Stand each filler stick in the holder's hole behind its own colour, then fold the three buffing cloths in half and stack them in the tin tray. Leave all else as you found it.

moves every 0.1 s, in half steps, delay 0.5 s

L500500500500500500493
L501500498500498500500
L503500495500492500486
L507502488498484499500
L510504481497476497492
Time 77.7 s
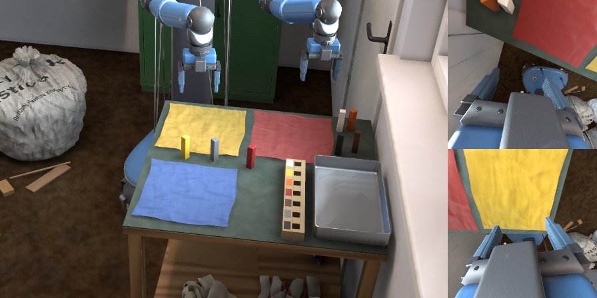C536 R491764688500600500400500491094e454721757 L587764713500600500400500491094e553728782

L511504477497472497500
L512504474497468497493
L515504476497468497500
L515506476495468497493
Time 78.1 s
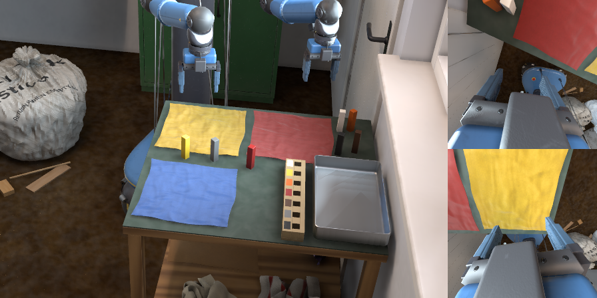C536 R491764688500600500400500491094e454721757 L587764712500600500401500486080e553728781

L512506474495468497500
L512504474495468497492
L513504476497468497500
L513504476497468497493
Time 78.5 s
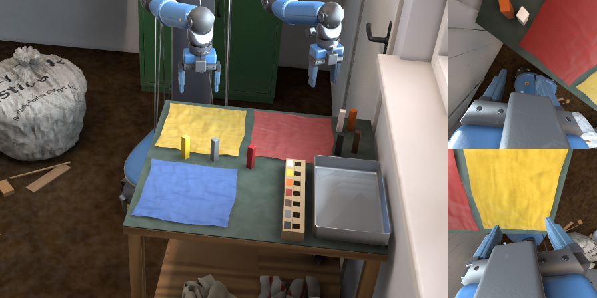C536 R491764688500600500400500491094e454721757 L590765707503600498407502464065e554727778

L512504474497468497500
L512506474495468497493
L515504476495468497500
L515504476497468497493
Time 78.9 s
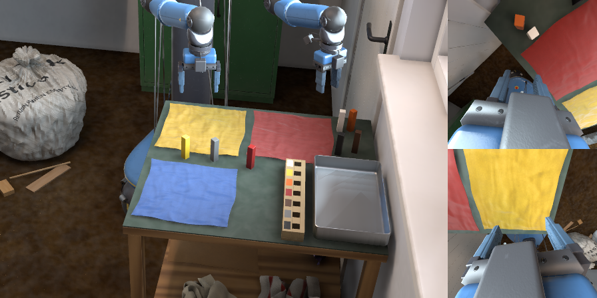C536 R491764688500600500400500491094e454721757 L593767701506600496419503442050e556725775

L513504476497468497500
L513504476495468495500
L513504476495468495500
L513504476497468497500
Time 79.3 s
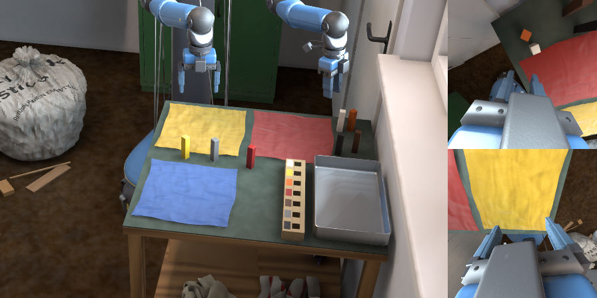C536 R491764688500600500400500491094e454721757 L596768696509599495436503423036e557723770

L513504476497470497500
L513504476495470497497
L510504483498476499497
L507502488498484499500
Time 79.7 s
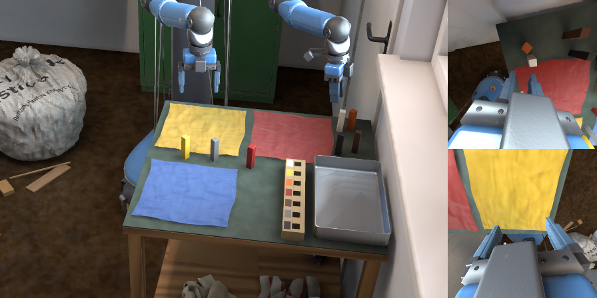C536 R491764688500600500400500491094e454721757 L599769690514599496457502410029e559721766

L503500493498492499500
hold
L500498502500500500500
hold
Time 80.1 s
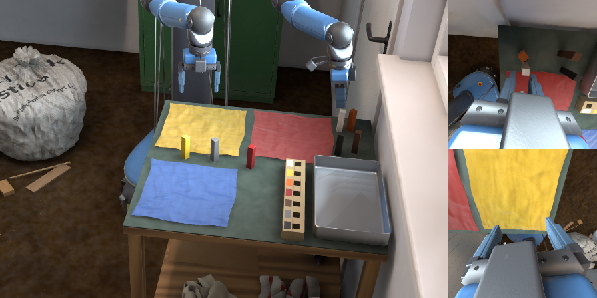C536 R491764688500600500400500491094e454721757 L602771685517599497479500402029e561718761

L500500500
hold
hold
hold
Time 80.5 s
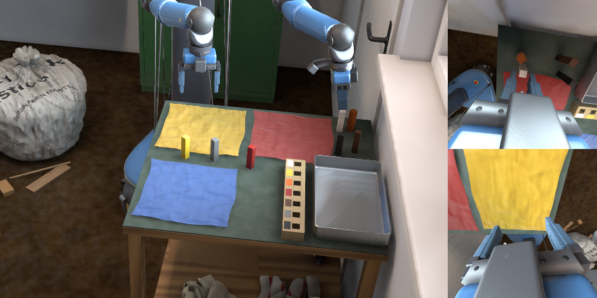C536 R491764688500600500400500491094e454721757 L603771684517598497485500401026e561716759

L500502500
L502508500
L503516497
L503524497500502500500
L501528498
L500532500
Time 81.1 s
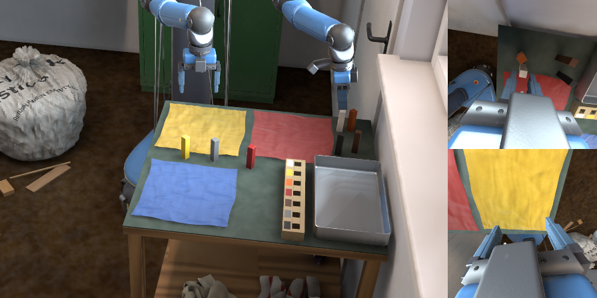C536 R491764688500600500400500491094e454721757 L603771684517598497485500401026e561716759

L500532500
L500528500
L500520500
L500512500
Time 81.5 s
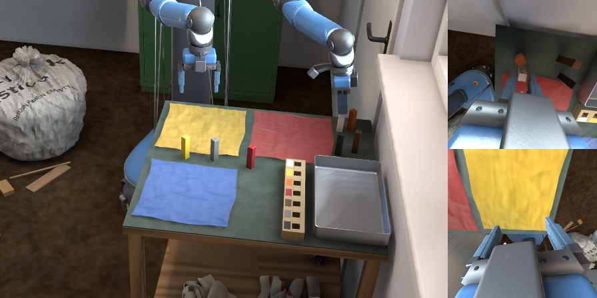C536 R491764688500600500400500491094e454721757 L604775683517598497484500401026e562716758

hold
L500500500
hold
hold
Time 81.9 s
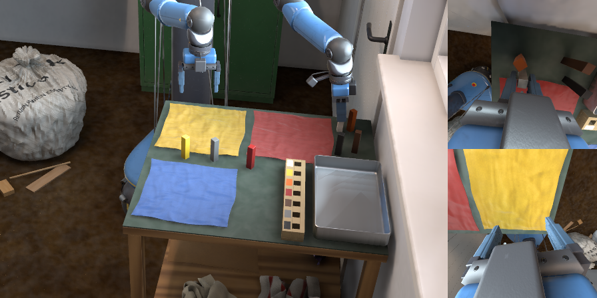C536 R491764688500600500400500491094e454721757 L604782683517598497484500401026e562716758

L500500500500500500496
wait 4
L500498500500500500496
hold
L498498500500500500496
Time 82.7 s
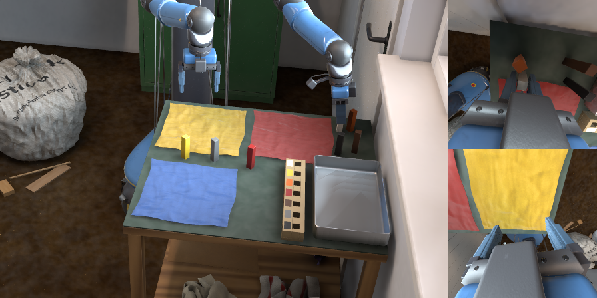C536 R491764688500600500400500491094e454721757 L604783683517598497484500401026e562715758

hold
L500500502
hold
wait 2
R492498500 L498490500
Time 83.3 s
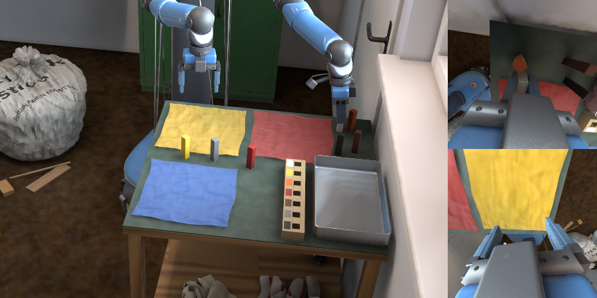C536 R491764688500600500400500491094e454721757 L604783683517598497484500401021e562715758

R482498500 L498478500
R467500500500502500500 L496462499
R454500498500504500500 L492450500
R448498498500504500500 L485454499500506500500
R444498499500504500500 L479466499502514500500
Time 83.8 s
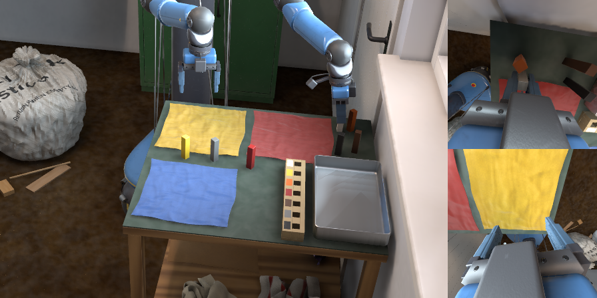C536 R491764688500600500400500491094e454721757 L604783683517598497484500401021e562715758

R444500499500504500500 L481480498502522500500
R446500498 L485490497500528500500
R446500498500504500500 L483496498500532500500
R446500498 L481496496500532500500
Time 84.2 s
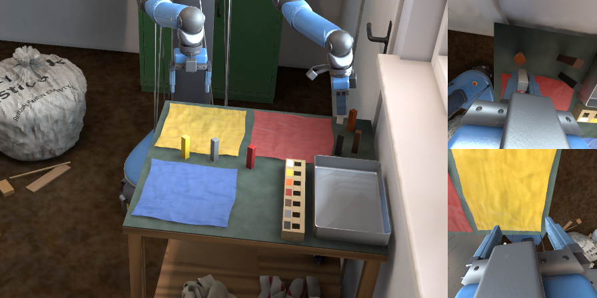C536 R483764688500600500400500493094e451722759 L602774683517598496483499401021e561716759

R446500498500504502500 L479496497500532500500
R444500499500504502500 L477496497500532500500
R444500499500504500500 L475498498500530502500
R446498496 L476496495500530500500
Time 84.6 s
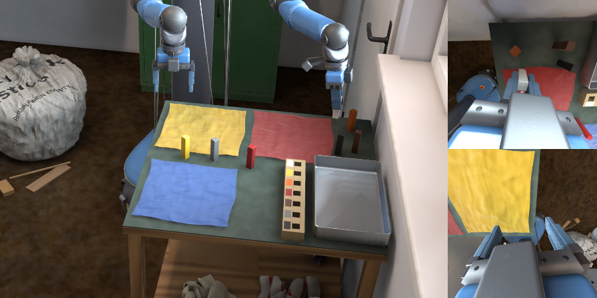C536 R471764687500600500400500495094e446724761 L598770682517598494465500406021e559717760

R446498496500504500500 L476496495500532500500
R446500498 L475498498500532500500
R446500498500504502500 L475498498500530500500
R446500498 L477496497500530500500
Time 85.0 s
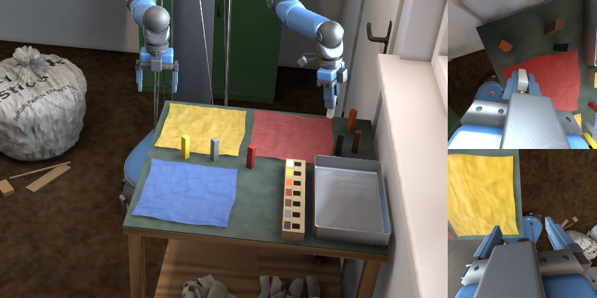C536 R458764687500600500400500499094e442725762 L593770682515598490443500418021e557719762

R446500498498504500500 L477496497500532500500
R446500498 L475498498500532502500
R446498498500504500500 L475498498500530502500
R446498498 L475496498500530500500
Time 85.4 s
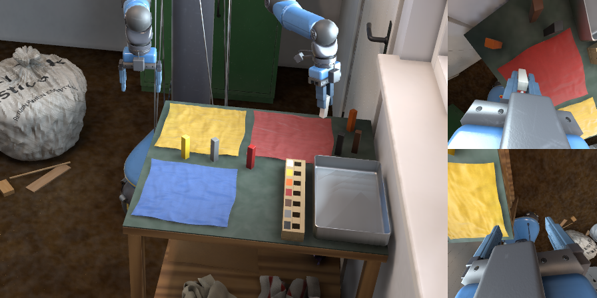C536 R446764686500600500400500501094e438726763 L588769681512598487425500434021e555720763

R444500497500504500500 L474496496500532500500
R444500497 L476496495500532500500
R448498498500504502500 L477496497500530500500
R452498499 L477498499500528500500
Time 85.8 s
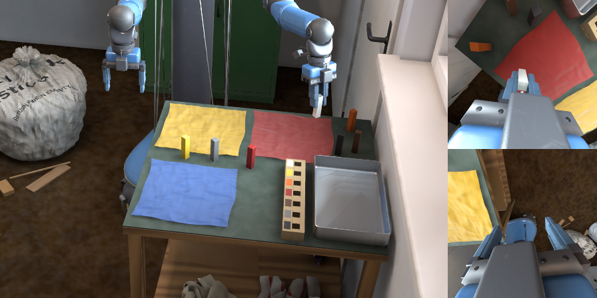C536 R434764686500600500400500504094e434726763 L582769680508599485411500454021e554721765

R465500500500502500500 L484498500500520500500
R477500499 L492498500500512500500
L496498499500506500500
hold
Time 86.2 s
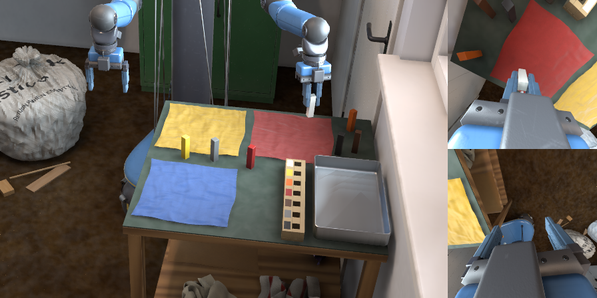C536 R422764685501600500400501507094e430726762 L577768679504598483403500477021e553722765

hold
hold
hold
B505503496
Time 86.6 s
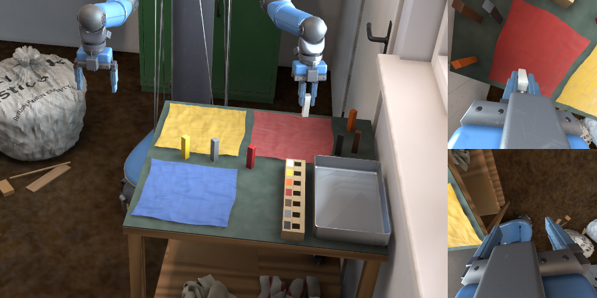C536 R415764685501600500400501508094e427725761 L574768679502599483400500491021e552722765

B512507490
B518510486
B519510486
B514508490
L500500500
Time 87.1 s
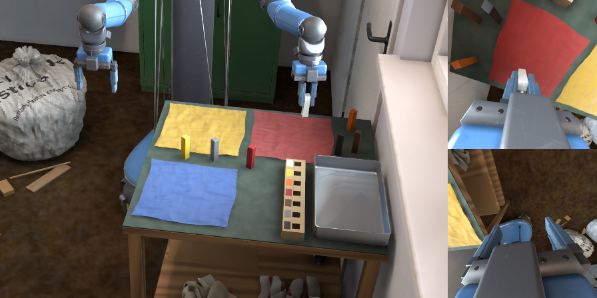C536 R415764685500600500400500508094e427725761 L574768679502599483400500491021e552722765

R496496507 B500500499
B500499499
B501500498
B502502498
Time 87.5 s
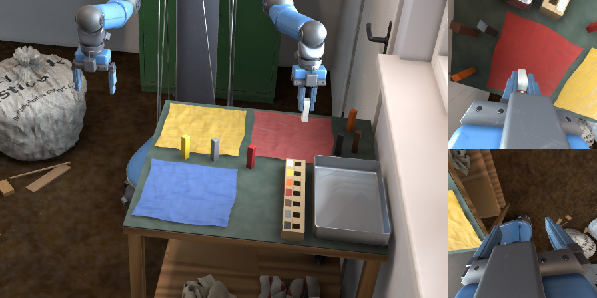C536 R414764681500600500401500512094e429725757 L573768669501598483400500494021e554722756

B504503497
B506503497
B506503496
B506503496
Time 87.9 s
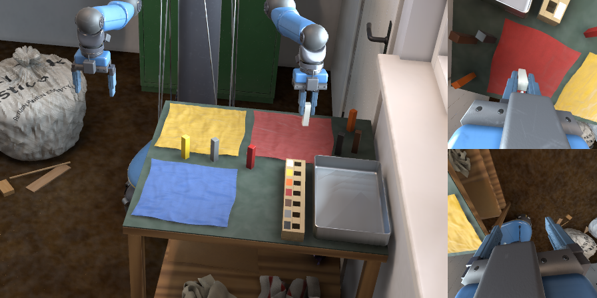C536 R414764680500600500401500513094e430725756 L572767667501598483400500495021e554722754

B506503495
B506504494
B507504494
B508505494
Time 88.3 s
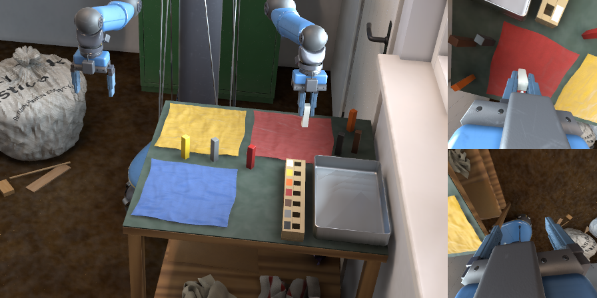C536 R414764679500600500401500513094e430725755 L572768664501599483400500496021e555722752

B508505494
B508505493
B509504493
B509505493
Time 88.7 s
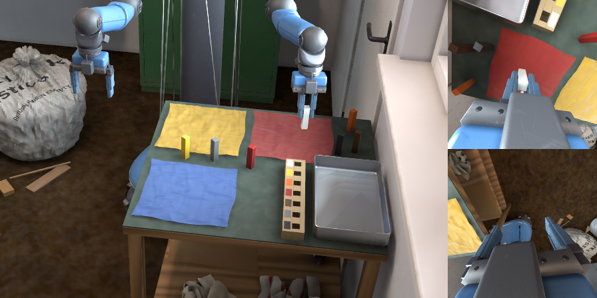C536 R413764678500600500401500515094e431725753 L571767661501598483400500498021e556722749

B509505493
B509505493
B509505493
B509505493
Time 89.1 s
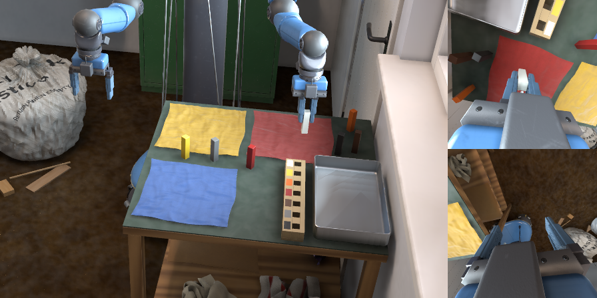C536 R413764676500600500401500517094e432725751 L571768656500599483400500500021e557722744

B509505493
B509505493
B508505493
B508505494
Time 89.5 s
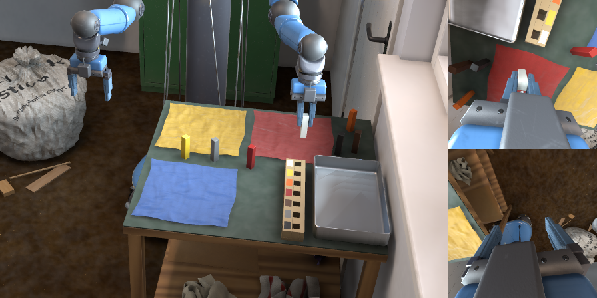C536 R412764673500600500402500519094e433725748 L569768650500599483400500502021e557722738

B508504494
B507504494
B506504495
B506503496
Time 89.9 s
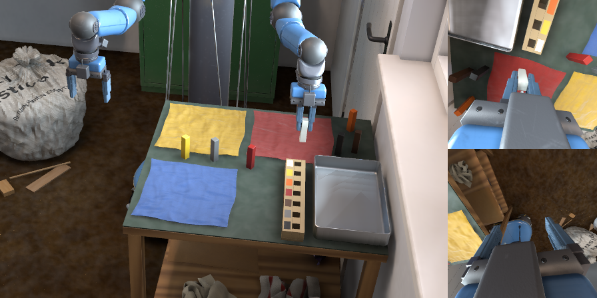C536 R411764671500600500402500521094e434725745 L568768644500599483400500504021e558722733

B506503496
B505503496
B504502497
B503501497
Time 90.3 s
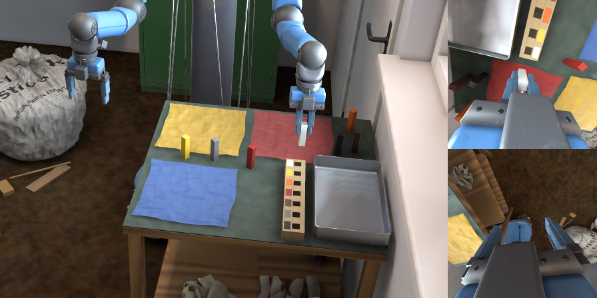C536 R411764669500600500403500523094e435725743 L567768640499599483400500506021e559722728

B502501498
hold
B501501500
hold
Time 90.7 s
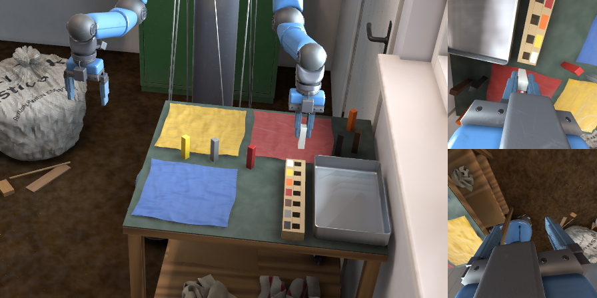C536 R411764668500600500403500524094e436725741 L566768636499599483400500507021e559722725

hold
hold
hold
hold
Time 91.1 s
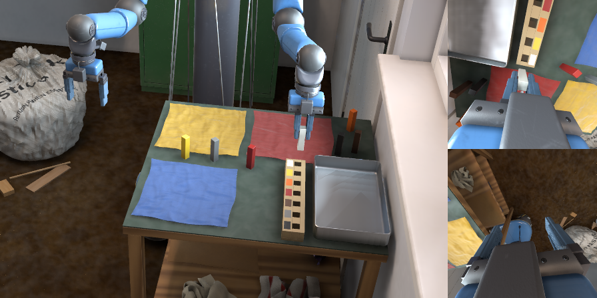C536 R410764668500600500403500525094e436725741 L566768635499599483400500508021e559722724

hold
hold
hold
hold
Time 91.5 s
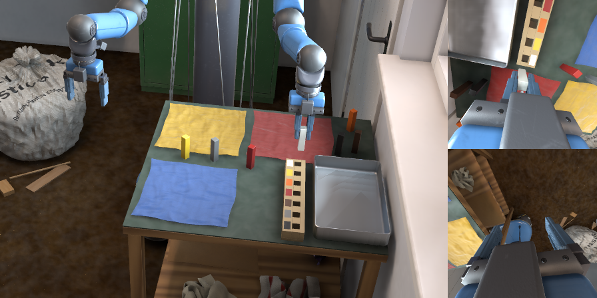C536 R410764667500600500403500525094e436725741 L566768634499599483400500508021e559722723

hold
hold
hold
hold
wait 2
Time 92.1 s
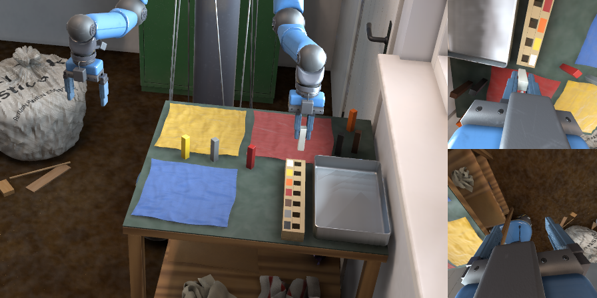C536 R410764667500600500403500525094e436725741 L566768635499599483400500508021e559722723

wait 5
L499502494
L496506484500502500500
L494512473498504500500
L490516465496506501500
L491520471
L496520484
L499514494
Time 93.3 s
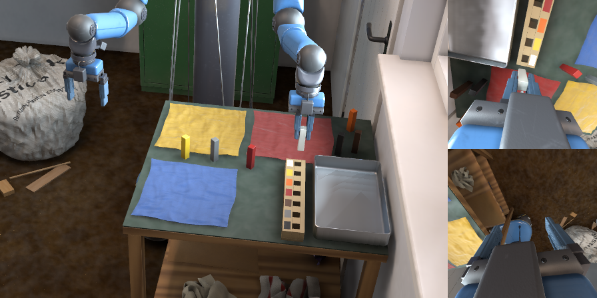C536 R410764667500600500403500525094e436725741 L566768634499599483400500508021e559722723

L500508500
hold
hold
hold
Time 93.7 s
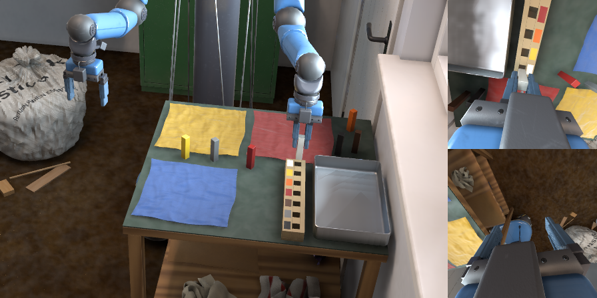C536 R410764667500600500403500525094e436725741 L564772628498598482401500511021e559719718

L500500500
L500502500
L500504500
L500506502
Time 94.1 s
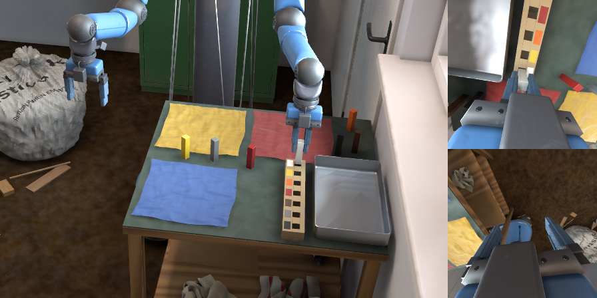C536 R410764667500600500403500525094e436725741 L564774627498598481401500511021e559719718

L500508502
L500510500
L500514500
L500516500
L500518502
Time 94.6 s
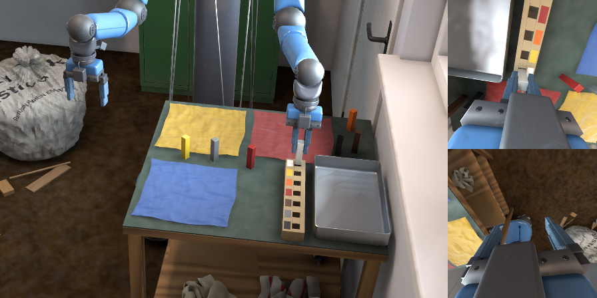C536 R410764667500600500403500525094e436725741 L564775627498598481401500511021e559719718

L500518500
L500514500
L500506500
L500502500
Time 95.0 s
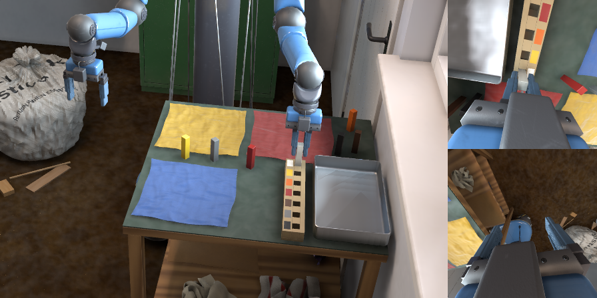C536 R410764667500600500403500525094e436725741 L564777627498598481401500511021e559719718

hold
hold
L500502502500502500510
L500502502500502500508
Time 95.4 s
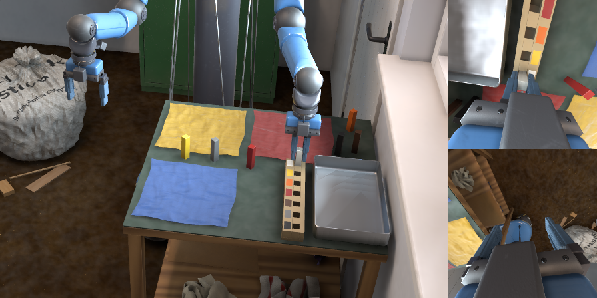C536 R410764667500600500403500525094e436725741 L564781627498598481401500511021e559718717

hold
hold
hold
hold
hold
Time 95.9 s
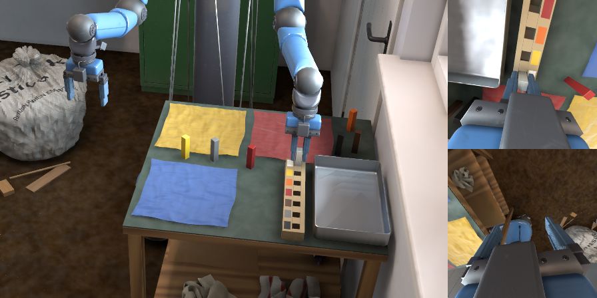C536 R410764667500600500403500525094e436725741 L564781627498598481401500512021e559718718

hold
hold
L500490500
L499478502
L499462504
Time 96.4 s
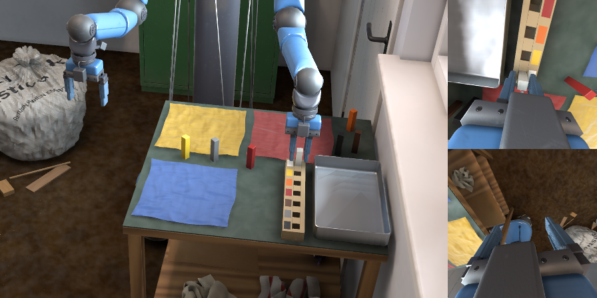C536 R410764667500600500403500525094e436725741 L564782627498598481401500512029e559719718

L496452507
L476456510500504500500
L450468514500510500500
L426484516498516500500
L409494515499520502500
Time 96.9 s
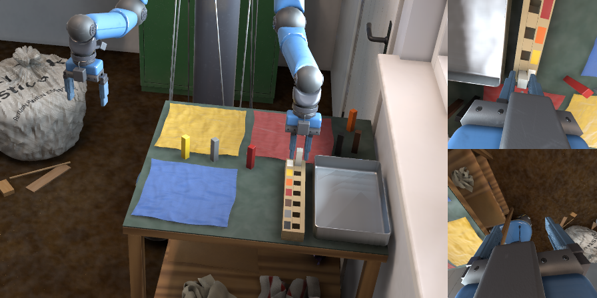C536 R410764667500600500403500525094e436725741 L564779627498598481401500512029e559719718

L403498515499520502500
L403500515498520500500
L403500515498522500500
L401498515499522502500
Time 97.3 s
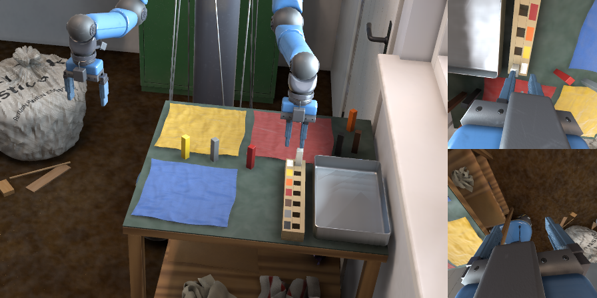C536 R410764667500600500403500525094e436725741 L558770629497598481401500516029e557720720

L403498517497520503500
L403498517497520503500
L403500517498522500500
L403498515498522500500
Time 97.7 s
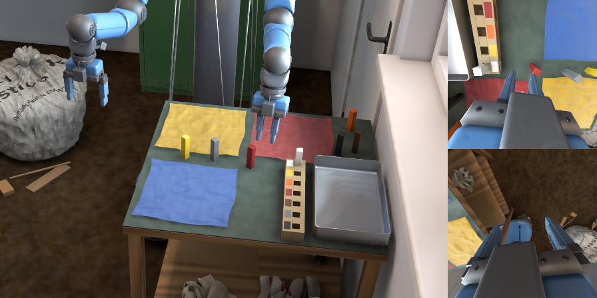C536 R410764667500600500403500525094e436725741 L537770633494598480405500531029e550722723

L403498515499520502500
L405500516499520502500
L417504513497520503500
L433512512499516502500
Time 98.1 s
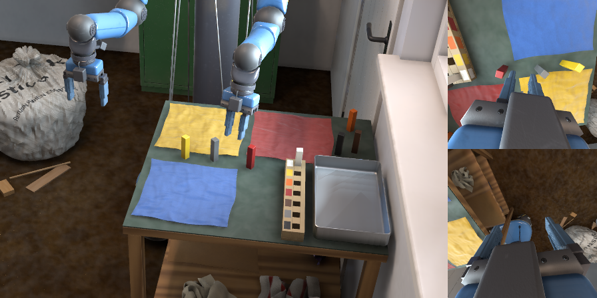C536 R410764667500600500403500525094e436725741 L515769636489597480411500546029e543722724

L459522508500510500500
L480530503
L494536501
L500534500
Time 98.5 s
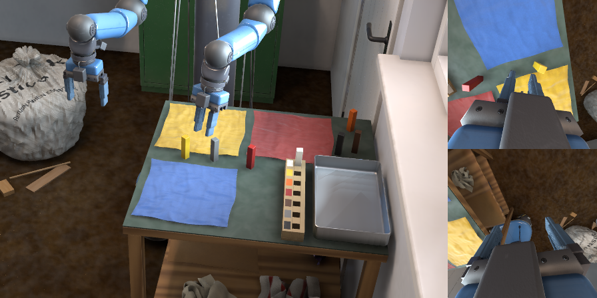C536 R410764667500600500403500525094e436725741 L493769639485597480420500560029e535719723

L500526500
L500516500
hold
hold
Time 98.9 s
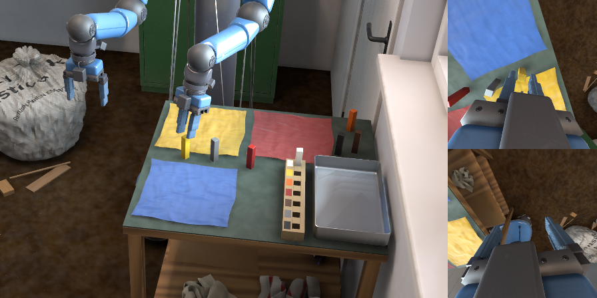C536 R410764667500600500403500525094e436725741 L483774641484597481425500566029e531718722

L502500501
hold
hold
hold
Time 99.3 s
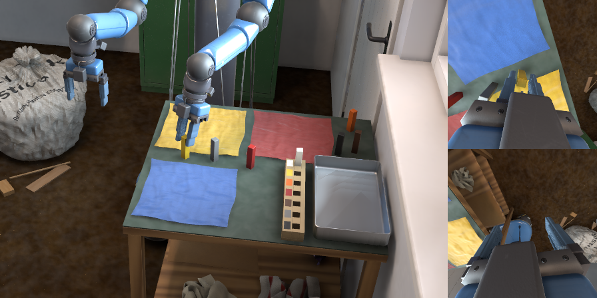C536 R410764667500600500403500525094e436725741 L483780641483597481425500566029e531717722

L500500500500500500496
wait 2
L500498500498500500496
hold
L500500500500500500496
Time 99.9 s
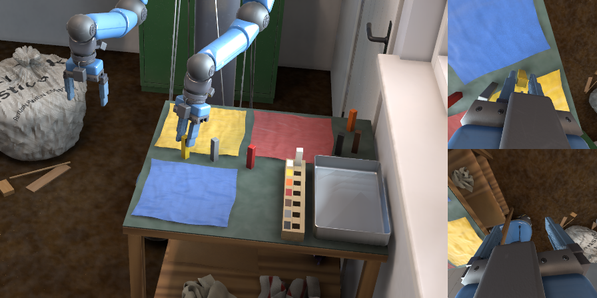C536 R410764667500600500403500525094e436725741 L483781641483597481425500566029e531718722

hold
L500500500500500500496
hold
hold
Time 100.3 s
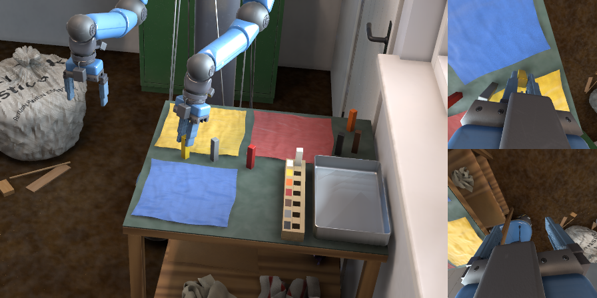C536 R410764667500600500403500525094e436725741 L483781641483597480425500566021e531718722

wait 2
L500490502
L500476502
L500456500
L500440500
L502432500
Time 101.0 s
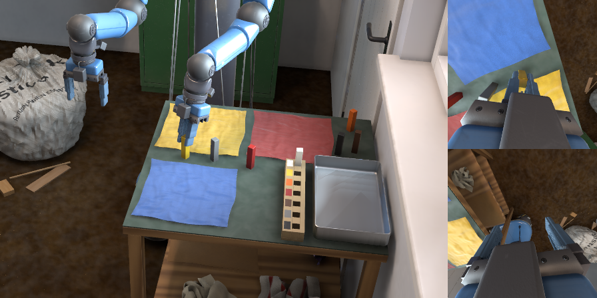C536 R410764667500600500403500525094e436725741 L483781641483597480425500566017e531718722

L508432498502498500500
L529444491500494500500
L551460482500488500500
L571480477500484500500
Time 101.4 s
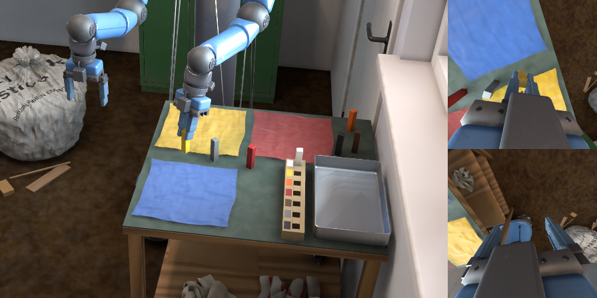C536 R410764667500600500403500525094e436725741 L483773641483597480425500566017e531718723

L584494472500482500500
L590500471500480500500
L590500471500480500500
L588500471500480500500
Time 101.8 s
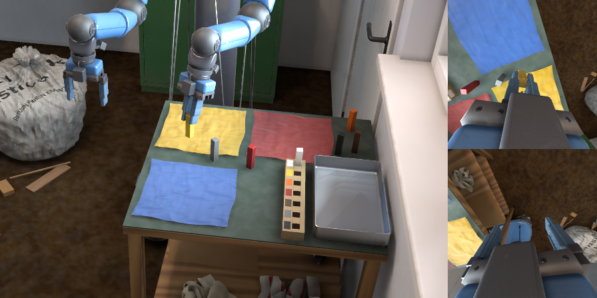C536 R410764667500600500403500525094e436725741 L488760640484597480423500563017e532718722

L588498471500480500500
L590498471500482498500
L590500471500482498500
L590500471500480500500
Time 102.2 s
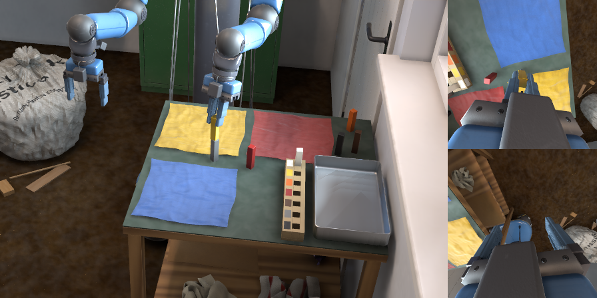C536 R410764667500600500403500525094e436725741 L506759633486597478414500552017e539719720

L590498471500480500500
L588498473500480500500
L588498473500480498500
L584502474500478498500
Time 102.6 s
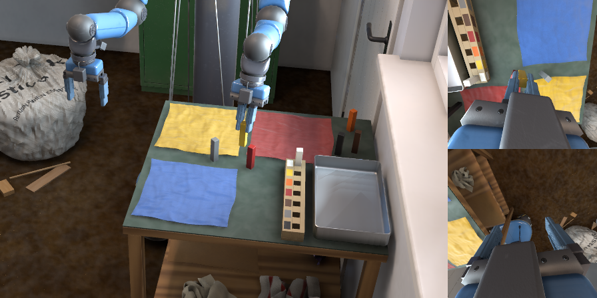C536 R410764667500600500403500525094e436725741 L526759627490597476408500538017e545718718

L578506475500478500500
L557512480
L532520488500496500500
L516528496
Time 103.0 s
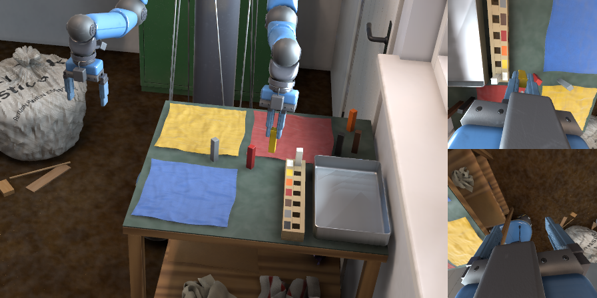C536 R410764667500600500403500525094e436725741 L546758620493597475403500524017e552716714

L508534500
L502534501
L500532500
L500524500
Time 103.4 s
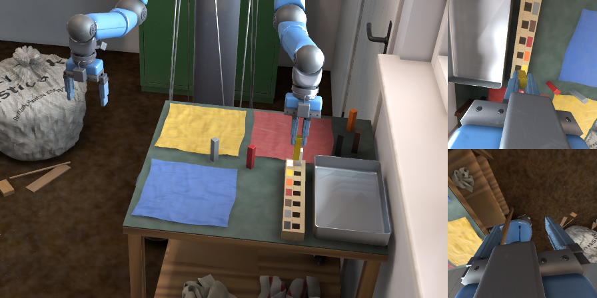C536 R410764667500600500403500525094e436725741 L561761616496597475401499512017e558713710

L500514500
hold
hold
L500500500
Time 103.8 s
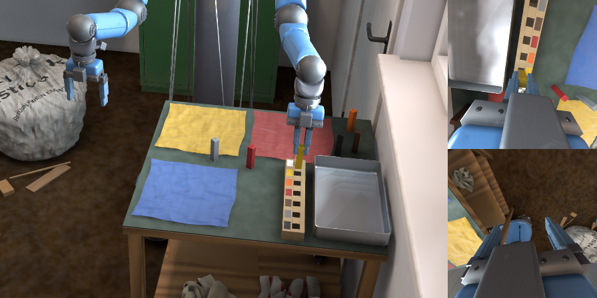C536 R410764667500600500403500525094e436725741 L563768615497597475401500511017e559713710

hold
hold
hold
L500500500
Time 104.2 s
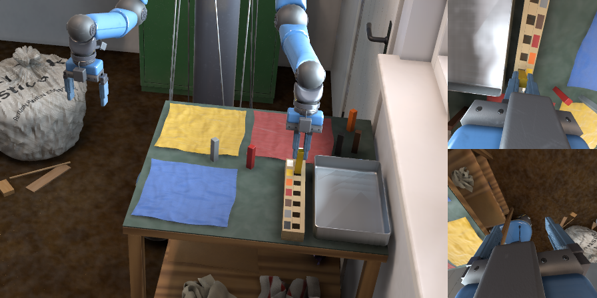C536 R410764667500600500403500525094e436725741 L563771615497597475401500512017e559713710

L500502500
L500506500
L500508500
L500510500
L500514500
L500518500
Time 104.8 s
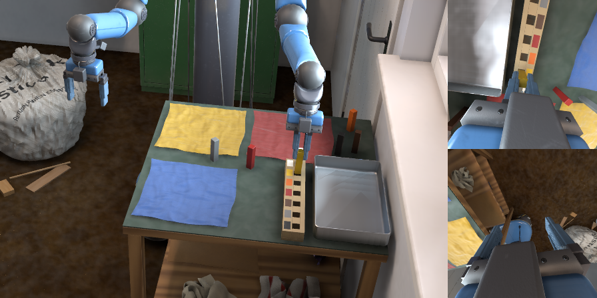C536 R410764667500600500403500525094e436725741 L563772615497597475401500512017e559713710

L500518502
L500516502
L500514500
L500508500
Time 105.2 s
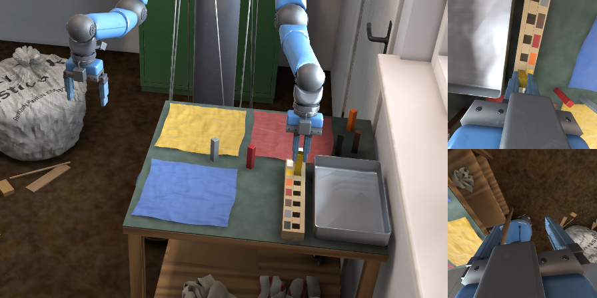C536 R410764667500600500403500525094e436725741 L563773615497597475401500512017e559713710

hold
hold
L500500500500500500512
hold
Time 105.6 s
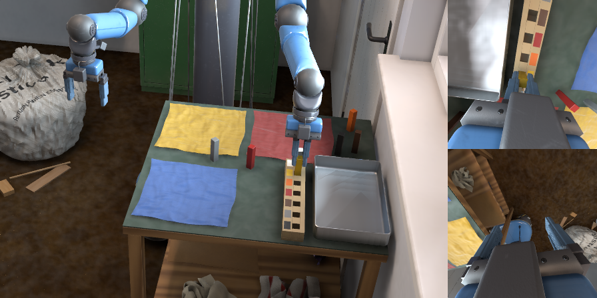C536 R410764667500600500403500525094e436725741 L563778615497597475401500512017e559713709

hold
hold
hold
hold
hold
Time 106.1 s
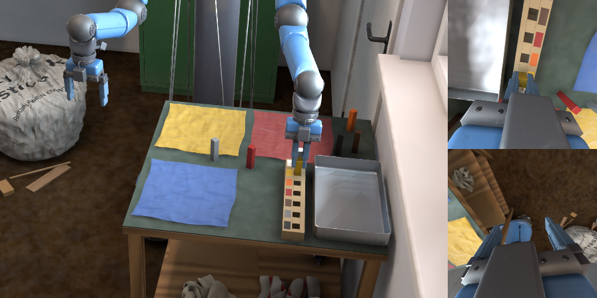C536 R410764667500600500403500525094e436725741 L563779615497597475401500512017e559713709

hold
L500490502
L501480504
L501464504
L501450506
L505444513
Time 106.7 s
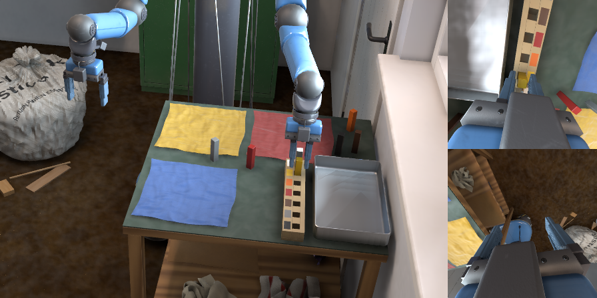C536 R410764667500600500403500525094e436725741 L563779615497597475401500512029e559712709

L512450518498498499500
L516468517493488496500
L518486514490476494500
L521496518488472493500
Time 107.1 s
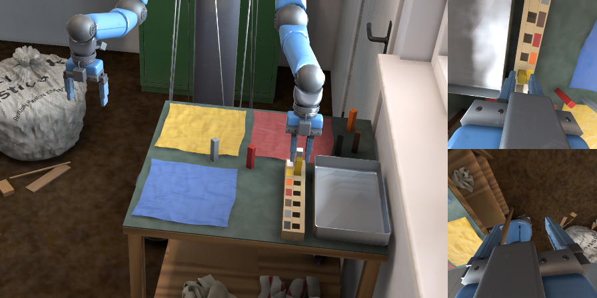C536 R410764667500600500403500525094e436725741 L563773616497597474401500512029e559713710

L528500522486470493500
L531502526486470493500
L531500526486472493500
L531500528486472491500
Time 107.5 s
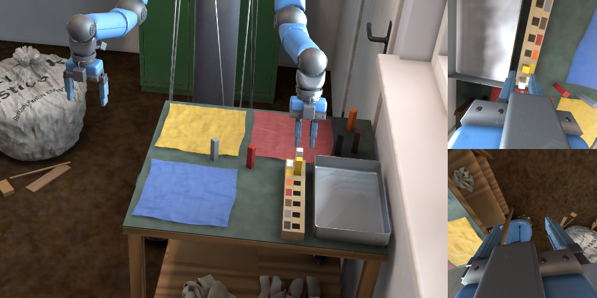C536 R410764667500600500403500525094e436725741 L566764619501596471400502505029e559716714

L531502528488470491500
L531502528488470493500
L531500528486470493500
L531500528486470491500
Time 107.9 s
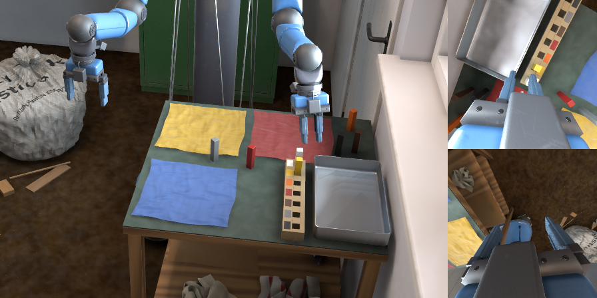C536 R410764667500600500403500525094e436725741 L572764624514592463402507482029e558722723

L531500528486472491500
L531500528486472493500
L530500530488470493500
L530500530488470491500
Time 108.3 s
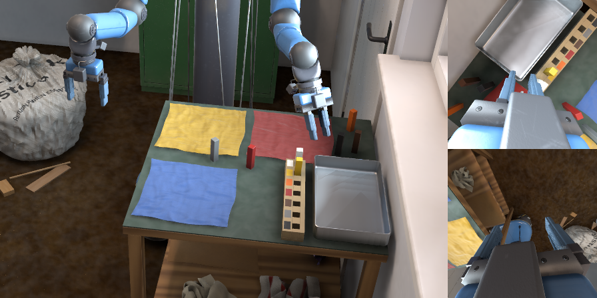C536 R410764667500600500403500525094e436725741 L579764630528586458409510459029e557726732

L530500530486472491500
L532500530486470493500
L532500530486470493500
L530502530488470491500
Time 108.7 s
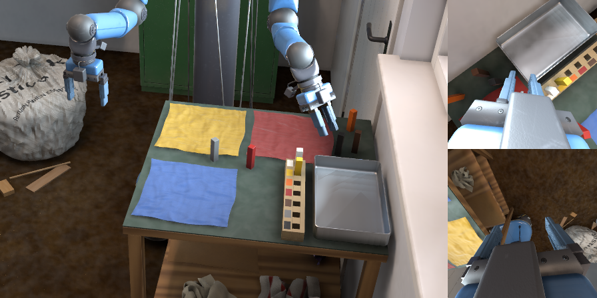C536 R410764667500600500403500525094e436725741 L586764637543580457422509439029e557729740

L527502528488472491500
L522504524488474493500
L519510520490478494500
L514522515495488497500
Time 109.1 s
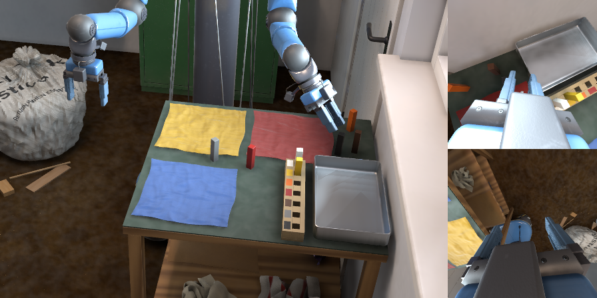C536 R410764667500600500403500525094e436725741 L593764643557572461438506421029e556730745

L509532510
L503538505
L500538502
L500536500
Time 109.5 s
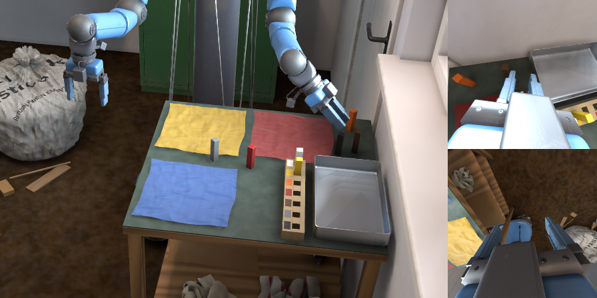C536 R410764667500600500403500525094e436725741 L598765649569565467456501410029e556731748

L500534500
L500526500
L500516500
L500506500
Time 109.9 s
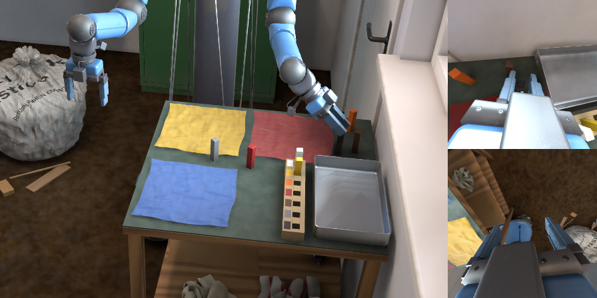C536 R410764667500600500403500525094e436725741 L600772651570564469459500409029e556731749

hold
hold
L500500500500500500496
hold
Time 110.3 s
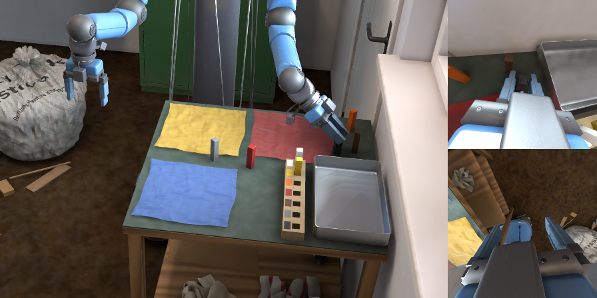C536 R410764667500600500403500525094e436725741 L600779651570564469459500409029e556731749

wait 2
L500500502500500500496
hold
L500498500500500500496
L500498500
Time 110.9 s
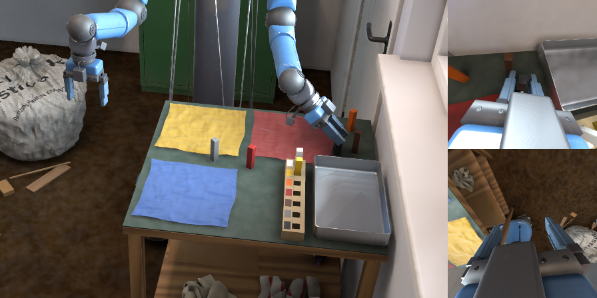C536 R410764667500600500403500525094e436725741 L600780651570564469459500409029e556731748

L500500500500500500496
hold
hold
hold
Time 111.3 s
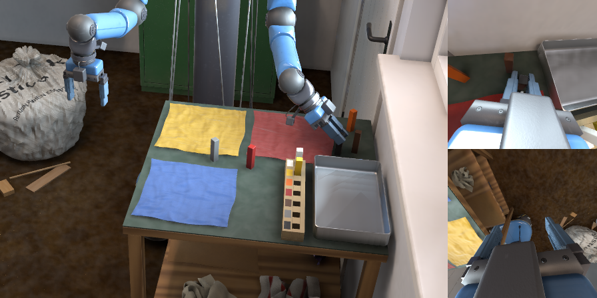C536 R410764667500600500403500525094e436725741 L600780651570564469459500409021e556731748

L500488500
L498474500
L498456500
L498438500
L496428499
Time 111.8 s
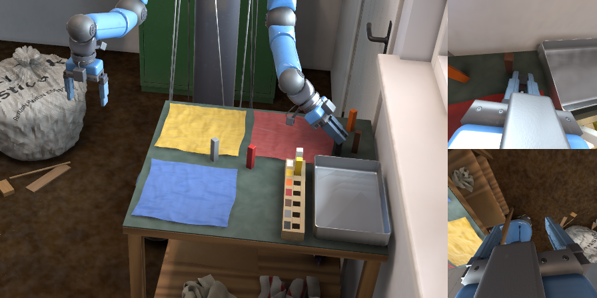C536 R410764667500600500403500525094e436725741 L600780651570564469459500409017e556731748

L492430494
L487446480500508500500
L480466468500518500500
L476482458500524500500
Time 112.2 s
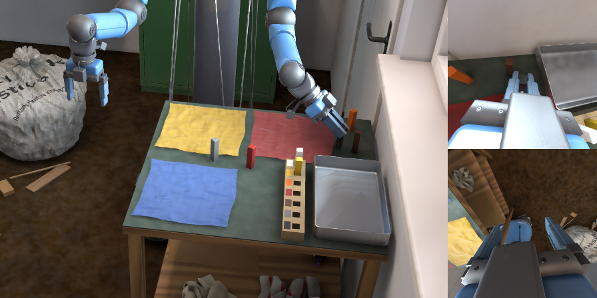C536 R410764667500600500403500525094e436725741 L600772651570564469459500409017e556731749

L472492451500530500500
L469496448500534500500
L467498446498534500500
L464500445498534500500
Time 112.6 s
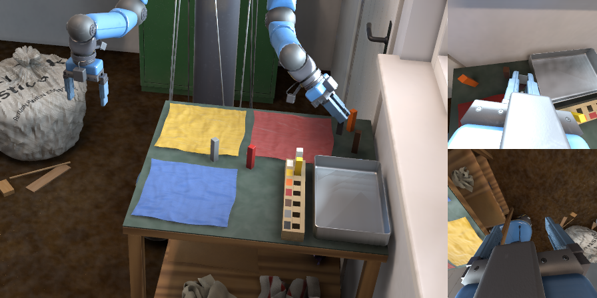C536 R410764667500600500403500525094e436725741 L597759648568564466455500411017e556731748

L464500443500534500500
L466498444500532500500
L465498447500532500500
L464498445500534500500
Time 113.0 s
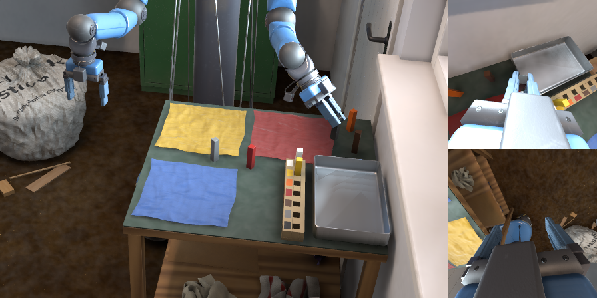C536 R410764667500600500403500525094e436725741 L591757637559564451436500424017e555730745

L465498447500534500500
L465498447500534502500
L463498447500534502500
L463498447498532500500
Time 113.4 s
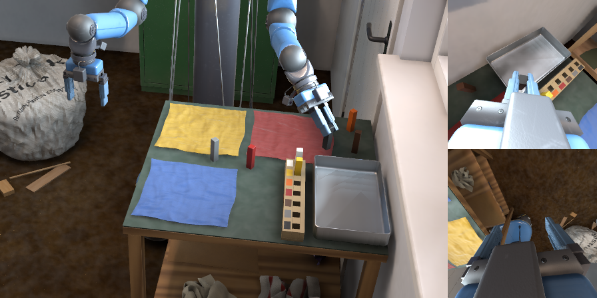C536 R410764667500600500403500525094e436725741 L583757624545564438418501442017e556729741

L463498449498532500500
L465498449500534500500
L465498449500534500500
L464498451500532500500
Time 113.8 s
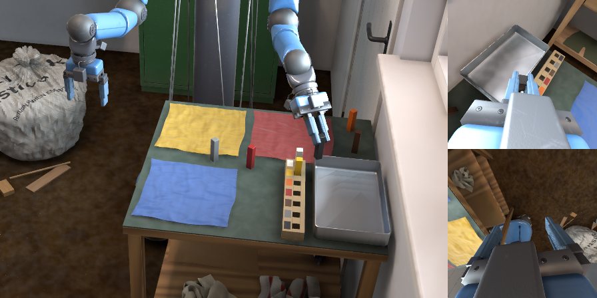C536 R410764667500600500403500525094e436725741 L575757612527565428406500465017e556727734

L467498456500530500500
L476498469500522500500
L485498481500514500500
L494498491
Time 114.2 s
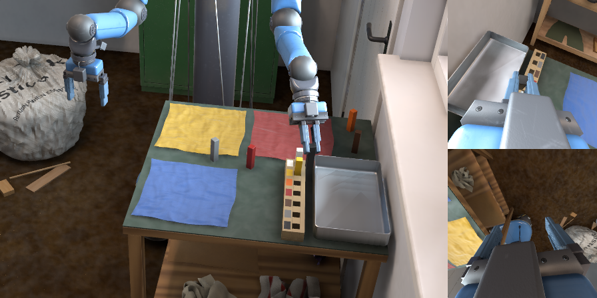C536 R410764667500600500403500525094e436725741 L567757600508564424400500490017e557723726

hold
hold
hold
R500500500
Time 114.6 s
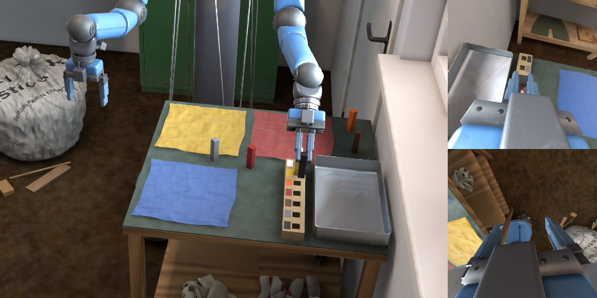C536 R410764667500600500403500525094e436725741 L561757591493564423400500510017e559718716

R500504500
R500508500e500508500 L498498500e500508500
R500512502e500514500 Le500514500
R500514500e500518500 Le500518500
R500518500e500520500 Le501520498
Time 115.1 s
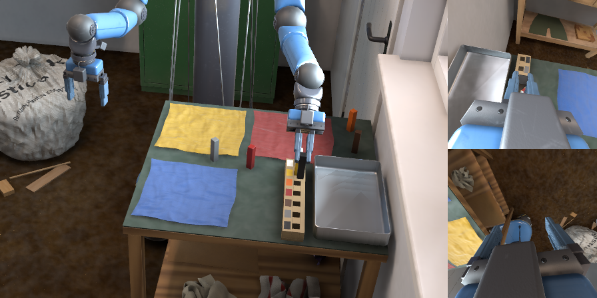C536 R410764667500600500403500525094e436725741 L560757590492564424401500511017e559717715

R500522500e500524500 Le501524498
R500524500e500528500 Le501526498
R500528500e500530500 Le501528498
R500532502e500532500 Le501530496
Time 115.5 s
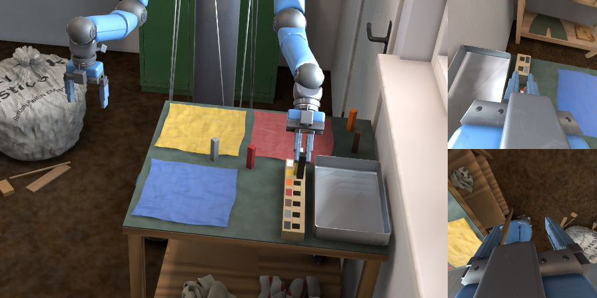C536 R410767667500600500403500525094e436727741 L560757590492564424401500511017e559718715

R500534502e500536500 Le501532496
R500536500e500538500 Le501534494
R500538500e500540500 Le501534494
R500540500e500540500 Le502534491
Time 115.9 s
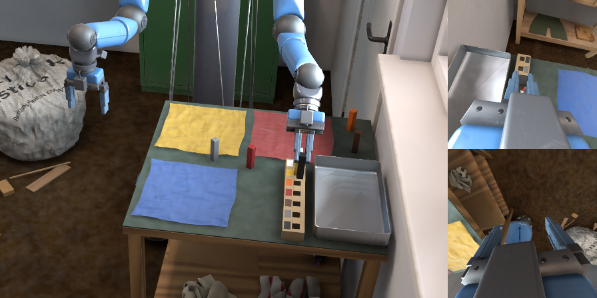C536 R410772667500600500403500525094e436732740 L560757590492564424401500511017e559724715

R500542500e500540500 Le502534491
R500542500e500540500 Le502534491
R500542500e500540502 Le502532489
R500544500e500540502 Le502532489
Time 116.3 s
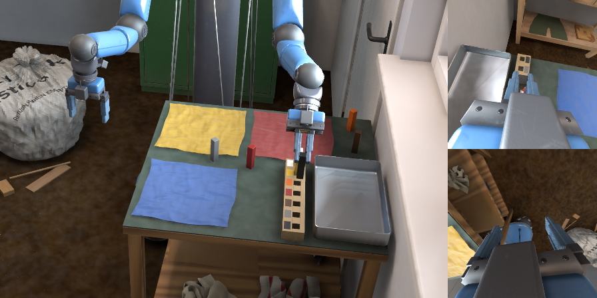C536 R410780667500600500403500525094e436740741 L560757590492564424401500511017e559731714

R500542500e500540502 Le502532489
R500542500e500540502 Le501530487
R500540500e500540500 Le501530487
R500538502e500540500 Le501530487
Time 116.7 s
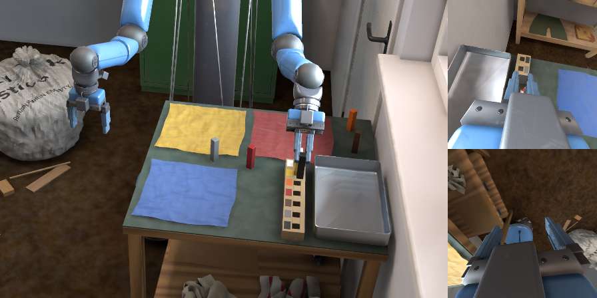C536 R410790667500600500403500525094e436749741 L560756590492564424401500511017e559739712

R500536500e500540500 Le501530487
R500534500e500540500 Le503528485
R500532500e500540498 Le503528485
R500532500e500540498 Le503528485
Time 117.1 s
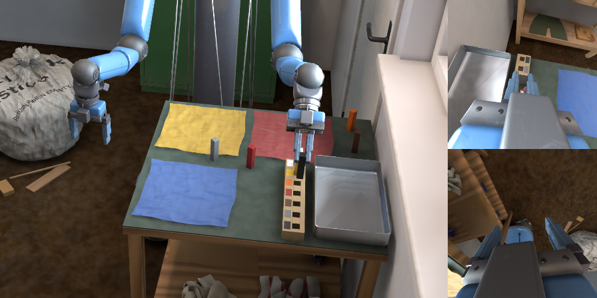C536 R410800667500600500403500525094e436758741 L560756590492564424401500511017e559746710

R500528500e500536498 Le501524487
R500524502e500528500 Le502518489
R500522502e500522500 L500500502e502514491
R500518502e500518500 Le501512494
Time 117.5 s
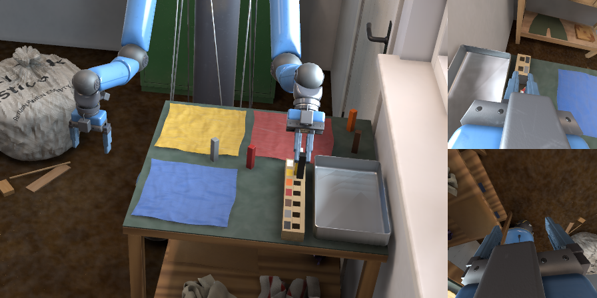C536 R410808667500600500403500525094e436767741 L560756590492564424401500511017e560753707

R500514500e500514500
R500510500e500510500
R500506500e500506500
hold
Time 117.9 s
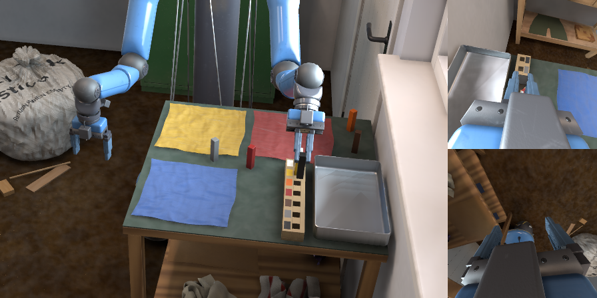C536 R410814667500600500403500525094e436774740 L560756590492564424401500511017e560758705

hold
L500502498
L500504490
L497506478
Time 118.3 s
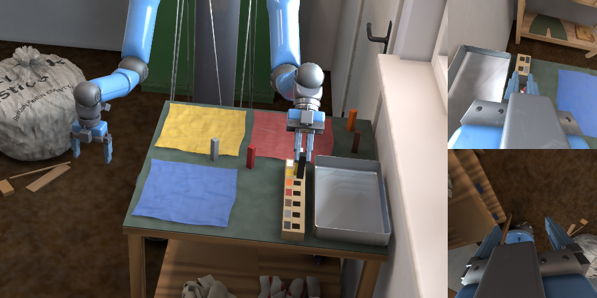C536 R410817667500600500403500525094e436778740 L560756590492564424401500511017e560760703

L494512458
L492516440
L490518432
L489520429
L489520427500502500500
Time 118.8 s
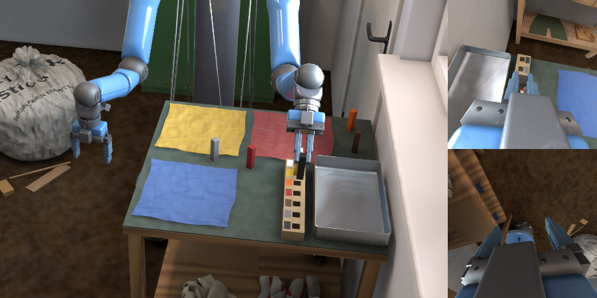C536 R410817667500600500403500525094e436778740 L560757589492564424401500511017e560760703

L490518430
L491520445
L493522461
L497522478
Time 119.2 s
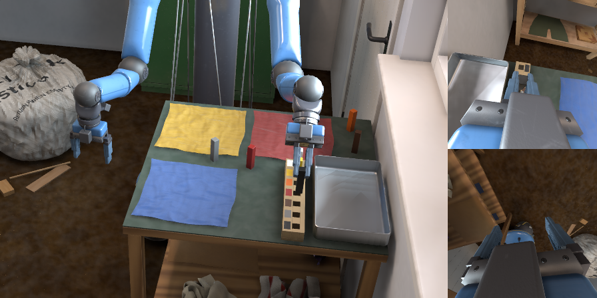C536 R410817667500600500403500525094e436778740 L558760577492564424401500511017e559753696

L500522492
L500518500
L500510500
L500506500
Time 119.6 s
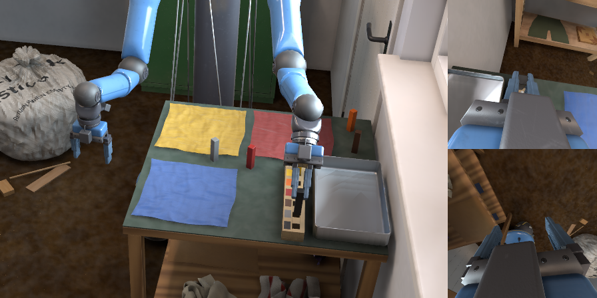C536 R410817667500600500403500525094e436778740 L556765562491565424401500512017e558738686

hold
hold
hold
hold
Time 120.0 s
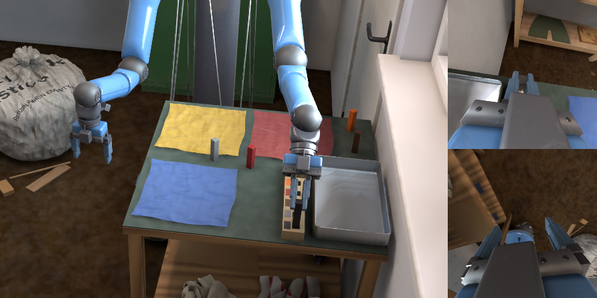C536 R410817667500600500403500525094e436778740 L556770559491564424401500512017e558734684

hold
L502498500
L502500500
hold
L500504502
L500506502
L500508500
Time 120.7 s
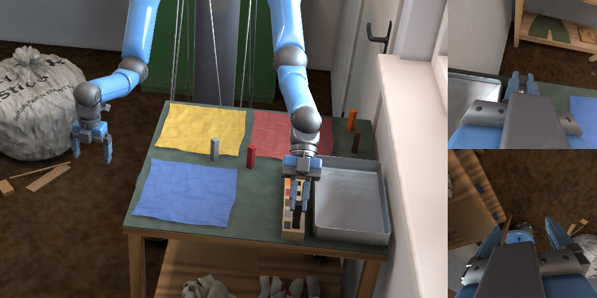C536 R410817667500600500403500525094e436778740 L556771559491564424401500512017e558734684

L500510500
L500512500
L500516502
L500516502
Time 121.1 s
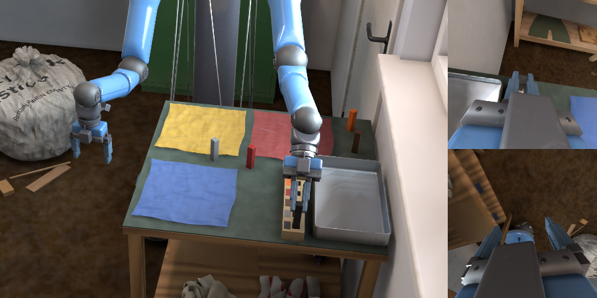C536 R410817667500600500403500525094e436778740 L556772559491564424401500512017e558733684

L500514500
L500510500
L500506500
hold
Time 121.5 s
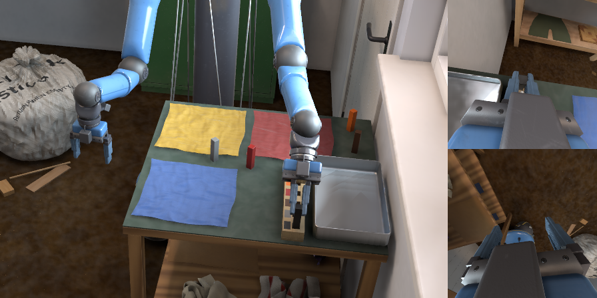C536 R410817667500600500403500525094e436778740 L556774559491564424401500512017e558733684

hold
hold
L500500502500500502512
hold
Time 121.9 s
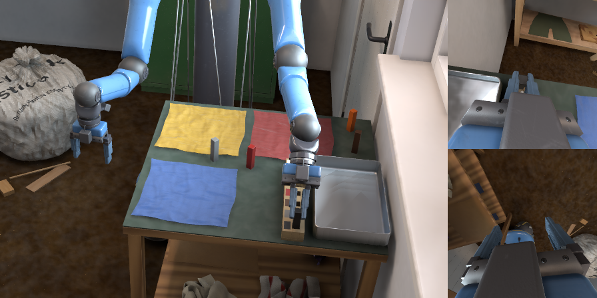C536 R410817667500600500403500525094e436778740 L556777559491564424401500512017e558733684

hold
hold
hold
hold
hold
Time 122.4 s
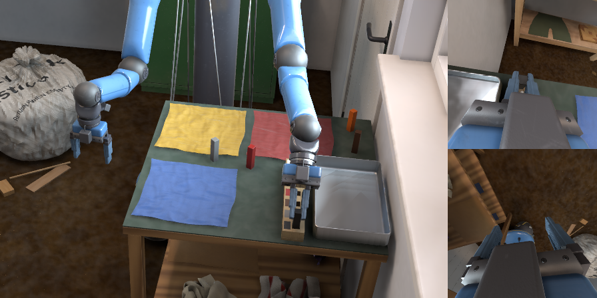C536 R410817667500600500403500525094e436778740 L556778559491564424401500512017e559733683

hold
hold
hold
L500490502
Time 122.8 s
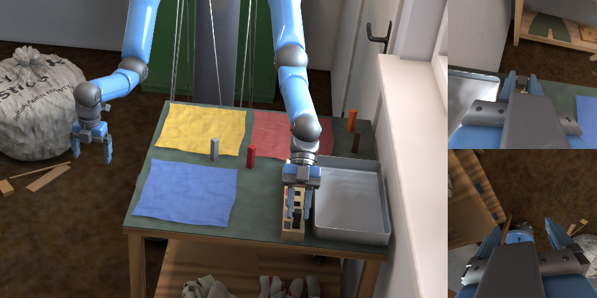C536 R410817667500600500403500525094e436778740 L556778559490564424401499512029e559733683

L499480502
L501464504
L499450506
L498446511
L492450516502502500500
L477466534503510497500
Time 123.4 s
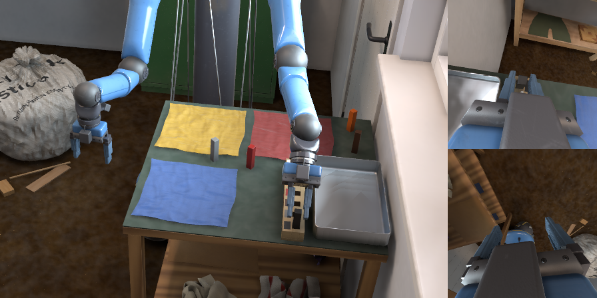C536 R410817667500600500403500525094e436778740 L556776559490564424401499512029e559733684

L463484554505518497500
L453498569505522497500
L446502576505524497500
L443504579507524496500
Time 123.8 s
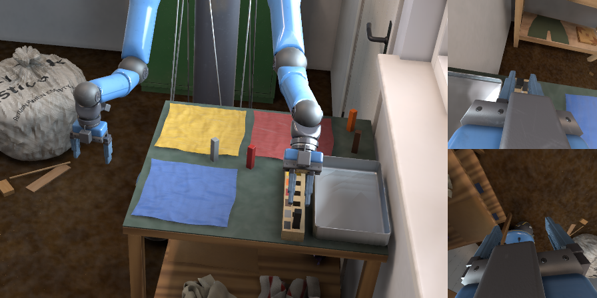C536 R410817667500600500403500525094e436778740 L556766561490565424401500512029e558736685

L445504579507524496500
L445506581507526496500
L443506581507526496500
L443504581507526496500
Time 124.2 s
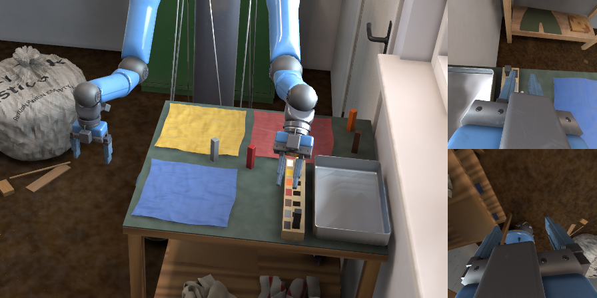C536 R410817667500600500403500525094e436778740 L547763574482568428403501525029e557746691

L445504581509526496500
L443504581509526496500
L445506581507524496500
L445506581507524496500
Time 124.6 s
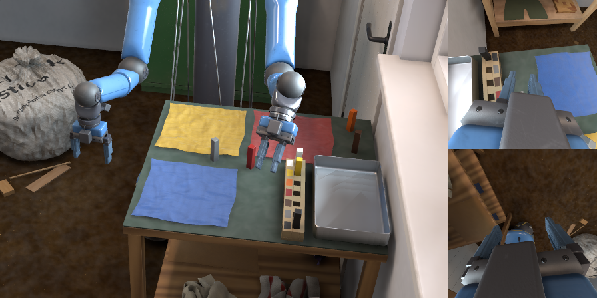C536 R410817667500600500403500525094e436778740 L535763592472572436410503543029e554756699

L446504583507526496500
L444504583507526496500
L447506578507526496500
L454508568508524498500
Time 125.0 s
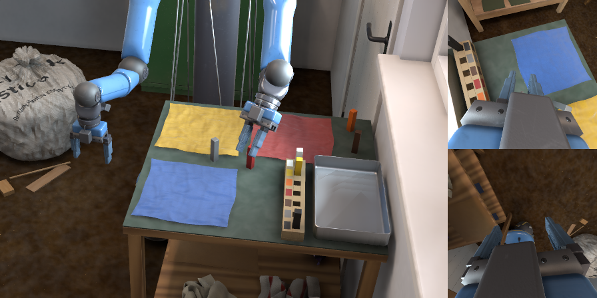C536 R410817667500600500403500525094e436778740 L523764610463576447420503559029e551763706

L462512556508520498500
R500500500 L476524537
L488530517502504500500
L496536507
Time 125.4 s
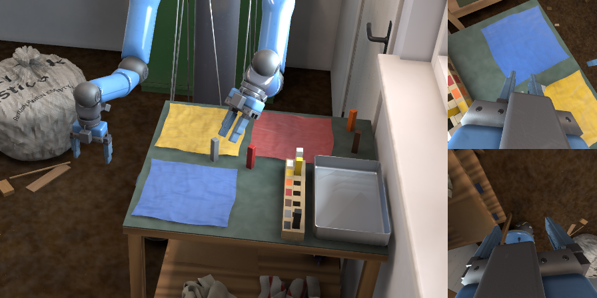C536 R410817667500600500403500525094e436778740 L511765628457580458432502573029e547768713

L499536502
L500536500
L500532500
L500524500
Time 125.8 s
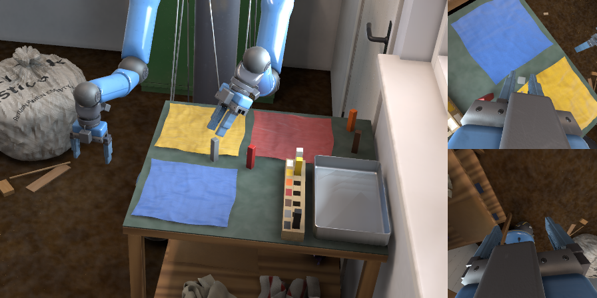C536 R410817667500600500403500525094e436778740 L504769638454582466441500580029e545771718

L500516500
hold
hold
hold
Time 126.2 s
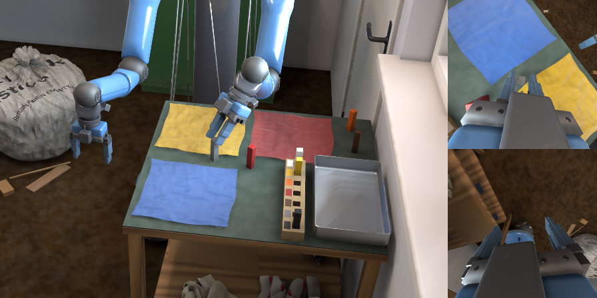C536 R410817667500600500403500525094e436778740 L503777639454582467441499581029e545774722

hold
L500500500500500500496
hold
hold
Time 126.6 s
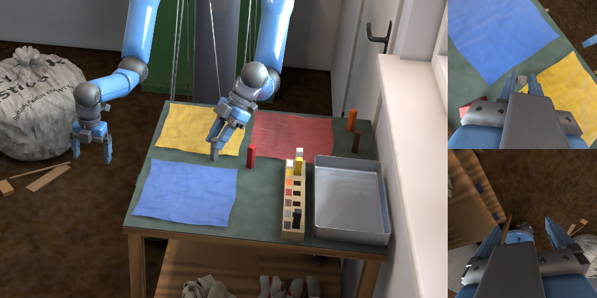C536 R410817667500600500403500525094e436778740 L503780639454582467441500581029e546775724

hold
L500498502500500500496
hold
L500500500500500500496
hold
L500500500500500500496
hold
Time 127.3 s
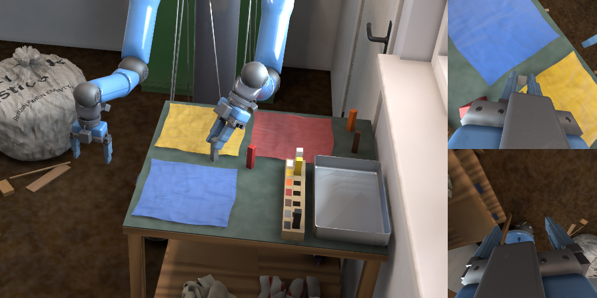C536 R410817667500600500403500525094e436778740 L503780639454582467441499581025e546775724

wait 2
L500490500
L500476500500500500506
L500456500
L503442497
L513442485500496500500
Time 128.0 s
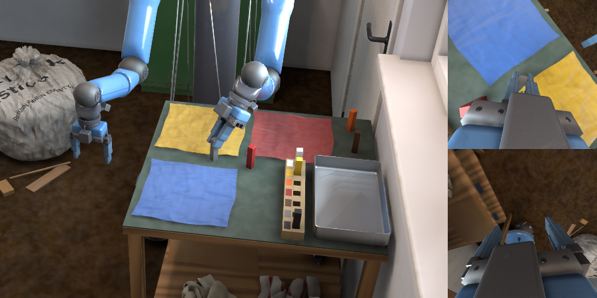C536 R410817667500600500403500525094e436778740 L503780639454582467441499581017e546775724

L523454468500492500500
L539474450500484500500
L552490434500474500500
L558496425500470500500
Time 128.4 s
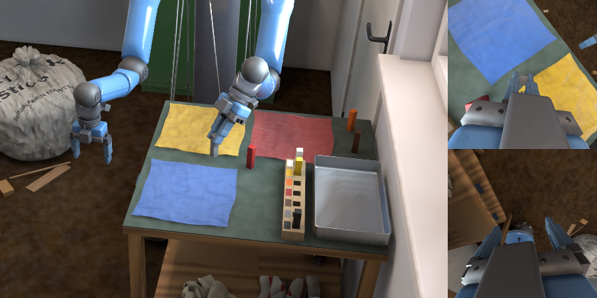C536 R410817667500600500403500525094e436778740 L503775639454582467441500581017e545773721

L560498422498472500500
L562500422498472499500
L562500424500472498500
L562498424500472500500
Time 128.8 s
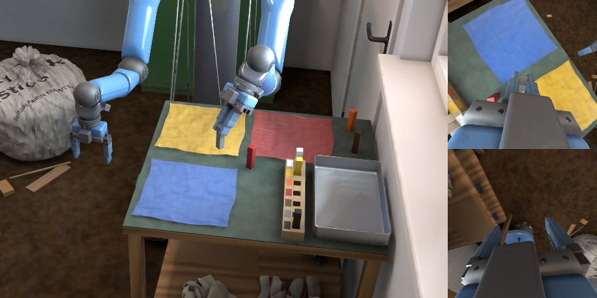C536 R410817667500600500403500525094e436778740 L509765632456582464436499577017e546768713

L562498424498472500500
L560500424498474499500
L562500424500472498500
L562498422500472500500
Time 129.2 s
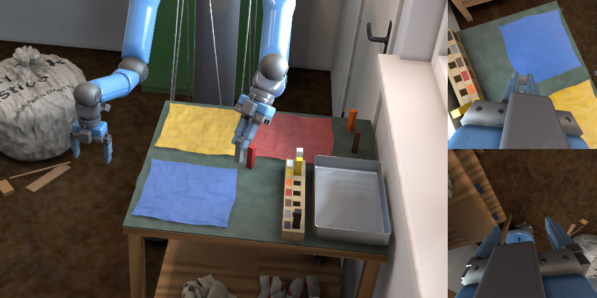C536 R410817667500600500403500525094e436778740 L522765615465582455421499561017e549763706

L562498424498472500500
L560498424498472499500
L559500429500474498500
L545504446500480500500
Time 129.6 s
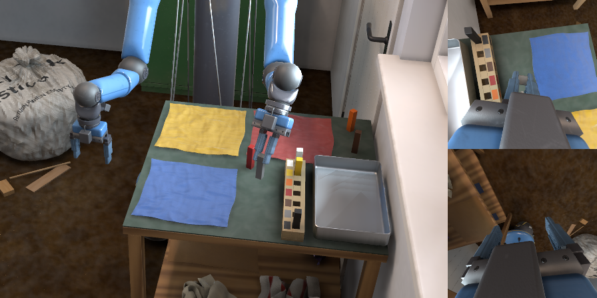C536 R410817667500600500403500525094e436778741 L536765598475582449410500543017e553755698

L527510467498486500500
L514520482
L504526493
L500522500
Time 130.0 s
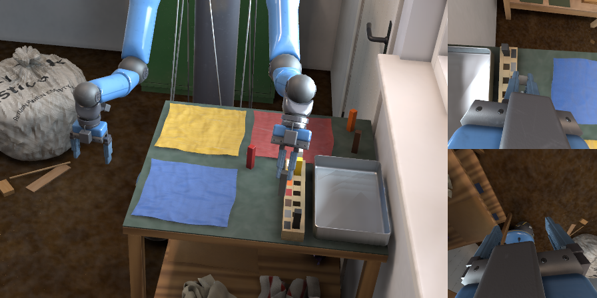C536 R410817667500600500403500525094e436778741 L550765580487582445403500523017e556742688

L500514500
hold
hold
hold
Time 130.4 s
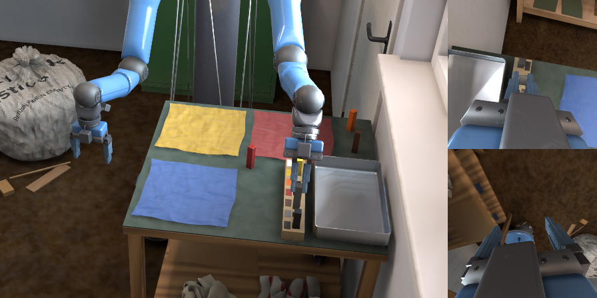C536 R410817667500600500403500525094e436778740 L557767572493582443401500512017e558733684

hold
hold
L500500500
L502502500
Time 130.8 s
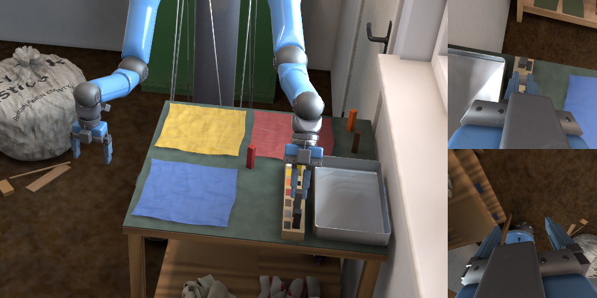C536 R410817667500600500403500525094e436778740 L557771571493582443401500512017e558734684

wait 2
L500502502
L500506502
L500508500
L500510500
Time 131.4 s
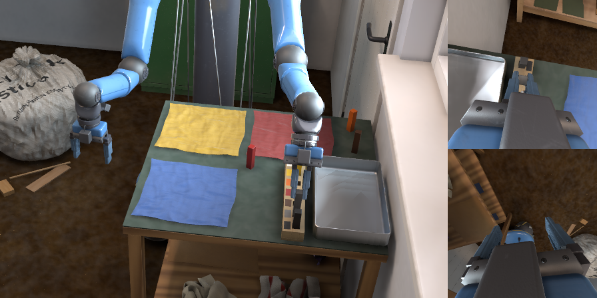C536 R410817667500600500403500525094e436778740 L558771571493582443401500512017e558734684

L500518500
L500518500
L500516500
L499514502
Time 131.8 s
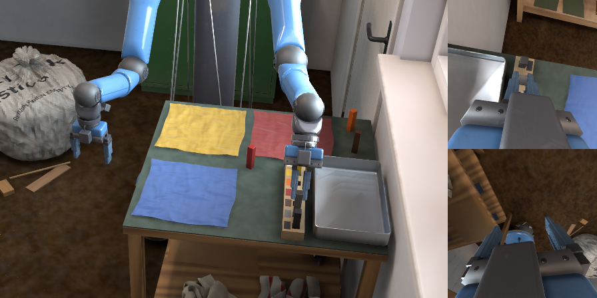C536 R410817667500600500403500525094e436778740 L558772571493582443401500512017e559734684

L499510502
L500508500
hold
hold
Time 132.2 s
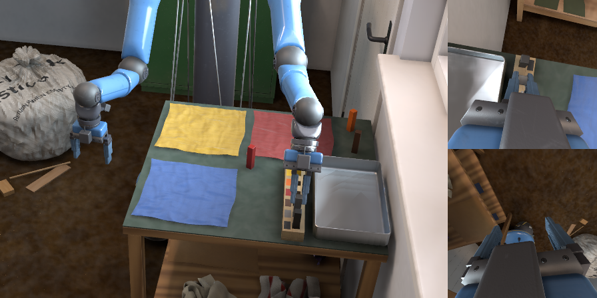C536 R410817667500600500403500525094e436778740 L558776571493582443401500512017e559734684

hold
L500500502500500500513
hold
hold
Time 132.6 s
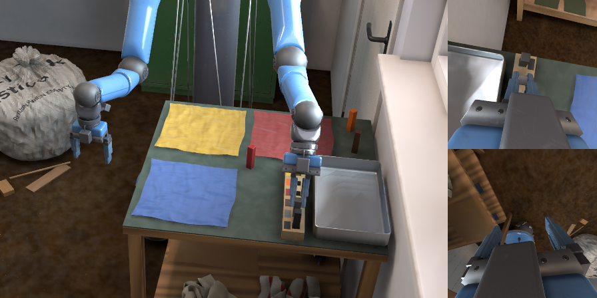C536 R410817667500600500403500525094e436778740 L557778571493582443401500512017e558735684

hold
L500498500
hold
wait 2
L500490502
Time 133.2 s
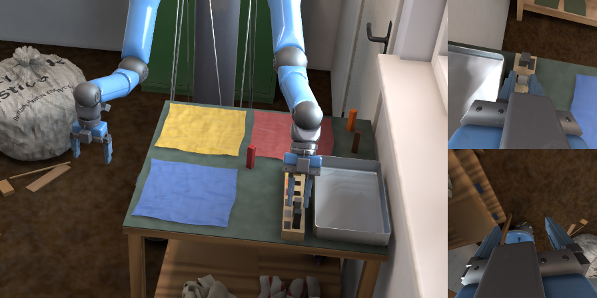C536 R410817667500600500403500525094e436778740 L558778571493582443401500512030e559735685

L500480502
L501464504
L501448506
L505444513
L511448520500498500500
L522468532500486500500
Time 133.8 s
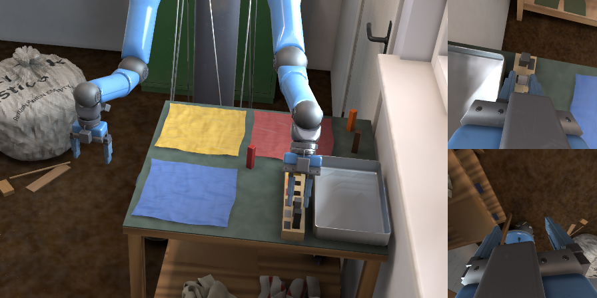C536 R410817667500600500403500525094e436778740 L558777571493582443401500512030e559735685

L531486544500474498500
L540500556500470498500
L546504565498468499500
L549506569498466499500
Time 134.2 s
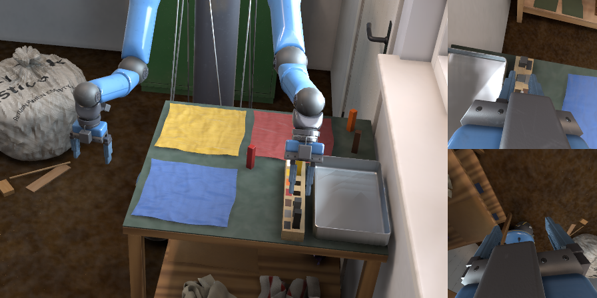C536 R410817667500600500403500525094e436778740 L558767573493582443401500512030e559735685

L549506569498466499500
L551506570500466498500
L551506570500466498500
L551506570500466498500
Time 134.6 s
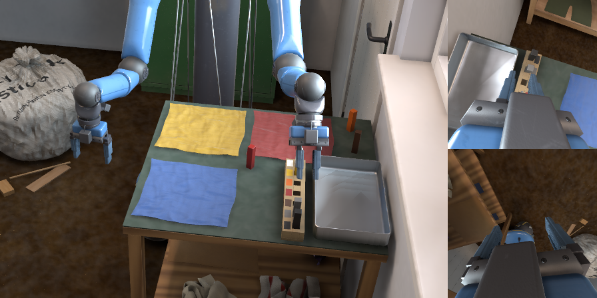C536 R410817667500600500403500525094e436778740 L565763583503582442400501496030e559745690

L550506571500466498500
L550506571498466499500
L550506572498466499500
L550506572500466498500
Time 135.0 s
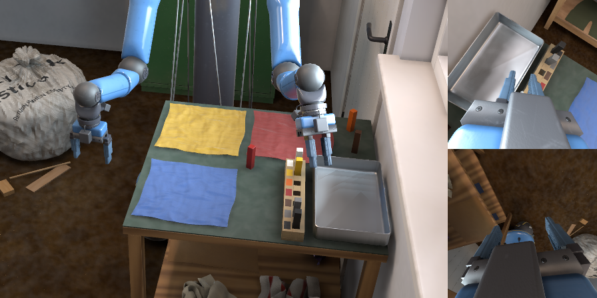C536 R410817667500600500403500525094e436778740 L575764598518580443404501471030e560757700

L550506571500466498500
L548506571500466498500
L548504573500466498500
L550504572498466499500
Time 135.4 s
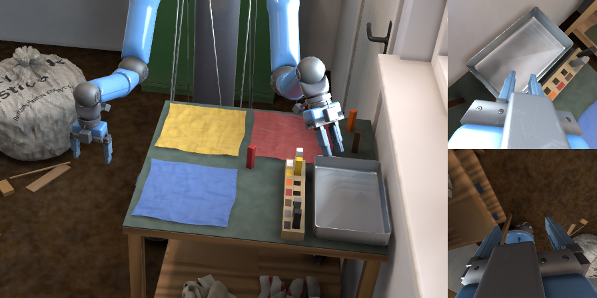C536 R410817667500600500403500525094e436778740 L586765614533579449415501447030e561765709

L548506573498466499500
L546506571500466498500
L542506564500468498500
L532510548500476498500
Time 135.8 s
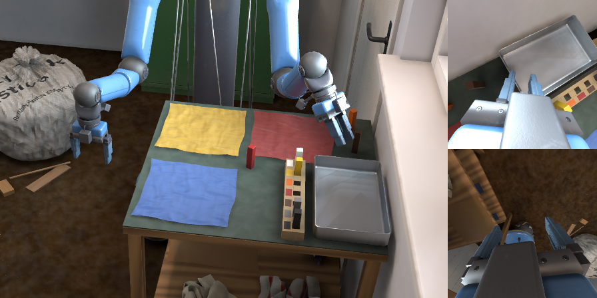C536 R410817667500600500403500525094e436778740 L597766630546578458431501427030e562771716

L519518530500486498500
L510528518500492500500
L506534509
L503538503
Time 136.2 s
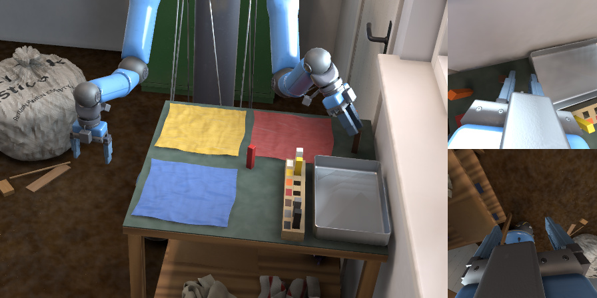C536 R410817667500600500403500525094e436778740 L608767646556577470453500412030e563774723

L500534500
L498524500
L498516500
hold
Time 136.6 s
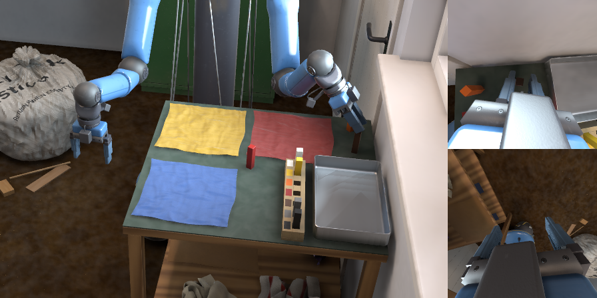C536 R410817667500600500403500525094e436778740 L613771654560577477464500407030e564777728

hold
hold
hold
L500500500500500500496
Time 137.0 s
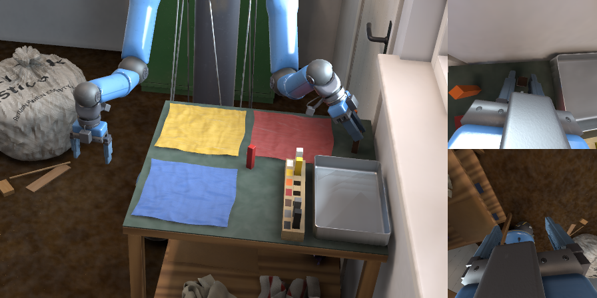C536 R410817667500600500403500525094e436778740 L613779655560577477465500406030e563779732

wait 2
L500498502500500500496
L500498502500500500496
L500500500500500500496
L500500500500500500496
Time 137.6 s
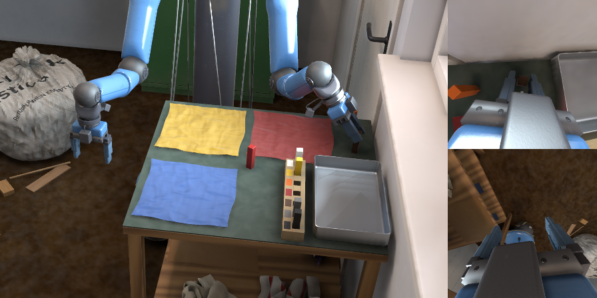C536 R410817667500600500403500525094e436778740 L613780655560577477465500406030e563779733

L500500500500500500496
L500500500500500500496
hold
L500500500500500500496
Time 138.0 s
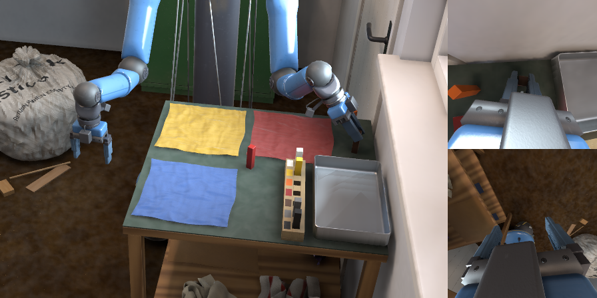C536 R410817667500600500403500525094e436778740 L613780655560577477465500406020e563779733

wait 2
L500488500
L500476500
L500456500
L499442496
L490444484500504500500
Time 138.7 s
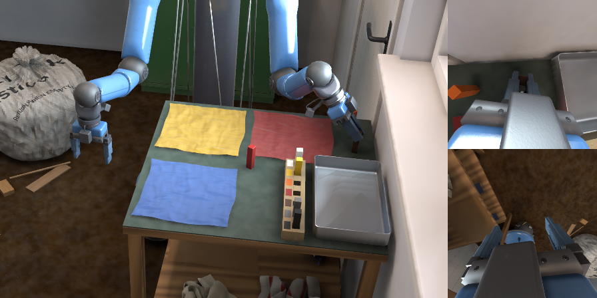C536 R410817667500600500403500525094e436778740 L613780655560577477465500406017e563779733

L481456472500510500500
L472474461500520500500
L466490452500528500500
L462498445500532500500
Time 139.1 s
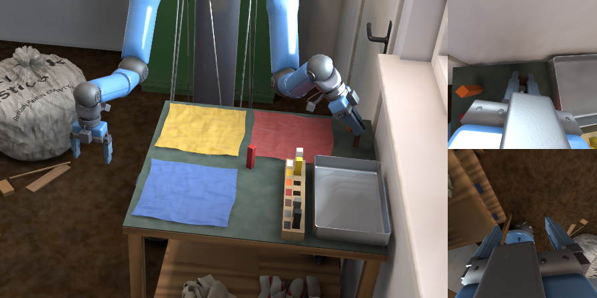C536 R410817667500600500403500525094e436778740 L613773655560577477465500407017e563778730

L457500440500534500500
L455498439500532500500
L454498437498532500500
L454500437498532500500
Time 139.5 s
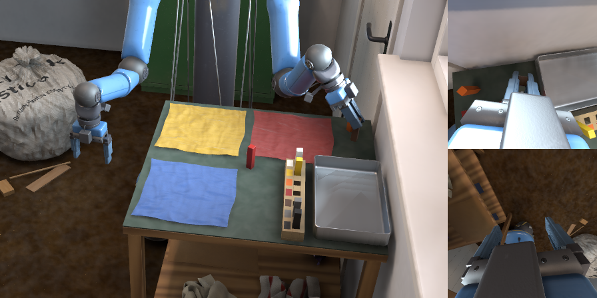C536 R410817667500600500403500525094e436778740 L608765647557577471454500411017e564774723

L455498439500532500500
L455498441500534500500
L455498439498534500500
L453498439499532502500
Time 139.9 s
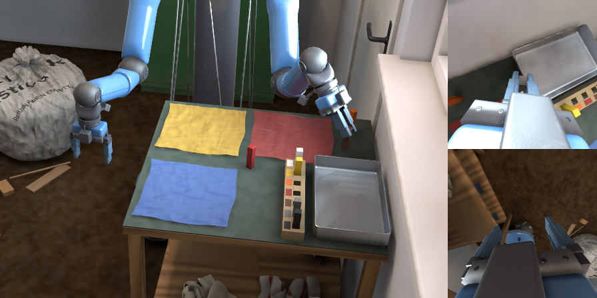C536 R410817667500600500403500525094e436778740 L598765634548577458434501425017e562772719

L453498439500532502500
L455500441500532500500
L453498441498532500500
L453498441498532500500
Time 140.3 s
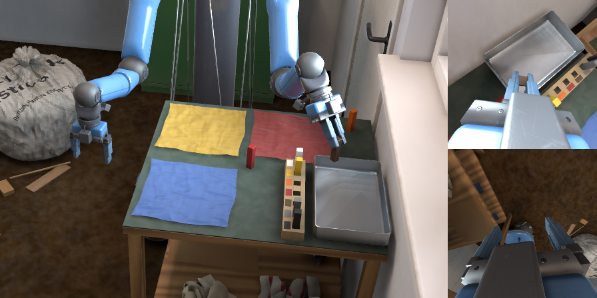C536 R410817667500600500403500525094e436778740 L588765620536577447417501444017e561769714

L453498441500532500500
L453498441500532500500
L454498443500532500500
L457498447498532500500
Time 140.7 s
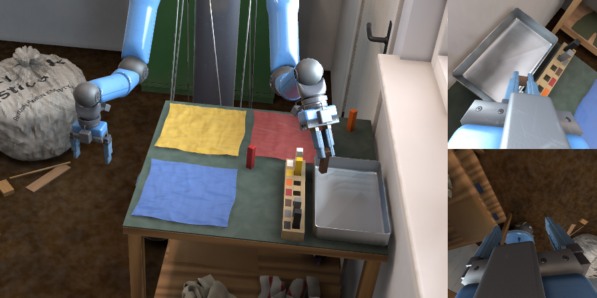C536 R410817667500600500403500525094e436778740 L578765606522577440406500466017e560765708

L460500452498532500500
L470504462500524500500
L482510476500512500500
L489520488500506500500
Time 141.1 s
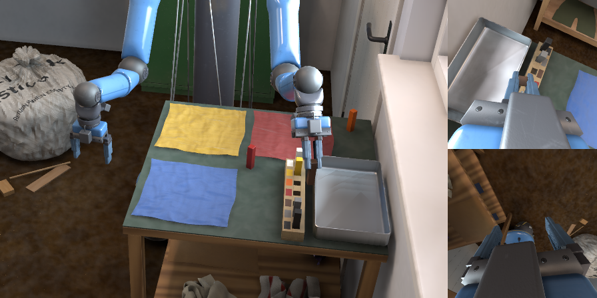C536 R410817667500600500403500525094e436778740 L567765593506577437400500490017e559758701

L495526495
L500520498
L500512500
L500506502
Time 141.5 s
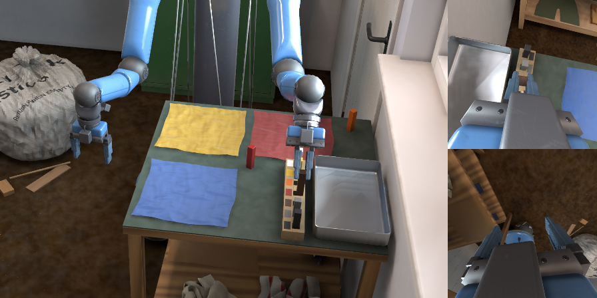C536 R410817667500600500403500525094e436778740 L560765583494577436401500510017e559751694

hold
hold
hold
hold
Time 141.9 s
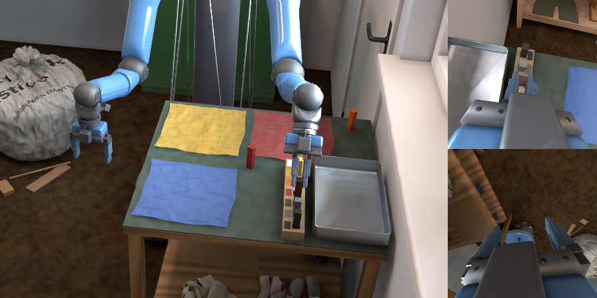C536 R410817667500600500403500525094e436778740 L559770581492577437401500512017e559750694

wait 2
L502500500
hold
L500502500
L500504500
L500506500
L500506500
L500510500
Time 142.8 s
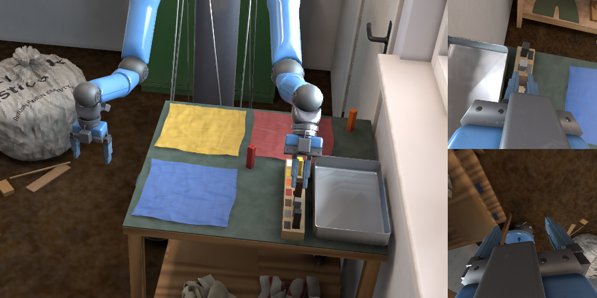C536 R410817667500600500403500525094e436778740 L559771581492577437401500512017e559751694

L500514502
L500516502
L500516500
L500516500
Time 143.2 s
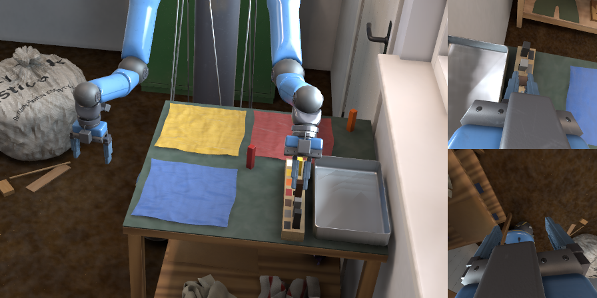C536 R410817667500600500403500525094e436778740 L559772581492577437401500512017e559751695

L499512502
L499508502
L500502500
hold
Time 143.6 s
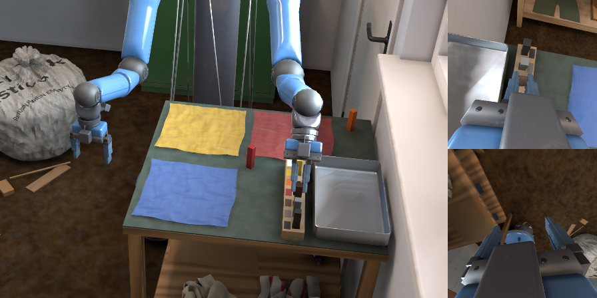C536 R410817667500600500403500525094e436778740 L559775581492577437401500512017e559752695

hold
hold
L500498500500500500513
hold
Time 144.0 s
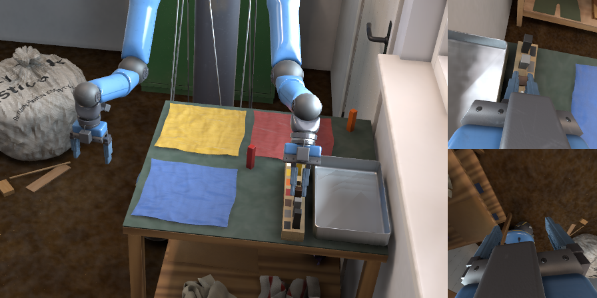C536 R410817667500600500403500525094e436778740 L559778581492577437401500512017e559753696

hold
hold
hold
hold
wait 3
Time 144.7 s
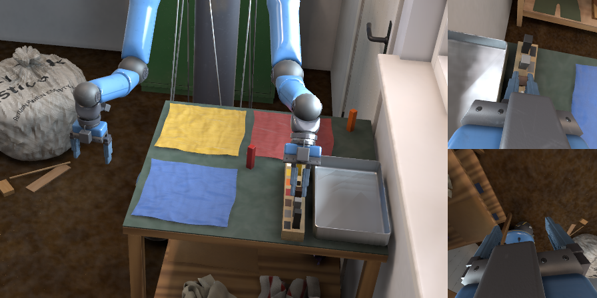C536 R410817667500600500403500525094e436778740 L559778581492577437401500512023e559752696

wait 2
L500492502
L500480502
L501464504
L499452506
L497448513
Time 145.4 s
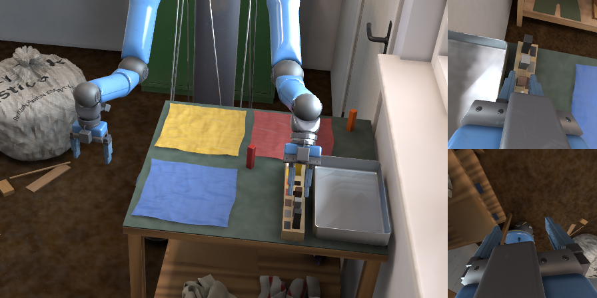C536 R410817667500600500403500525094e436778740 L559778581492577437401500512030e559752696

L489452523
L476472545502510500500
L462492564506520499500
L454502577508522498500
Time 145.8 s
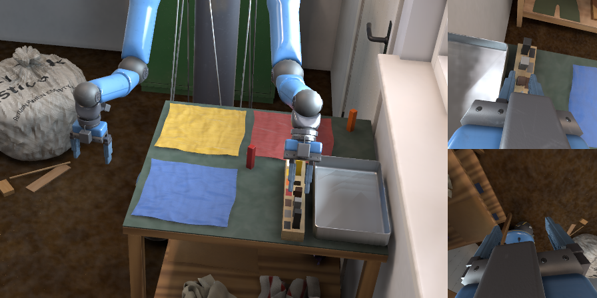C536 R410817667500600500403500525094e436778740 L559773582492577437401500512030e559752695

L451506579508522498500
L451508581508524498500
L449508582508524498500
L451508581508522498500
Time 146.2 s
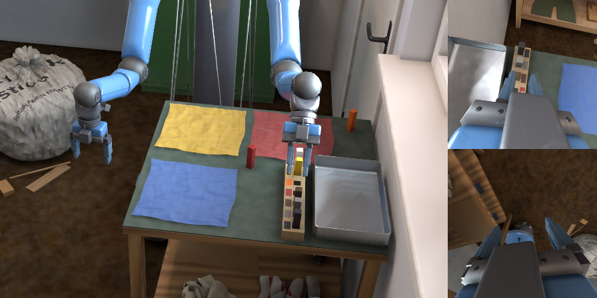C536 R410817667500600500403500525094e436778740 L556764588491577437401500515030e558753696

L451508581508522498500
L451510581508524498500
L456512574508524498500
L469520552506516499500
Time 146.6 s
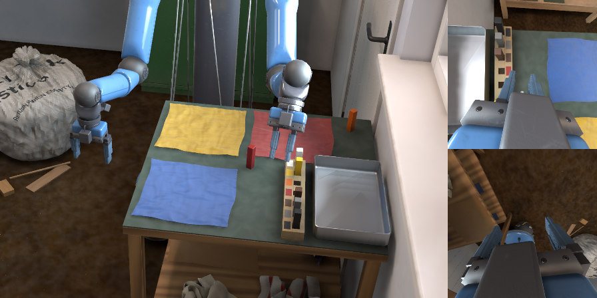C536 R410817667500600500403500525094e436778740 L546765605482581444405501532030e556762704

L484528528
L493532512
L497536505
L498536500
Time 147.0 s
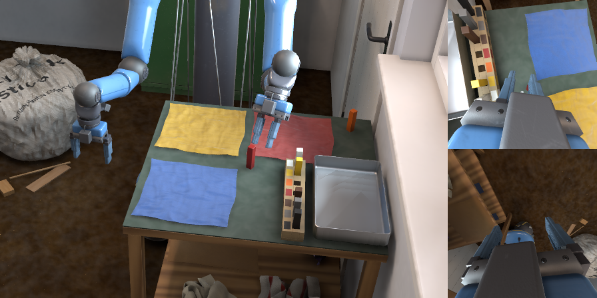C536 R410817667500600500403500525094e436778740 L535766623474584452412500548030e553768713

L500532500
L500524500
L500516502
hold
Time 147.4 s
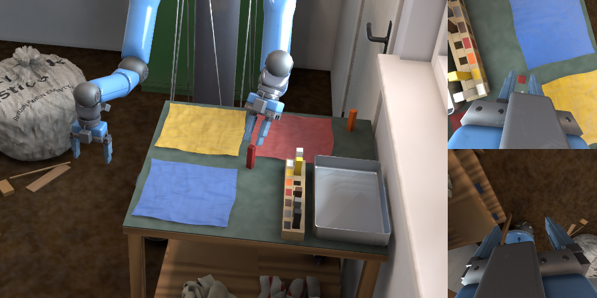C536 R410817667500600500403500525094e436778740 L530772631472585456416500554030e552772719

L500500500
hold
hold
L500500500500500500496
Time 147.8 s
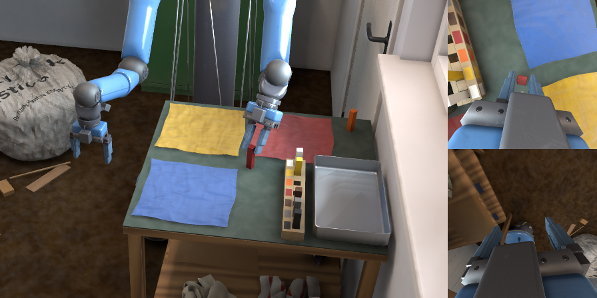C536 R410817667500600500403500525094e436778740 L530779631472585456416500554030e552774722

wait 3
L500498500500500500496
hold
L500500500500500500496
L500500502
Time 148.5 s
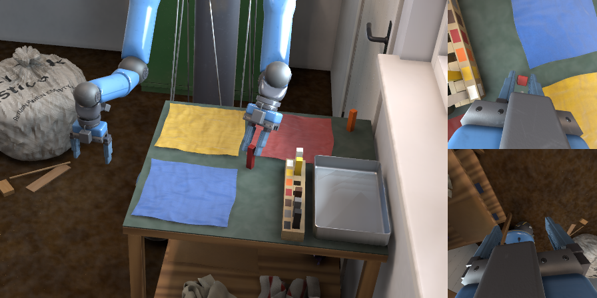C536 R410817667500600500403500525094e436778740 L530780631472585456416500554030e552775723

L500500502500500500496
hold
L500498500500500500496
hold
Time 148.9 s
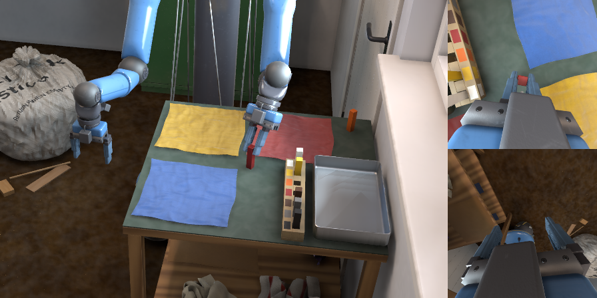C536 R410817667500600500403500525094e436778740 L530780631472585456416500554022e552775723

hold
L500500500
hold
L500498500
L500488500
L500474500
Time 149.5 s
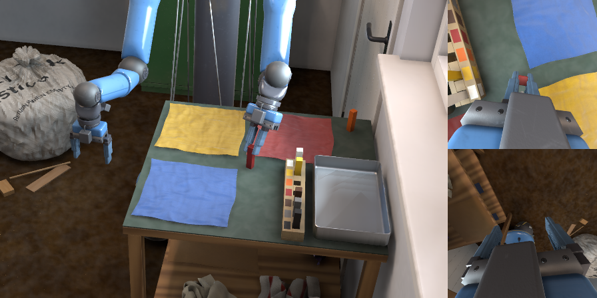C536 R410817667500600500403500525094e436778740 L530780631472585456416500554017e552775723

L502454500
L505440495
L517446477500492500500
L533460457500484500500
L549478439500480500500
L559492427500474500500
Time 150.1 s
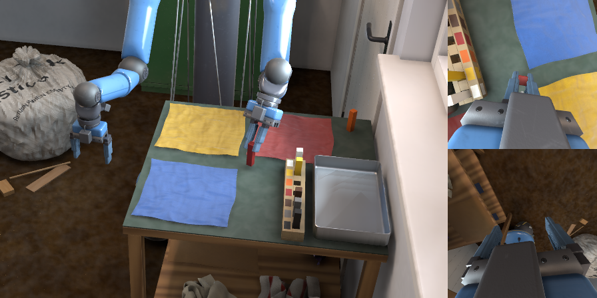C536 R410817667500600500403500525094e436778740 L530776631472585456416500554017e552774721

L562498422500472500500
L564498421498472500500
L564496421498472499500
L562498424500474498500
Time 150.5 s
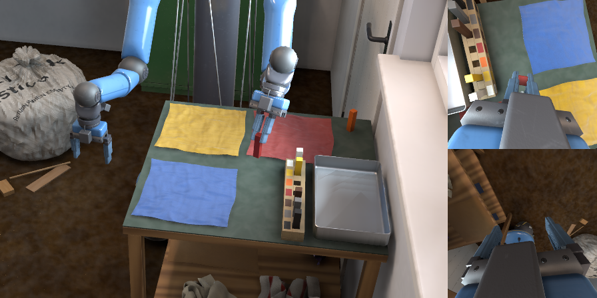C536 R410817667500600500403500525094e436778740 L535765624475585454412500547017e552768713

L551502439500478500500
L538510454498482500500
L523520474498490499500
L510526489
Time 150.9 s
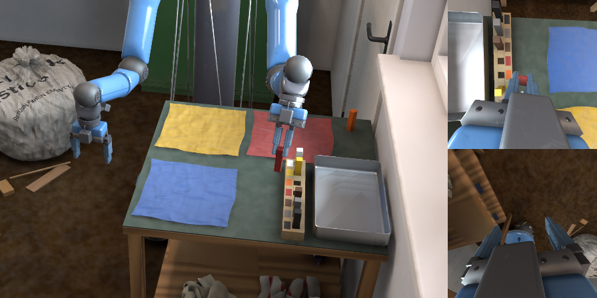C536 R410817667500600500403500525094e436778740 L549765606485585450404499528017e556761703

L502522500
L500514502
hold
hold
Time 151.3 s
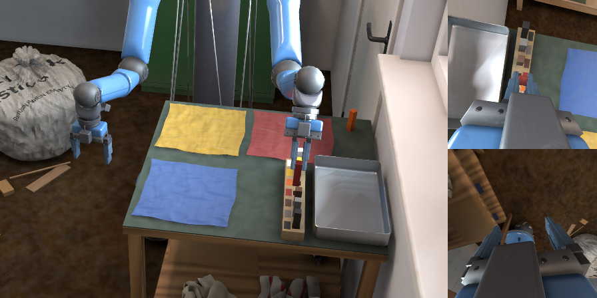C536 R410817667500600500403500525094e436778741 L560767594493585448401499513017e559753696

L498500500
hold
hold
hold
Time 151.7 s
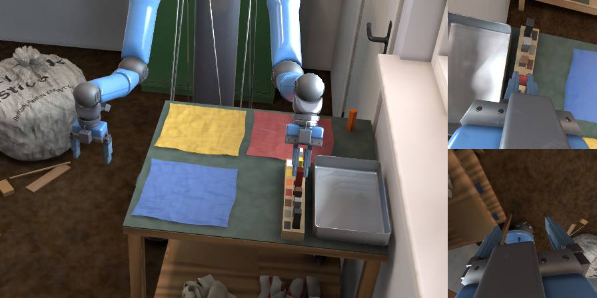C536 R410817667500600500403500525094e436778740 L560771593494585448401500512017e560754697

L500500500
L500502498
hold
L500502500
L500504502
L500506502
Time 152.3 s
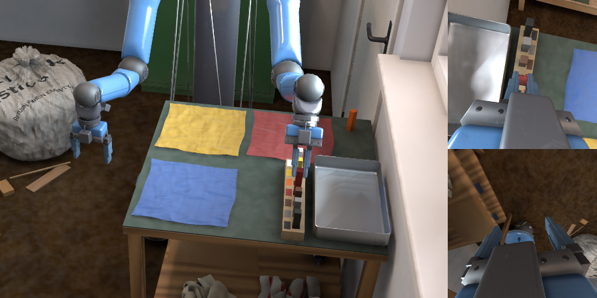C536 R410817667500600500403500525094e436778740 L560771593494585448401500512017e559754697

L500508500
L500510500
L500512500
L500516500
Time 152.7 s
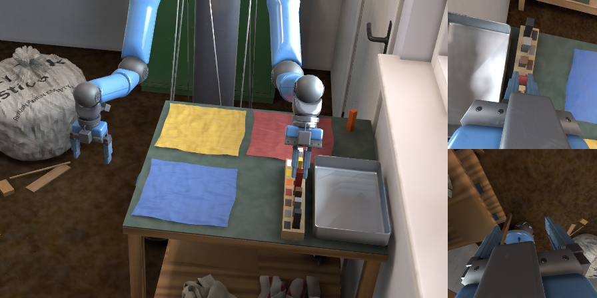C536 R410817667500600500403500525094e436778740 L560772593494585448401500512017e559754697

L500516502
L500514502
L500510500
L500506500
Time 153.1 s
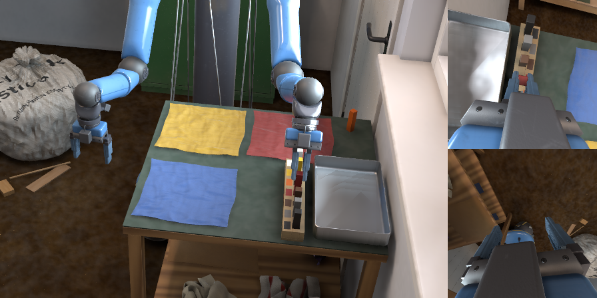C536 R410817667500600500403500525094e436778740 L560774593494585448401500512017e559754697

hold
hold
L500500500
hold
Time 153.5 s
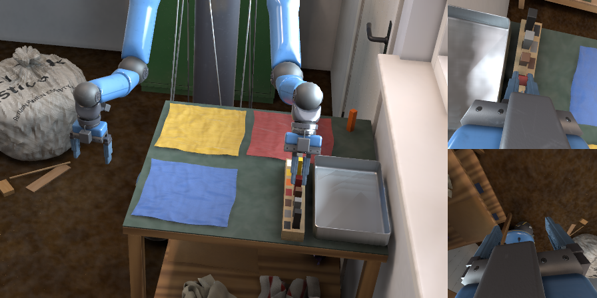C536 R410817667500600500403500525094e436778740 L560777593494585448401500512017e559756699

L500500500500500500513
hold
hold
hold
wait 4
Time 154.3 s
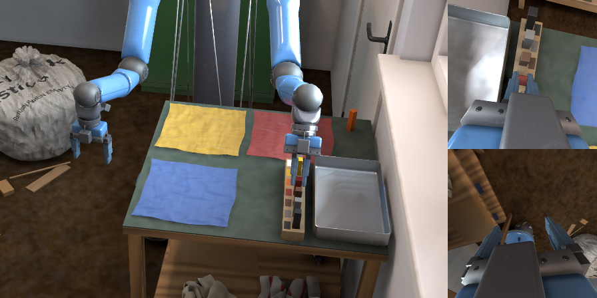C536 R410817667500600500403500525094e436778740 L560778593494585448401500512017e559756699

L500490502
L501480504
L501464504
L501452506
L506448515
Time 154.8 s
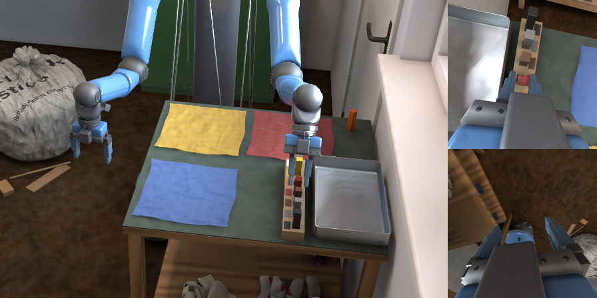C536 R410817667500600500403500525094e436778740 L560778593494585448401500512030e559756699

L513456528500498500500
L528474547498490500500
L540492565498482500500
L546502573498480499500
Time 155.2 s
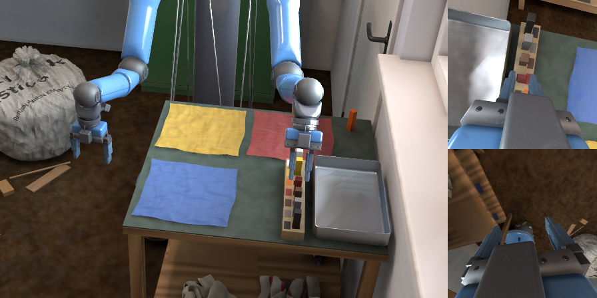C536 R410817667500600500403500525094e436778740 L560772594494585448401500512030e559755698

L549506577498480499500
L549506579498480500500
L549506579498480499500
L549506579498480499500
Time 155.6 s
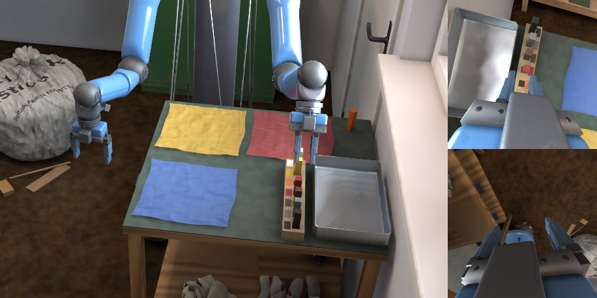C536 R410817667500600500403500525094e436778740 L565765602496584446400500507030e561757700

L549504579498480499500
L550504581500480498500
L550506581500482500500
L549506579498482500500
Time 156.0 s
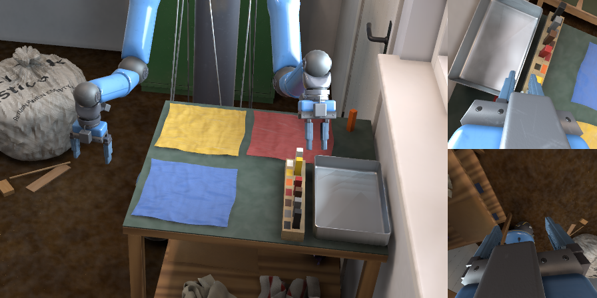C536 R410817667500600500403500525094e436778740 L575766619505583445400500492030e563767711

L550506581498480499500
L550504581498480499500
L549504579498480499500
L547506579500480498500
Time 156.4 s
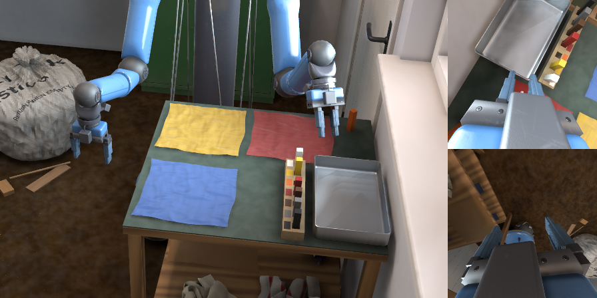C536 R410817667500600500403500525094e436778740 L586767637514582445403501477030e565774723

L547504579500480498500
L549504579498482499500
L547506577498482499500
L540508567498482500500
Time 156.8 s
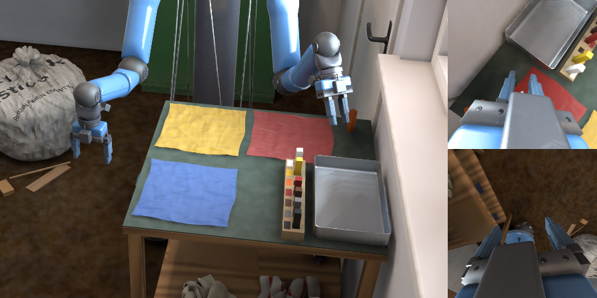C536 R410817667500600500403500525094e436778740 L597767655522581445407500463030e566780735

L530514550498486500500
L518524531500492498500
L510532514
L503534505
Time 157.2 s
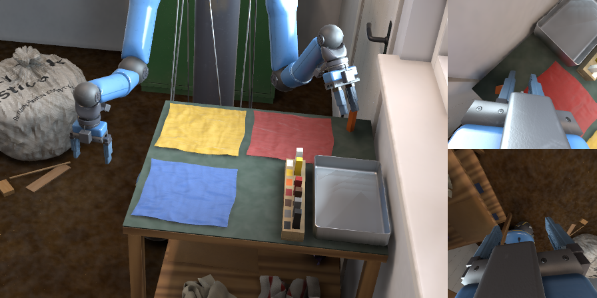C536 R410817667500600500403500525094e436778740 L608769673531580448413500450030e565783747

L500532502
L500524500
L500516500
hold
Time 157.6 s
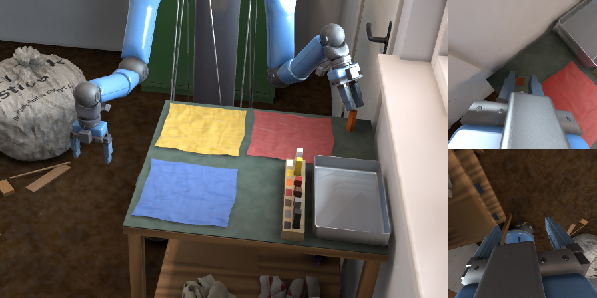C536 R410817667500600500403500525094e436778740 L613773683535579450418500443030e562785756

hold
hold
L500500500500500500496
hold
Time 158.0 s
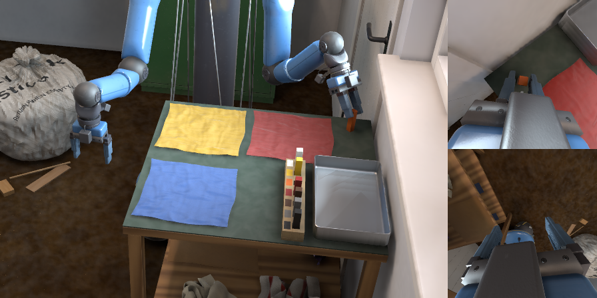C536 R410817667500600500403500525094e436778740 L614779683536579450418500442030e558785762

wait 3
L500498500500500500496
hold
L500500502500500500496
hold
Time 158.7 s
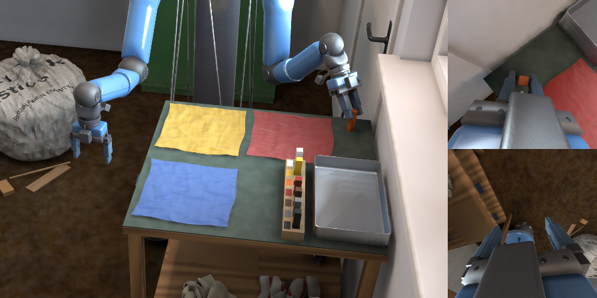C536 R410817667500600500403500525094e436778740 L614780683536579450418500442027e558785762

L500500500500500500496
hold
L500500500500500500496
hold
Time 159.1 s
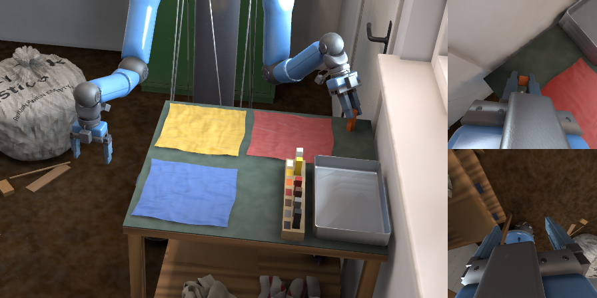C536 R410817667500600500403500525094e436778740 L614780683536579450418500443018e558785762

hold
L500488500
L500476498
L493462489
L486450477500502500500
L473454455500512500500
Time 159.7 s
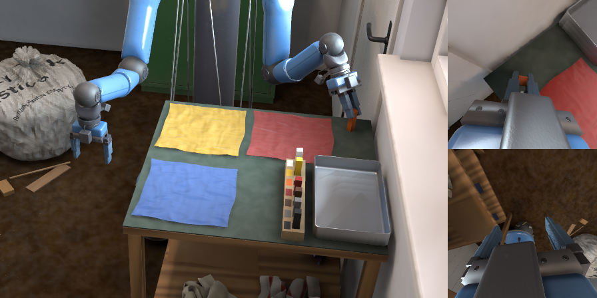C536 R410817667500600500403500525094e436778740 L613780683536579450418500442017e558785762

L460464433500522502500
L453470423500524502500
L453470421500522500500
L451470421500522500500
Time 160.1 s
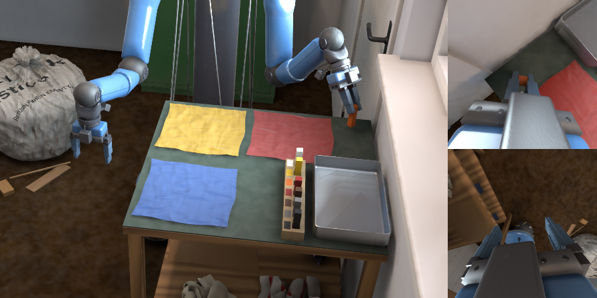C536 R410817667500600500403500525094e436778740 L612773681536579450418500443017e560785758

L451470421498522500500
L451472421498522500500
L451474421500522500500
L449478422500522500500
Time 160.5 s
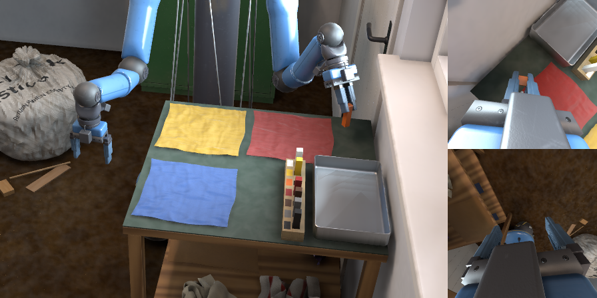C536 R410817667500600500403500525094e436778740 L604765667527579446410500455017e566782744

L447482422498522500500
L447488422498522500500
L445492423498520500500
L445496423498520500500
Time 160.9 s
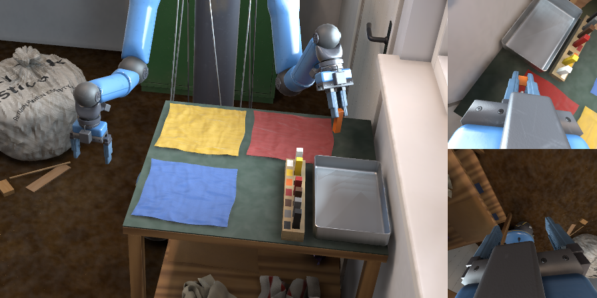C536 R410817667500600500403500525094e436778740 L593759649518579442404500471017e567777730

L445500423500522500500
L445502423500520500500
L445502425498520500500
L452508435498518500500
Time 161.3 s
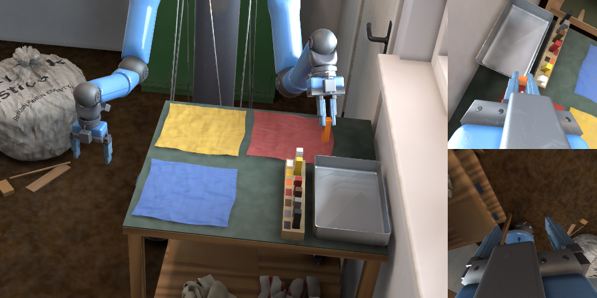C536 R410817667500600500403500525094e436778740 L581756631508579440401500487017e566771718

L464516451498514500500
L481526472
L493530489500502500500
L500534500
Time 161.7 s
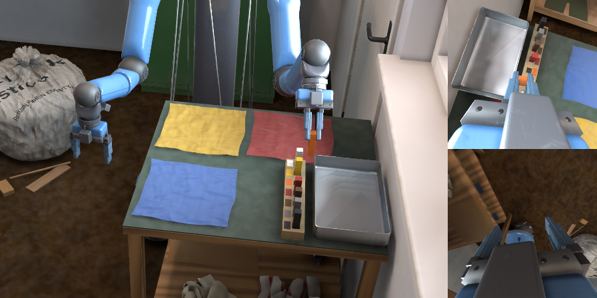C536 R410817667500600500403500525094e436778740 L568756613498579439400500503017e563764708

L500534502
L500532502
L500530500
L500522500
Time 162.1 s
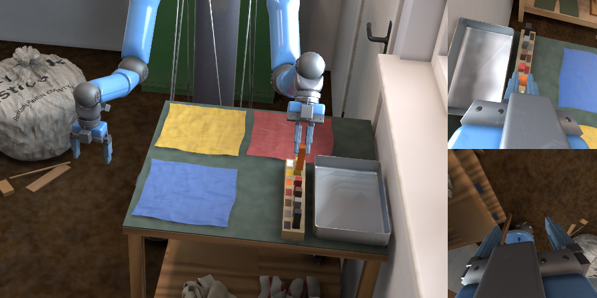C536 R410817667500600500403500525094e436778740 L561761604493579439401500512017e560761704

L500514502
hold
hold
hold
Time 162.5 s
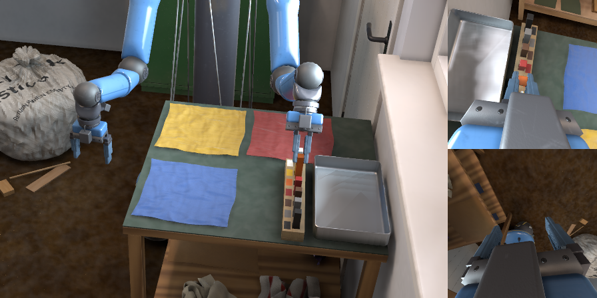C536 R410817667500600500403500525094e436778740 L561768604493579439401500512017e560763707

hold
L500500500
hold
hold
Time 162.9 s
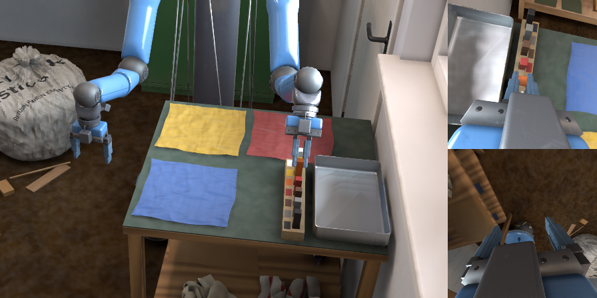C536 R410817667500600500403500525094e436778740 L561771604493579439401500512017e560765708

hold
L500500498
L501502498
L501502498
L500502500
L500504500
L500506500
L500508502
L500512502
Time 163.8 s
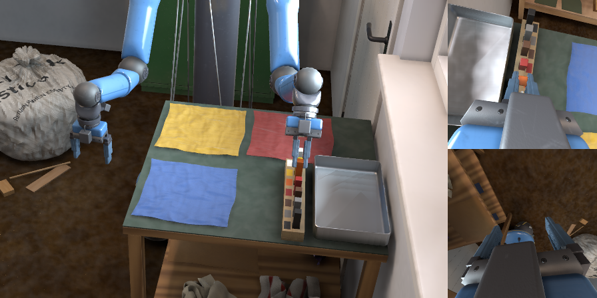C536 R410817667500600500403500525094e436778740 L561771603493579439401500512017e560764708

L500520500
L500528500502500501500
L500536500
L500540502
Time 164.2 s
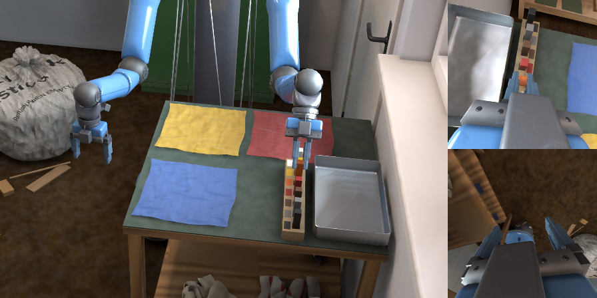C536 R410817667500600500403500525094e436778740 L561772603493579439401500512017e560765708

L500524498
L500506500
hold
hold
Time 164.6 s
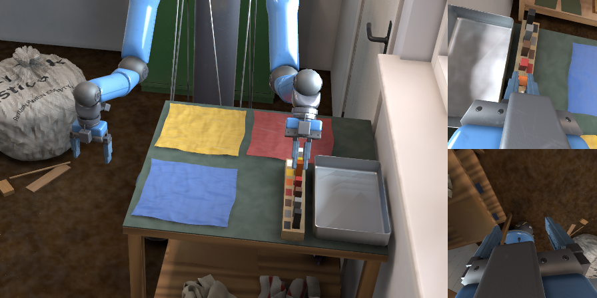C536 R410817668500600500403500525094e436778741 L561772603493578438401501512018e560765709

hold
hold
L500500500500500500513
hold
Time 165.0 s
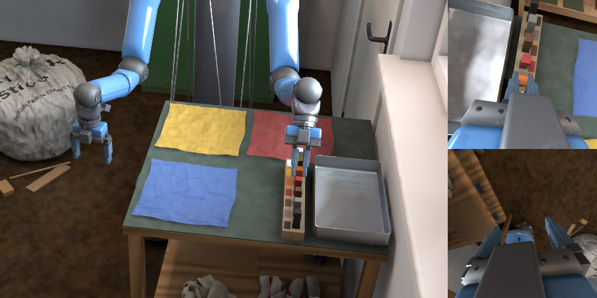C536 R411817667500600500403500525094e436778740 L562778603493579439401500512017e560767710

hold
hold
hold
hold
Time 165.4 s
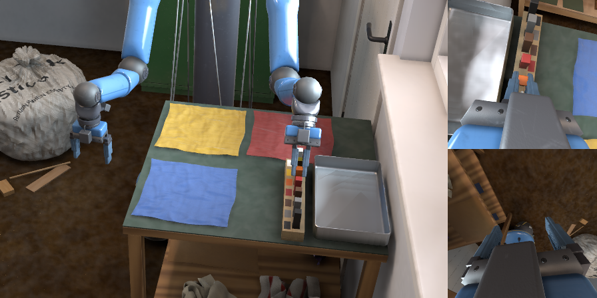C536 R410817667500600500403500525094e436778740 L561778603493579439401500512017e560767711

hold
hold
hold
hold
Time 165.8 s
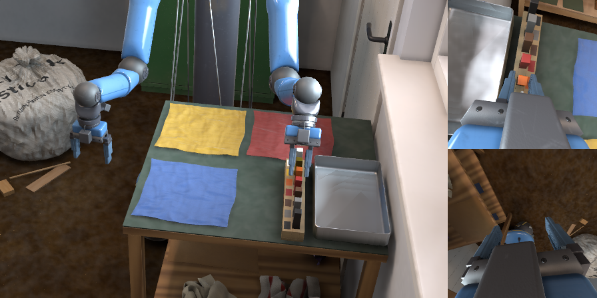C536 R410817667500600500403500525094e436778740 L561778603493579439401500512030e560767711

hold
hold
R500498500500500500496 L500496500
R499494494498496500500 L500490502
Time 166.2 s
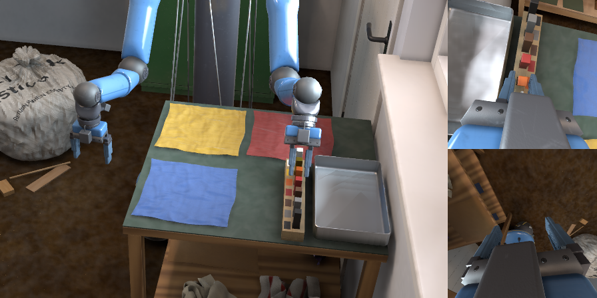C536 R410817667500600500403500525094e436778740 L561778603493579439401500512030e560767711

R501486485497490503492 L500480502
R502472473495484503500 L500464502
R499460461495478503496 L499450502
R500456455493474506500 L493446504
R500456455491472506496 L484450504501504498500
R500454455491472506500 L481468505504514493500
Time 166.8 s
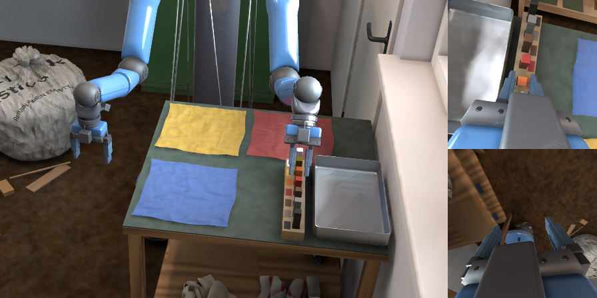C536 R410817667500600500403500524094e436778740 L561777603493579439401500512030e560766710

R501452452491472506496 L481484505507522488500
R501454452493472506500 L476496504511526485500
R501454452493472506496 L472498503510526483500
R501454452491472506500 L470500503508526484500
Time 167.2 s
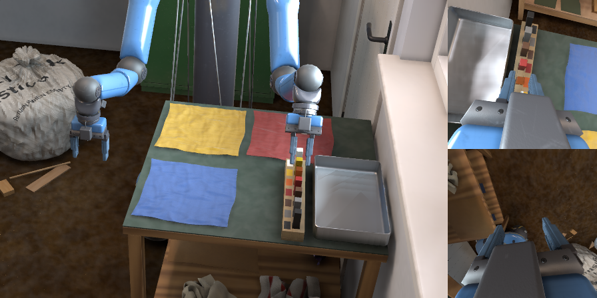C536 R410809659497600495400498508082e435775734 L561767604493579439401500512030e560764707

R502454454491472506496 L468500503509528486518
R504454456491472506500 L468502505511528485500
R508456455491472506496 L468500505509526486500
R515460458491472506500 L468500503509526486500
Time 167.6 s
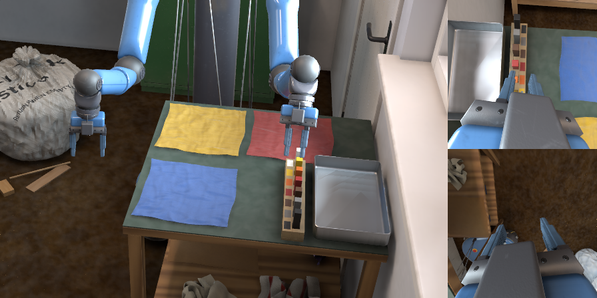C536 R411799648495599488401493486074e434771727 L556763605491583445404507526030e558760703

R522464462493472506495 L470500503510528483500
R529468466497472503500 L472500504510526483500
R534470471500472502496 L472502504509526486500
R541474474505472503500 L474502502509526486500
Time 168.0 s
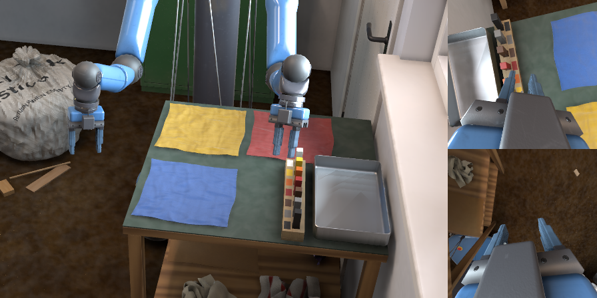C536 R411789638494598480407487465066e433765719 L549763605491588453413516547030e555756699

R548478476509472502496 L472502504511528485500
R555482481509472502500 L472500504509528488500
R560484484509472502500 L472502504510528491500
R562486485509472502500 L472502504511528493500
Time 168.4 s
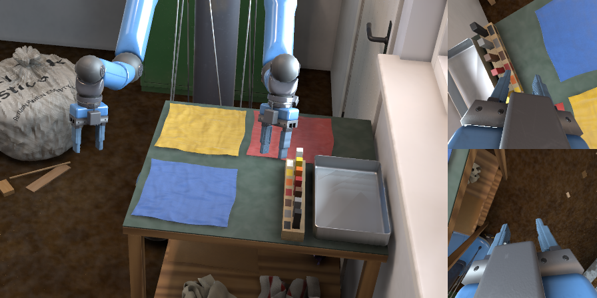C536 R416781629495597475417482447057e434760713 L542764606493592462427521565048e551752696

R564486485509472502500 L474502504513528493500
R565488487509472502500 L474504504513530493500
R565486487509472502500 L474504504511530495500
R564486485509472502500 L476504504511528495500
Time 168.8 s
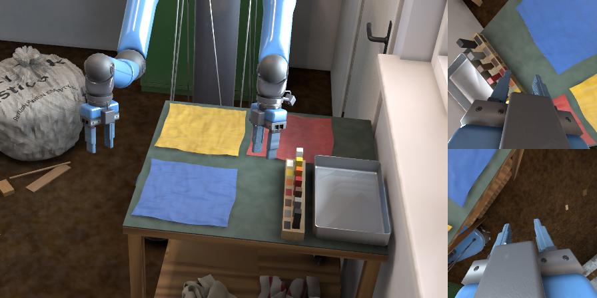C536 R427776624498598479432484429049e438754707 L536764607496595470445523580048e547748693

R564486485509472502500 L478504503513528493500
R562486485509472502500 L478502503513530493500
R562486485509472502500 L479502505511530495500
R563486487508474500500 L479504505511528495500
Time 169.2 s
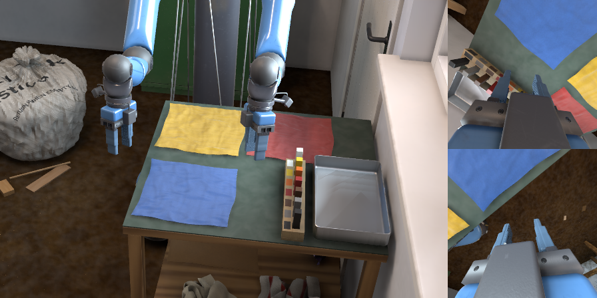C536 R441773620500599486449488415049e444748701 L530765608495598481466517593048e544743690

R557488489506476501500 L480504503511526495500
R541490490504482501500 L484502502507520496500
R525494494504488501500 L490500502505512497500
R512496497
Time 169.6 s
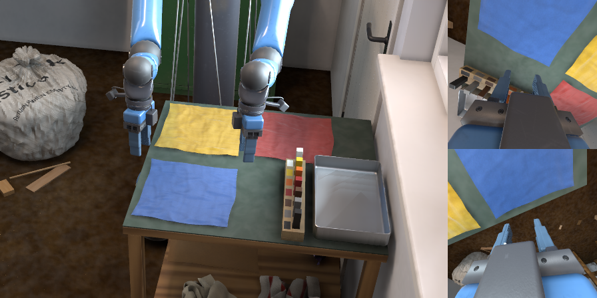C536 R455770617500600493469494405049e451740696 L525766608497600491489509599048e540737687

R504498501500498500500
hold
hold
hold
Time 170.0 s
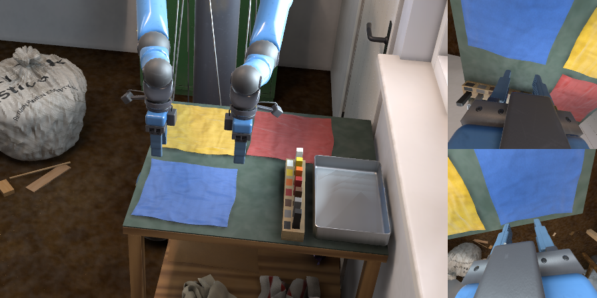C536 R467767614500600499487499401049e458730692 L521767609499600499508501600048e537730684

B499496505
B497488513
B496479523
B494471532
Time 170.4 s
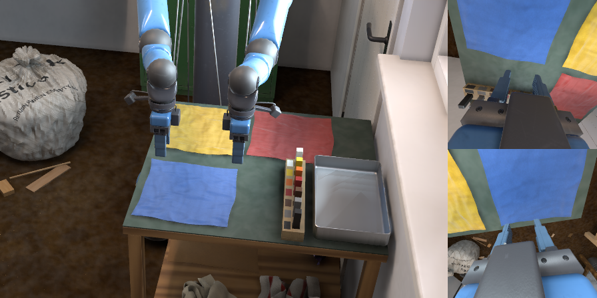C536 R469767614500600500490500401049e459728691 L520767609500600501510499599048e537729684

B493464540
B492458547
B491453553
B490449559
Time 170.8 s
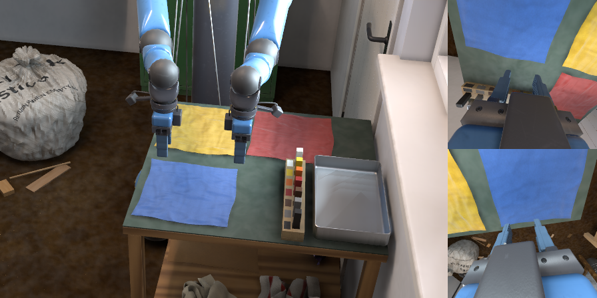C536 R470767614500600500492500400049e459728691 L522767610500600501508499600048e537729685

B490445563
B490442566
B490440567
B490440567
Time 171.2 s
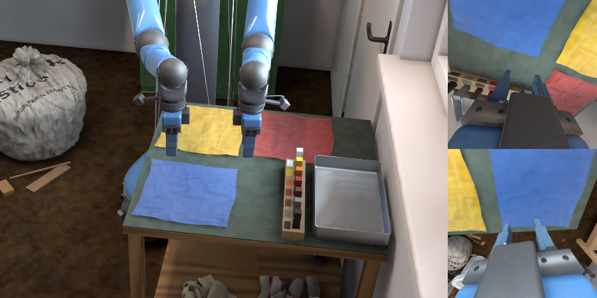C536 R476767616500600500504500400049e456728690 L528767617500600501496499600048e534729694

B490441566
B490444564
B490447560
B491452555
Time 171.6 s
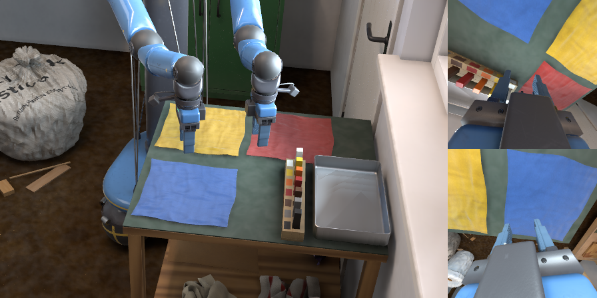C536 R486767619500600500523500403049e452728688 L537767631500600500477499597048e528729707

B492457550
B493463542
B494470534
R502500500 B495478526
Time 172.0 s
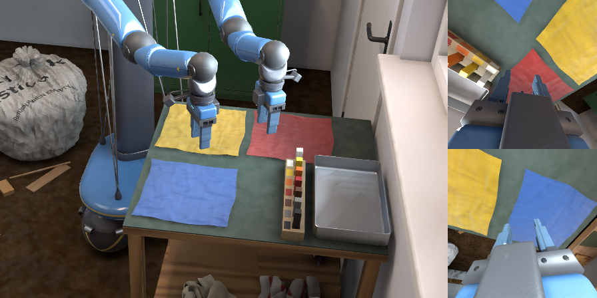C536 R495767625500600500543500409049e447728686 L542767647500600500458499591048e518729720

B497486517
B498493508
B500495505
B503490512
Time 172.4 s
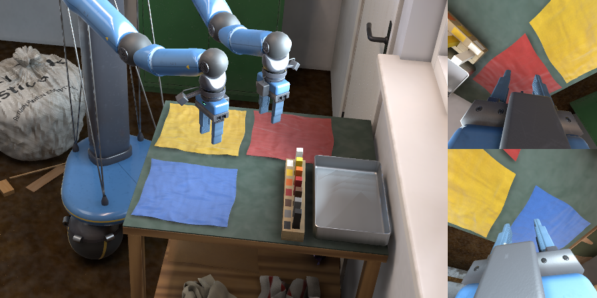C536 R502767630500600500556500417049e445728683 L544767659500600500444500583048e509729728

B506480523
B508470534
B511461543
B514455551
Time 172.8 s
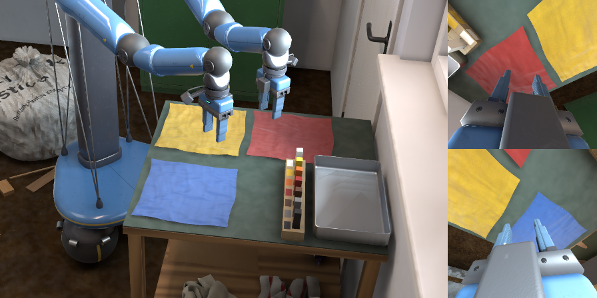C536 R504767633500600500561500421049e444728682 L545767664500600500439500579048e506729730

B516449558
B517445564
B519441569
B520439572
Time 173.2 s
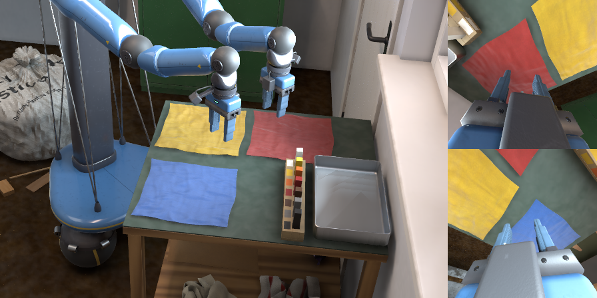C536 R510767633500600500566500425049e446728678 L548767667499600500434499575048e505729730

B521437574
B521437574
B520438572
B519441570
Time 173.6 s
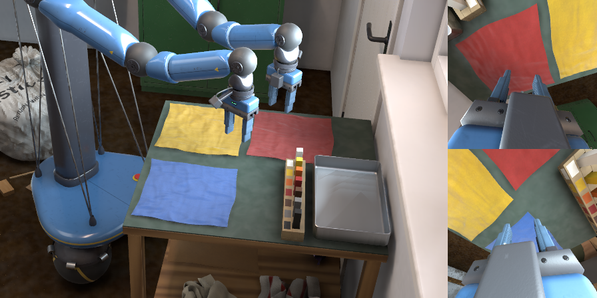C536 R522767633500600500578500438049e452728666 L554767673499600500422499562048e500729728

B518445566
B516450559
B513456551
B511463544
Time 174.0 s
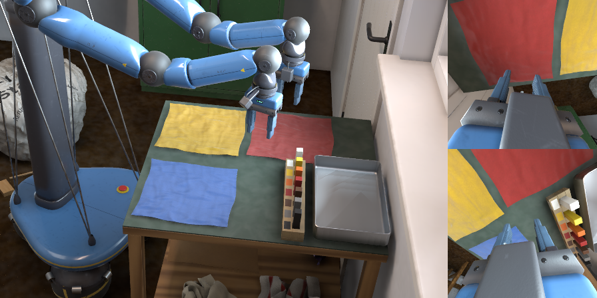C536 R538767637500600500590500457049e463728654 L560767684499600500410500543048e496729725

B509470535
B506478525
B503487514
hold
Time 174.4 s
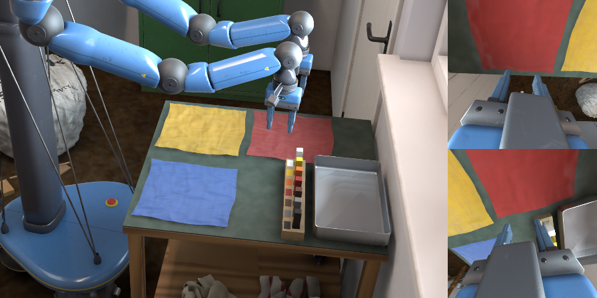C536 R552767644500600500597500476049e475728645 L564767694499600500403499524048e492729722

hold
hold
hold
hold
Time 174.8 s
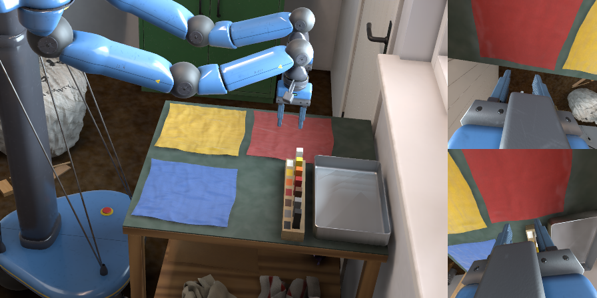C536 R559767649500600500599500487049e482728641 L565767700499600500401499513048e491729719

hold
hold
hold
hold
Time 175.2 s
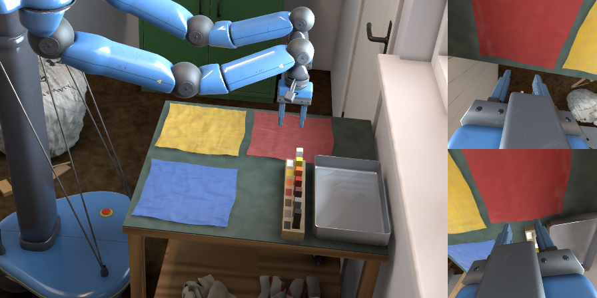C536 R559767650500600500599500488049e482728641 L565767701499600500401499512048e491729719

R500502500 L500502500
R500512500e500512500 L500512500e500512500
R500528500e500530500 L500528500e500530500
R500542500e500542500 L500542500e500542500
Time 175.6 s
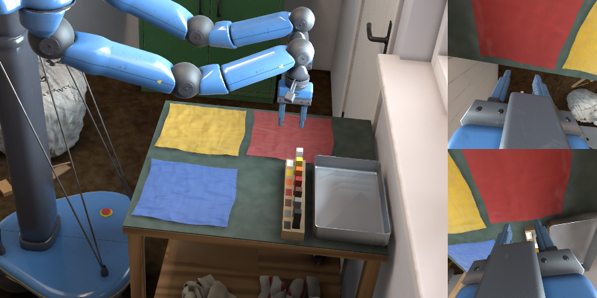C536 R559767650500600500599500488049e482728641 L565767701499600500401499512048e491729719

R500548500e498546500 L500548500e498546500
R500548500e498544500 L500548500e498544500
R498540500e500542500 L498540500e500542500
R498526500e502536500 L498528500e502536500
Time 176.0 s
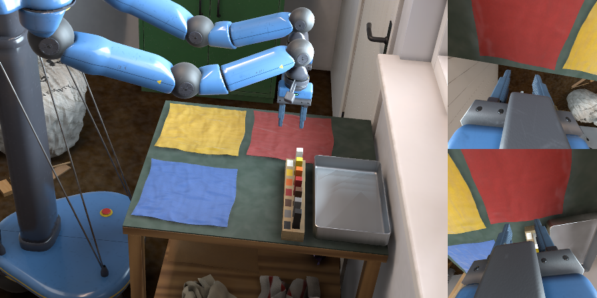C536 R559768650500600500599500488049e482729641 L565768701499600500401499512048e491730719

R500510500e502518500 Le502518500
R500500500
hold
hold
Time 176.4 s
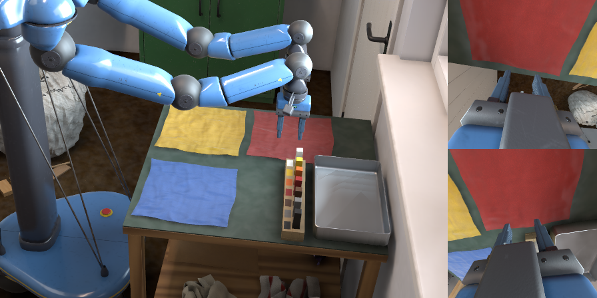C536 R559779650500600500599500488049e482739641 L565779701499600500401499512048e490740719

hold
R501506498 L501506496
R503514493 L504514493
R503524487500502500500 L507522486500502500500
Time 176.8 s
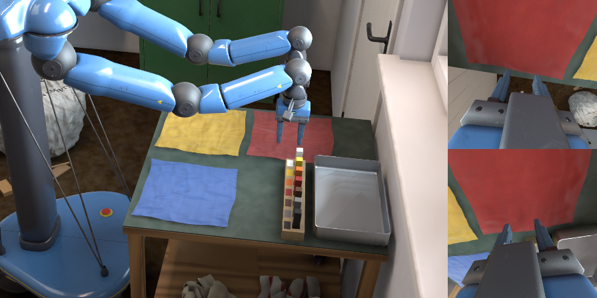C536 R559782650500600500599500488049e482744641 L565782701499600500401499512048e491745719

R502530483500504500500 L508530482500504498500
R503526485 L507528484
R502520491 L504522491
R499516496 L501516498
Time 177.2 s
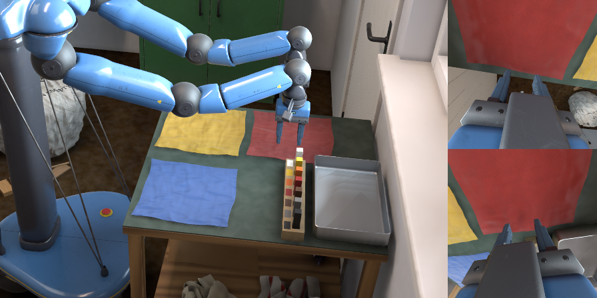C536 R559783650500600500599500488049e482744641 L565783701499600500401499512048e491745719

R500514500 L500514500
R500512500 L500512500
R500510500 L500510500
R498508500 L500508500
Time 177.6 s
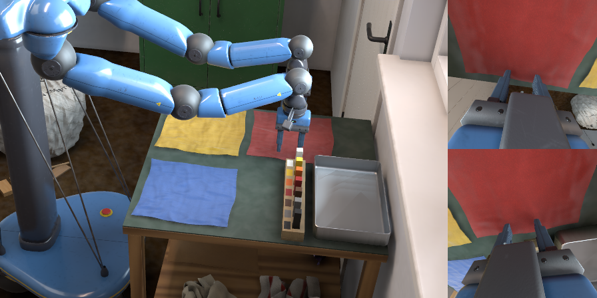C536 R560789647500600500599500486049e482745639 L567789697500600500401500514048e491744717

R498504500
R500504500500500500497
L500504500
hold
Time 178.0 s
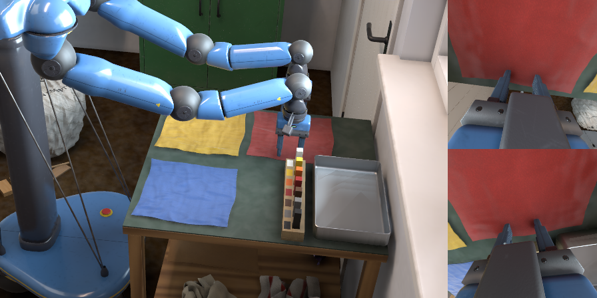C536 R560792646500600500599500487049e482746639 L567792697500600500401500513048e491744717

hold
hold
hold
R500504500500500500493 L500504500500500500492
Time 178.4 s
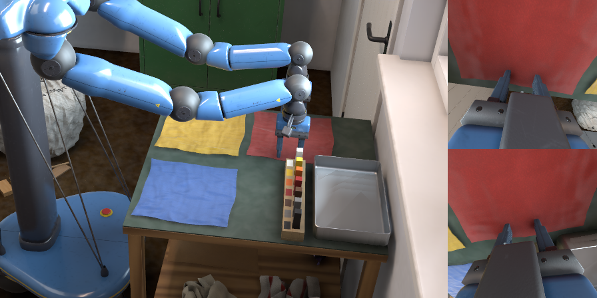C536 R560793646500600500599500487049e481746639 L567793697500600500401500513048e490744717

hold
hold
hold
hold
hold
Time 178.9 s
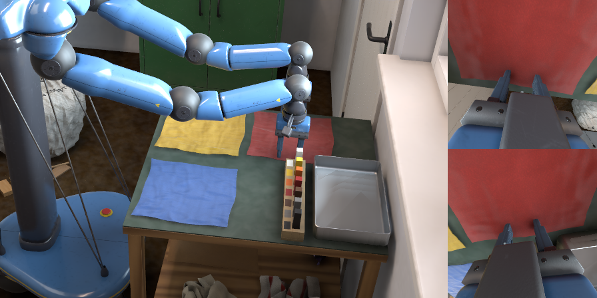C536 R560793646500600500599500487040e481746639 L567793697500600500401500513048e490744717

R500504500500500500494 L500504500500500500492
hold
hold
hold
hold
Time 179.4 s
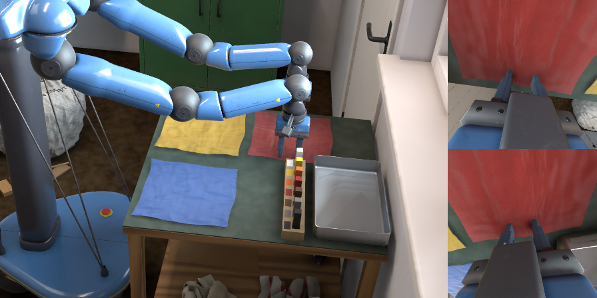C536 R560793646500600500599500487040e481746639 L567793697500600500401500513041e490744717

hold
R502504500502500500493 L500504500500500500495
hold
R500504500500500500500
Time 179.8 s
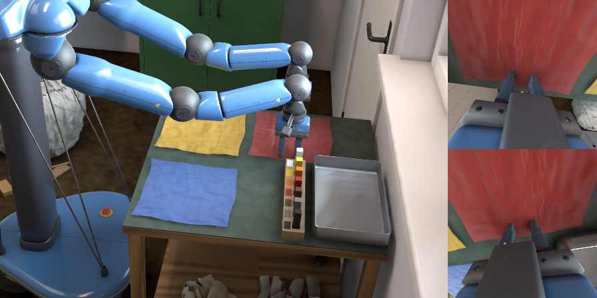C536 R560793646500600500599500486034e481746639 L567793697500600500401500513033e490744717

hold
hold
hold
R502504500500500500495 L500504500500500500493
hold
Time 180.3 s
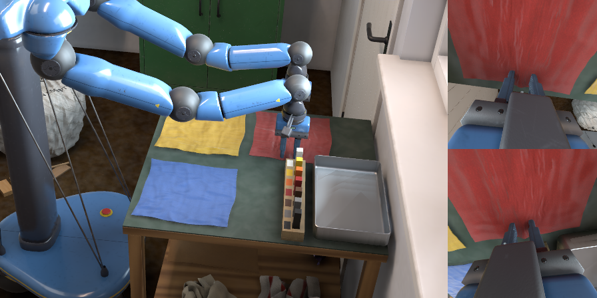C536 R560793646500600500599500486027e481746639 L567793697500600500401500513033e490744717

R500504500500500500494
hold
R502504500500500500494 L500504500500500502494
hold
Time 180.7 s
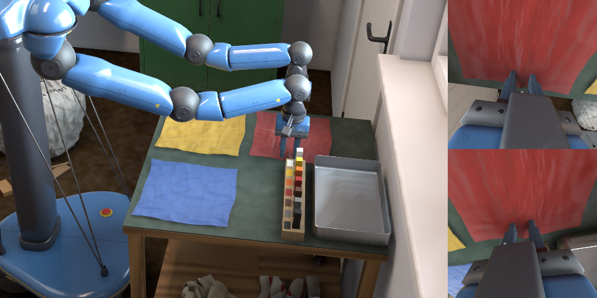C536 R560793646500600500599500487027e481746639 L567793697500600500401500513022e490744717

hold
hold
R500504500500500500494 L500506500500500500494
hold
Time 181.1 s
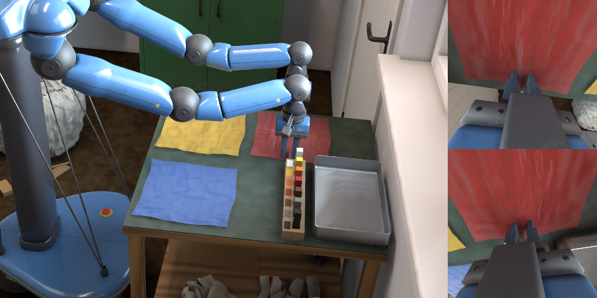C536 R560793646500600500599500487017e481746639 L567793697500600500401500513017e490744717

hold
hold
R500504500500500500496 L500506500500502502496
hold
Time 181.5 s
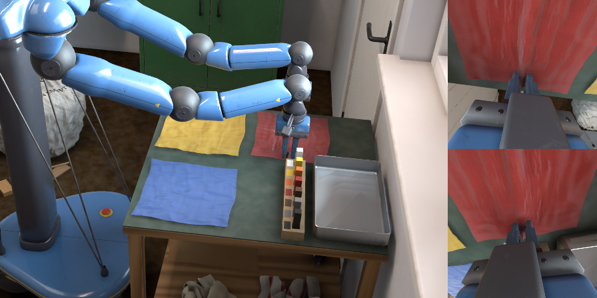C536 R560793646500600500599500486011e481746639 L567793697500600500401500513011e490744717

R501504498500500502503 L499504502500500500504
hold
hold
hold
R500504498500500500497 L500504500500500502497
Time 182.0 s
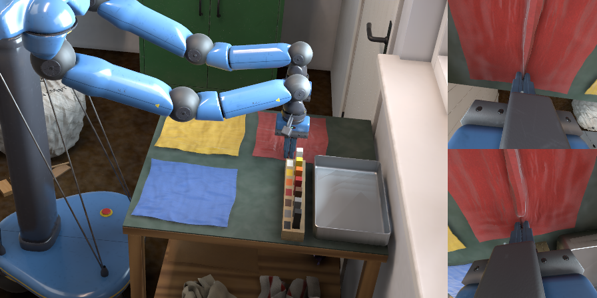C536 R560793646500600500599500487005e481747639 L567793697500600500401500514004e491744717

hold
hold
hold
hold
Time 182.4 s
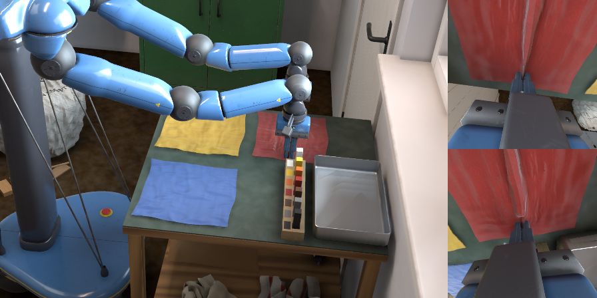C536 R560793646500600500599500487006e482746639 L567793697501600500401501514006e490744717

hold
R500504500500500500497 L500504502500500500497
hold
hold
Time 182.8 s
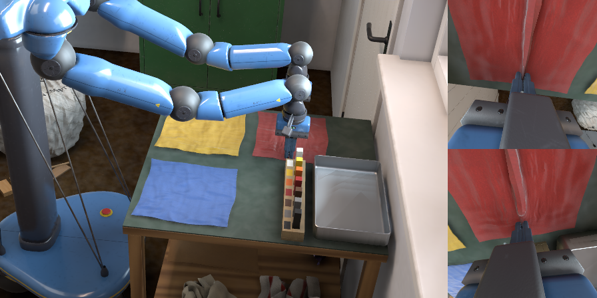C536 R560793646500600500599500487002e481746639 L567793697500600500401500514003e491744717

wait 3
R500498498500500498500 L500498500500500498500
R500492498499500496500 L498492500499500496500
R500478500499500494500 L498478500501500494500
R498464500498500490500 L500464500500500490500
R498458500497500488500 L500458500497500488500
R500458500499500488500 L498460500497500488500
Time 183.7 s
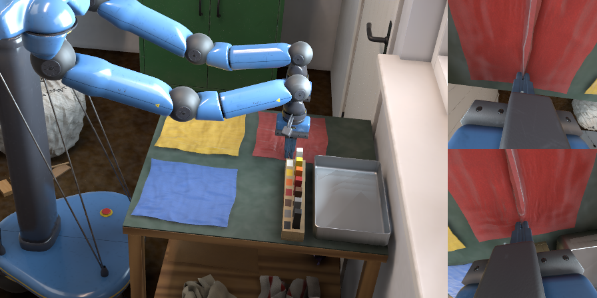C536 R560793646500600500599500487002e481746639 L567793697500600500401500514002e491744717

R500458500499500486500 L498458500499500486500
R500458500496500484500 L500456500498500484500
R500454500497500478500 L500454500497500478500
R500450500496500472500 L500450500496500472500
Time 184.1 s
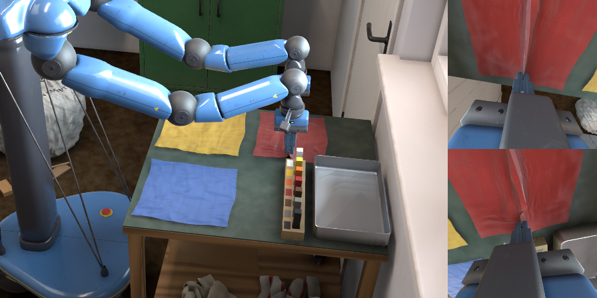C536 R560788646506600499599494487002e480750639 L567787697507600499401507514002e489748717

R500446500495500470500 L500448498497500470500
R500446502495500470500 L500446500497500470500
R500444502495500470500 L500444500495498470500
R500442500497500472500 L500440498496498472500
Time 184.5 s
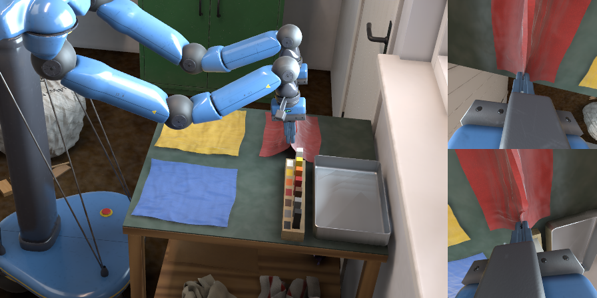C536 R560778646518598498597482487002e478753640 L567778697518598497403519514002e486752718

R500438500498500474500 L498436499496500474500
R502434500496498474500 L498434500496498476500
R502432500496498476500 L498434500498498476500
R500438500497498478500 L498438500499498478500
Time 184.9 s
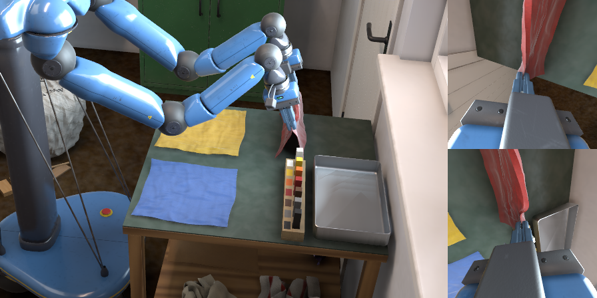C536 R560766646540591494591459488002e474760641 L567766697540591495410541513002e482759718

R500454500498498484500 L498454500498498484500
R502472500498498490500 L500472500498500490500
R502486500499500494500 L500486500499500494500
hold
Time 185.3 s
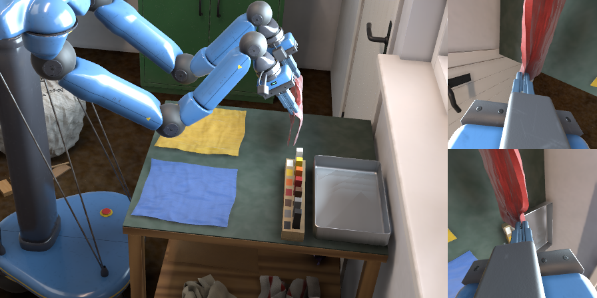C536 R560752646558581493581442490002e472762642 L567752697558581493419558510002e480762717

hold
L500500500
hold
hold
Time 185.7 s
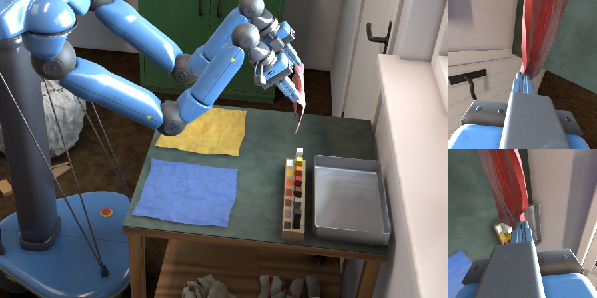C536 R561743646566575492574433492002e472761643 L566743697566575492426567509002e480762716

hold
hold
hold
hold
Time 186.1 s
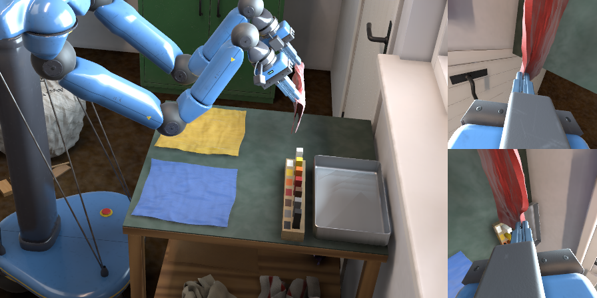C536 R561743646567574492574433492002e472761643 L567743697566574492426567509002e480762716

hold
hold
R510498500500500498500 L510500500500500498500
R522498497499500496500 L522500497499500496500
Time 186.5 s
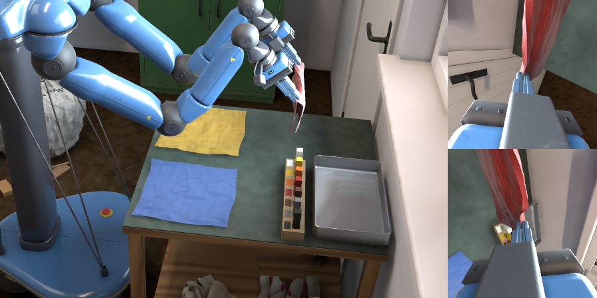C536 R561743646566574492574433491002e472761643 L567743697566574492426567509002e480762716

R540500495500500492500 L540500495500500492500
R556502493499500488500 L556500493499500488500
R564502493498500484500 L566502493498500484500
R568500492498500484500 L568502492498500484500
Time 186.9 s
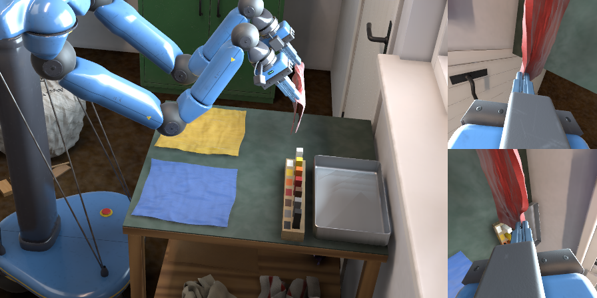C536 R561743646567574492574433492002e472761643 L567743697567574492426567509002e480762716

R568498492498500484500 L568500492498500484500
R568498490498500484500 L568498492496500484500
R566500491499500486500 L566500493497500486500
R560500492497500486500 L560500494499500486500
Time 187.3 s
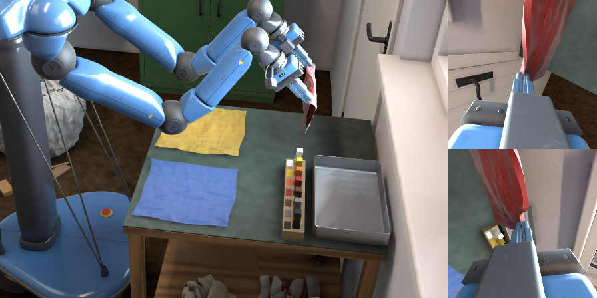C536 R571743645571570492569428492002e474760642 L577743695571570492431572508002e482760716

R546498495497500488500 L544498496499500488500
R528498497500500492500 L526498498498500492500
R512498499 L512498499
R502498500
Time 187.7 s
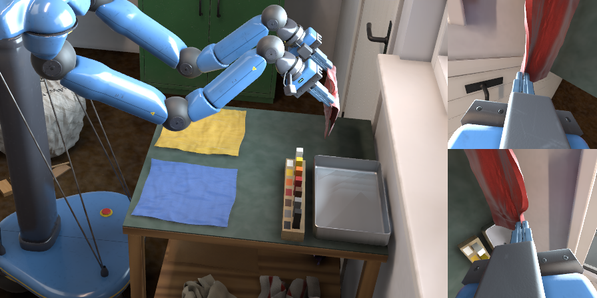C536 R587743643578561491561421493002e476756641 L592743694578561491439579507002e484756717

hold
hold
hold
hold
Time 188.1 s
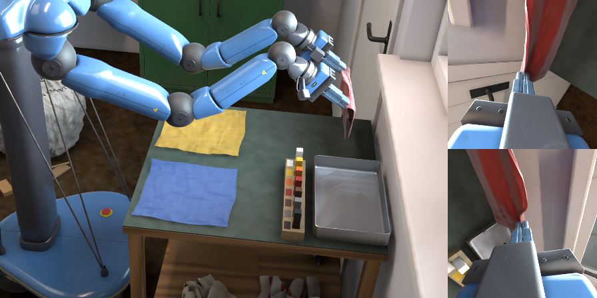C536 R596744642582556491556417493002e479752640 L601744693582556490444583506002e487752717

hold
hold
hold
B500498500
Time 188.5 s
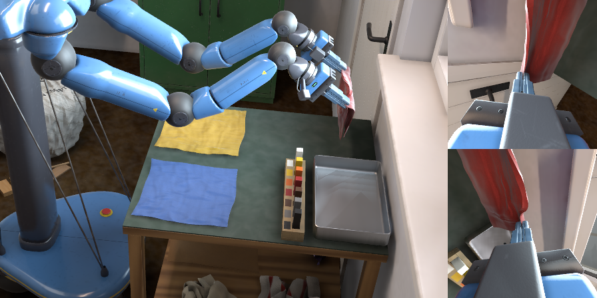C536 R596744642582556491555417493002e479751640 L601744693582556490444583506002e487752717

B500491500
B501479499
B501467499
B501456499
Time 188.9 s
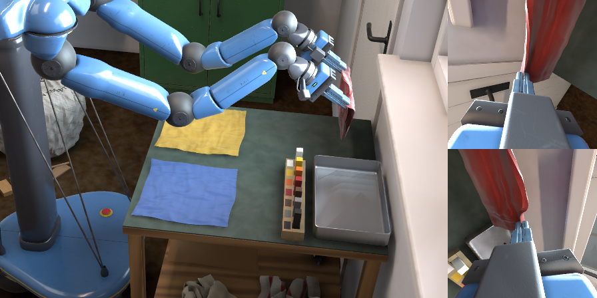C536 R596744642582556491555417493002e479751640 L601744693582556490444583506002e487752717

B501448498
B502442498
B502439499
B502438499
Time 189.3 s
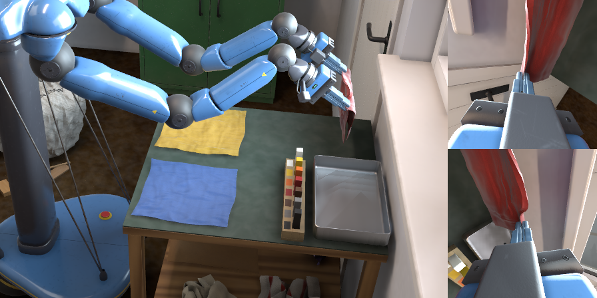C536 R595743637582556490555417494002e478751636 L601744688582556490444583506002e486752713

B501440498
B501443498
B501449499
B502457499
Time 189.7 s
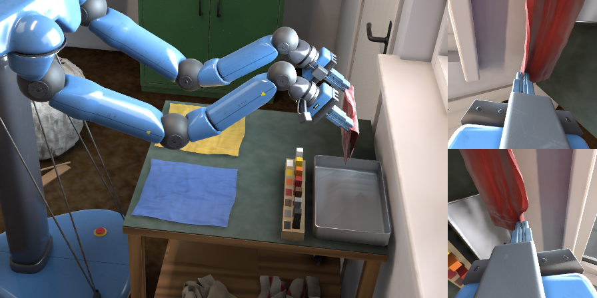C536 R593743611582556490555417493002e477751613 L599744661582556490444583507002e485752690

B501467499
B501478499
B500490500
hold
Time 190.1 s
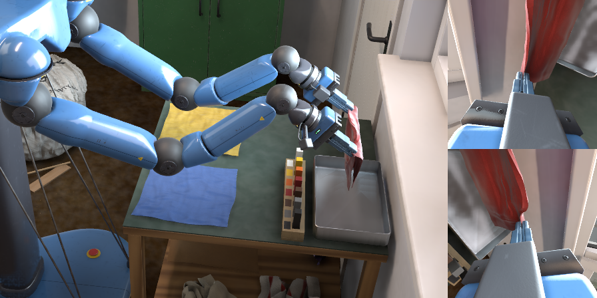C536 R591744583582556490555417493002e474751586 L597744633582556489444583507002e483752662

hold
hold
hold
hold
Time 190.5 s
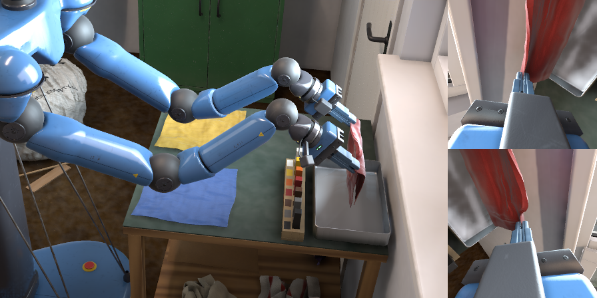C536 R590744569582556490555417492002e473751570 L596744619582556489444583507002e482752646

hold
hold
hold
hold
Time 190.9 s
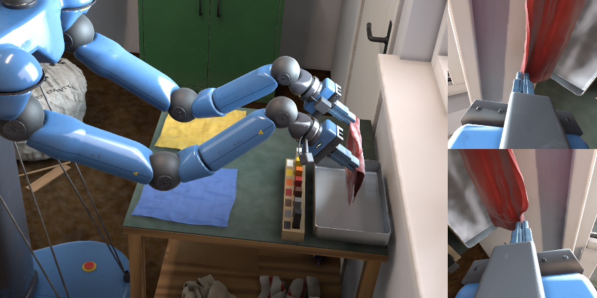C536 R590744571582556489555417493002e473751570 L596744621582556489444583507002e482752646

hold
hold
hold
hold
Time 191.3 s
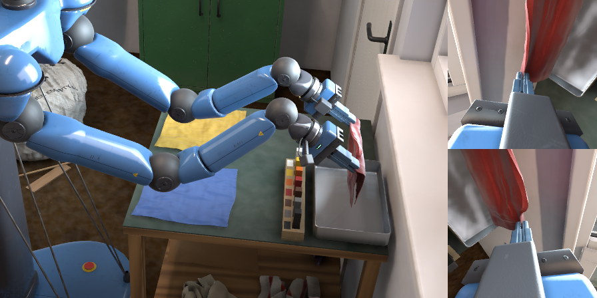C536 R590744570582556490555417493002e473751569 L596744620582556489444583507002e482752646

R506504499 L506504499
R516512496500500498500 L516512496500500498500
R531522493499500494500 L530524495499498494500
R543532492498498492500 L543532492500498492500
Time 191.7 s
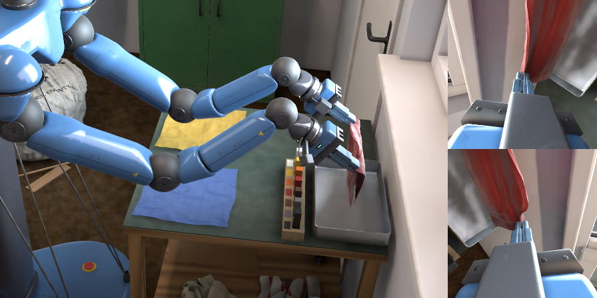C536 R590744570582556490555417493002e473751569 L596744620582556489444583507002e482752646

R549538490498498492500 L547538491500498492500
R547538489500498492500 L545540489498500492500
R537538491 L535538492499500496500
R528536496500500500500 L526534496
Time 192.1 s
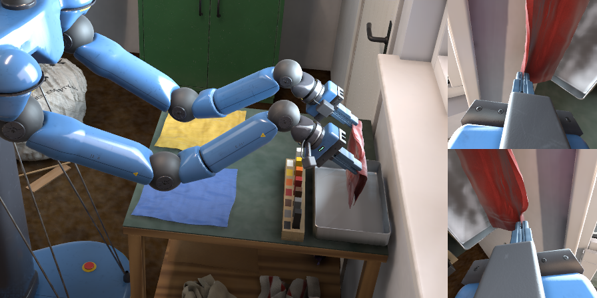C536 R592745569583555489554416493002e473751569 L599745620583555489445584507002e482751646

R518534498 L518534498500500502500
R512534497501500504500 L510536500501500504500
R502538500500500510500 L500538500500500510500
R492536502502500516500 L490536500502500516500
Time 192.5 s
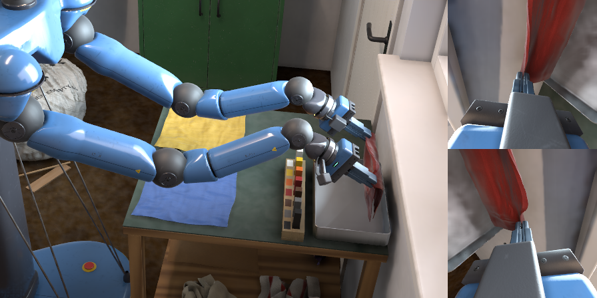C536 R603754567586551490550414494002e475747568 L609755618585551490450586506002e484747645

R480534503503500520500 L480532503503500520500
R474528502503500522500 L474530504503500522500
R470528503503500522500 L472526504503500522500
R470528503503500520500 L470526503503500520500
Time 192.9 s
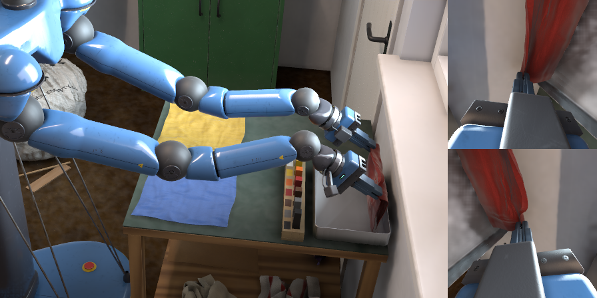C536 R607763567584553490553415494002e477741567 L612763617584553490447585506002e486741645

R472528504502500518500 L472528503503500520500
R472526504502500518500 L472528503502500518500
R472526503502500518500 L472524504502500518500
R474526502502500518500 L474526504502500518500
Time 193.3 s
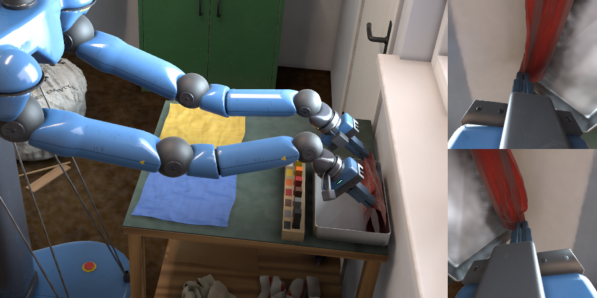C536 R602770567575566491565424492002e478738567 L608770618575566491435576508002e487738645

R474526504502500516500 L474524504502500516500
R476524504502500516500 L474526504502500516500
R476524504501500514500 L478524503501500514500
R478520501500500510500 L480520503502500510500
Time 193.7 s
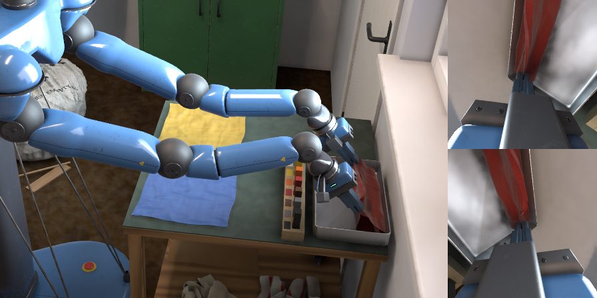C536 R596777568565576493575435491002e478739567 L602777618565576492425565509002e487739645

R480520503500500510500 L480518503502500510500
R482516502502500510500 L482516500500500508500
R486512501501500506500 L486514501499500506500
R492510500501500504500 L490510502501500504500
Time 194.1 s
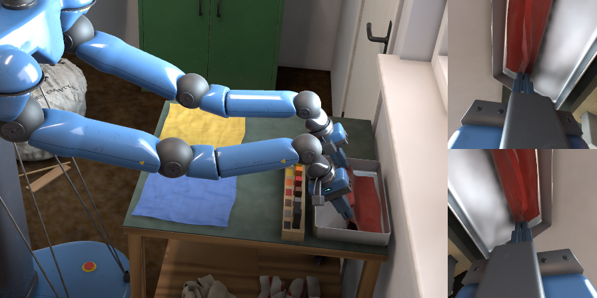C536 R590782569555583494583444490002e478739567 L596782619555583493417555510002e487739645

R496504501
R498498500
hold
hold
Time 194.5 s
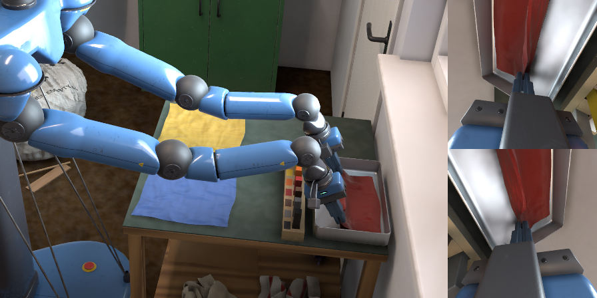C536 R586786569549587494586450490002e478740567 L592786619549587494414550510002e487740645

hold
hold
R498498500499500502500 L496498501500500502500
R494496501499500504500 L494498499501500506500
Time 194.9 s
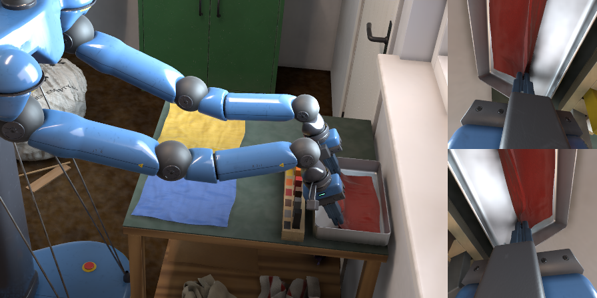C536 R585787569548587495587451490002e477741567 L591787620548587494413549510002e486741645

R490496500501500506500 L490496500500500508500
R488498501502500508500 L488496501500500508500
R490498500502500508500 L490496502501500506500
R492496502499500506500 L492496502501500506500
hold
R498498500
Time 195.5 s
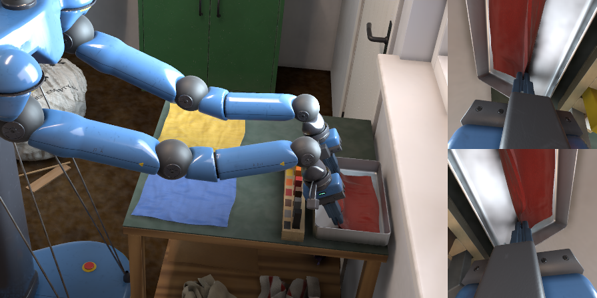C536 R585787569547588494588453490002e478740567 L591787620547588495412547510002e487740645

hold
hold
R500500500502500500518 L500500500500500500518
hold
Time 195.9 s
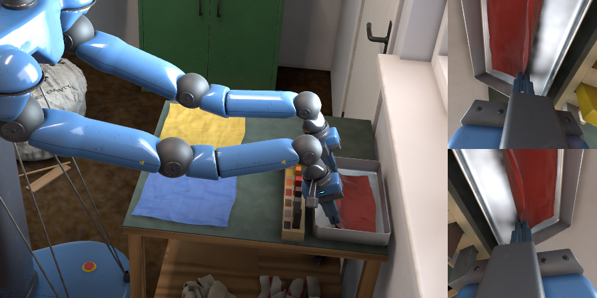C536 R583787569542590495590457490002e478738567 L589787620542591495410542511002e487738645

hold
hold
hold
hold
hold
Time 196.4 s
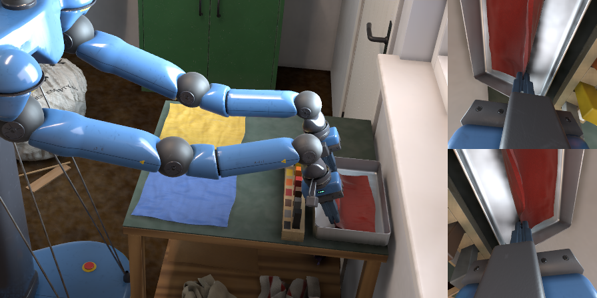C536 R583787569542591495590458489002e478738567 L589787620542591495410542511002e487738645

hold
R498494500 L498496500
R496490501 L496490501500500498500
R494484501500500498500 L494484501
R492478500499500496500 L492478500500500498500
R488470501499500494500 L488470501499500494500
R486464501499500494500 L486464501500500492500
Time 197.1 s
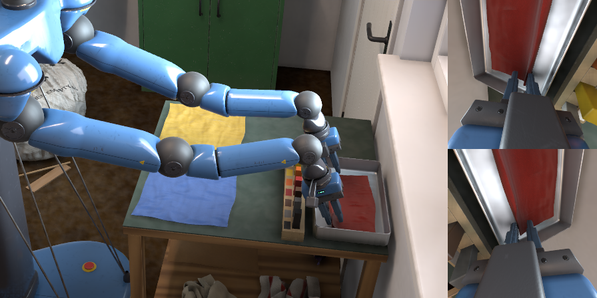C536 R583787569542591495590458489020e478738567 L589787620542591495410542511020e487737645

R484458502499500494500 L484458502500500492500
R482454502498500492527 L482452502498500492527
R472444504499500488500 L474442504497500488500
R461434507498500484500 L463436507499500486500
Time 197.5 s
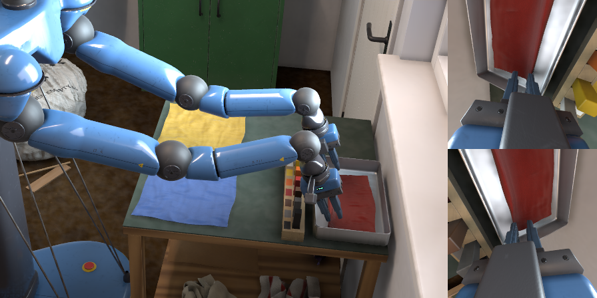C536 R582783569544590495589456489020e477742567 L588783620543590495410543510020e486741645

R448438514499500486500 L446440517499500486500
R436450523499500488500 L434448526499500488500
R429464531498500490500 L430464533500500490500
R430476535499500494500 L433476536499500494500
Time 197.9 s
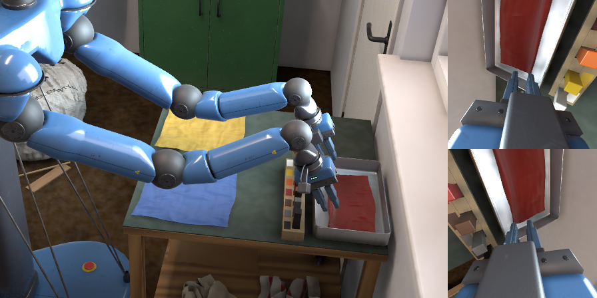C536 R578774570548587494587451490020e474748568 L584774620549587494413549510020e483749645

R447486527499500496500 L448486531499500496500
R467492518 L468492520
R485498508500500500500 L485498508
hold
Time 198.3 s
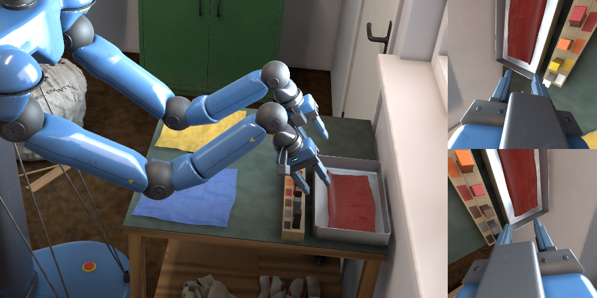C536 R567761573558581494581442490047e468759570 L573761624558581493419558510047e477760647

L500500500
hold
hold
hold
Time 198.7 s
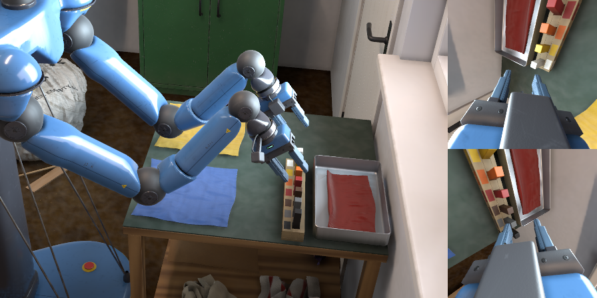C536 R555757579561579493578438491047e462766573 L561757630561579492422562509047e472768650

L500500500
hold
Re496496501 L500500500e494498501
Le492496502
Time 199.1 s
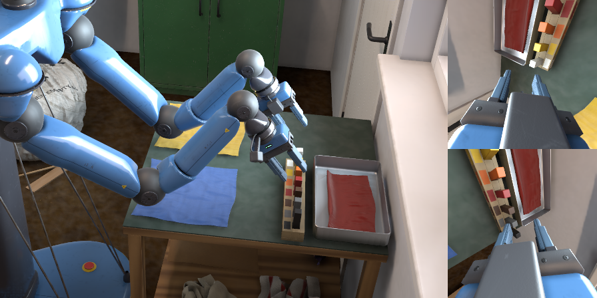C536 R555757579561579493578439491047e462767574 L561757630561579493422561509047e471768650

Re492494500 Le490494502
Re490492500 Le490494502
R500502500e489490498 Le488490503
Re487488499 L500502500e486490503
Re487486499 Le484488504
Re485484499 Le484486504
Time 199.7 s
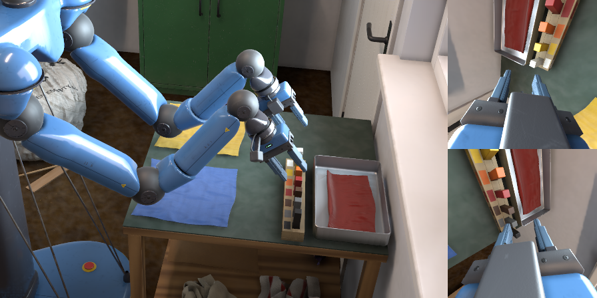C536 R555757579561579493578439491047e462766573 L561757630561579493421561509047e471767650

Re483482498 Le482484504
Re483480498 Le482482504
Re483480498 Le481480505
Re483478498 Le481478505
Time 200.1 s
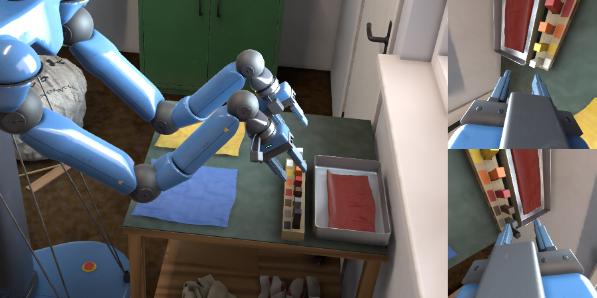C536 R555757579561579493578439491047e459764573 L561757630561579493421561509047e469765650

Re483476498 Le481478505
Re483476498 Le482476504
Re483476498 Le481476505
Re483474498 Le482476504
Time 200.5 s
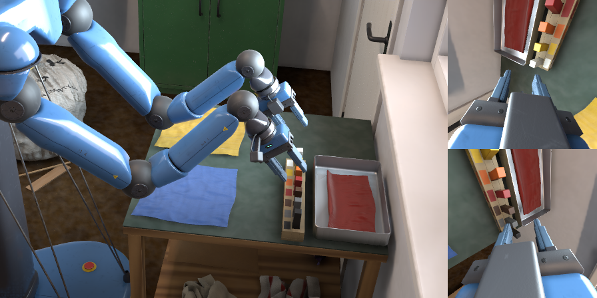C536 R555757579561579493578439491047e456760573 L561757630561579493421561509047e465761651

Re483474498 Le482476504
Re485474497 Le482474504
Re485472497 Le482474504
Re485472499 Le484472504
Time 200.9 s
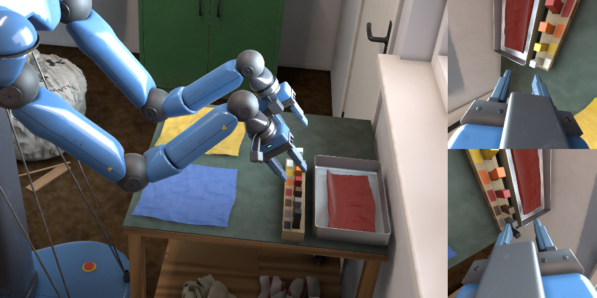C536 R555757579561579493578439491047e452754572 L561757630561579493421561509047e461756653

Re485470499 Le484472504
Re485470499 Le484472504
Re487470499 Le486470503
Re487470499 Le486470503
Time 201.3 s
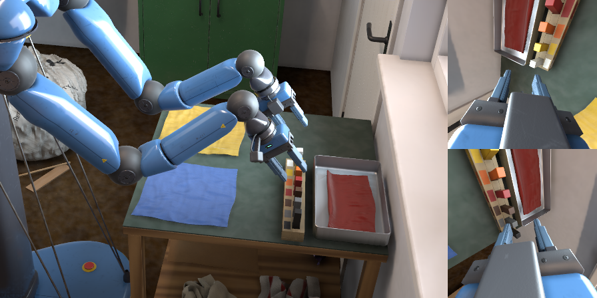C536 R555757579561579493578439491047e449748571 L561757630561579493421561509047e458750654

R500498500e489468498 Le486470503
Re489468498 Le486470503
Re492472500 Le490472502
Re492478500 L498498500e492478502
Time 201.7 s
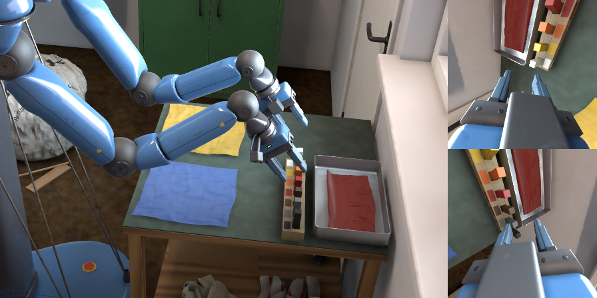C536 R555758579561579493578439491047e446742571 L561757630561579493421561509047e455743654

Re494482499 Le494484501
Re496486499 Le496486501
hold
Re498492500 L500498500e498490500
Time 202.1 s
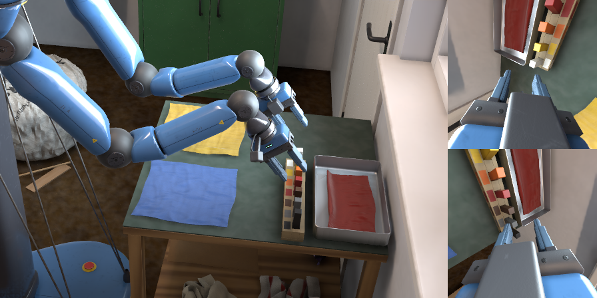C536 R555757579561579493578439491047e444735570 L561757630561579493422561509047e452736655

Le498492500
hold
R498498500
hold
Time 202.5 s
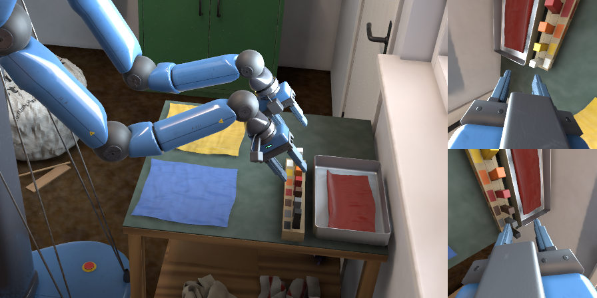C536 R555757579561579493578439491047e442730570 L561757630561579493421561509047e451732656

hold
hold
R490500511501500504500 L490498511500500502500
R477502526500500508500 L479500525502500508500
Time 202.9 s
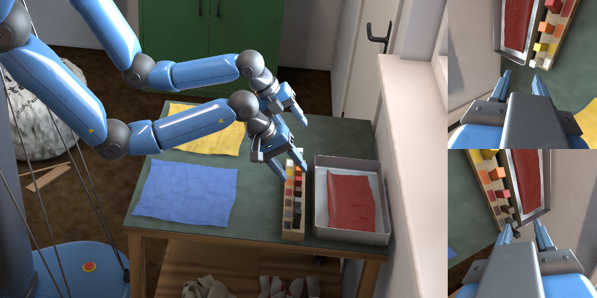C536 R555758579561579493578439491047e442729570 L561757630561579493421561509047e450731656

R462502546501500514500 L460504547501498514500
R447504564503500520500 L445506562503498520500
R437508574503500522500 L437508572503500522500
R434510577504500524500 L435512575504500524500
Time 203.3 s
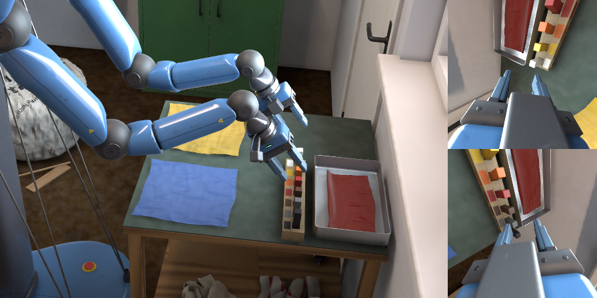C536 R554757579561579493579439491047e442729570 L560757631561579493421561509047e450731656

R435514575503500522500 L435516575503500522500
R437520574503500520500 L437520574503500520500
R437526574503500520500 L437524574503500522500
R437528574503500520500 L437526574503500522500
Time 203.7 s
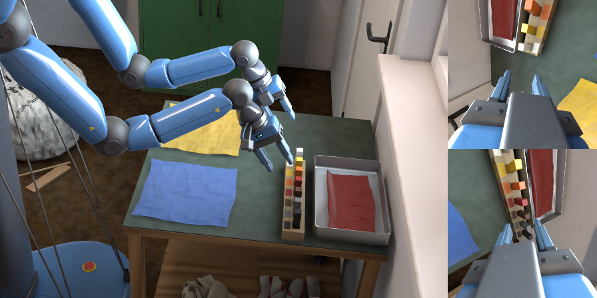C536 R545758591551586494585449490047e441729574 L551758642551586495415551510047e447733659

R439530572503500520500 L439530574503502520500
R441530571502500518500 L441532571502502518500
R441532571502502518500 L441534571502500516500
R441532571502502516500 L441534571504500516500
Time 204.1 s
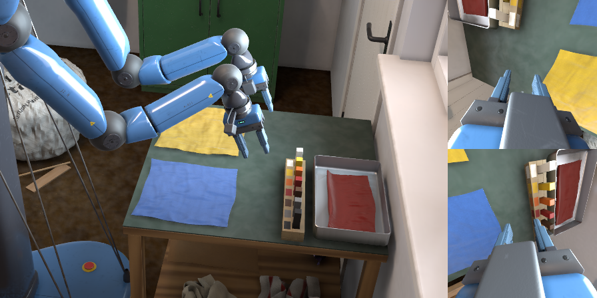C536 R530762608536593496592463489047e438730580 L536762658537593496408537510047e441736665

R441532571504500516500 L441532573504500516500
R439532572504500516500 L441532573502500516500
R441532571502500516500 L441532571502500518500
R443532571502500516500 L442532569504502518500
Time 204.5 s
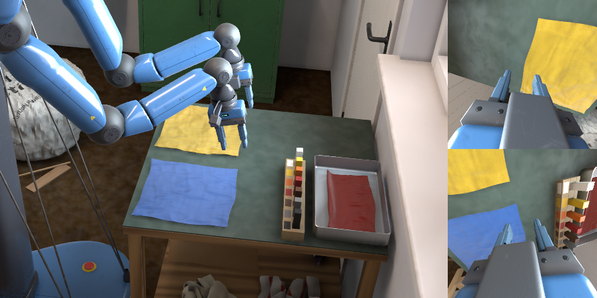C536 R517769624523597497597477488047e436730586 L523769675523597497403523512047e435739670

R451530561503502514500 L454532558503502514500
R462532546503502512500 L463534544503500512500
R477536526502500508500 L477536526
R490538511 L491538512500500502500
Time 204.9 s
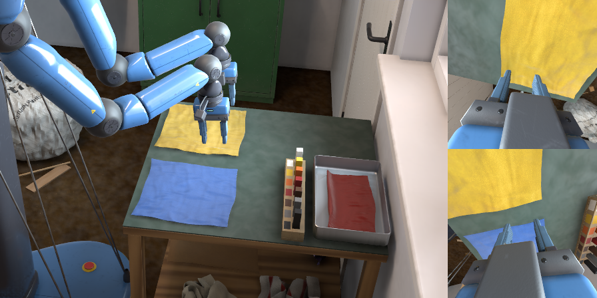C536 R503777640510599498599489487047e434728592 L509777691511599498401511512047e429741674

R497534503 L497532505
R498526500 L500526500
R500518500 L500520498
R500516500 L500514500
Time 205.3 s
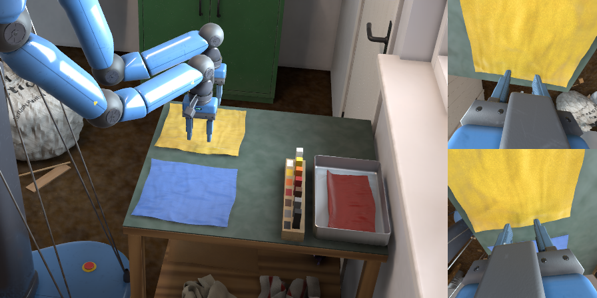C536 R493785652501600499599499486047e433726598 L500784703501600500401501513047e426742676

R500510500 L500508500
R500504500 L500504500
R500504500 L500502500
hold
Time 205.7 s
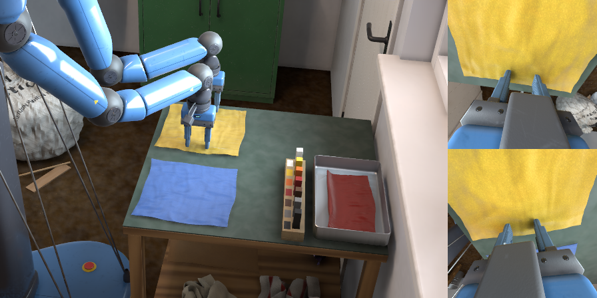C536 R492792653500600500599500487047e433725599 L499792704500600500401500513047e425742676

hold
R500504500500500500492 L500502500500500500492
hold
hold
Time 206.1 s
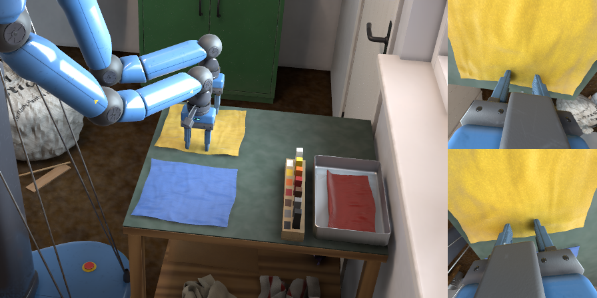C536 R492793653500600500599500487047e434725600 L499793704500600500401500513047e424742676

hold
hold
hold
R500504500500500500493 L502504500500500500494
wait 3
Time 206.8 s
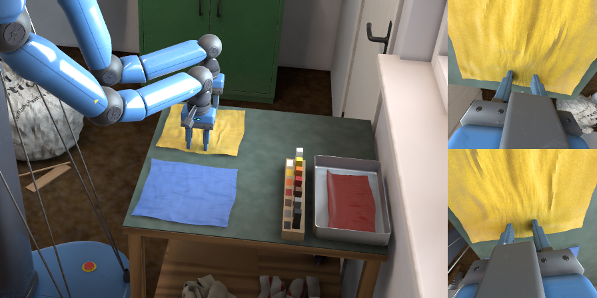C536 R492793653500600500599500487040e434725600 L499793704500600500401500513039e424742676

R502504500500500500494 L500502500498500500493
hold
hold
hold
R500504498500500500494 L502504500500500500494
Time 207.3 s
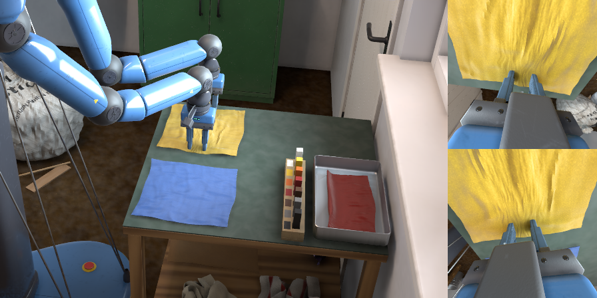C536 R492793653500600500599500487033e434725600 L499793704500600501401500513034e424742676

hold
hold
hold
R500504500500500500494 L500502500500500500494
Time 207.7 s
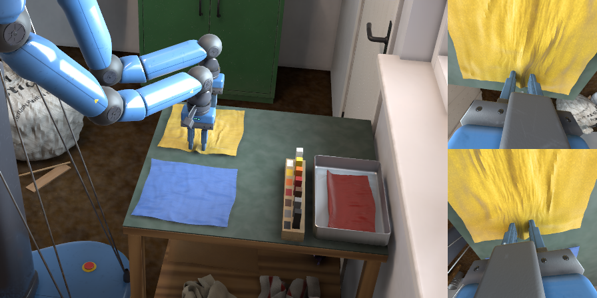C536 R492793653500600500599500487028e434725600 L499793704500600500401500513027e424742676

hold
hold
hold
R501504498500500500493 L500504500500500500494
hold
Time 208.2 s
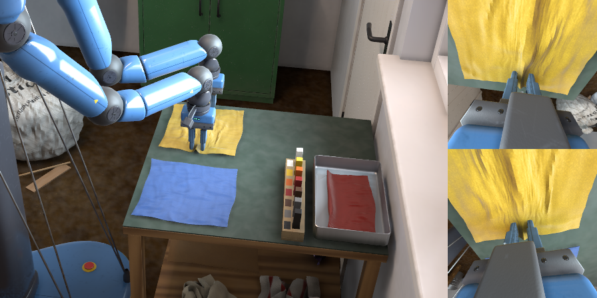C536 R492793653500600500599500487017e434725600 L499793704500600500401500513016e424742676

hold
hold
R500504498500500500497 L500504500500500500496
hold
R500504498500500500503 L500502500500500500504
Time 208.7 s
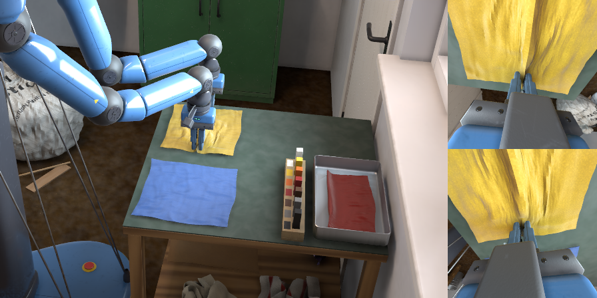C536 R492793653500600500599500487010e434725600 L499793704500600500401500513011e424742676

hold
R500504498498500500497 L500504500500500500497
hold
hold
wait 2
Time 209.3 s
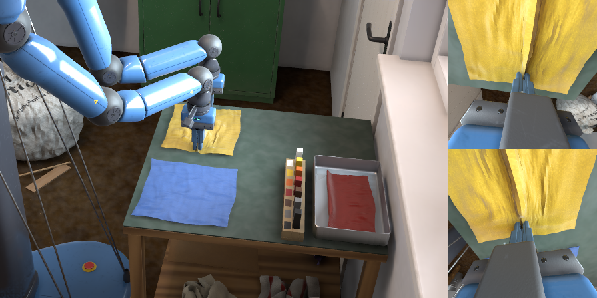C536 R492793653501600500599499487005e434725599 L499793704501600500401501513004e424742676

hold
hold
hold
hold
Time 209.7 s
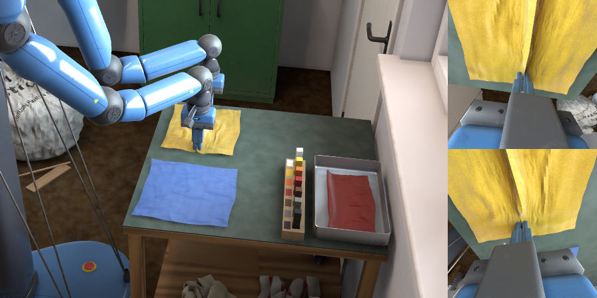C536 R492793653501600500599499487002e434725600 L499793704501600500401501513002e424742676

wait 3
R500498498500500500500 L500496500
R500490498500500498500 L500488500499500496500
R500476500498500492500 L500476500498500492500
R498462500498500490500 L498462500498500490500
R498456500500500490500 L498456499500500490500
R498456500499500488500 L500456498500500490500
R500454500497500486500 L501454498499500486500
R502450501496500482500 L502450500498500482500
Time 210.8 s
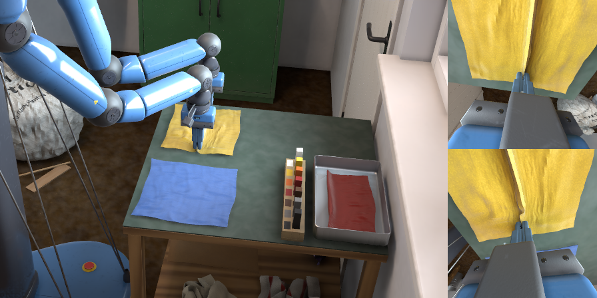C536 R493792653502600500599498487002e433726599 L499791703503600500401503513002e423742676

R502444500497500478500 L502444500497500478500
R502438500496500474500 L502438500496500474500
R505436497496500472500 L503438495496500474500
R508438490496500472500 L508438490496500474500
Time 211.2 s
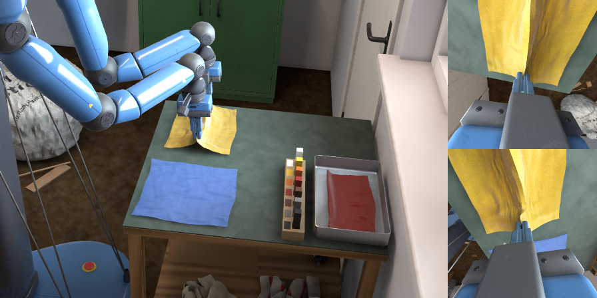C536 R492782653511599499598489487002e429728598 L499782703511599499401511513002e421743675

R520442473496500474500 L518442473496500474500
R531448456496500476500 L529446456496500476500
R539454439497498480500 L539452439497500478500
R545458430497498480500 L545456430497500480500
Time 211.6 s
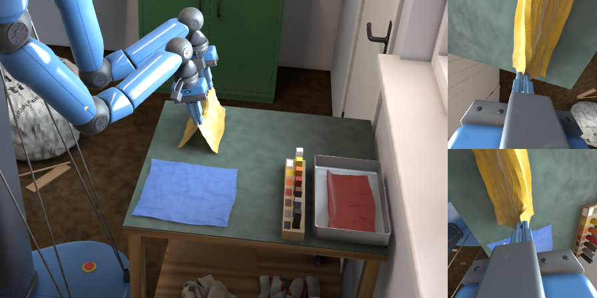C536 R493769653528596496595471487002e425730597 L499769703529596497405529512002e416744674

R549458427497500480500 L546458425497500480500
R549460427496500482500 L546458425497498480500
R551462428496498482500 L549462429495498481500
R551466428498500482500 L551466430496500482500
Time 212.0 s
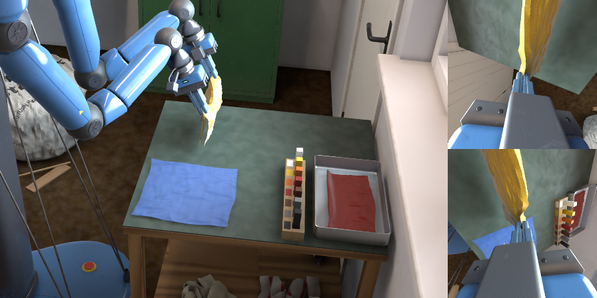C536 R498756646546589494588454488002e421733595 L504756696546589495412546511002e414744673

R558470431498500482500 L556470431498500484500
R562474434498500484500 L562474432498500484500
R567482437499500488500 L567482437497500486500
R570488440498500490500 L570488440498500490500
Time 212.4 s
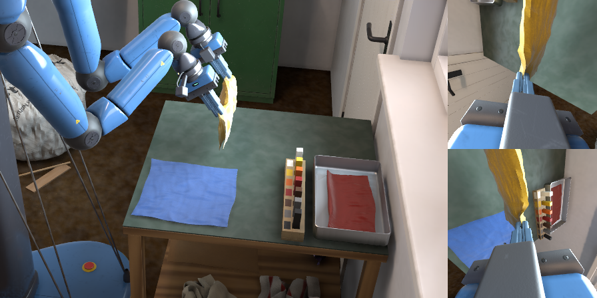C536 R509747630558581493581442490002e421736588 L515747679558581494420559510002e415744671

R573494442498500490500 L573494442500500492500
R575496443500500490500 L575498445500500492500
R575498445500500492500 L576498447498500490500
R573498446498500492500 L573496446498500490500
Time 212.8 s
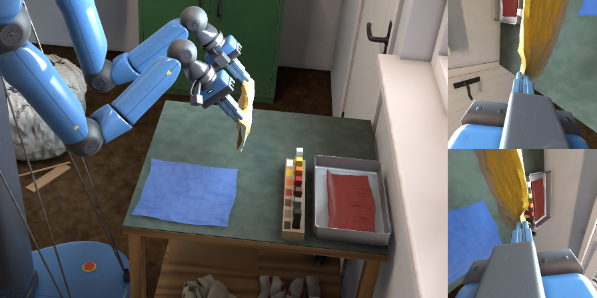C536 R522741614567574492573432491002e423737582 L528741664568573493427568508002e421743669

R573498446498500492500 L573498446500500492500
R575496445500500492500 L576498447500500492500
R575496445500500492500 L576498447498500492500
R574498448500500492500 L574498448498500492500
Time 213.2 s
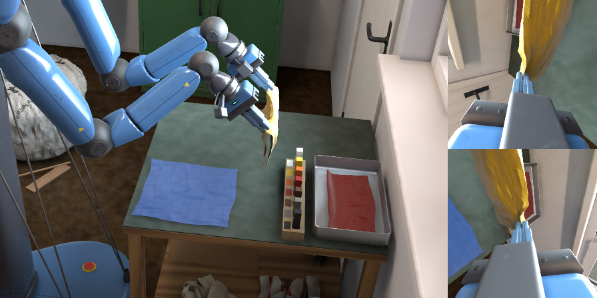C536 R539740601572569492568428492002e430735578 L545740651572569492431572508002e433740665

R574498448498500492500 L574498448500500492500
R573498446498500492500 L574498448500500492500
R572496448500500492500 L572496450498500492500
R565496454500500492500 L565498454498500492500
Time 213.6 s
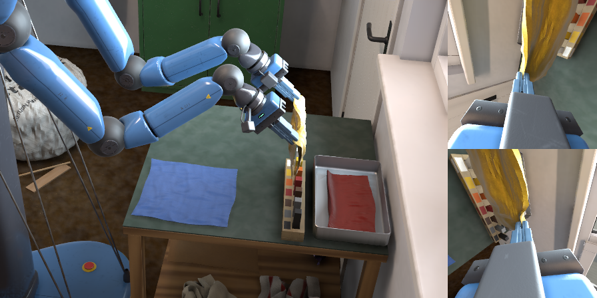C536 R556739589576565491564424493002e438731575 L562739639576564492436577507002e444735660

R549498464499500494500 L549498466
R530498479499500496500 L530498481
R513498493 L513498495501500498500
hold
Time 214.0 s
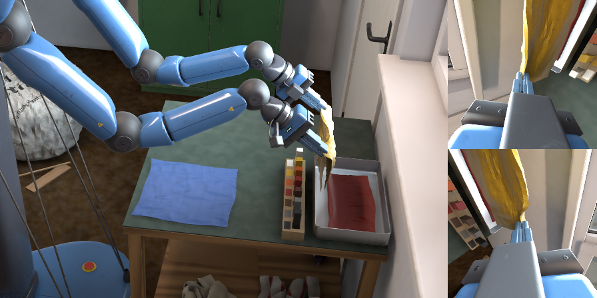C536 R573739577579560491560420493002e449724571 L579739627580560492440580507002e457726654

L499498502
hold
hold
hold
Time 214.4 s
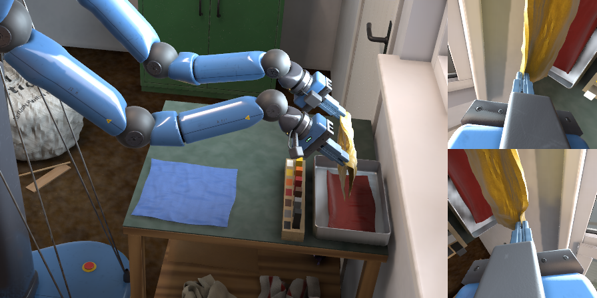C536 R583739570581557490557418493002e456718568 L589739620581558491443582506002e465718649

hold
hold
hold
hold
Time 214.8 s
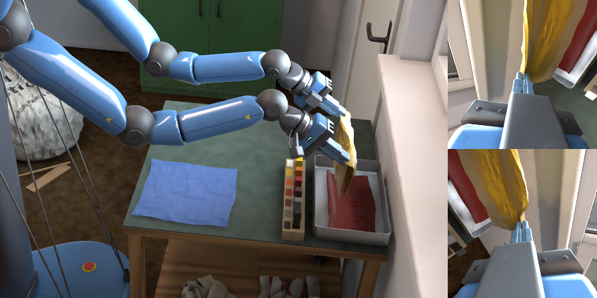C536 R583739570581557490557418494002e456718568 L589738620582557492443582507002e465718649

R500498500
Re500508500 Le500508502
hold
Re502516500 Le502516500
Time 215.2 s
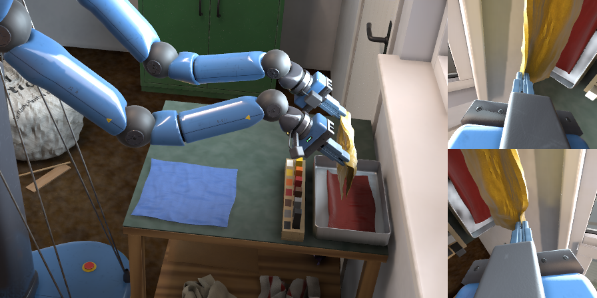C536 R583739570581557490557418493002e456718568 L589738620582557492443582507002e466718649

R500496500e504518499 L500496500e504518499
Re504522499 Le504522499
Re504520501 L500496500e504520499
Re504524501 Le504524499
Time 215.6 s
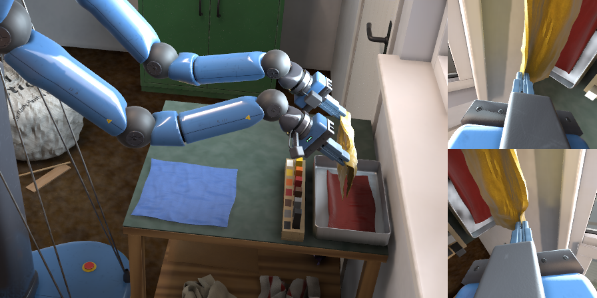C536 R583739570581557490557418493002e456718568 L589739620582557492443582507002e466718649

Re506526501 Le506526499
Re506528501 Le508528498
Re508528500 Le508528498
R498498500e508528500 Le508528498
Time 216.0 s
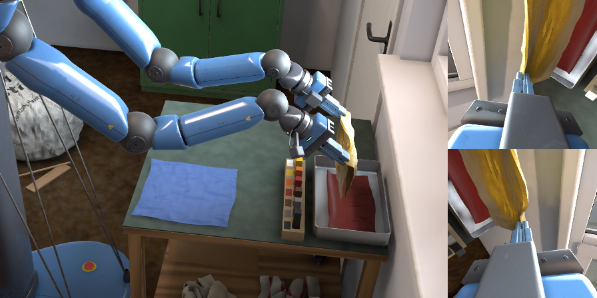C536 R583739570581557491557418494002e457722568 L589738620582557492443582507002e466722649

Re508528500 Le510528498
Re511528502 Le510528498
R500498500e511528502 Le510528498
Re511526502 Le510528498
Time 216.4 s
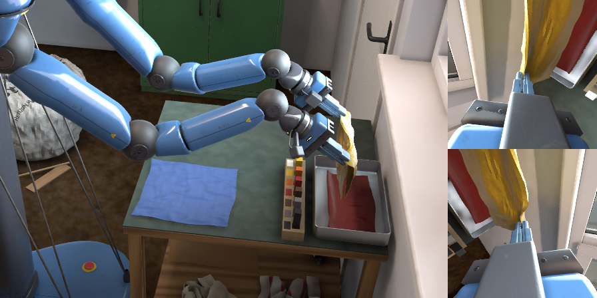C536 R583739570581557490557418493002e459728568 L589738620582557492443582507002e468728648

Re513526501 Le512526497
Re513526501 Le512526497
Re513526501 Le512526497
Re513524501 Le512524497
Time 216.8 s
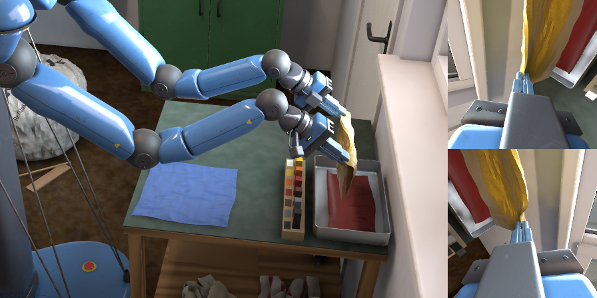C536 R583738570581557490557418494002e461734568 L589738620582557492443582507002e470734648

Re513524501 Le512524497
Re513524501 Le512524497
Re513524501 Le512524497
Re513522501 Le512522497
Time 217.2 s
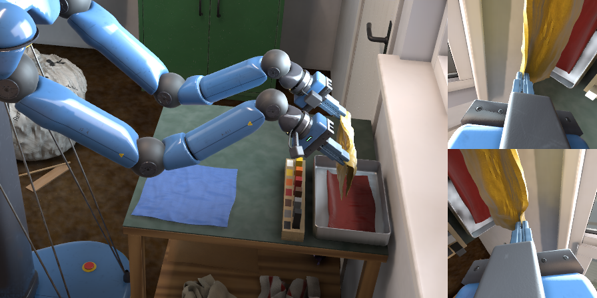C536 R583739570581557490557418493002e463740569 L589738620582557492443582507002e472740647

Re513520501 Le512520497
R500500500e513520501 Le512520497
R500500500e510518500 Le510518498
Re508514500 Le508514498
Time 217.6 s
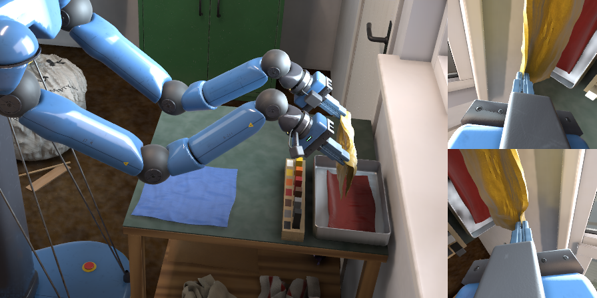C536 R583739570581557490557418493002e466745569 L589738620582557492443582507002e475745646

Re506512501 L500500500e506512499
Re504510501 Le504510499
Re504508499 Le504508499
hold
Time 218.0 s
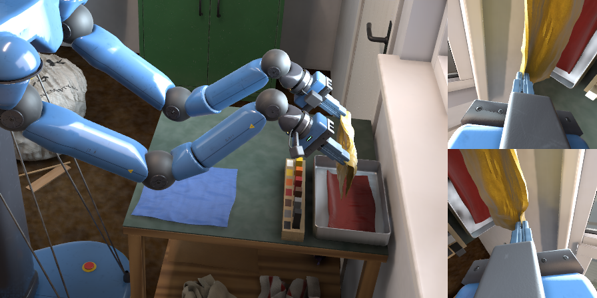C536 R583739570581557490557418493002e469750569 L589738620582557492443582507002e478750645

Re502506500 Le502506501
hold
hold
hold
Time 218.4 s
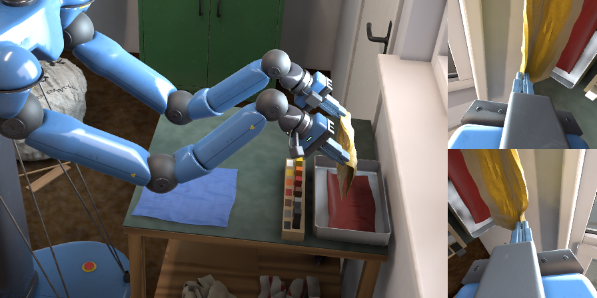C536 R583739570581557490557418493002e471753569 L589738620582557492443582507002e480752644

hold
R506508499 L506506499500500498500
R518514498500500498500 L518514498
R534522496499500496500 L534524496500500498500
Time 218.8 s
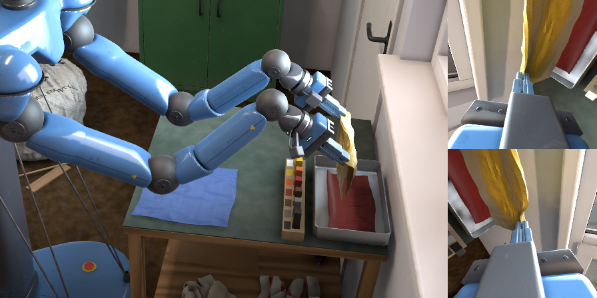C536 R583738570581557490557418493002e472753569 L589738620582557492443582507002e480753644

R548532495499500496500 L546532495499502496500
R554536493501500494500 L552536494499502494500
R554536493 L554538493
R550538492499498496500 L550540492499500496500
R542538494499498496500 L541538492
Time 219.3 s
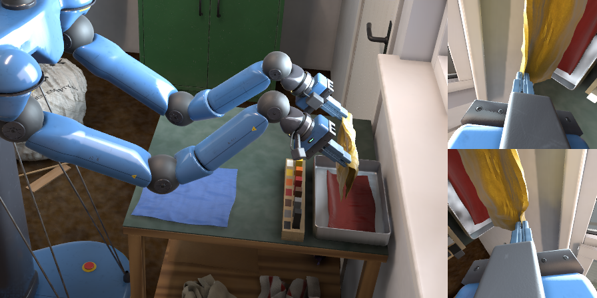C536 R585740570582557490557418494002e472753569 L591740620582557491444582507002e480753644

R530538497500500500500 L528536496
R518536498500500502500 L518534498499500502500
R512534499501500504500 L512536499499500504500
R506536501501500506500 L508536498501500506500
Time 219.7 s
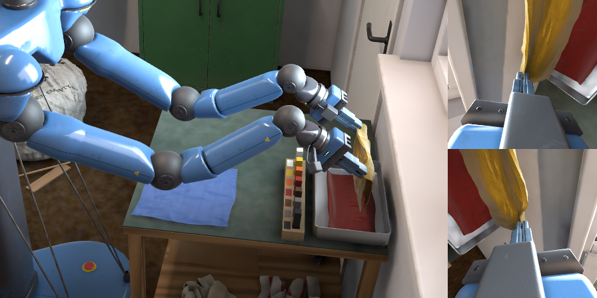C536 R596748568583555490554416494002e474748568 L602748619583555491446584506002e483748645

R498536500503500512500 L498536500503500512500
R488536501502500518500 L486534501502500518500
R478530501503500520500 L478532503503500520500
R472528504503500520500 L474530502503500520500
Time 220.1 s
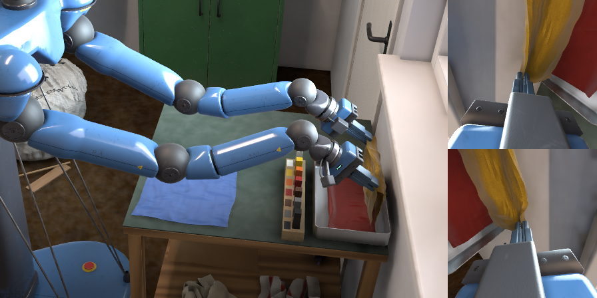C536 R604757567583555491554416494002e477743568 L609757618583555490446584506002e485743645

R472528504502500518500 L472526503502500518500
R472528504502500516500 L472526503502500518500
R472526503502500516500 L472528504502500516500
R472526503502500518500 L472526504502500516500
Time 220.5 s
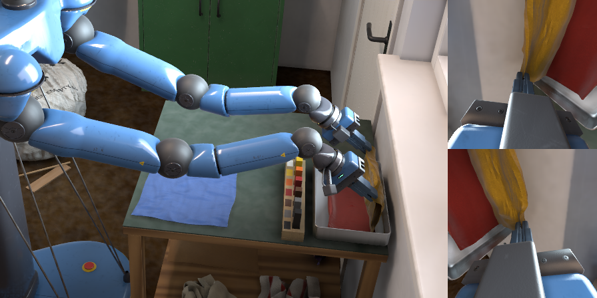C536 R603765567578562491562422493002e478739567 L609765618578562491438578507002e487739645

R474526502502500518500 L472526503502500516500
R474526502502500516500 L474524502502500516500
R472524503502500516500 L474524504502500516500
R474524504502500516500 L474522504502500516500
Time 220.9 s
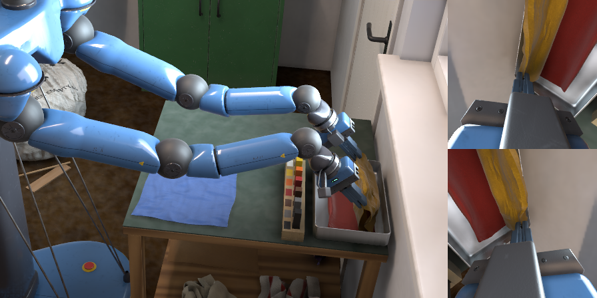C536 R597772568569572493572431492002e478740567 L603772618568573492428569508002e487739645

R476520504501500514500 L476520504502500516500
R476518504501500512500 L476518504501500514500
R476518504501500512500 L476516504501500512500
R480516503501500512500 L478516501501500512500
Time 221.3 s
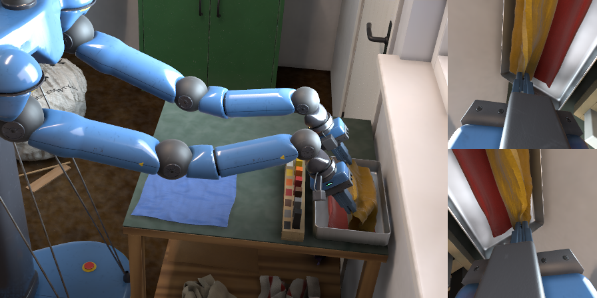C536 R592778569559581494580441491002e478740567 L597778619559580493420559509002e486741645

R484510502502500510500 L486510501502500508500
R490506500501500506500 L492506502501500506500
L494504501
hold
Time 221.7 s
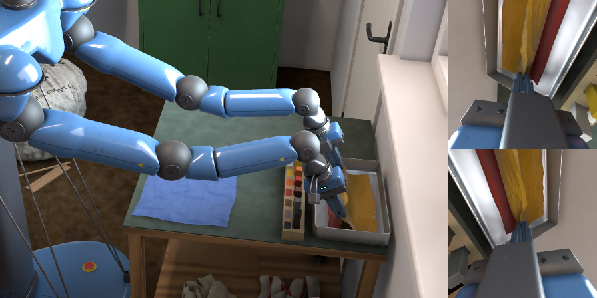C536 R586783569550586494586450490002e477741567 L592782620549587494414550510002e486741645

hold
hold
hold
R498498500500500500518 L500500500500500498518
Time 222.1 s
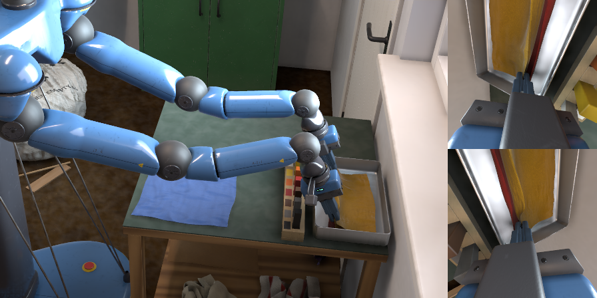C536 R583785570544590495589456490002e477741567 L588785620543590495411544510002e486741645

hold
R500500500
R500500500
hold
hold
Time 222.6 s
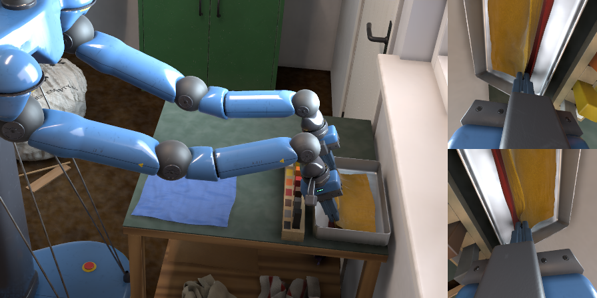C536 R583785570544590495589456490002e478741567 L588785620543590495411543510002e486741645

hold
hold
R498496500 L498494500
R496490501500500498500 L496490501
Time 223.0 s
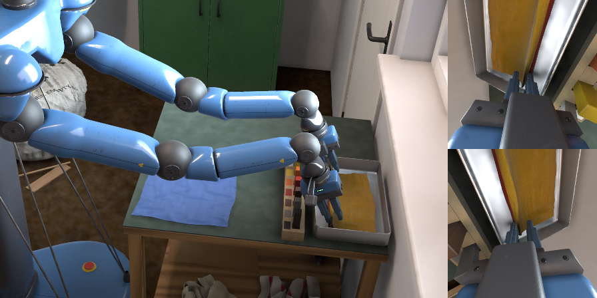C536 R583785570544590495589456490020e477741567 L588785620544590495411544510020e486742645

R494484501 L494486499
R492478500500500498500 L490480500500500498500
R488472501499500496500 L488470503499500494500
R486466501499500494500 L488464503501500494500
R486460501500500492500 L486460501501500494500
R484456502500500492527 L482456502498500492527
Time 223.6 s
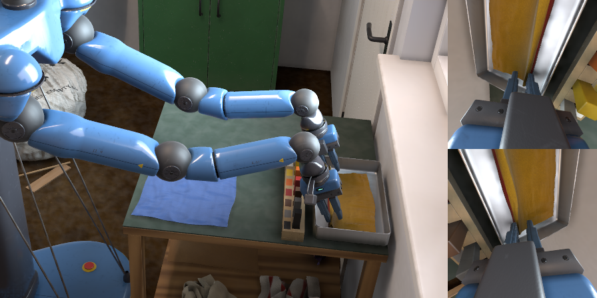C536 R582785570544590495589456490020e477742567 L588784620544590495411544510020e486742645

R476446502497500488500 L474446504497500488500
R464436504497500486500 L466436504499500486500
R449438504499500486500 L449440504499500486500
R436448501499500488500 L437448503499500488500
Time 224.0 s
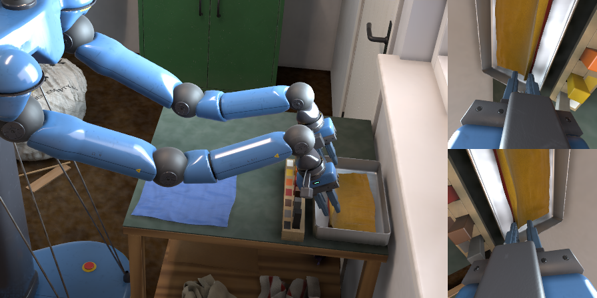C536 R580778570547588495588453490020e475747568 L586778620547588494412547510020e484747645

R426464499498500492500 L427462503500500492500
R426476499499500494500 L425476503499500494500
R443486501 L441486502
R463492500500500498500 L463492500500500500500
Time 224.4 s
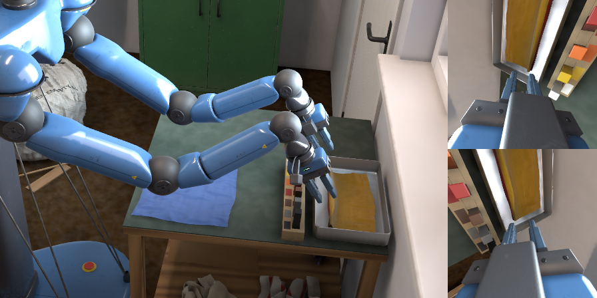C536 R574767571554584494583445491036e471754568 L580766621554584493417555509031e480754646

R484498500 L484498500
hold
R500500500
hold
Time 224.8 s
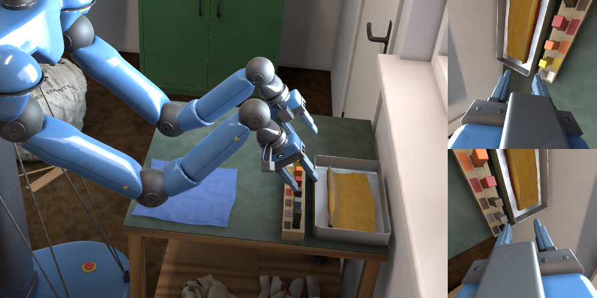C536 R559758571561579493579439491047e464765569 L565757622561579492422561509047e473765645

hold
hold
R500500500
hold
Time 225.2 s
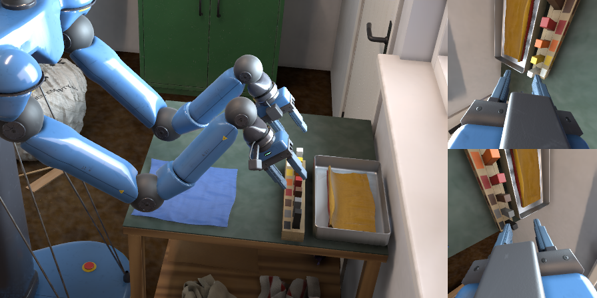C536 R554757571562578493578438491047e462768569 L559756622561579492422562509047e471767645

Re498496499 L500500500e494498501
Le492496502
Re491492498 Le490494502
R498502500e491492498 Le491494504
Re489490498 L500500500e489492505
Re489488498 Le487490505
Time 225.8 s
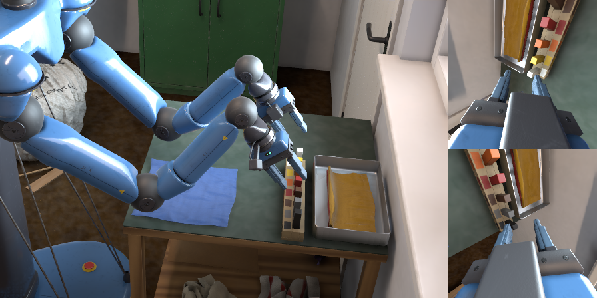C536 R554757571562579493578438491047e462768569 L560757622561579492421561509047e471767645

R500500500e487486499 Le487488505
Re487484497 Le485486506
Re485482497 Le483484506
Re483480498 Le483482506
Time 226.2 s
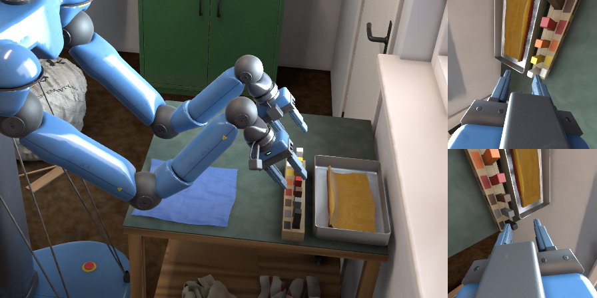C536 R554757571562579493578438491047e460766569 L560757622561579492422561509047e469765646

Re483478498 Le481480507
Re483476498 Le481480507
Re483476498 L500500500e481478507
Re483476498 Le481478507
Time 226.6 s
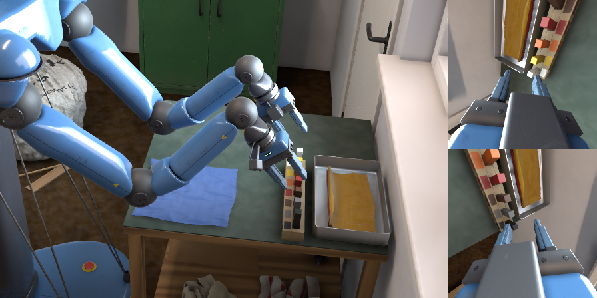C536 R554757571562579493578438491047e458763568 L560757622561579492422561509047e467762646

Re483474498 Le483476506
Re483474498 Le483476506
Re485474497 Le483476506
Re485474497 Le484474504
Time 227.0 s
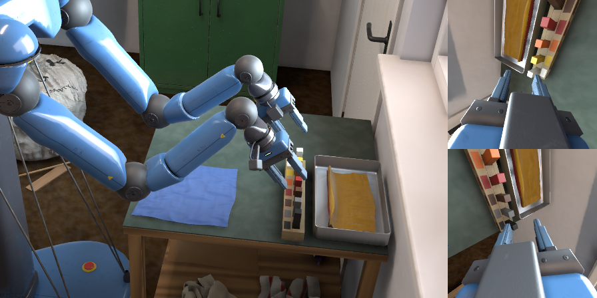C536 R554757571561579493578438491047e454758568 L560757622561579492422561509047e463757648

Re485472497 Le485474506
Re485470497 Le485474506
Re487470497 Le485472506
R500498500e487470499 Le485472506
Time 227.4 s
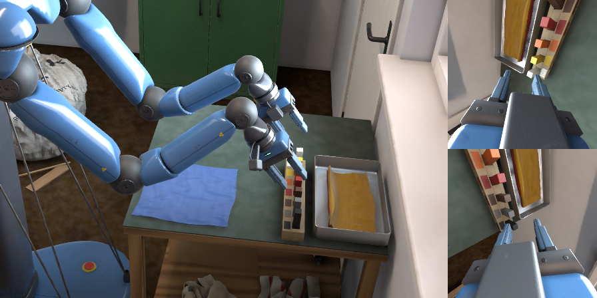C536 R554757571562579493578438491047e450752568 L560757622561579492422561509047e460752649

Re487470499 Le487472505
Re487470499 Le487472505
Re489468498 Le487470505
Re489468498 Le487468505
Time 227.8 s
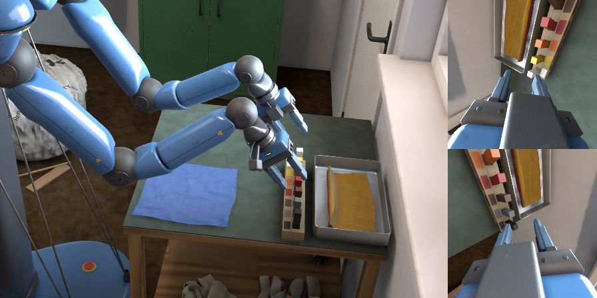C536 R554757571561579493578438491047e446746567 L560757622561579492421561509047e456746650

Re489468498 L498498500e489468505
Re491472498 Le490474502
Re494480499 Le492480502
R498498500e496484499 Le494484501
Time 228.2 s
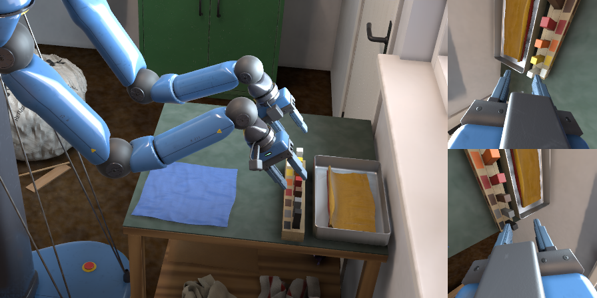C536 R554757571562578493578438491047e444740567 L560757622561579492421561509047e454739651

Re498486499
hold
R500498500e500492500 L500498500e498494500
Re500492500 Le498494500
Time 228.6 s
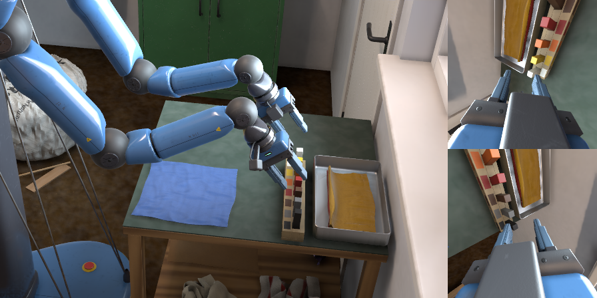C536 R554757571562578493578438491047e441733567 L560757622561579492421561509047e451732652

hold
hold
hold
R486500501501500504500 L486500501501500504500
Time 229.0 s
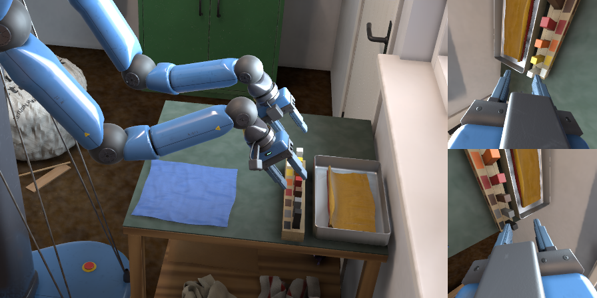C536 R554757571562578493578438491047e440730567 L560757622561579492421561509047e451729652

R467504502502500510500 L468504503502500508500
R439508504502500518500 L441508504504500516500
R417510505502500526500 L419510505504500524500
R405516506504500528500 L407518506504500528500
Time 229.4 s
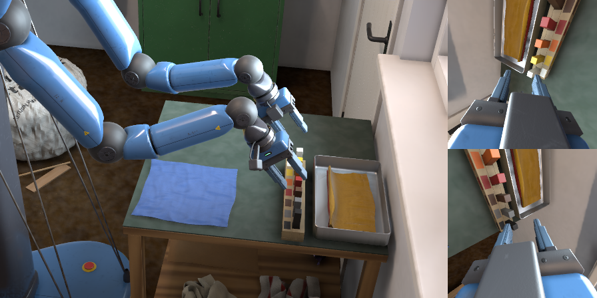C536 R554757571561579493578438491047e440729567 L560757622561579492422561509047e450729652

R403522506504500528500 L403524506504500528500
R405530506503500528500 L405528506503500528500
R405534508503500528500 L407534508502500526500
R407538508504502526500 L409540507504502526500
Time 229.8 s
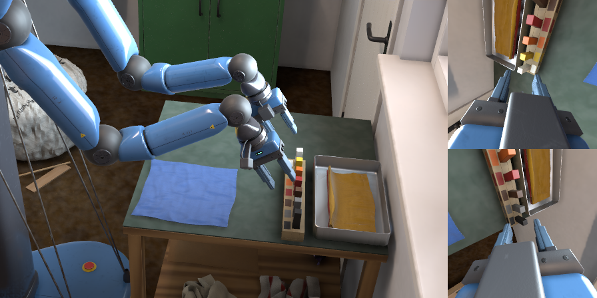C536 R544758571553585494584447490047e437731566 L550758623553584494416554510047e447730653

R409540507504502524500 L409542507504502526500
R410542509504502524500 L409542507504502524500
R410542509504502524500 L412544509504502524500
R409542507502500524500 L414544508502500524500
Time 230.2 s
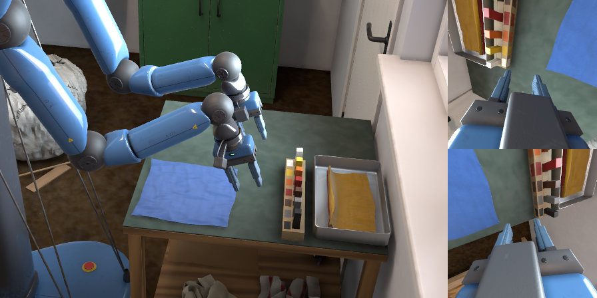C536 R523764573535594496593465489047e429735566 L529764624535594496407535511047e440735654

R415542508502500524500 L417542507502500524500
R434540507502500518500 L435538505502502518500
R454538505503500512500 L456536504503502512500
R472538503502502508500 L476538502501500506500
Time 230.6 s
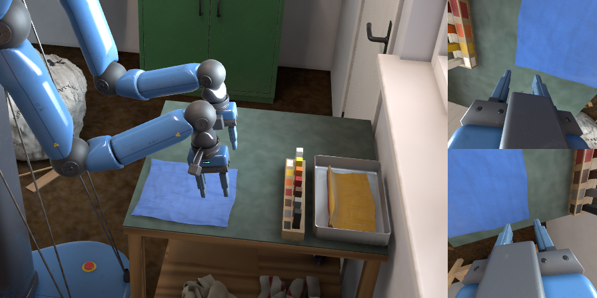C536 R503773574517599498598483487047e419739565 L509773626517598498402517513047e430739657

R488538501 L490538500
R498532499500500500500 L496534501
R500524500 L500524500
R500518500 L500518500
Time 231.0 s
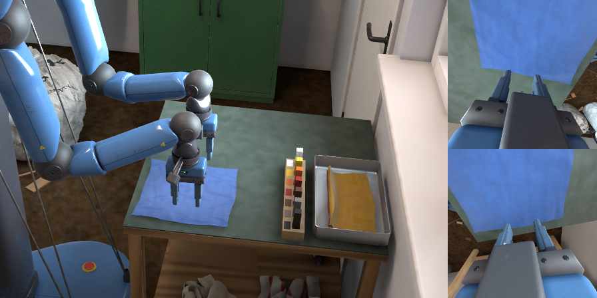C536 R486782576502600500599498487047e409742564 L493783627502600500401502514047e422741660

R500514500 L500514500
R500508500 L500508500
R500506500 L500504500
hold
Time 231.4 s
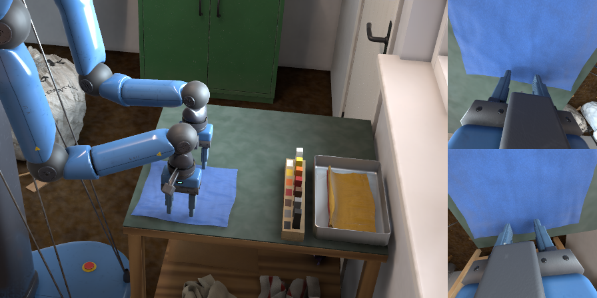C536 R483790576500600500599500486047e405742564 L490791627500600500401500514047e419742662

hold
hold
R500500500500500500492 L500504500500500500492
hold
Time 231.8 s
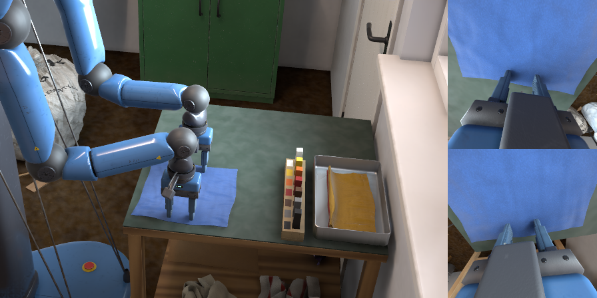C536 R483793576500600500599500486047e405742563 L490793627501600500401501514047e418742662

R500502500
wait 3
R502502500500500500494 L500504500500500500493
hold
hold
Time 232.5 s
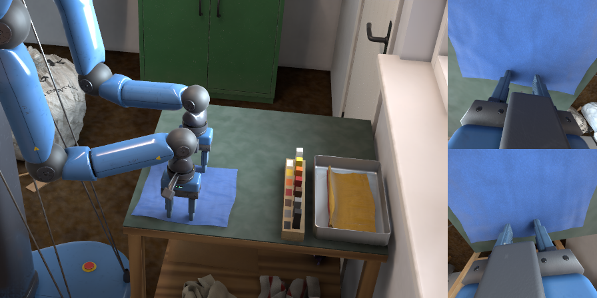C536 R483793576500600500599500486041e405742563 L490793627500600500401500514044e419742662

hold
R500502500500500500493 L502504500500500500494
hold
hold
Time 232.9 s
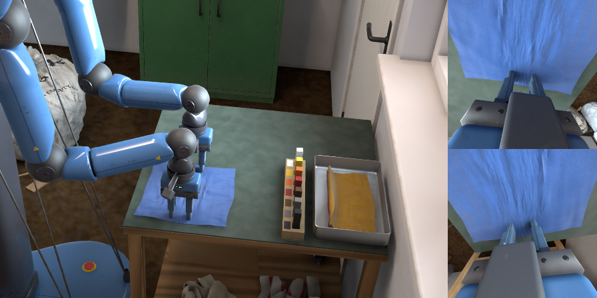C536 R483793576500600500599500486034e405742563 L490793627500600500401500514033e419742662

hold
R502502500500500500495 L500504500500500500494
hold
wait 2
R500502500500500500493 L500504502500500500493
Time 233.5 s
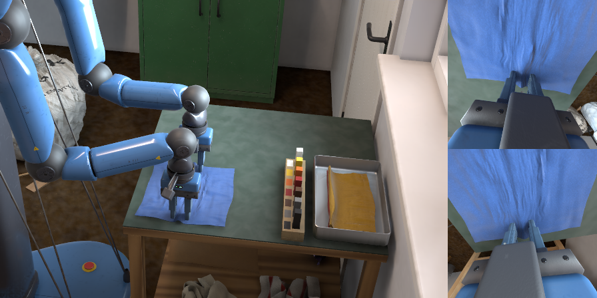C536 R483793576500600500599500486027e405742563 L490793627500600501401500514028e419742661

hold
hold
hold
R500502500500500502494 L502504500500500500494
hold
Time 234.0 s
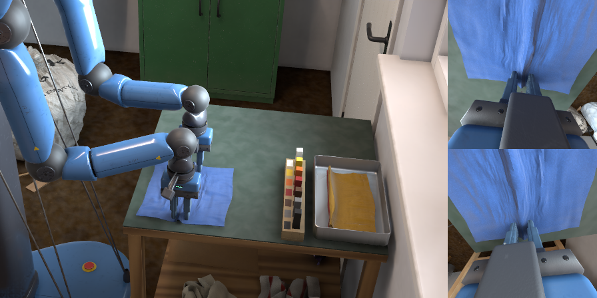C536 R483793576500600500599500486022e405742564 L490793627500600501401500514022e419742661

hold
R500502500
R500502500500500500497 L500504500500500500496
hold
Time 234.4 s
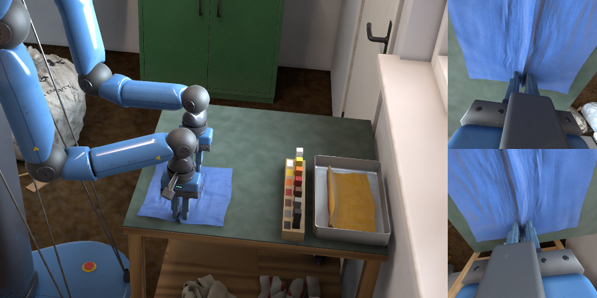C536 R483793576500600500599500486010e405742563 L490793627500600501401500514011e419742662

R500502500500500500503 L500504502500500500504
hold
R500502500500500500497 L500504500500500500497
hold
L500504500500500500497
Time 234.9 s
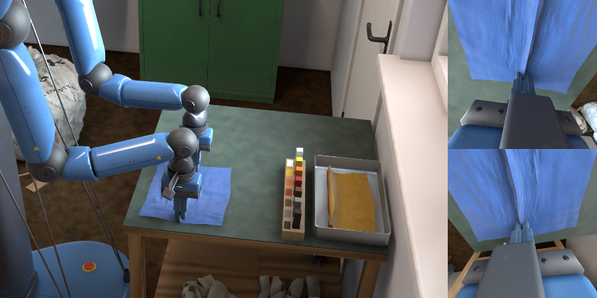C536 R483793576500600500599500486004e405742564 L490793627500600501401500513004e419742661

hold
hold
hold
L500504502500500500497
hold
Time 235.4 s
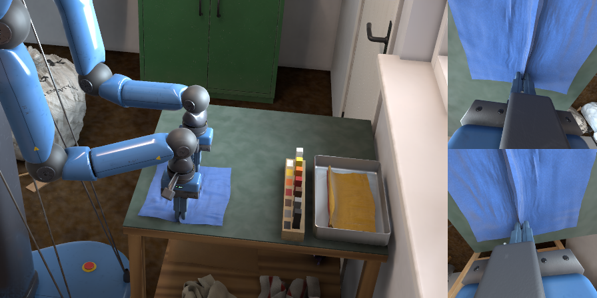C536 R483793576500600500599500486005e405742563 L490793627501600500401500513006e419742662

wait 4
R500496500 L500498500
R500488500499500496500 L500490500500500498500
R500474500498500492500 L500476500499500494500
R500462500498500490500 L498464500498500490500
R500458502500500490500 L498458499499500488500
R500456502500500490500 L500456498499500488500
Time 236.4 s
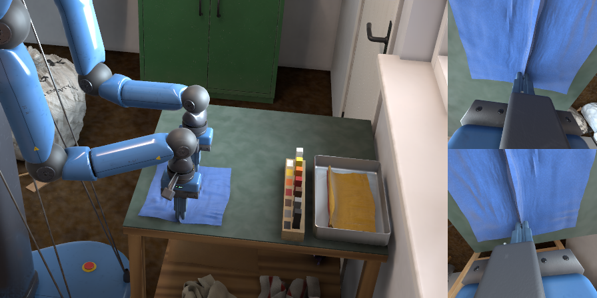C536 R483793576500600500599500486002e405742563 L490793627501600500401501513002e419742662

R500454500497500486500 L500454498499500488500
R502452500496500484500 L500452500498500484500
R502446501497500480500 L502446500497500478500
R502440501496500474500 L504442499496500476500
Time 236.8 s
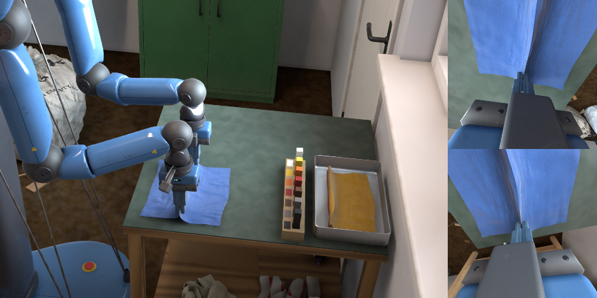C536 R483787576506600499599494486002e403742563 L490787627506600499401506513002e417742662

R504438499496500472500 L504440499496500474500
R512438497498500474500 L510438498496500472500
R526438498498498474500 L524438498496500472500
R543438500496498472500 L541438499496500472500
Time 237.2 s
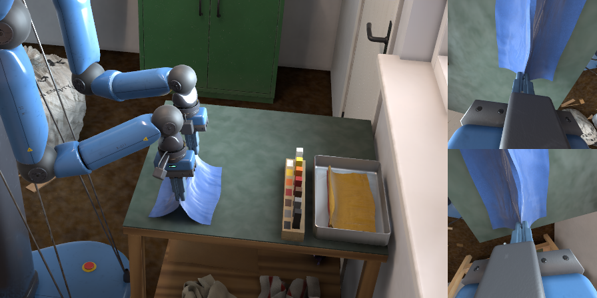C536 R484776576517599498598483486002e399743563 L490776627518598498402518513002e413742664

R561440498496500472500 L559438498498500474500
R573442497496500472500 L573440497498498474500
R581446495496498474500 L579446496496498474500
R585452496496498476500 L581452495496498474500
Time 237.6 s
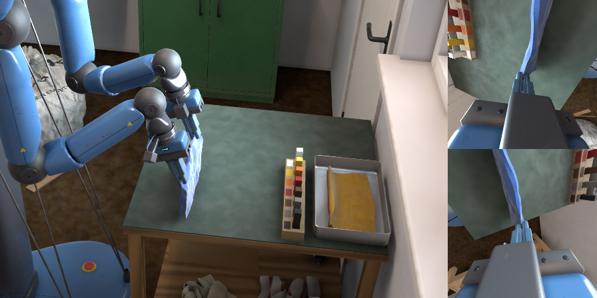C536 R485762576537593496592463487002e395743562 L492763627537593495408538512002e409743666

R587460496499498478500 L585460494496498476500
R587470494497498480500 L587468496497500480500
R589480493498500484500 L589478493499500486500
R591486493499500488500 L591488493499500488500
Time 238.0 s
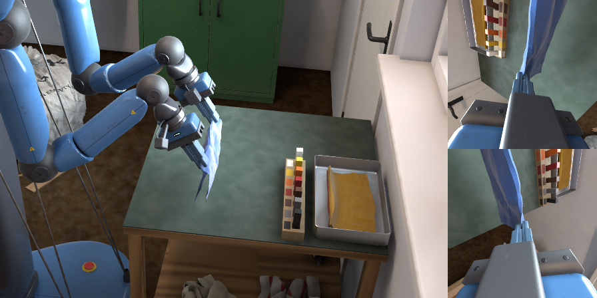C536 R500749576555583493582444490002e400743564 L506749626555583493418556511002e413742663

R593494492500500490500 L591494493500500490500
R591498493500500490500 L591498493498500490500
R591498493498500490500 L590498491498500490500
R591498493498500492500 L590498491500500490500
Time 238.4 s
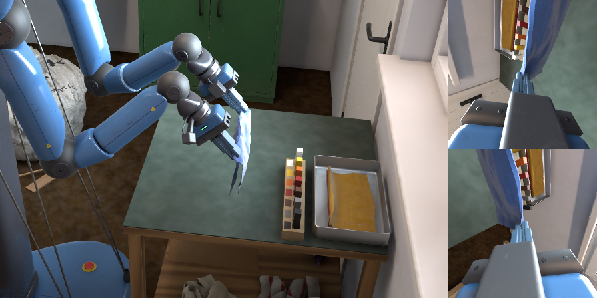C536 R519741574567573492573432492002e412741566 L525741625568573492427568509002e423741659

R591500493500500492500 L590498491500500492500
R591500493500500492500 L589498493498500492500
R591498493500500490500 L588498491498500492500
R588498491500500490500 L588500491498500490500
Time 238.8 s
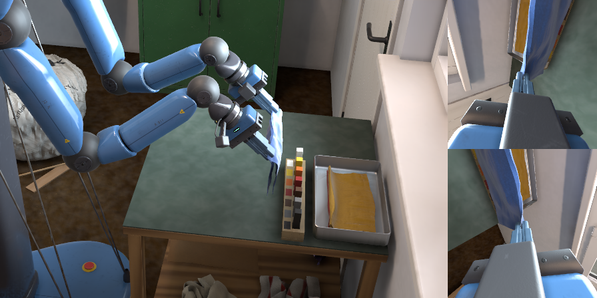C536 R540739573573568492568427492002e425737567 L546740623573568492433573508002e436736656

R585500492498500492500 L587500494498500490500
R579500494498500492500 L579498494500500492500
R561500496501500494500 L558498494
R536500498501500496500 L536500496499500496500
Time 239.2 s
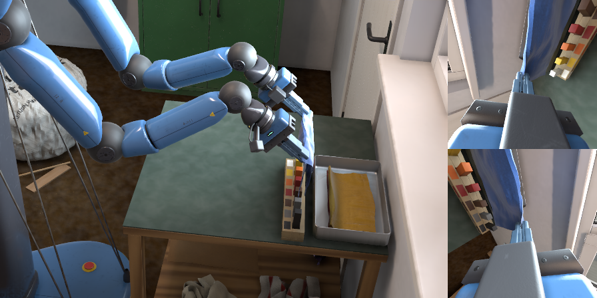C536 R561739571577563491563423493002e439730567 L567739622577563491437578507002e449730652

R514500499 L516500496
R502498500 L502498500
hold
hold
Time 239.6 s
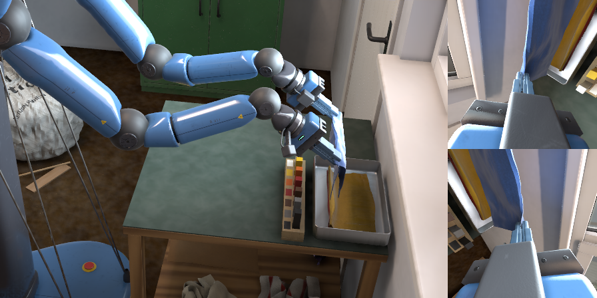C536 R580739570581558491558419493002e453720568 L585739620581558491442581507002e462720650

hold
hold
hold
hold
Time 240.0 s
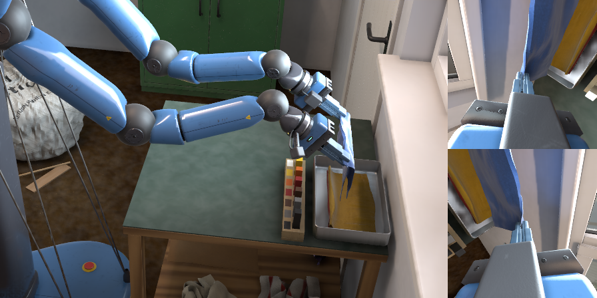C536 R583738570581557491557418493002e456716568 L589739620582557491443582507002e465717649

hold
hold
R500498500e500506500 Le500506500
Re502510500
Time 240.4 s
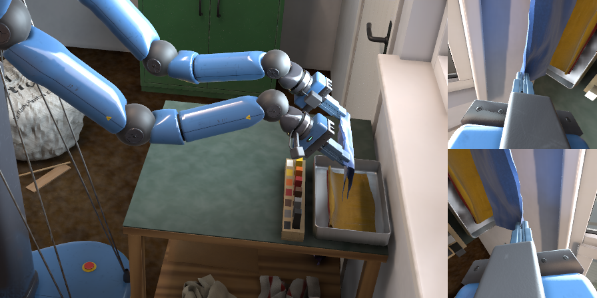C536 R583739570581558491557418493002e456716568 L589739620582557491443582507002e465717649

Re502512501 Le502512500
Re502514501 L500496500e502514500
Re502518501 Le504518499
Re504520501 Le504520499
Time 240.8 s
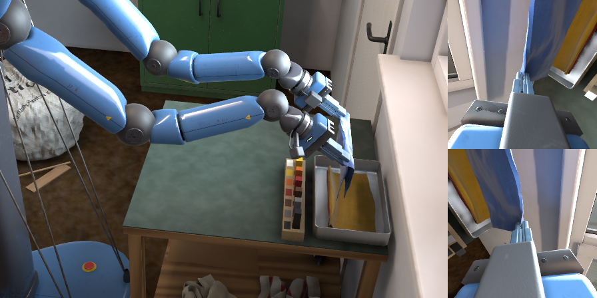C536 R583739570581558491557418493002e456716568 L589739620582557491443582507002e465717649

Re504522501 Le504522499
R500496500e506524501 Le506524499
Re506526501 Le506526499
Re508528500 Le508528498
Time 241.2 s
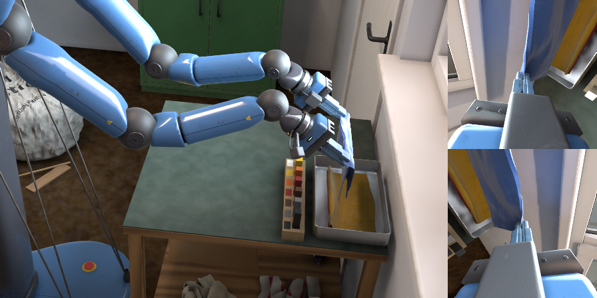C536 R583739570581558491557418493002e457719568 L589739620582557491443582507002e466719649

Re509528502 L500496500e508528498
Re509528502 Le510528498
Re511528502 Le510528498
Re511528502 Le510528498
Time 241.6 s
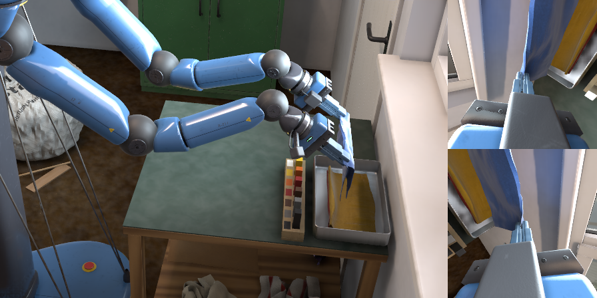C536 R583739570581558491557418493002e458724568 L589739620582557491443582507002e467724649

Re511528502 Le510528498
Re511528502 Le512528497
Re513526501 Le512528497
Re513526501 Le512526497
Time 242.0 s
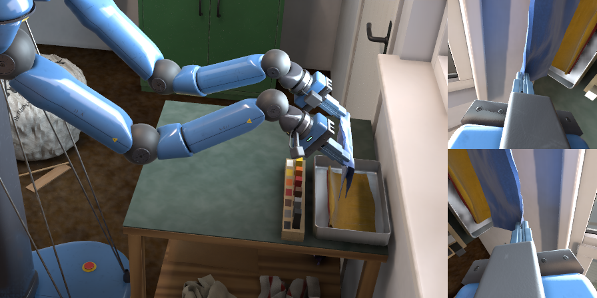C536 R583738570581558491557418493002e460730568 L589739620582557491443582507002e468730648

Re513526501 Le512526497
Re513524501 Le512526497
R498500500e513524501 Le512524497
Re513522501 Le512522497
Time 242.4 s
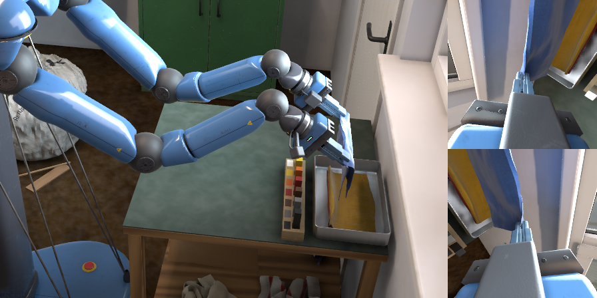C536 R583738570581558491557418493002e462736568 L589739620581557491443582507002e471737647

Re513522501 Le512522497
Re513522501 Le512522497
Re513520501 Le512522497
Re513520501 Le512520497
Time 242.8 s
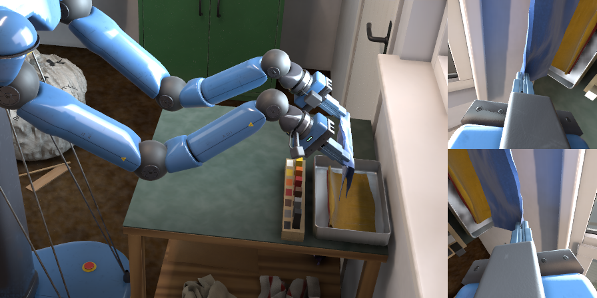C536 R583738570581558491557418493002e465742568 L589739620582557491443582507002e473743647

Re513518501 L498500500e512520497
R500500500e511516502 Le510516498
Re508512500 Le508512498
Re506510501 Le506508499
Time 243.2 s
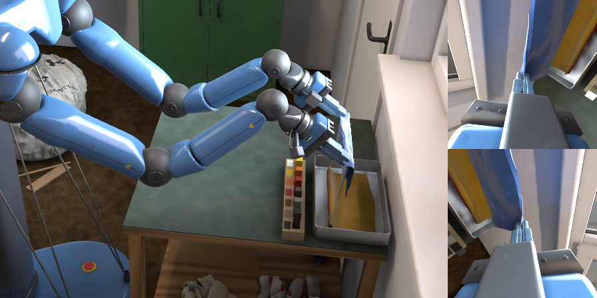C536 R583738570581557491557418493002e468747569 L589738620582557491443582507002e476748646

Re504508501 Le504508499
Re504508501 L500502500e504508499
hold
R500502500
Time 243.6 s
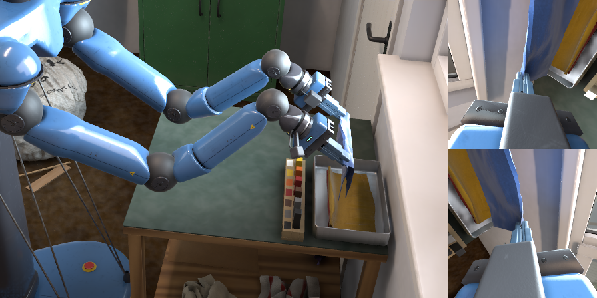C536 R583738570581557491557418493002e470751569 L588739620582557491443582507002e479752645

hold
hold
hold
hold
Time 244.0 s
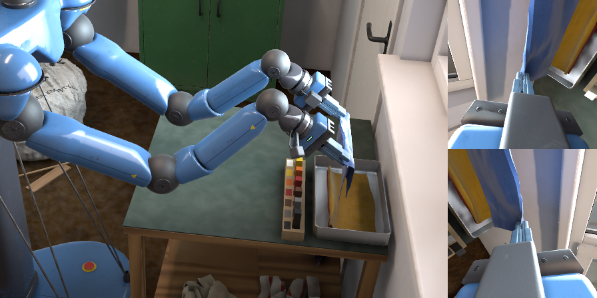C536 R583738570581558491557418493002e472753569 L588739620581557491443582507002e480753645

R508504498 L508504498
R518512498500500498500 L518510498500500498500
R534520496499500496500 L534520496499500496500
R548528495499500494500 L550530494499500496500
R556532493499500494500 L556534495499500494500
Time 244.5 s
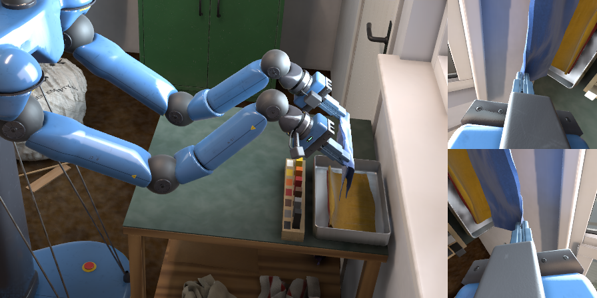C536 R583739570581558491557418493002e472753569 L589739620582557491443582507002e480754645

R556536493499500494500 L556534495
R548536495 L550536494499502496500
R540536497 L540534495
R528534497500500500500 L528534496500500500500
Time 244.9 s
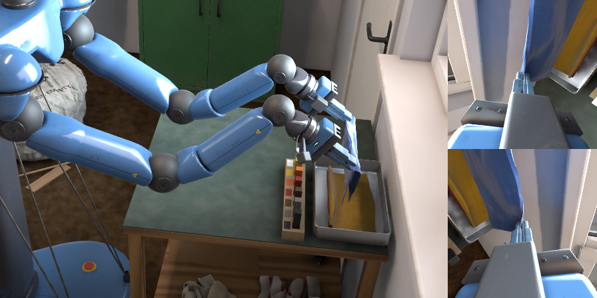C536 R589742569582556491556417493002e472752569 L594742619582556491444583506002e481752645

R518534498501500504500 L518536498501500504500
R510536500501500504500 L510536498501500504500
R504536501501500506500 L506538499501500506500
R494536501501500512500 L496536501501500512500
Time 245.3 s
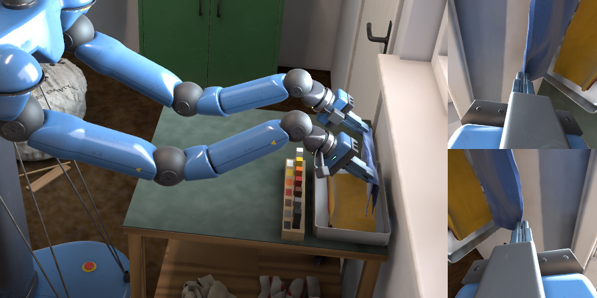C536 R600751568584554490554416494002e475746568 L606751618584554490446584506002e484746645

R486534501502500518500 L484532504502500518500
R478532503503500520500 L476530504503500520500
R472528503503500520500 L472528503503500520500
R470528503502500518500 L472528503502500518500
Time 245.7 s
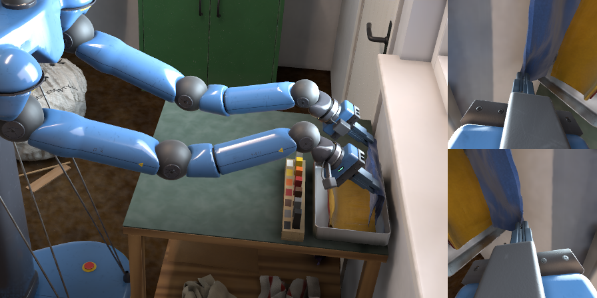C536 R604759567582556490556417494002e477741568 L610759618582556490444583507002e486741645

R472526503502500518500 L472528503502500518500
R472526504502500518500 L472526503502500518500
R472524504502500516500 L472524503502500516500
R472524504502500516500 L472524504502500516500
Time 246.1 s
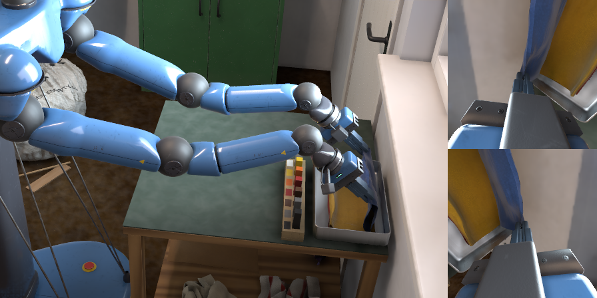C536 R601766568574567491566426492002e478738567 L607766618574567491434574508002e487738645

R472524503502500516500 L472524504502500516500
R472524503502500516500 L472522504502500516500
R474522502502500516500 L474522502502500516500
R476518504501500514500 L476520502501500514500
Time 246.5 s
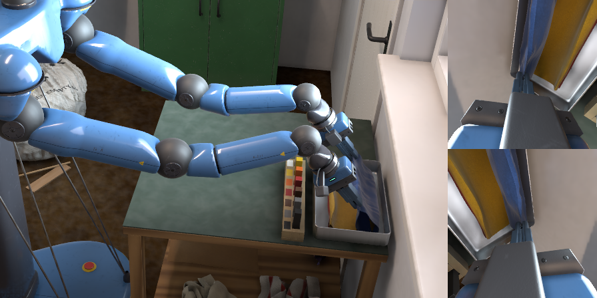C536 R595773569564576492576435491002e478739567 L601772619564576492424565509002e487739645

R478518503501500512500 L478518503503500512500
R480520503500500510500 L480518503502500510500
R484518502502500510500 L484518502500500510500
R490516500502500508500 L490518500500500508500
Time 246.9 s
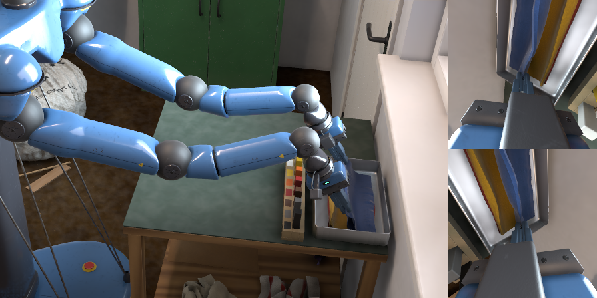C536 R589778569555583493583445490002e477741568 L594778620555583493417555510002e486741645

R494514499501500506500 L494516501502500508500
R496512501501500506500 L496510501
R498506500 L498504500500500502500
R500502500 L498504500
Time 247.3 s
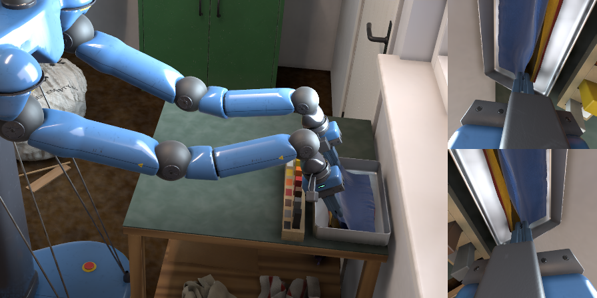C536 R584782570547588494587452490002e477741568 L590782620547588494413548510002e486741645

hold
hold
hold
R498500500500500500518 L500498500500500500518
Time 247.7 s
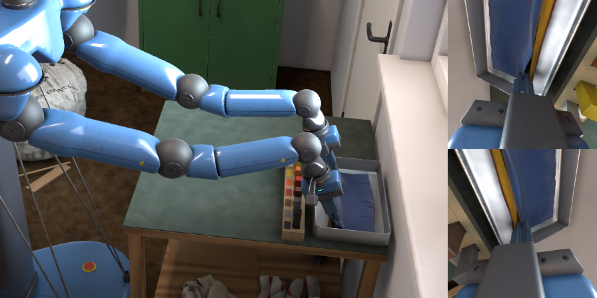C536 R583786570543590495590457490002e478739567 L589785620543590495411543511002e487739645

hold
R500498500
hold
hold
hold
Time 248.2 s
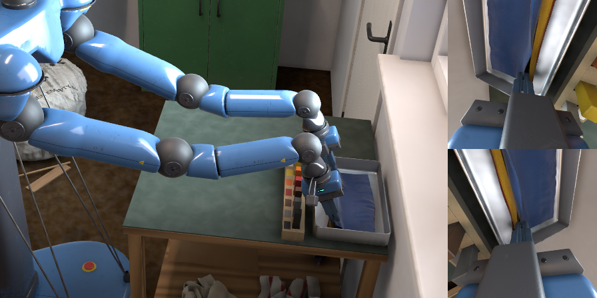C536 R583786570543590495590457490002e478739567 L589786620543590495410543511002e487739645

hold
hold
R498496500 L498496500
R496492501 L496492501
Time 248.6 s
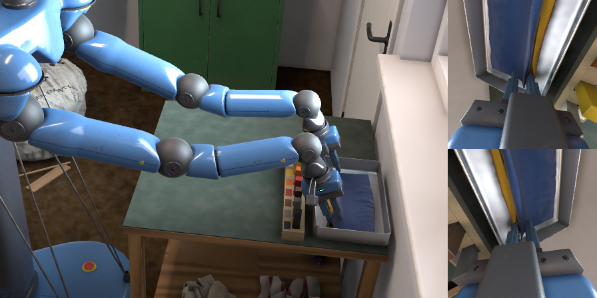C536 R583786570543590495590457490020e478739567 L589786620543590495410543511020e487739645

R494486499500500498500 L494486501500500498500
R490480500499500496500 L490480502
R486474501499500496500 L488474503499500496500
R486468501499500496500 L486468501499500494500
R486466501499500494500 L484466502501500494500
R484462504498500492500 L484462502500500492500
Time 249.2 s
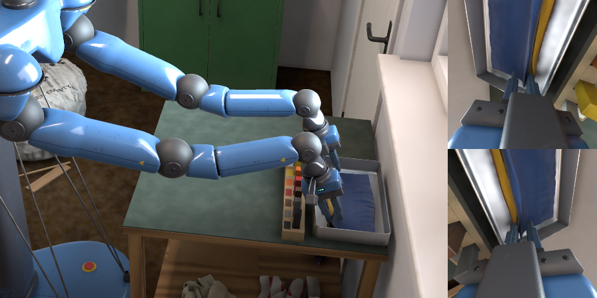C536 R583785570543590495590457490020e478739567 L589785620543590495410543511020e487740645

R480458503500500490500 L482458502498500490500
R478458501499500488500 L478458503498500490500
R482468502498500490500 L480468503500500490500
R488480501499500494500 L488480501
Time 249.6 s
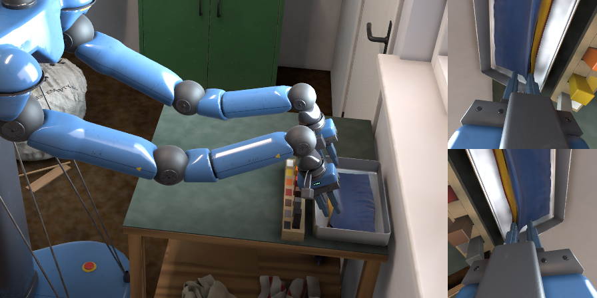C536 R580779570546589495588454490020e476745568 L586779621546589494412546510020e484746645

R494492499 L494492499500500498500
L500496500
hold
R500498500
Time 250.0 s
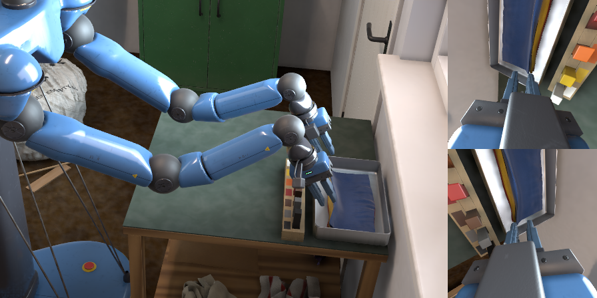C536 R576770570553585494584447490020e472753568 L582770621552585494415552510020e481752646

hold
hold
R494490499500500498511 L492490500500500498511
R486480501499500494523 L484480502499500494523
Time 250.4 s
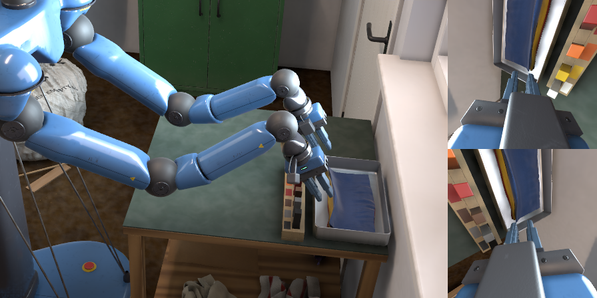C536 R574768571555583493583445491020e471755568 L580768621555583494417555510020e480755646

R472464503500500490500 L474464504500500490500
R461450501499500488534 L463450507499500488530
R451446501499500486500 L452448507499500486500
R443450503499500486532 L445450511499500486513
R437458503498500484500 L439456512498500484500
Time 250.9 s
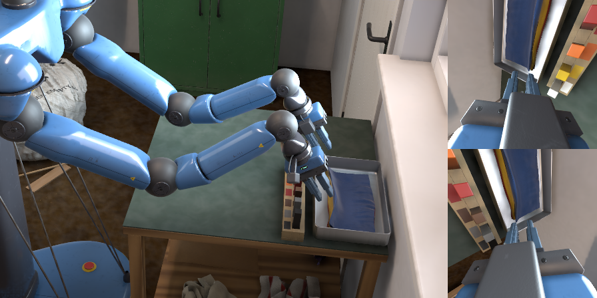C536 R574767571555583493583444491020e471755568 L580767621555583493417556510020e480755646

R433462503496500482515 L433462514498500482512
R431466504496500484500 L432466516498500484500
R434468501499500486511 L438468515499500486512
R453478501500500490500 L453478509498500490500
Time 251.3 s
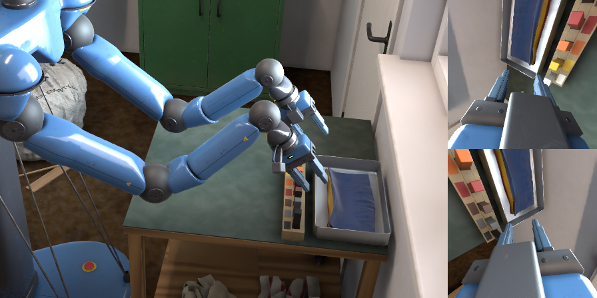C536 R566757571563577493577437491049e467761569 L572757623563577493423563509054e475761646

R471488501499500494505 L471488507499500494504
R488494501 L489494505
R496500501500500500500 L498498500
R500500500
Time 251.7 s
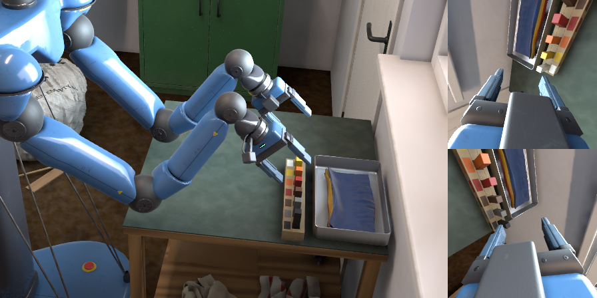C536 R551748571572569491568427492078e459770570 L558748626572569491432573508078e468770647

hold
hold
hold
hold
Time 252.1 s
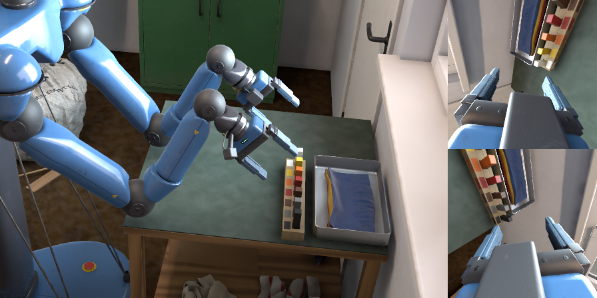C536 R544745571576564491564423493094e456774571 L550745627576564491436576508094e465774647

hold
hold
hold
hold
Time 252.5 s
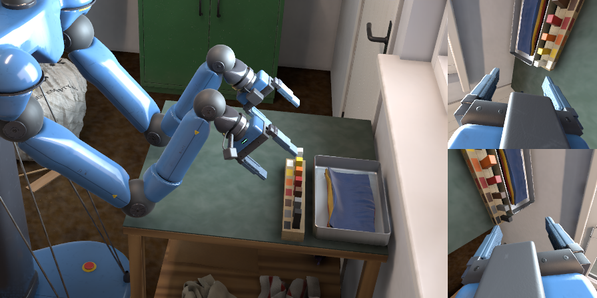C536 R544745571576564491564423493094e456774571 L550745627576565491436576508094e465774647

hold
hold
hold
hold
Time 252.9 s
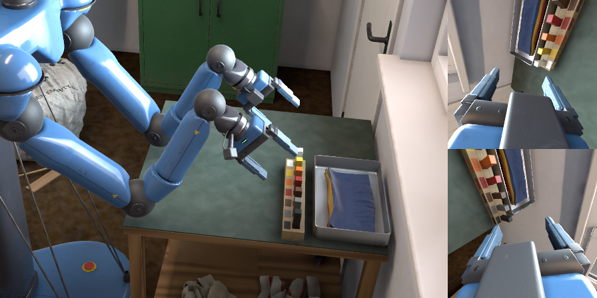C536 R544745571576564491564423493094e456774571 L550745627576565491436576508094e465774647

done
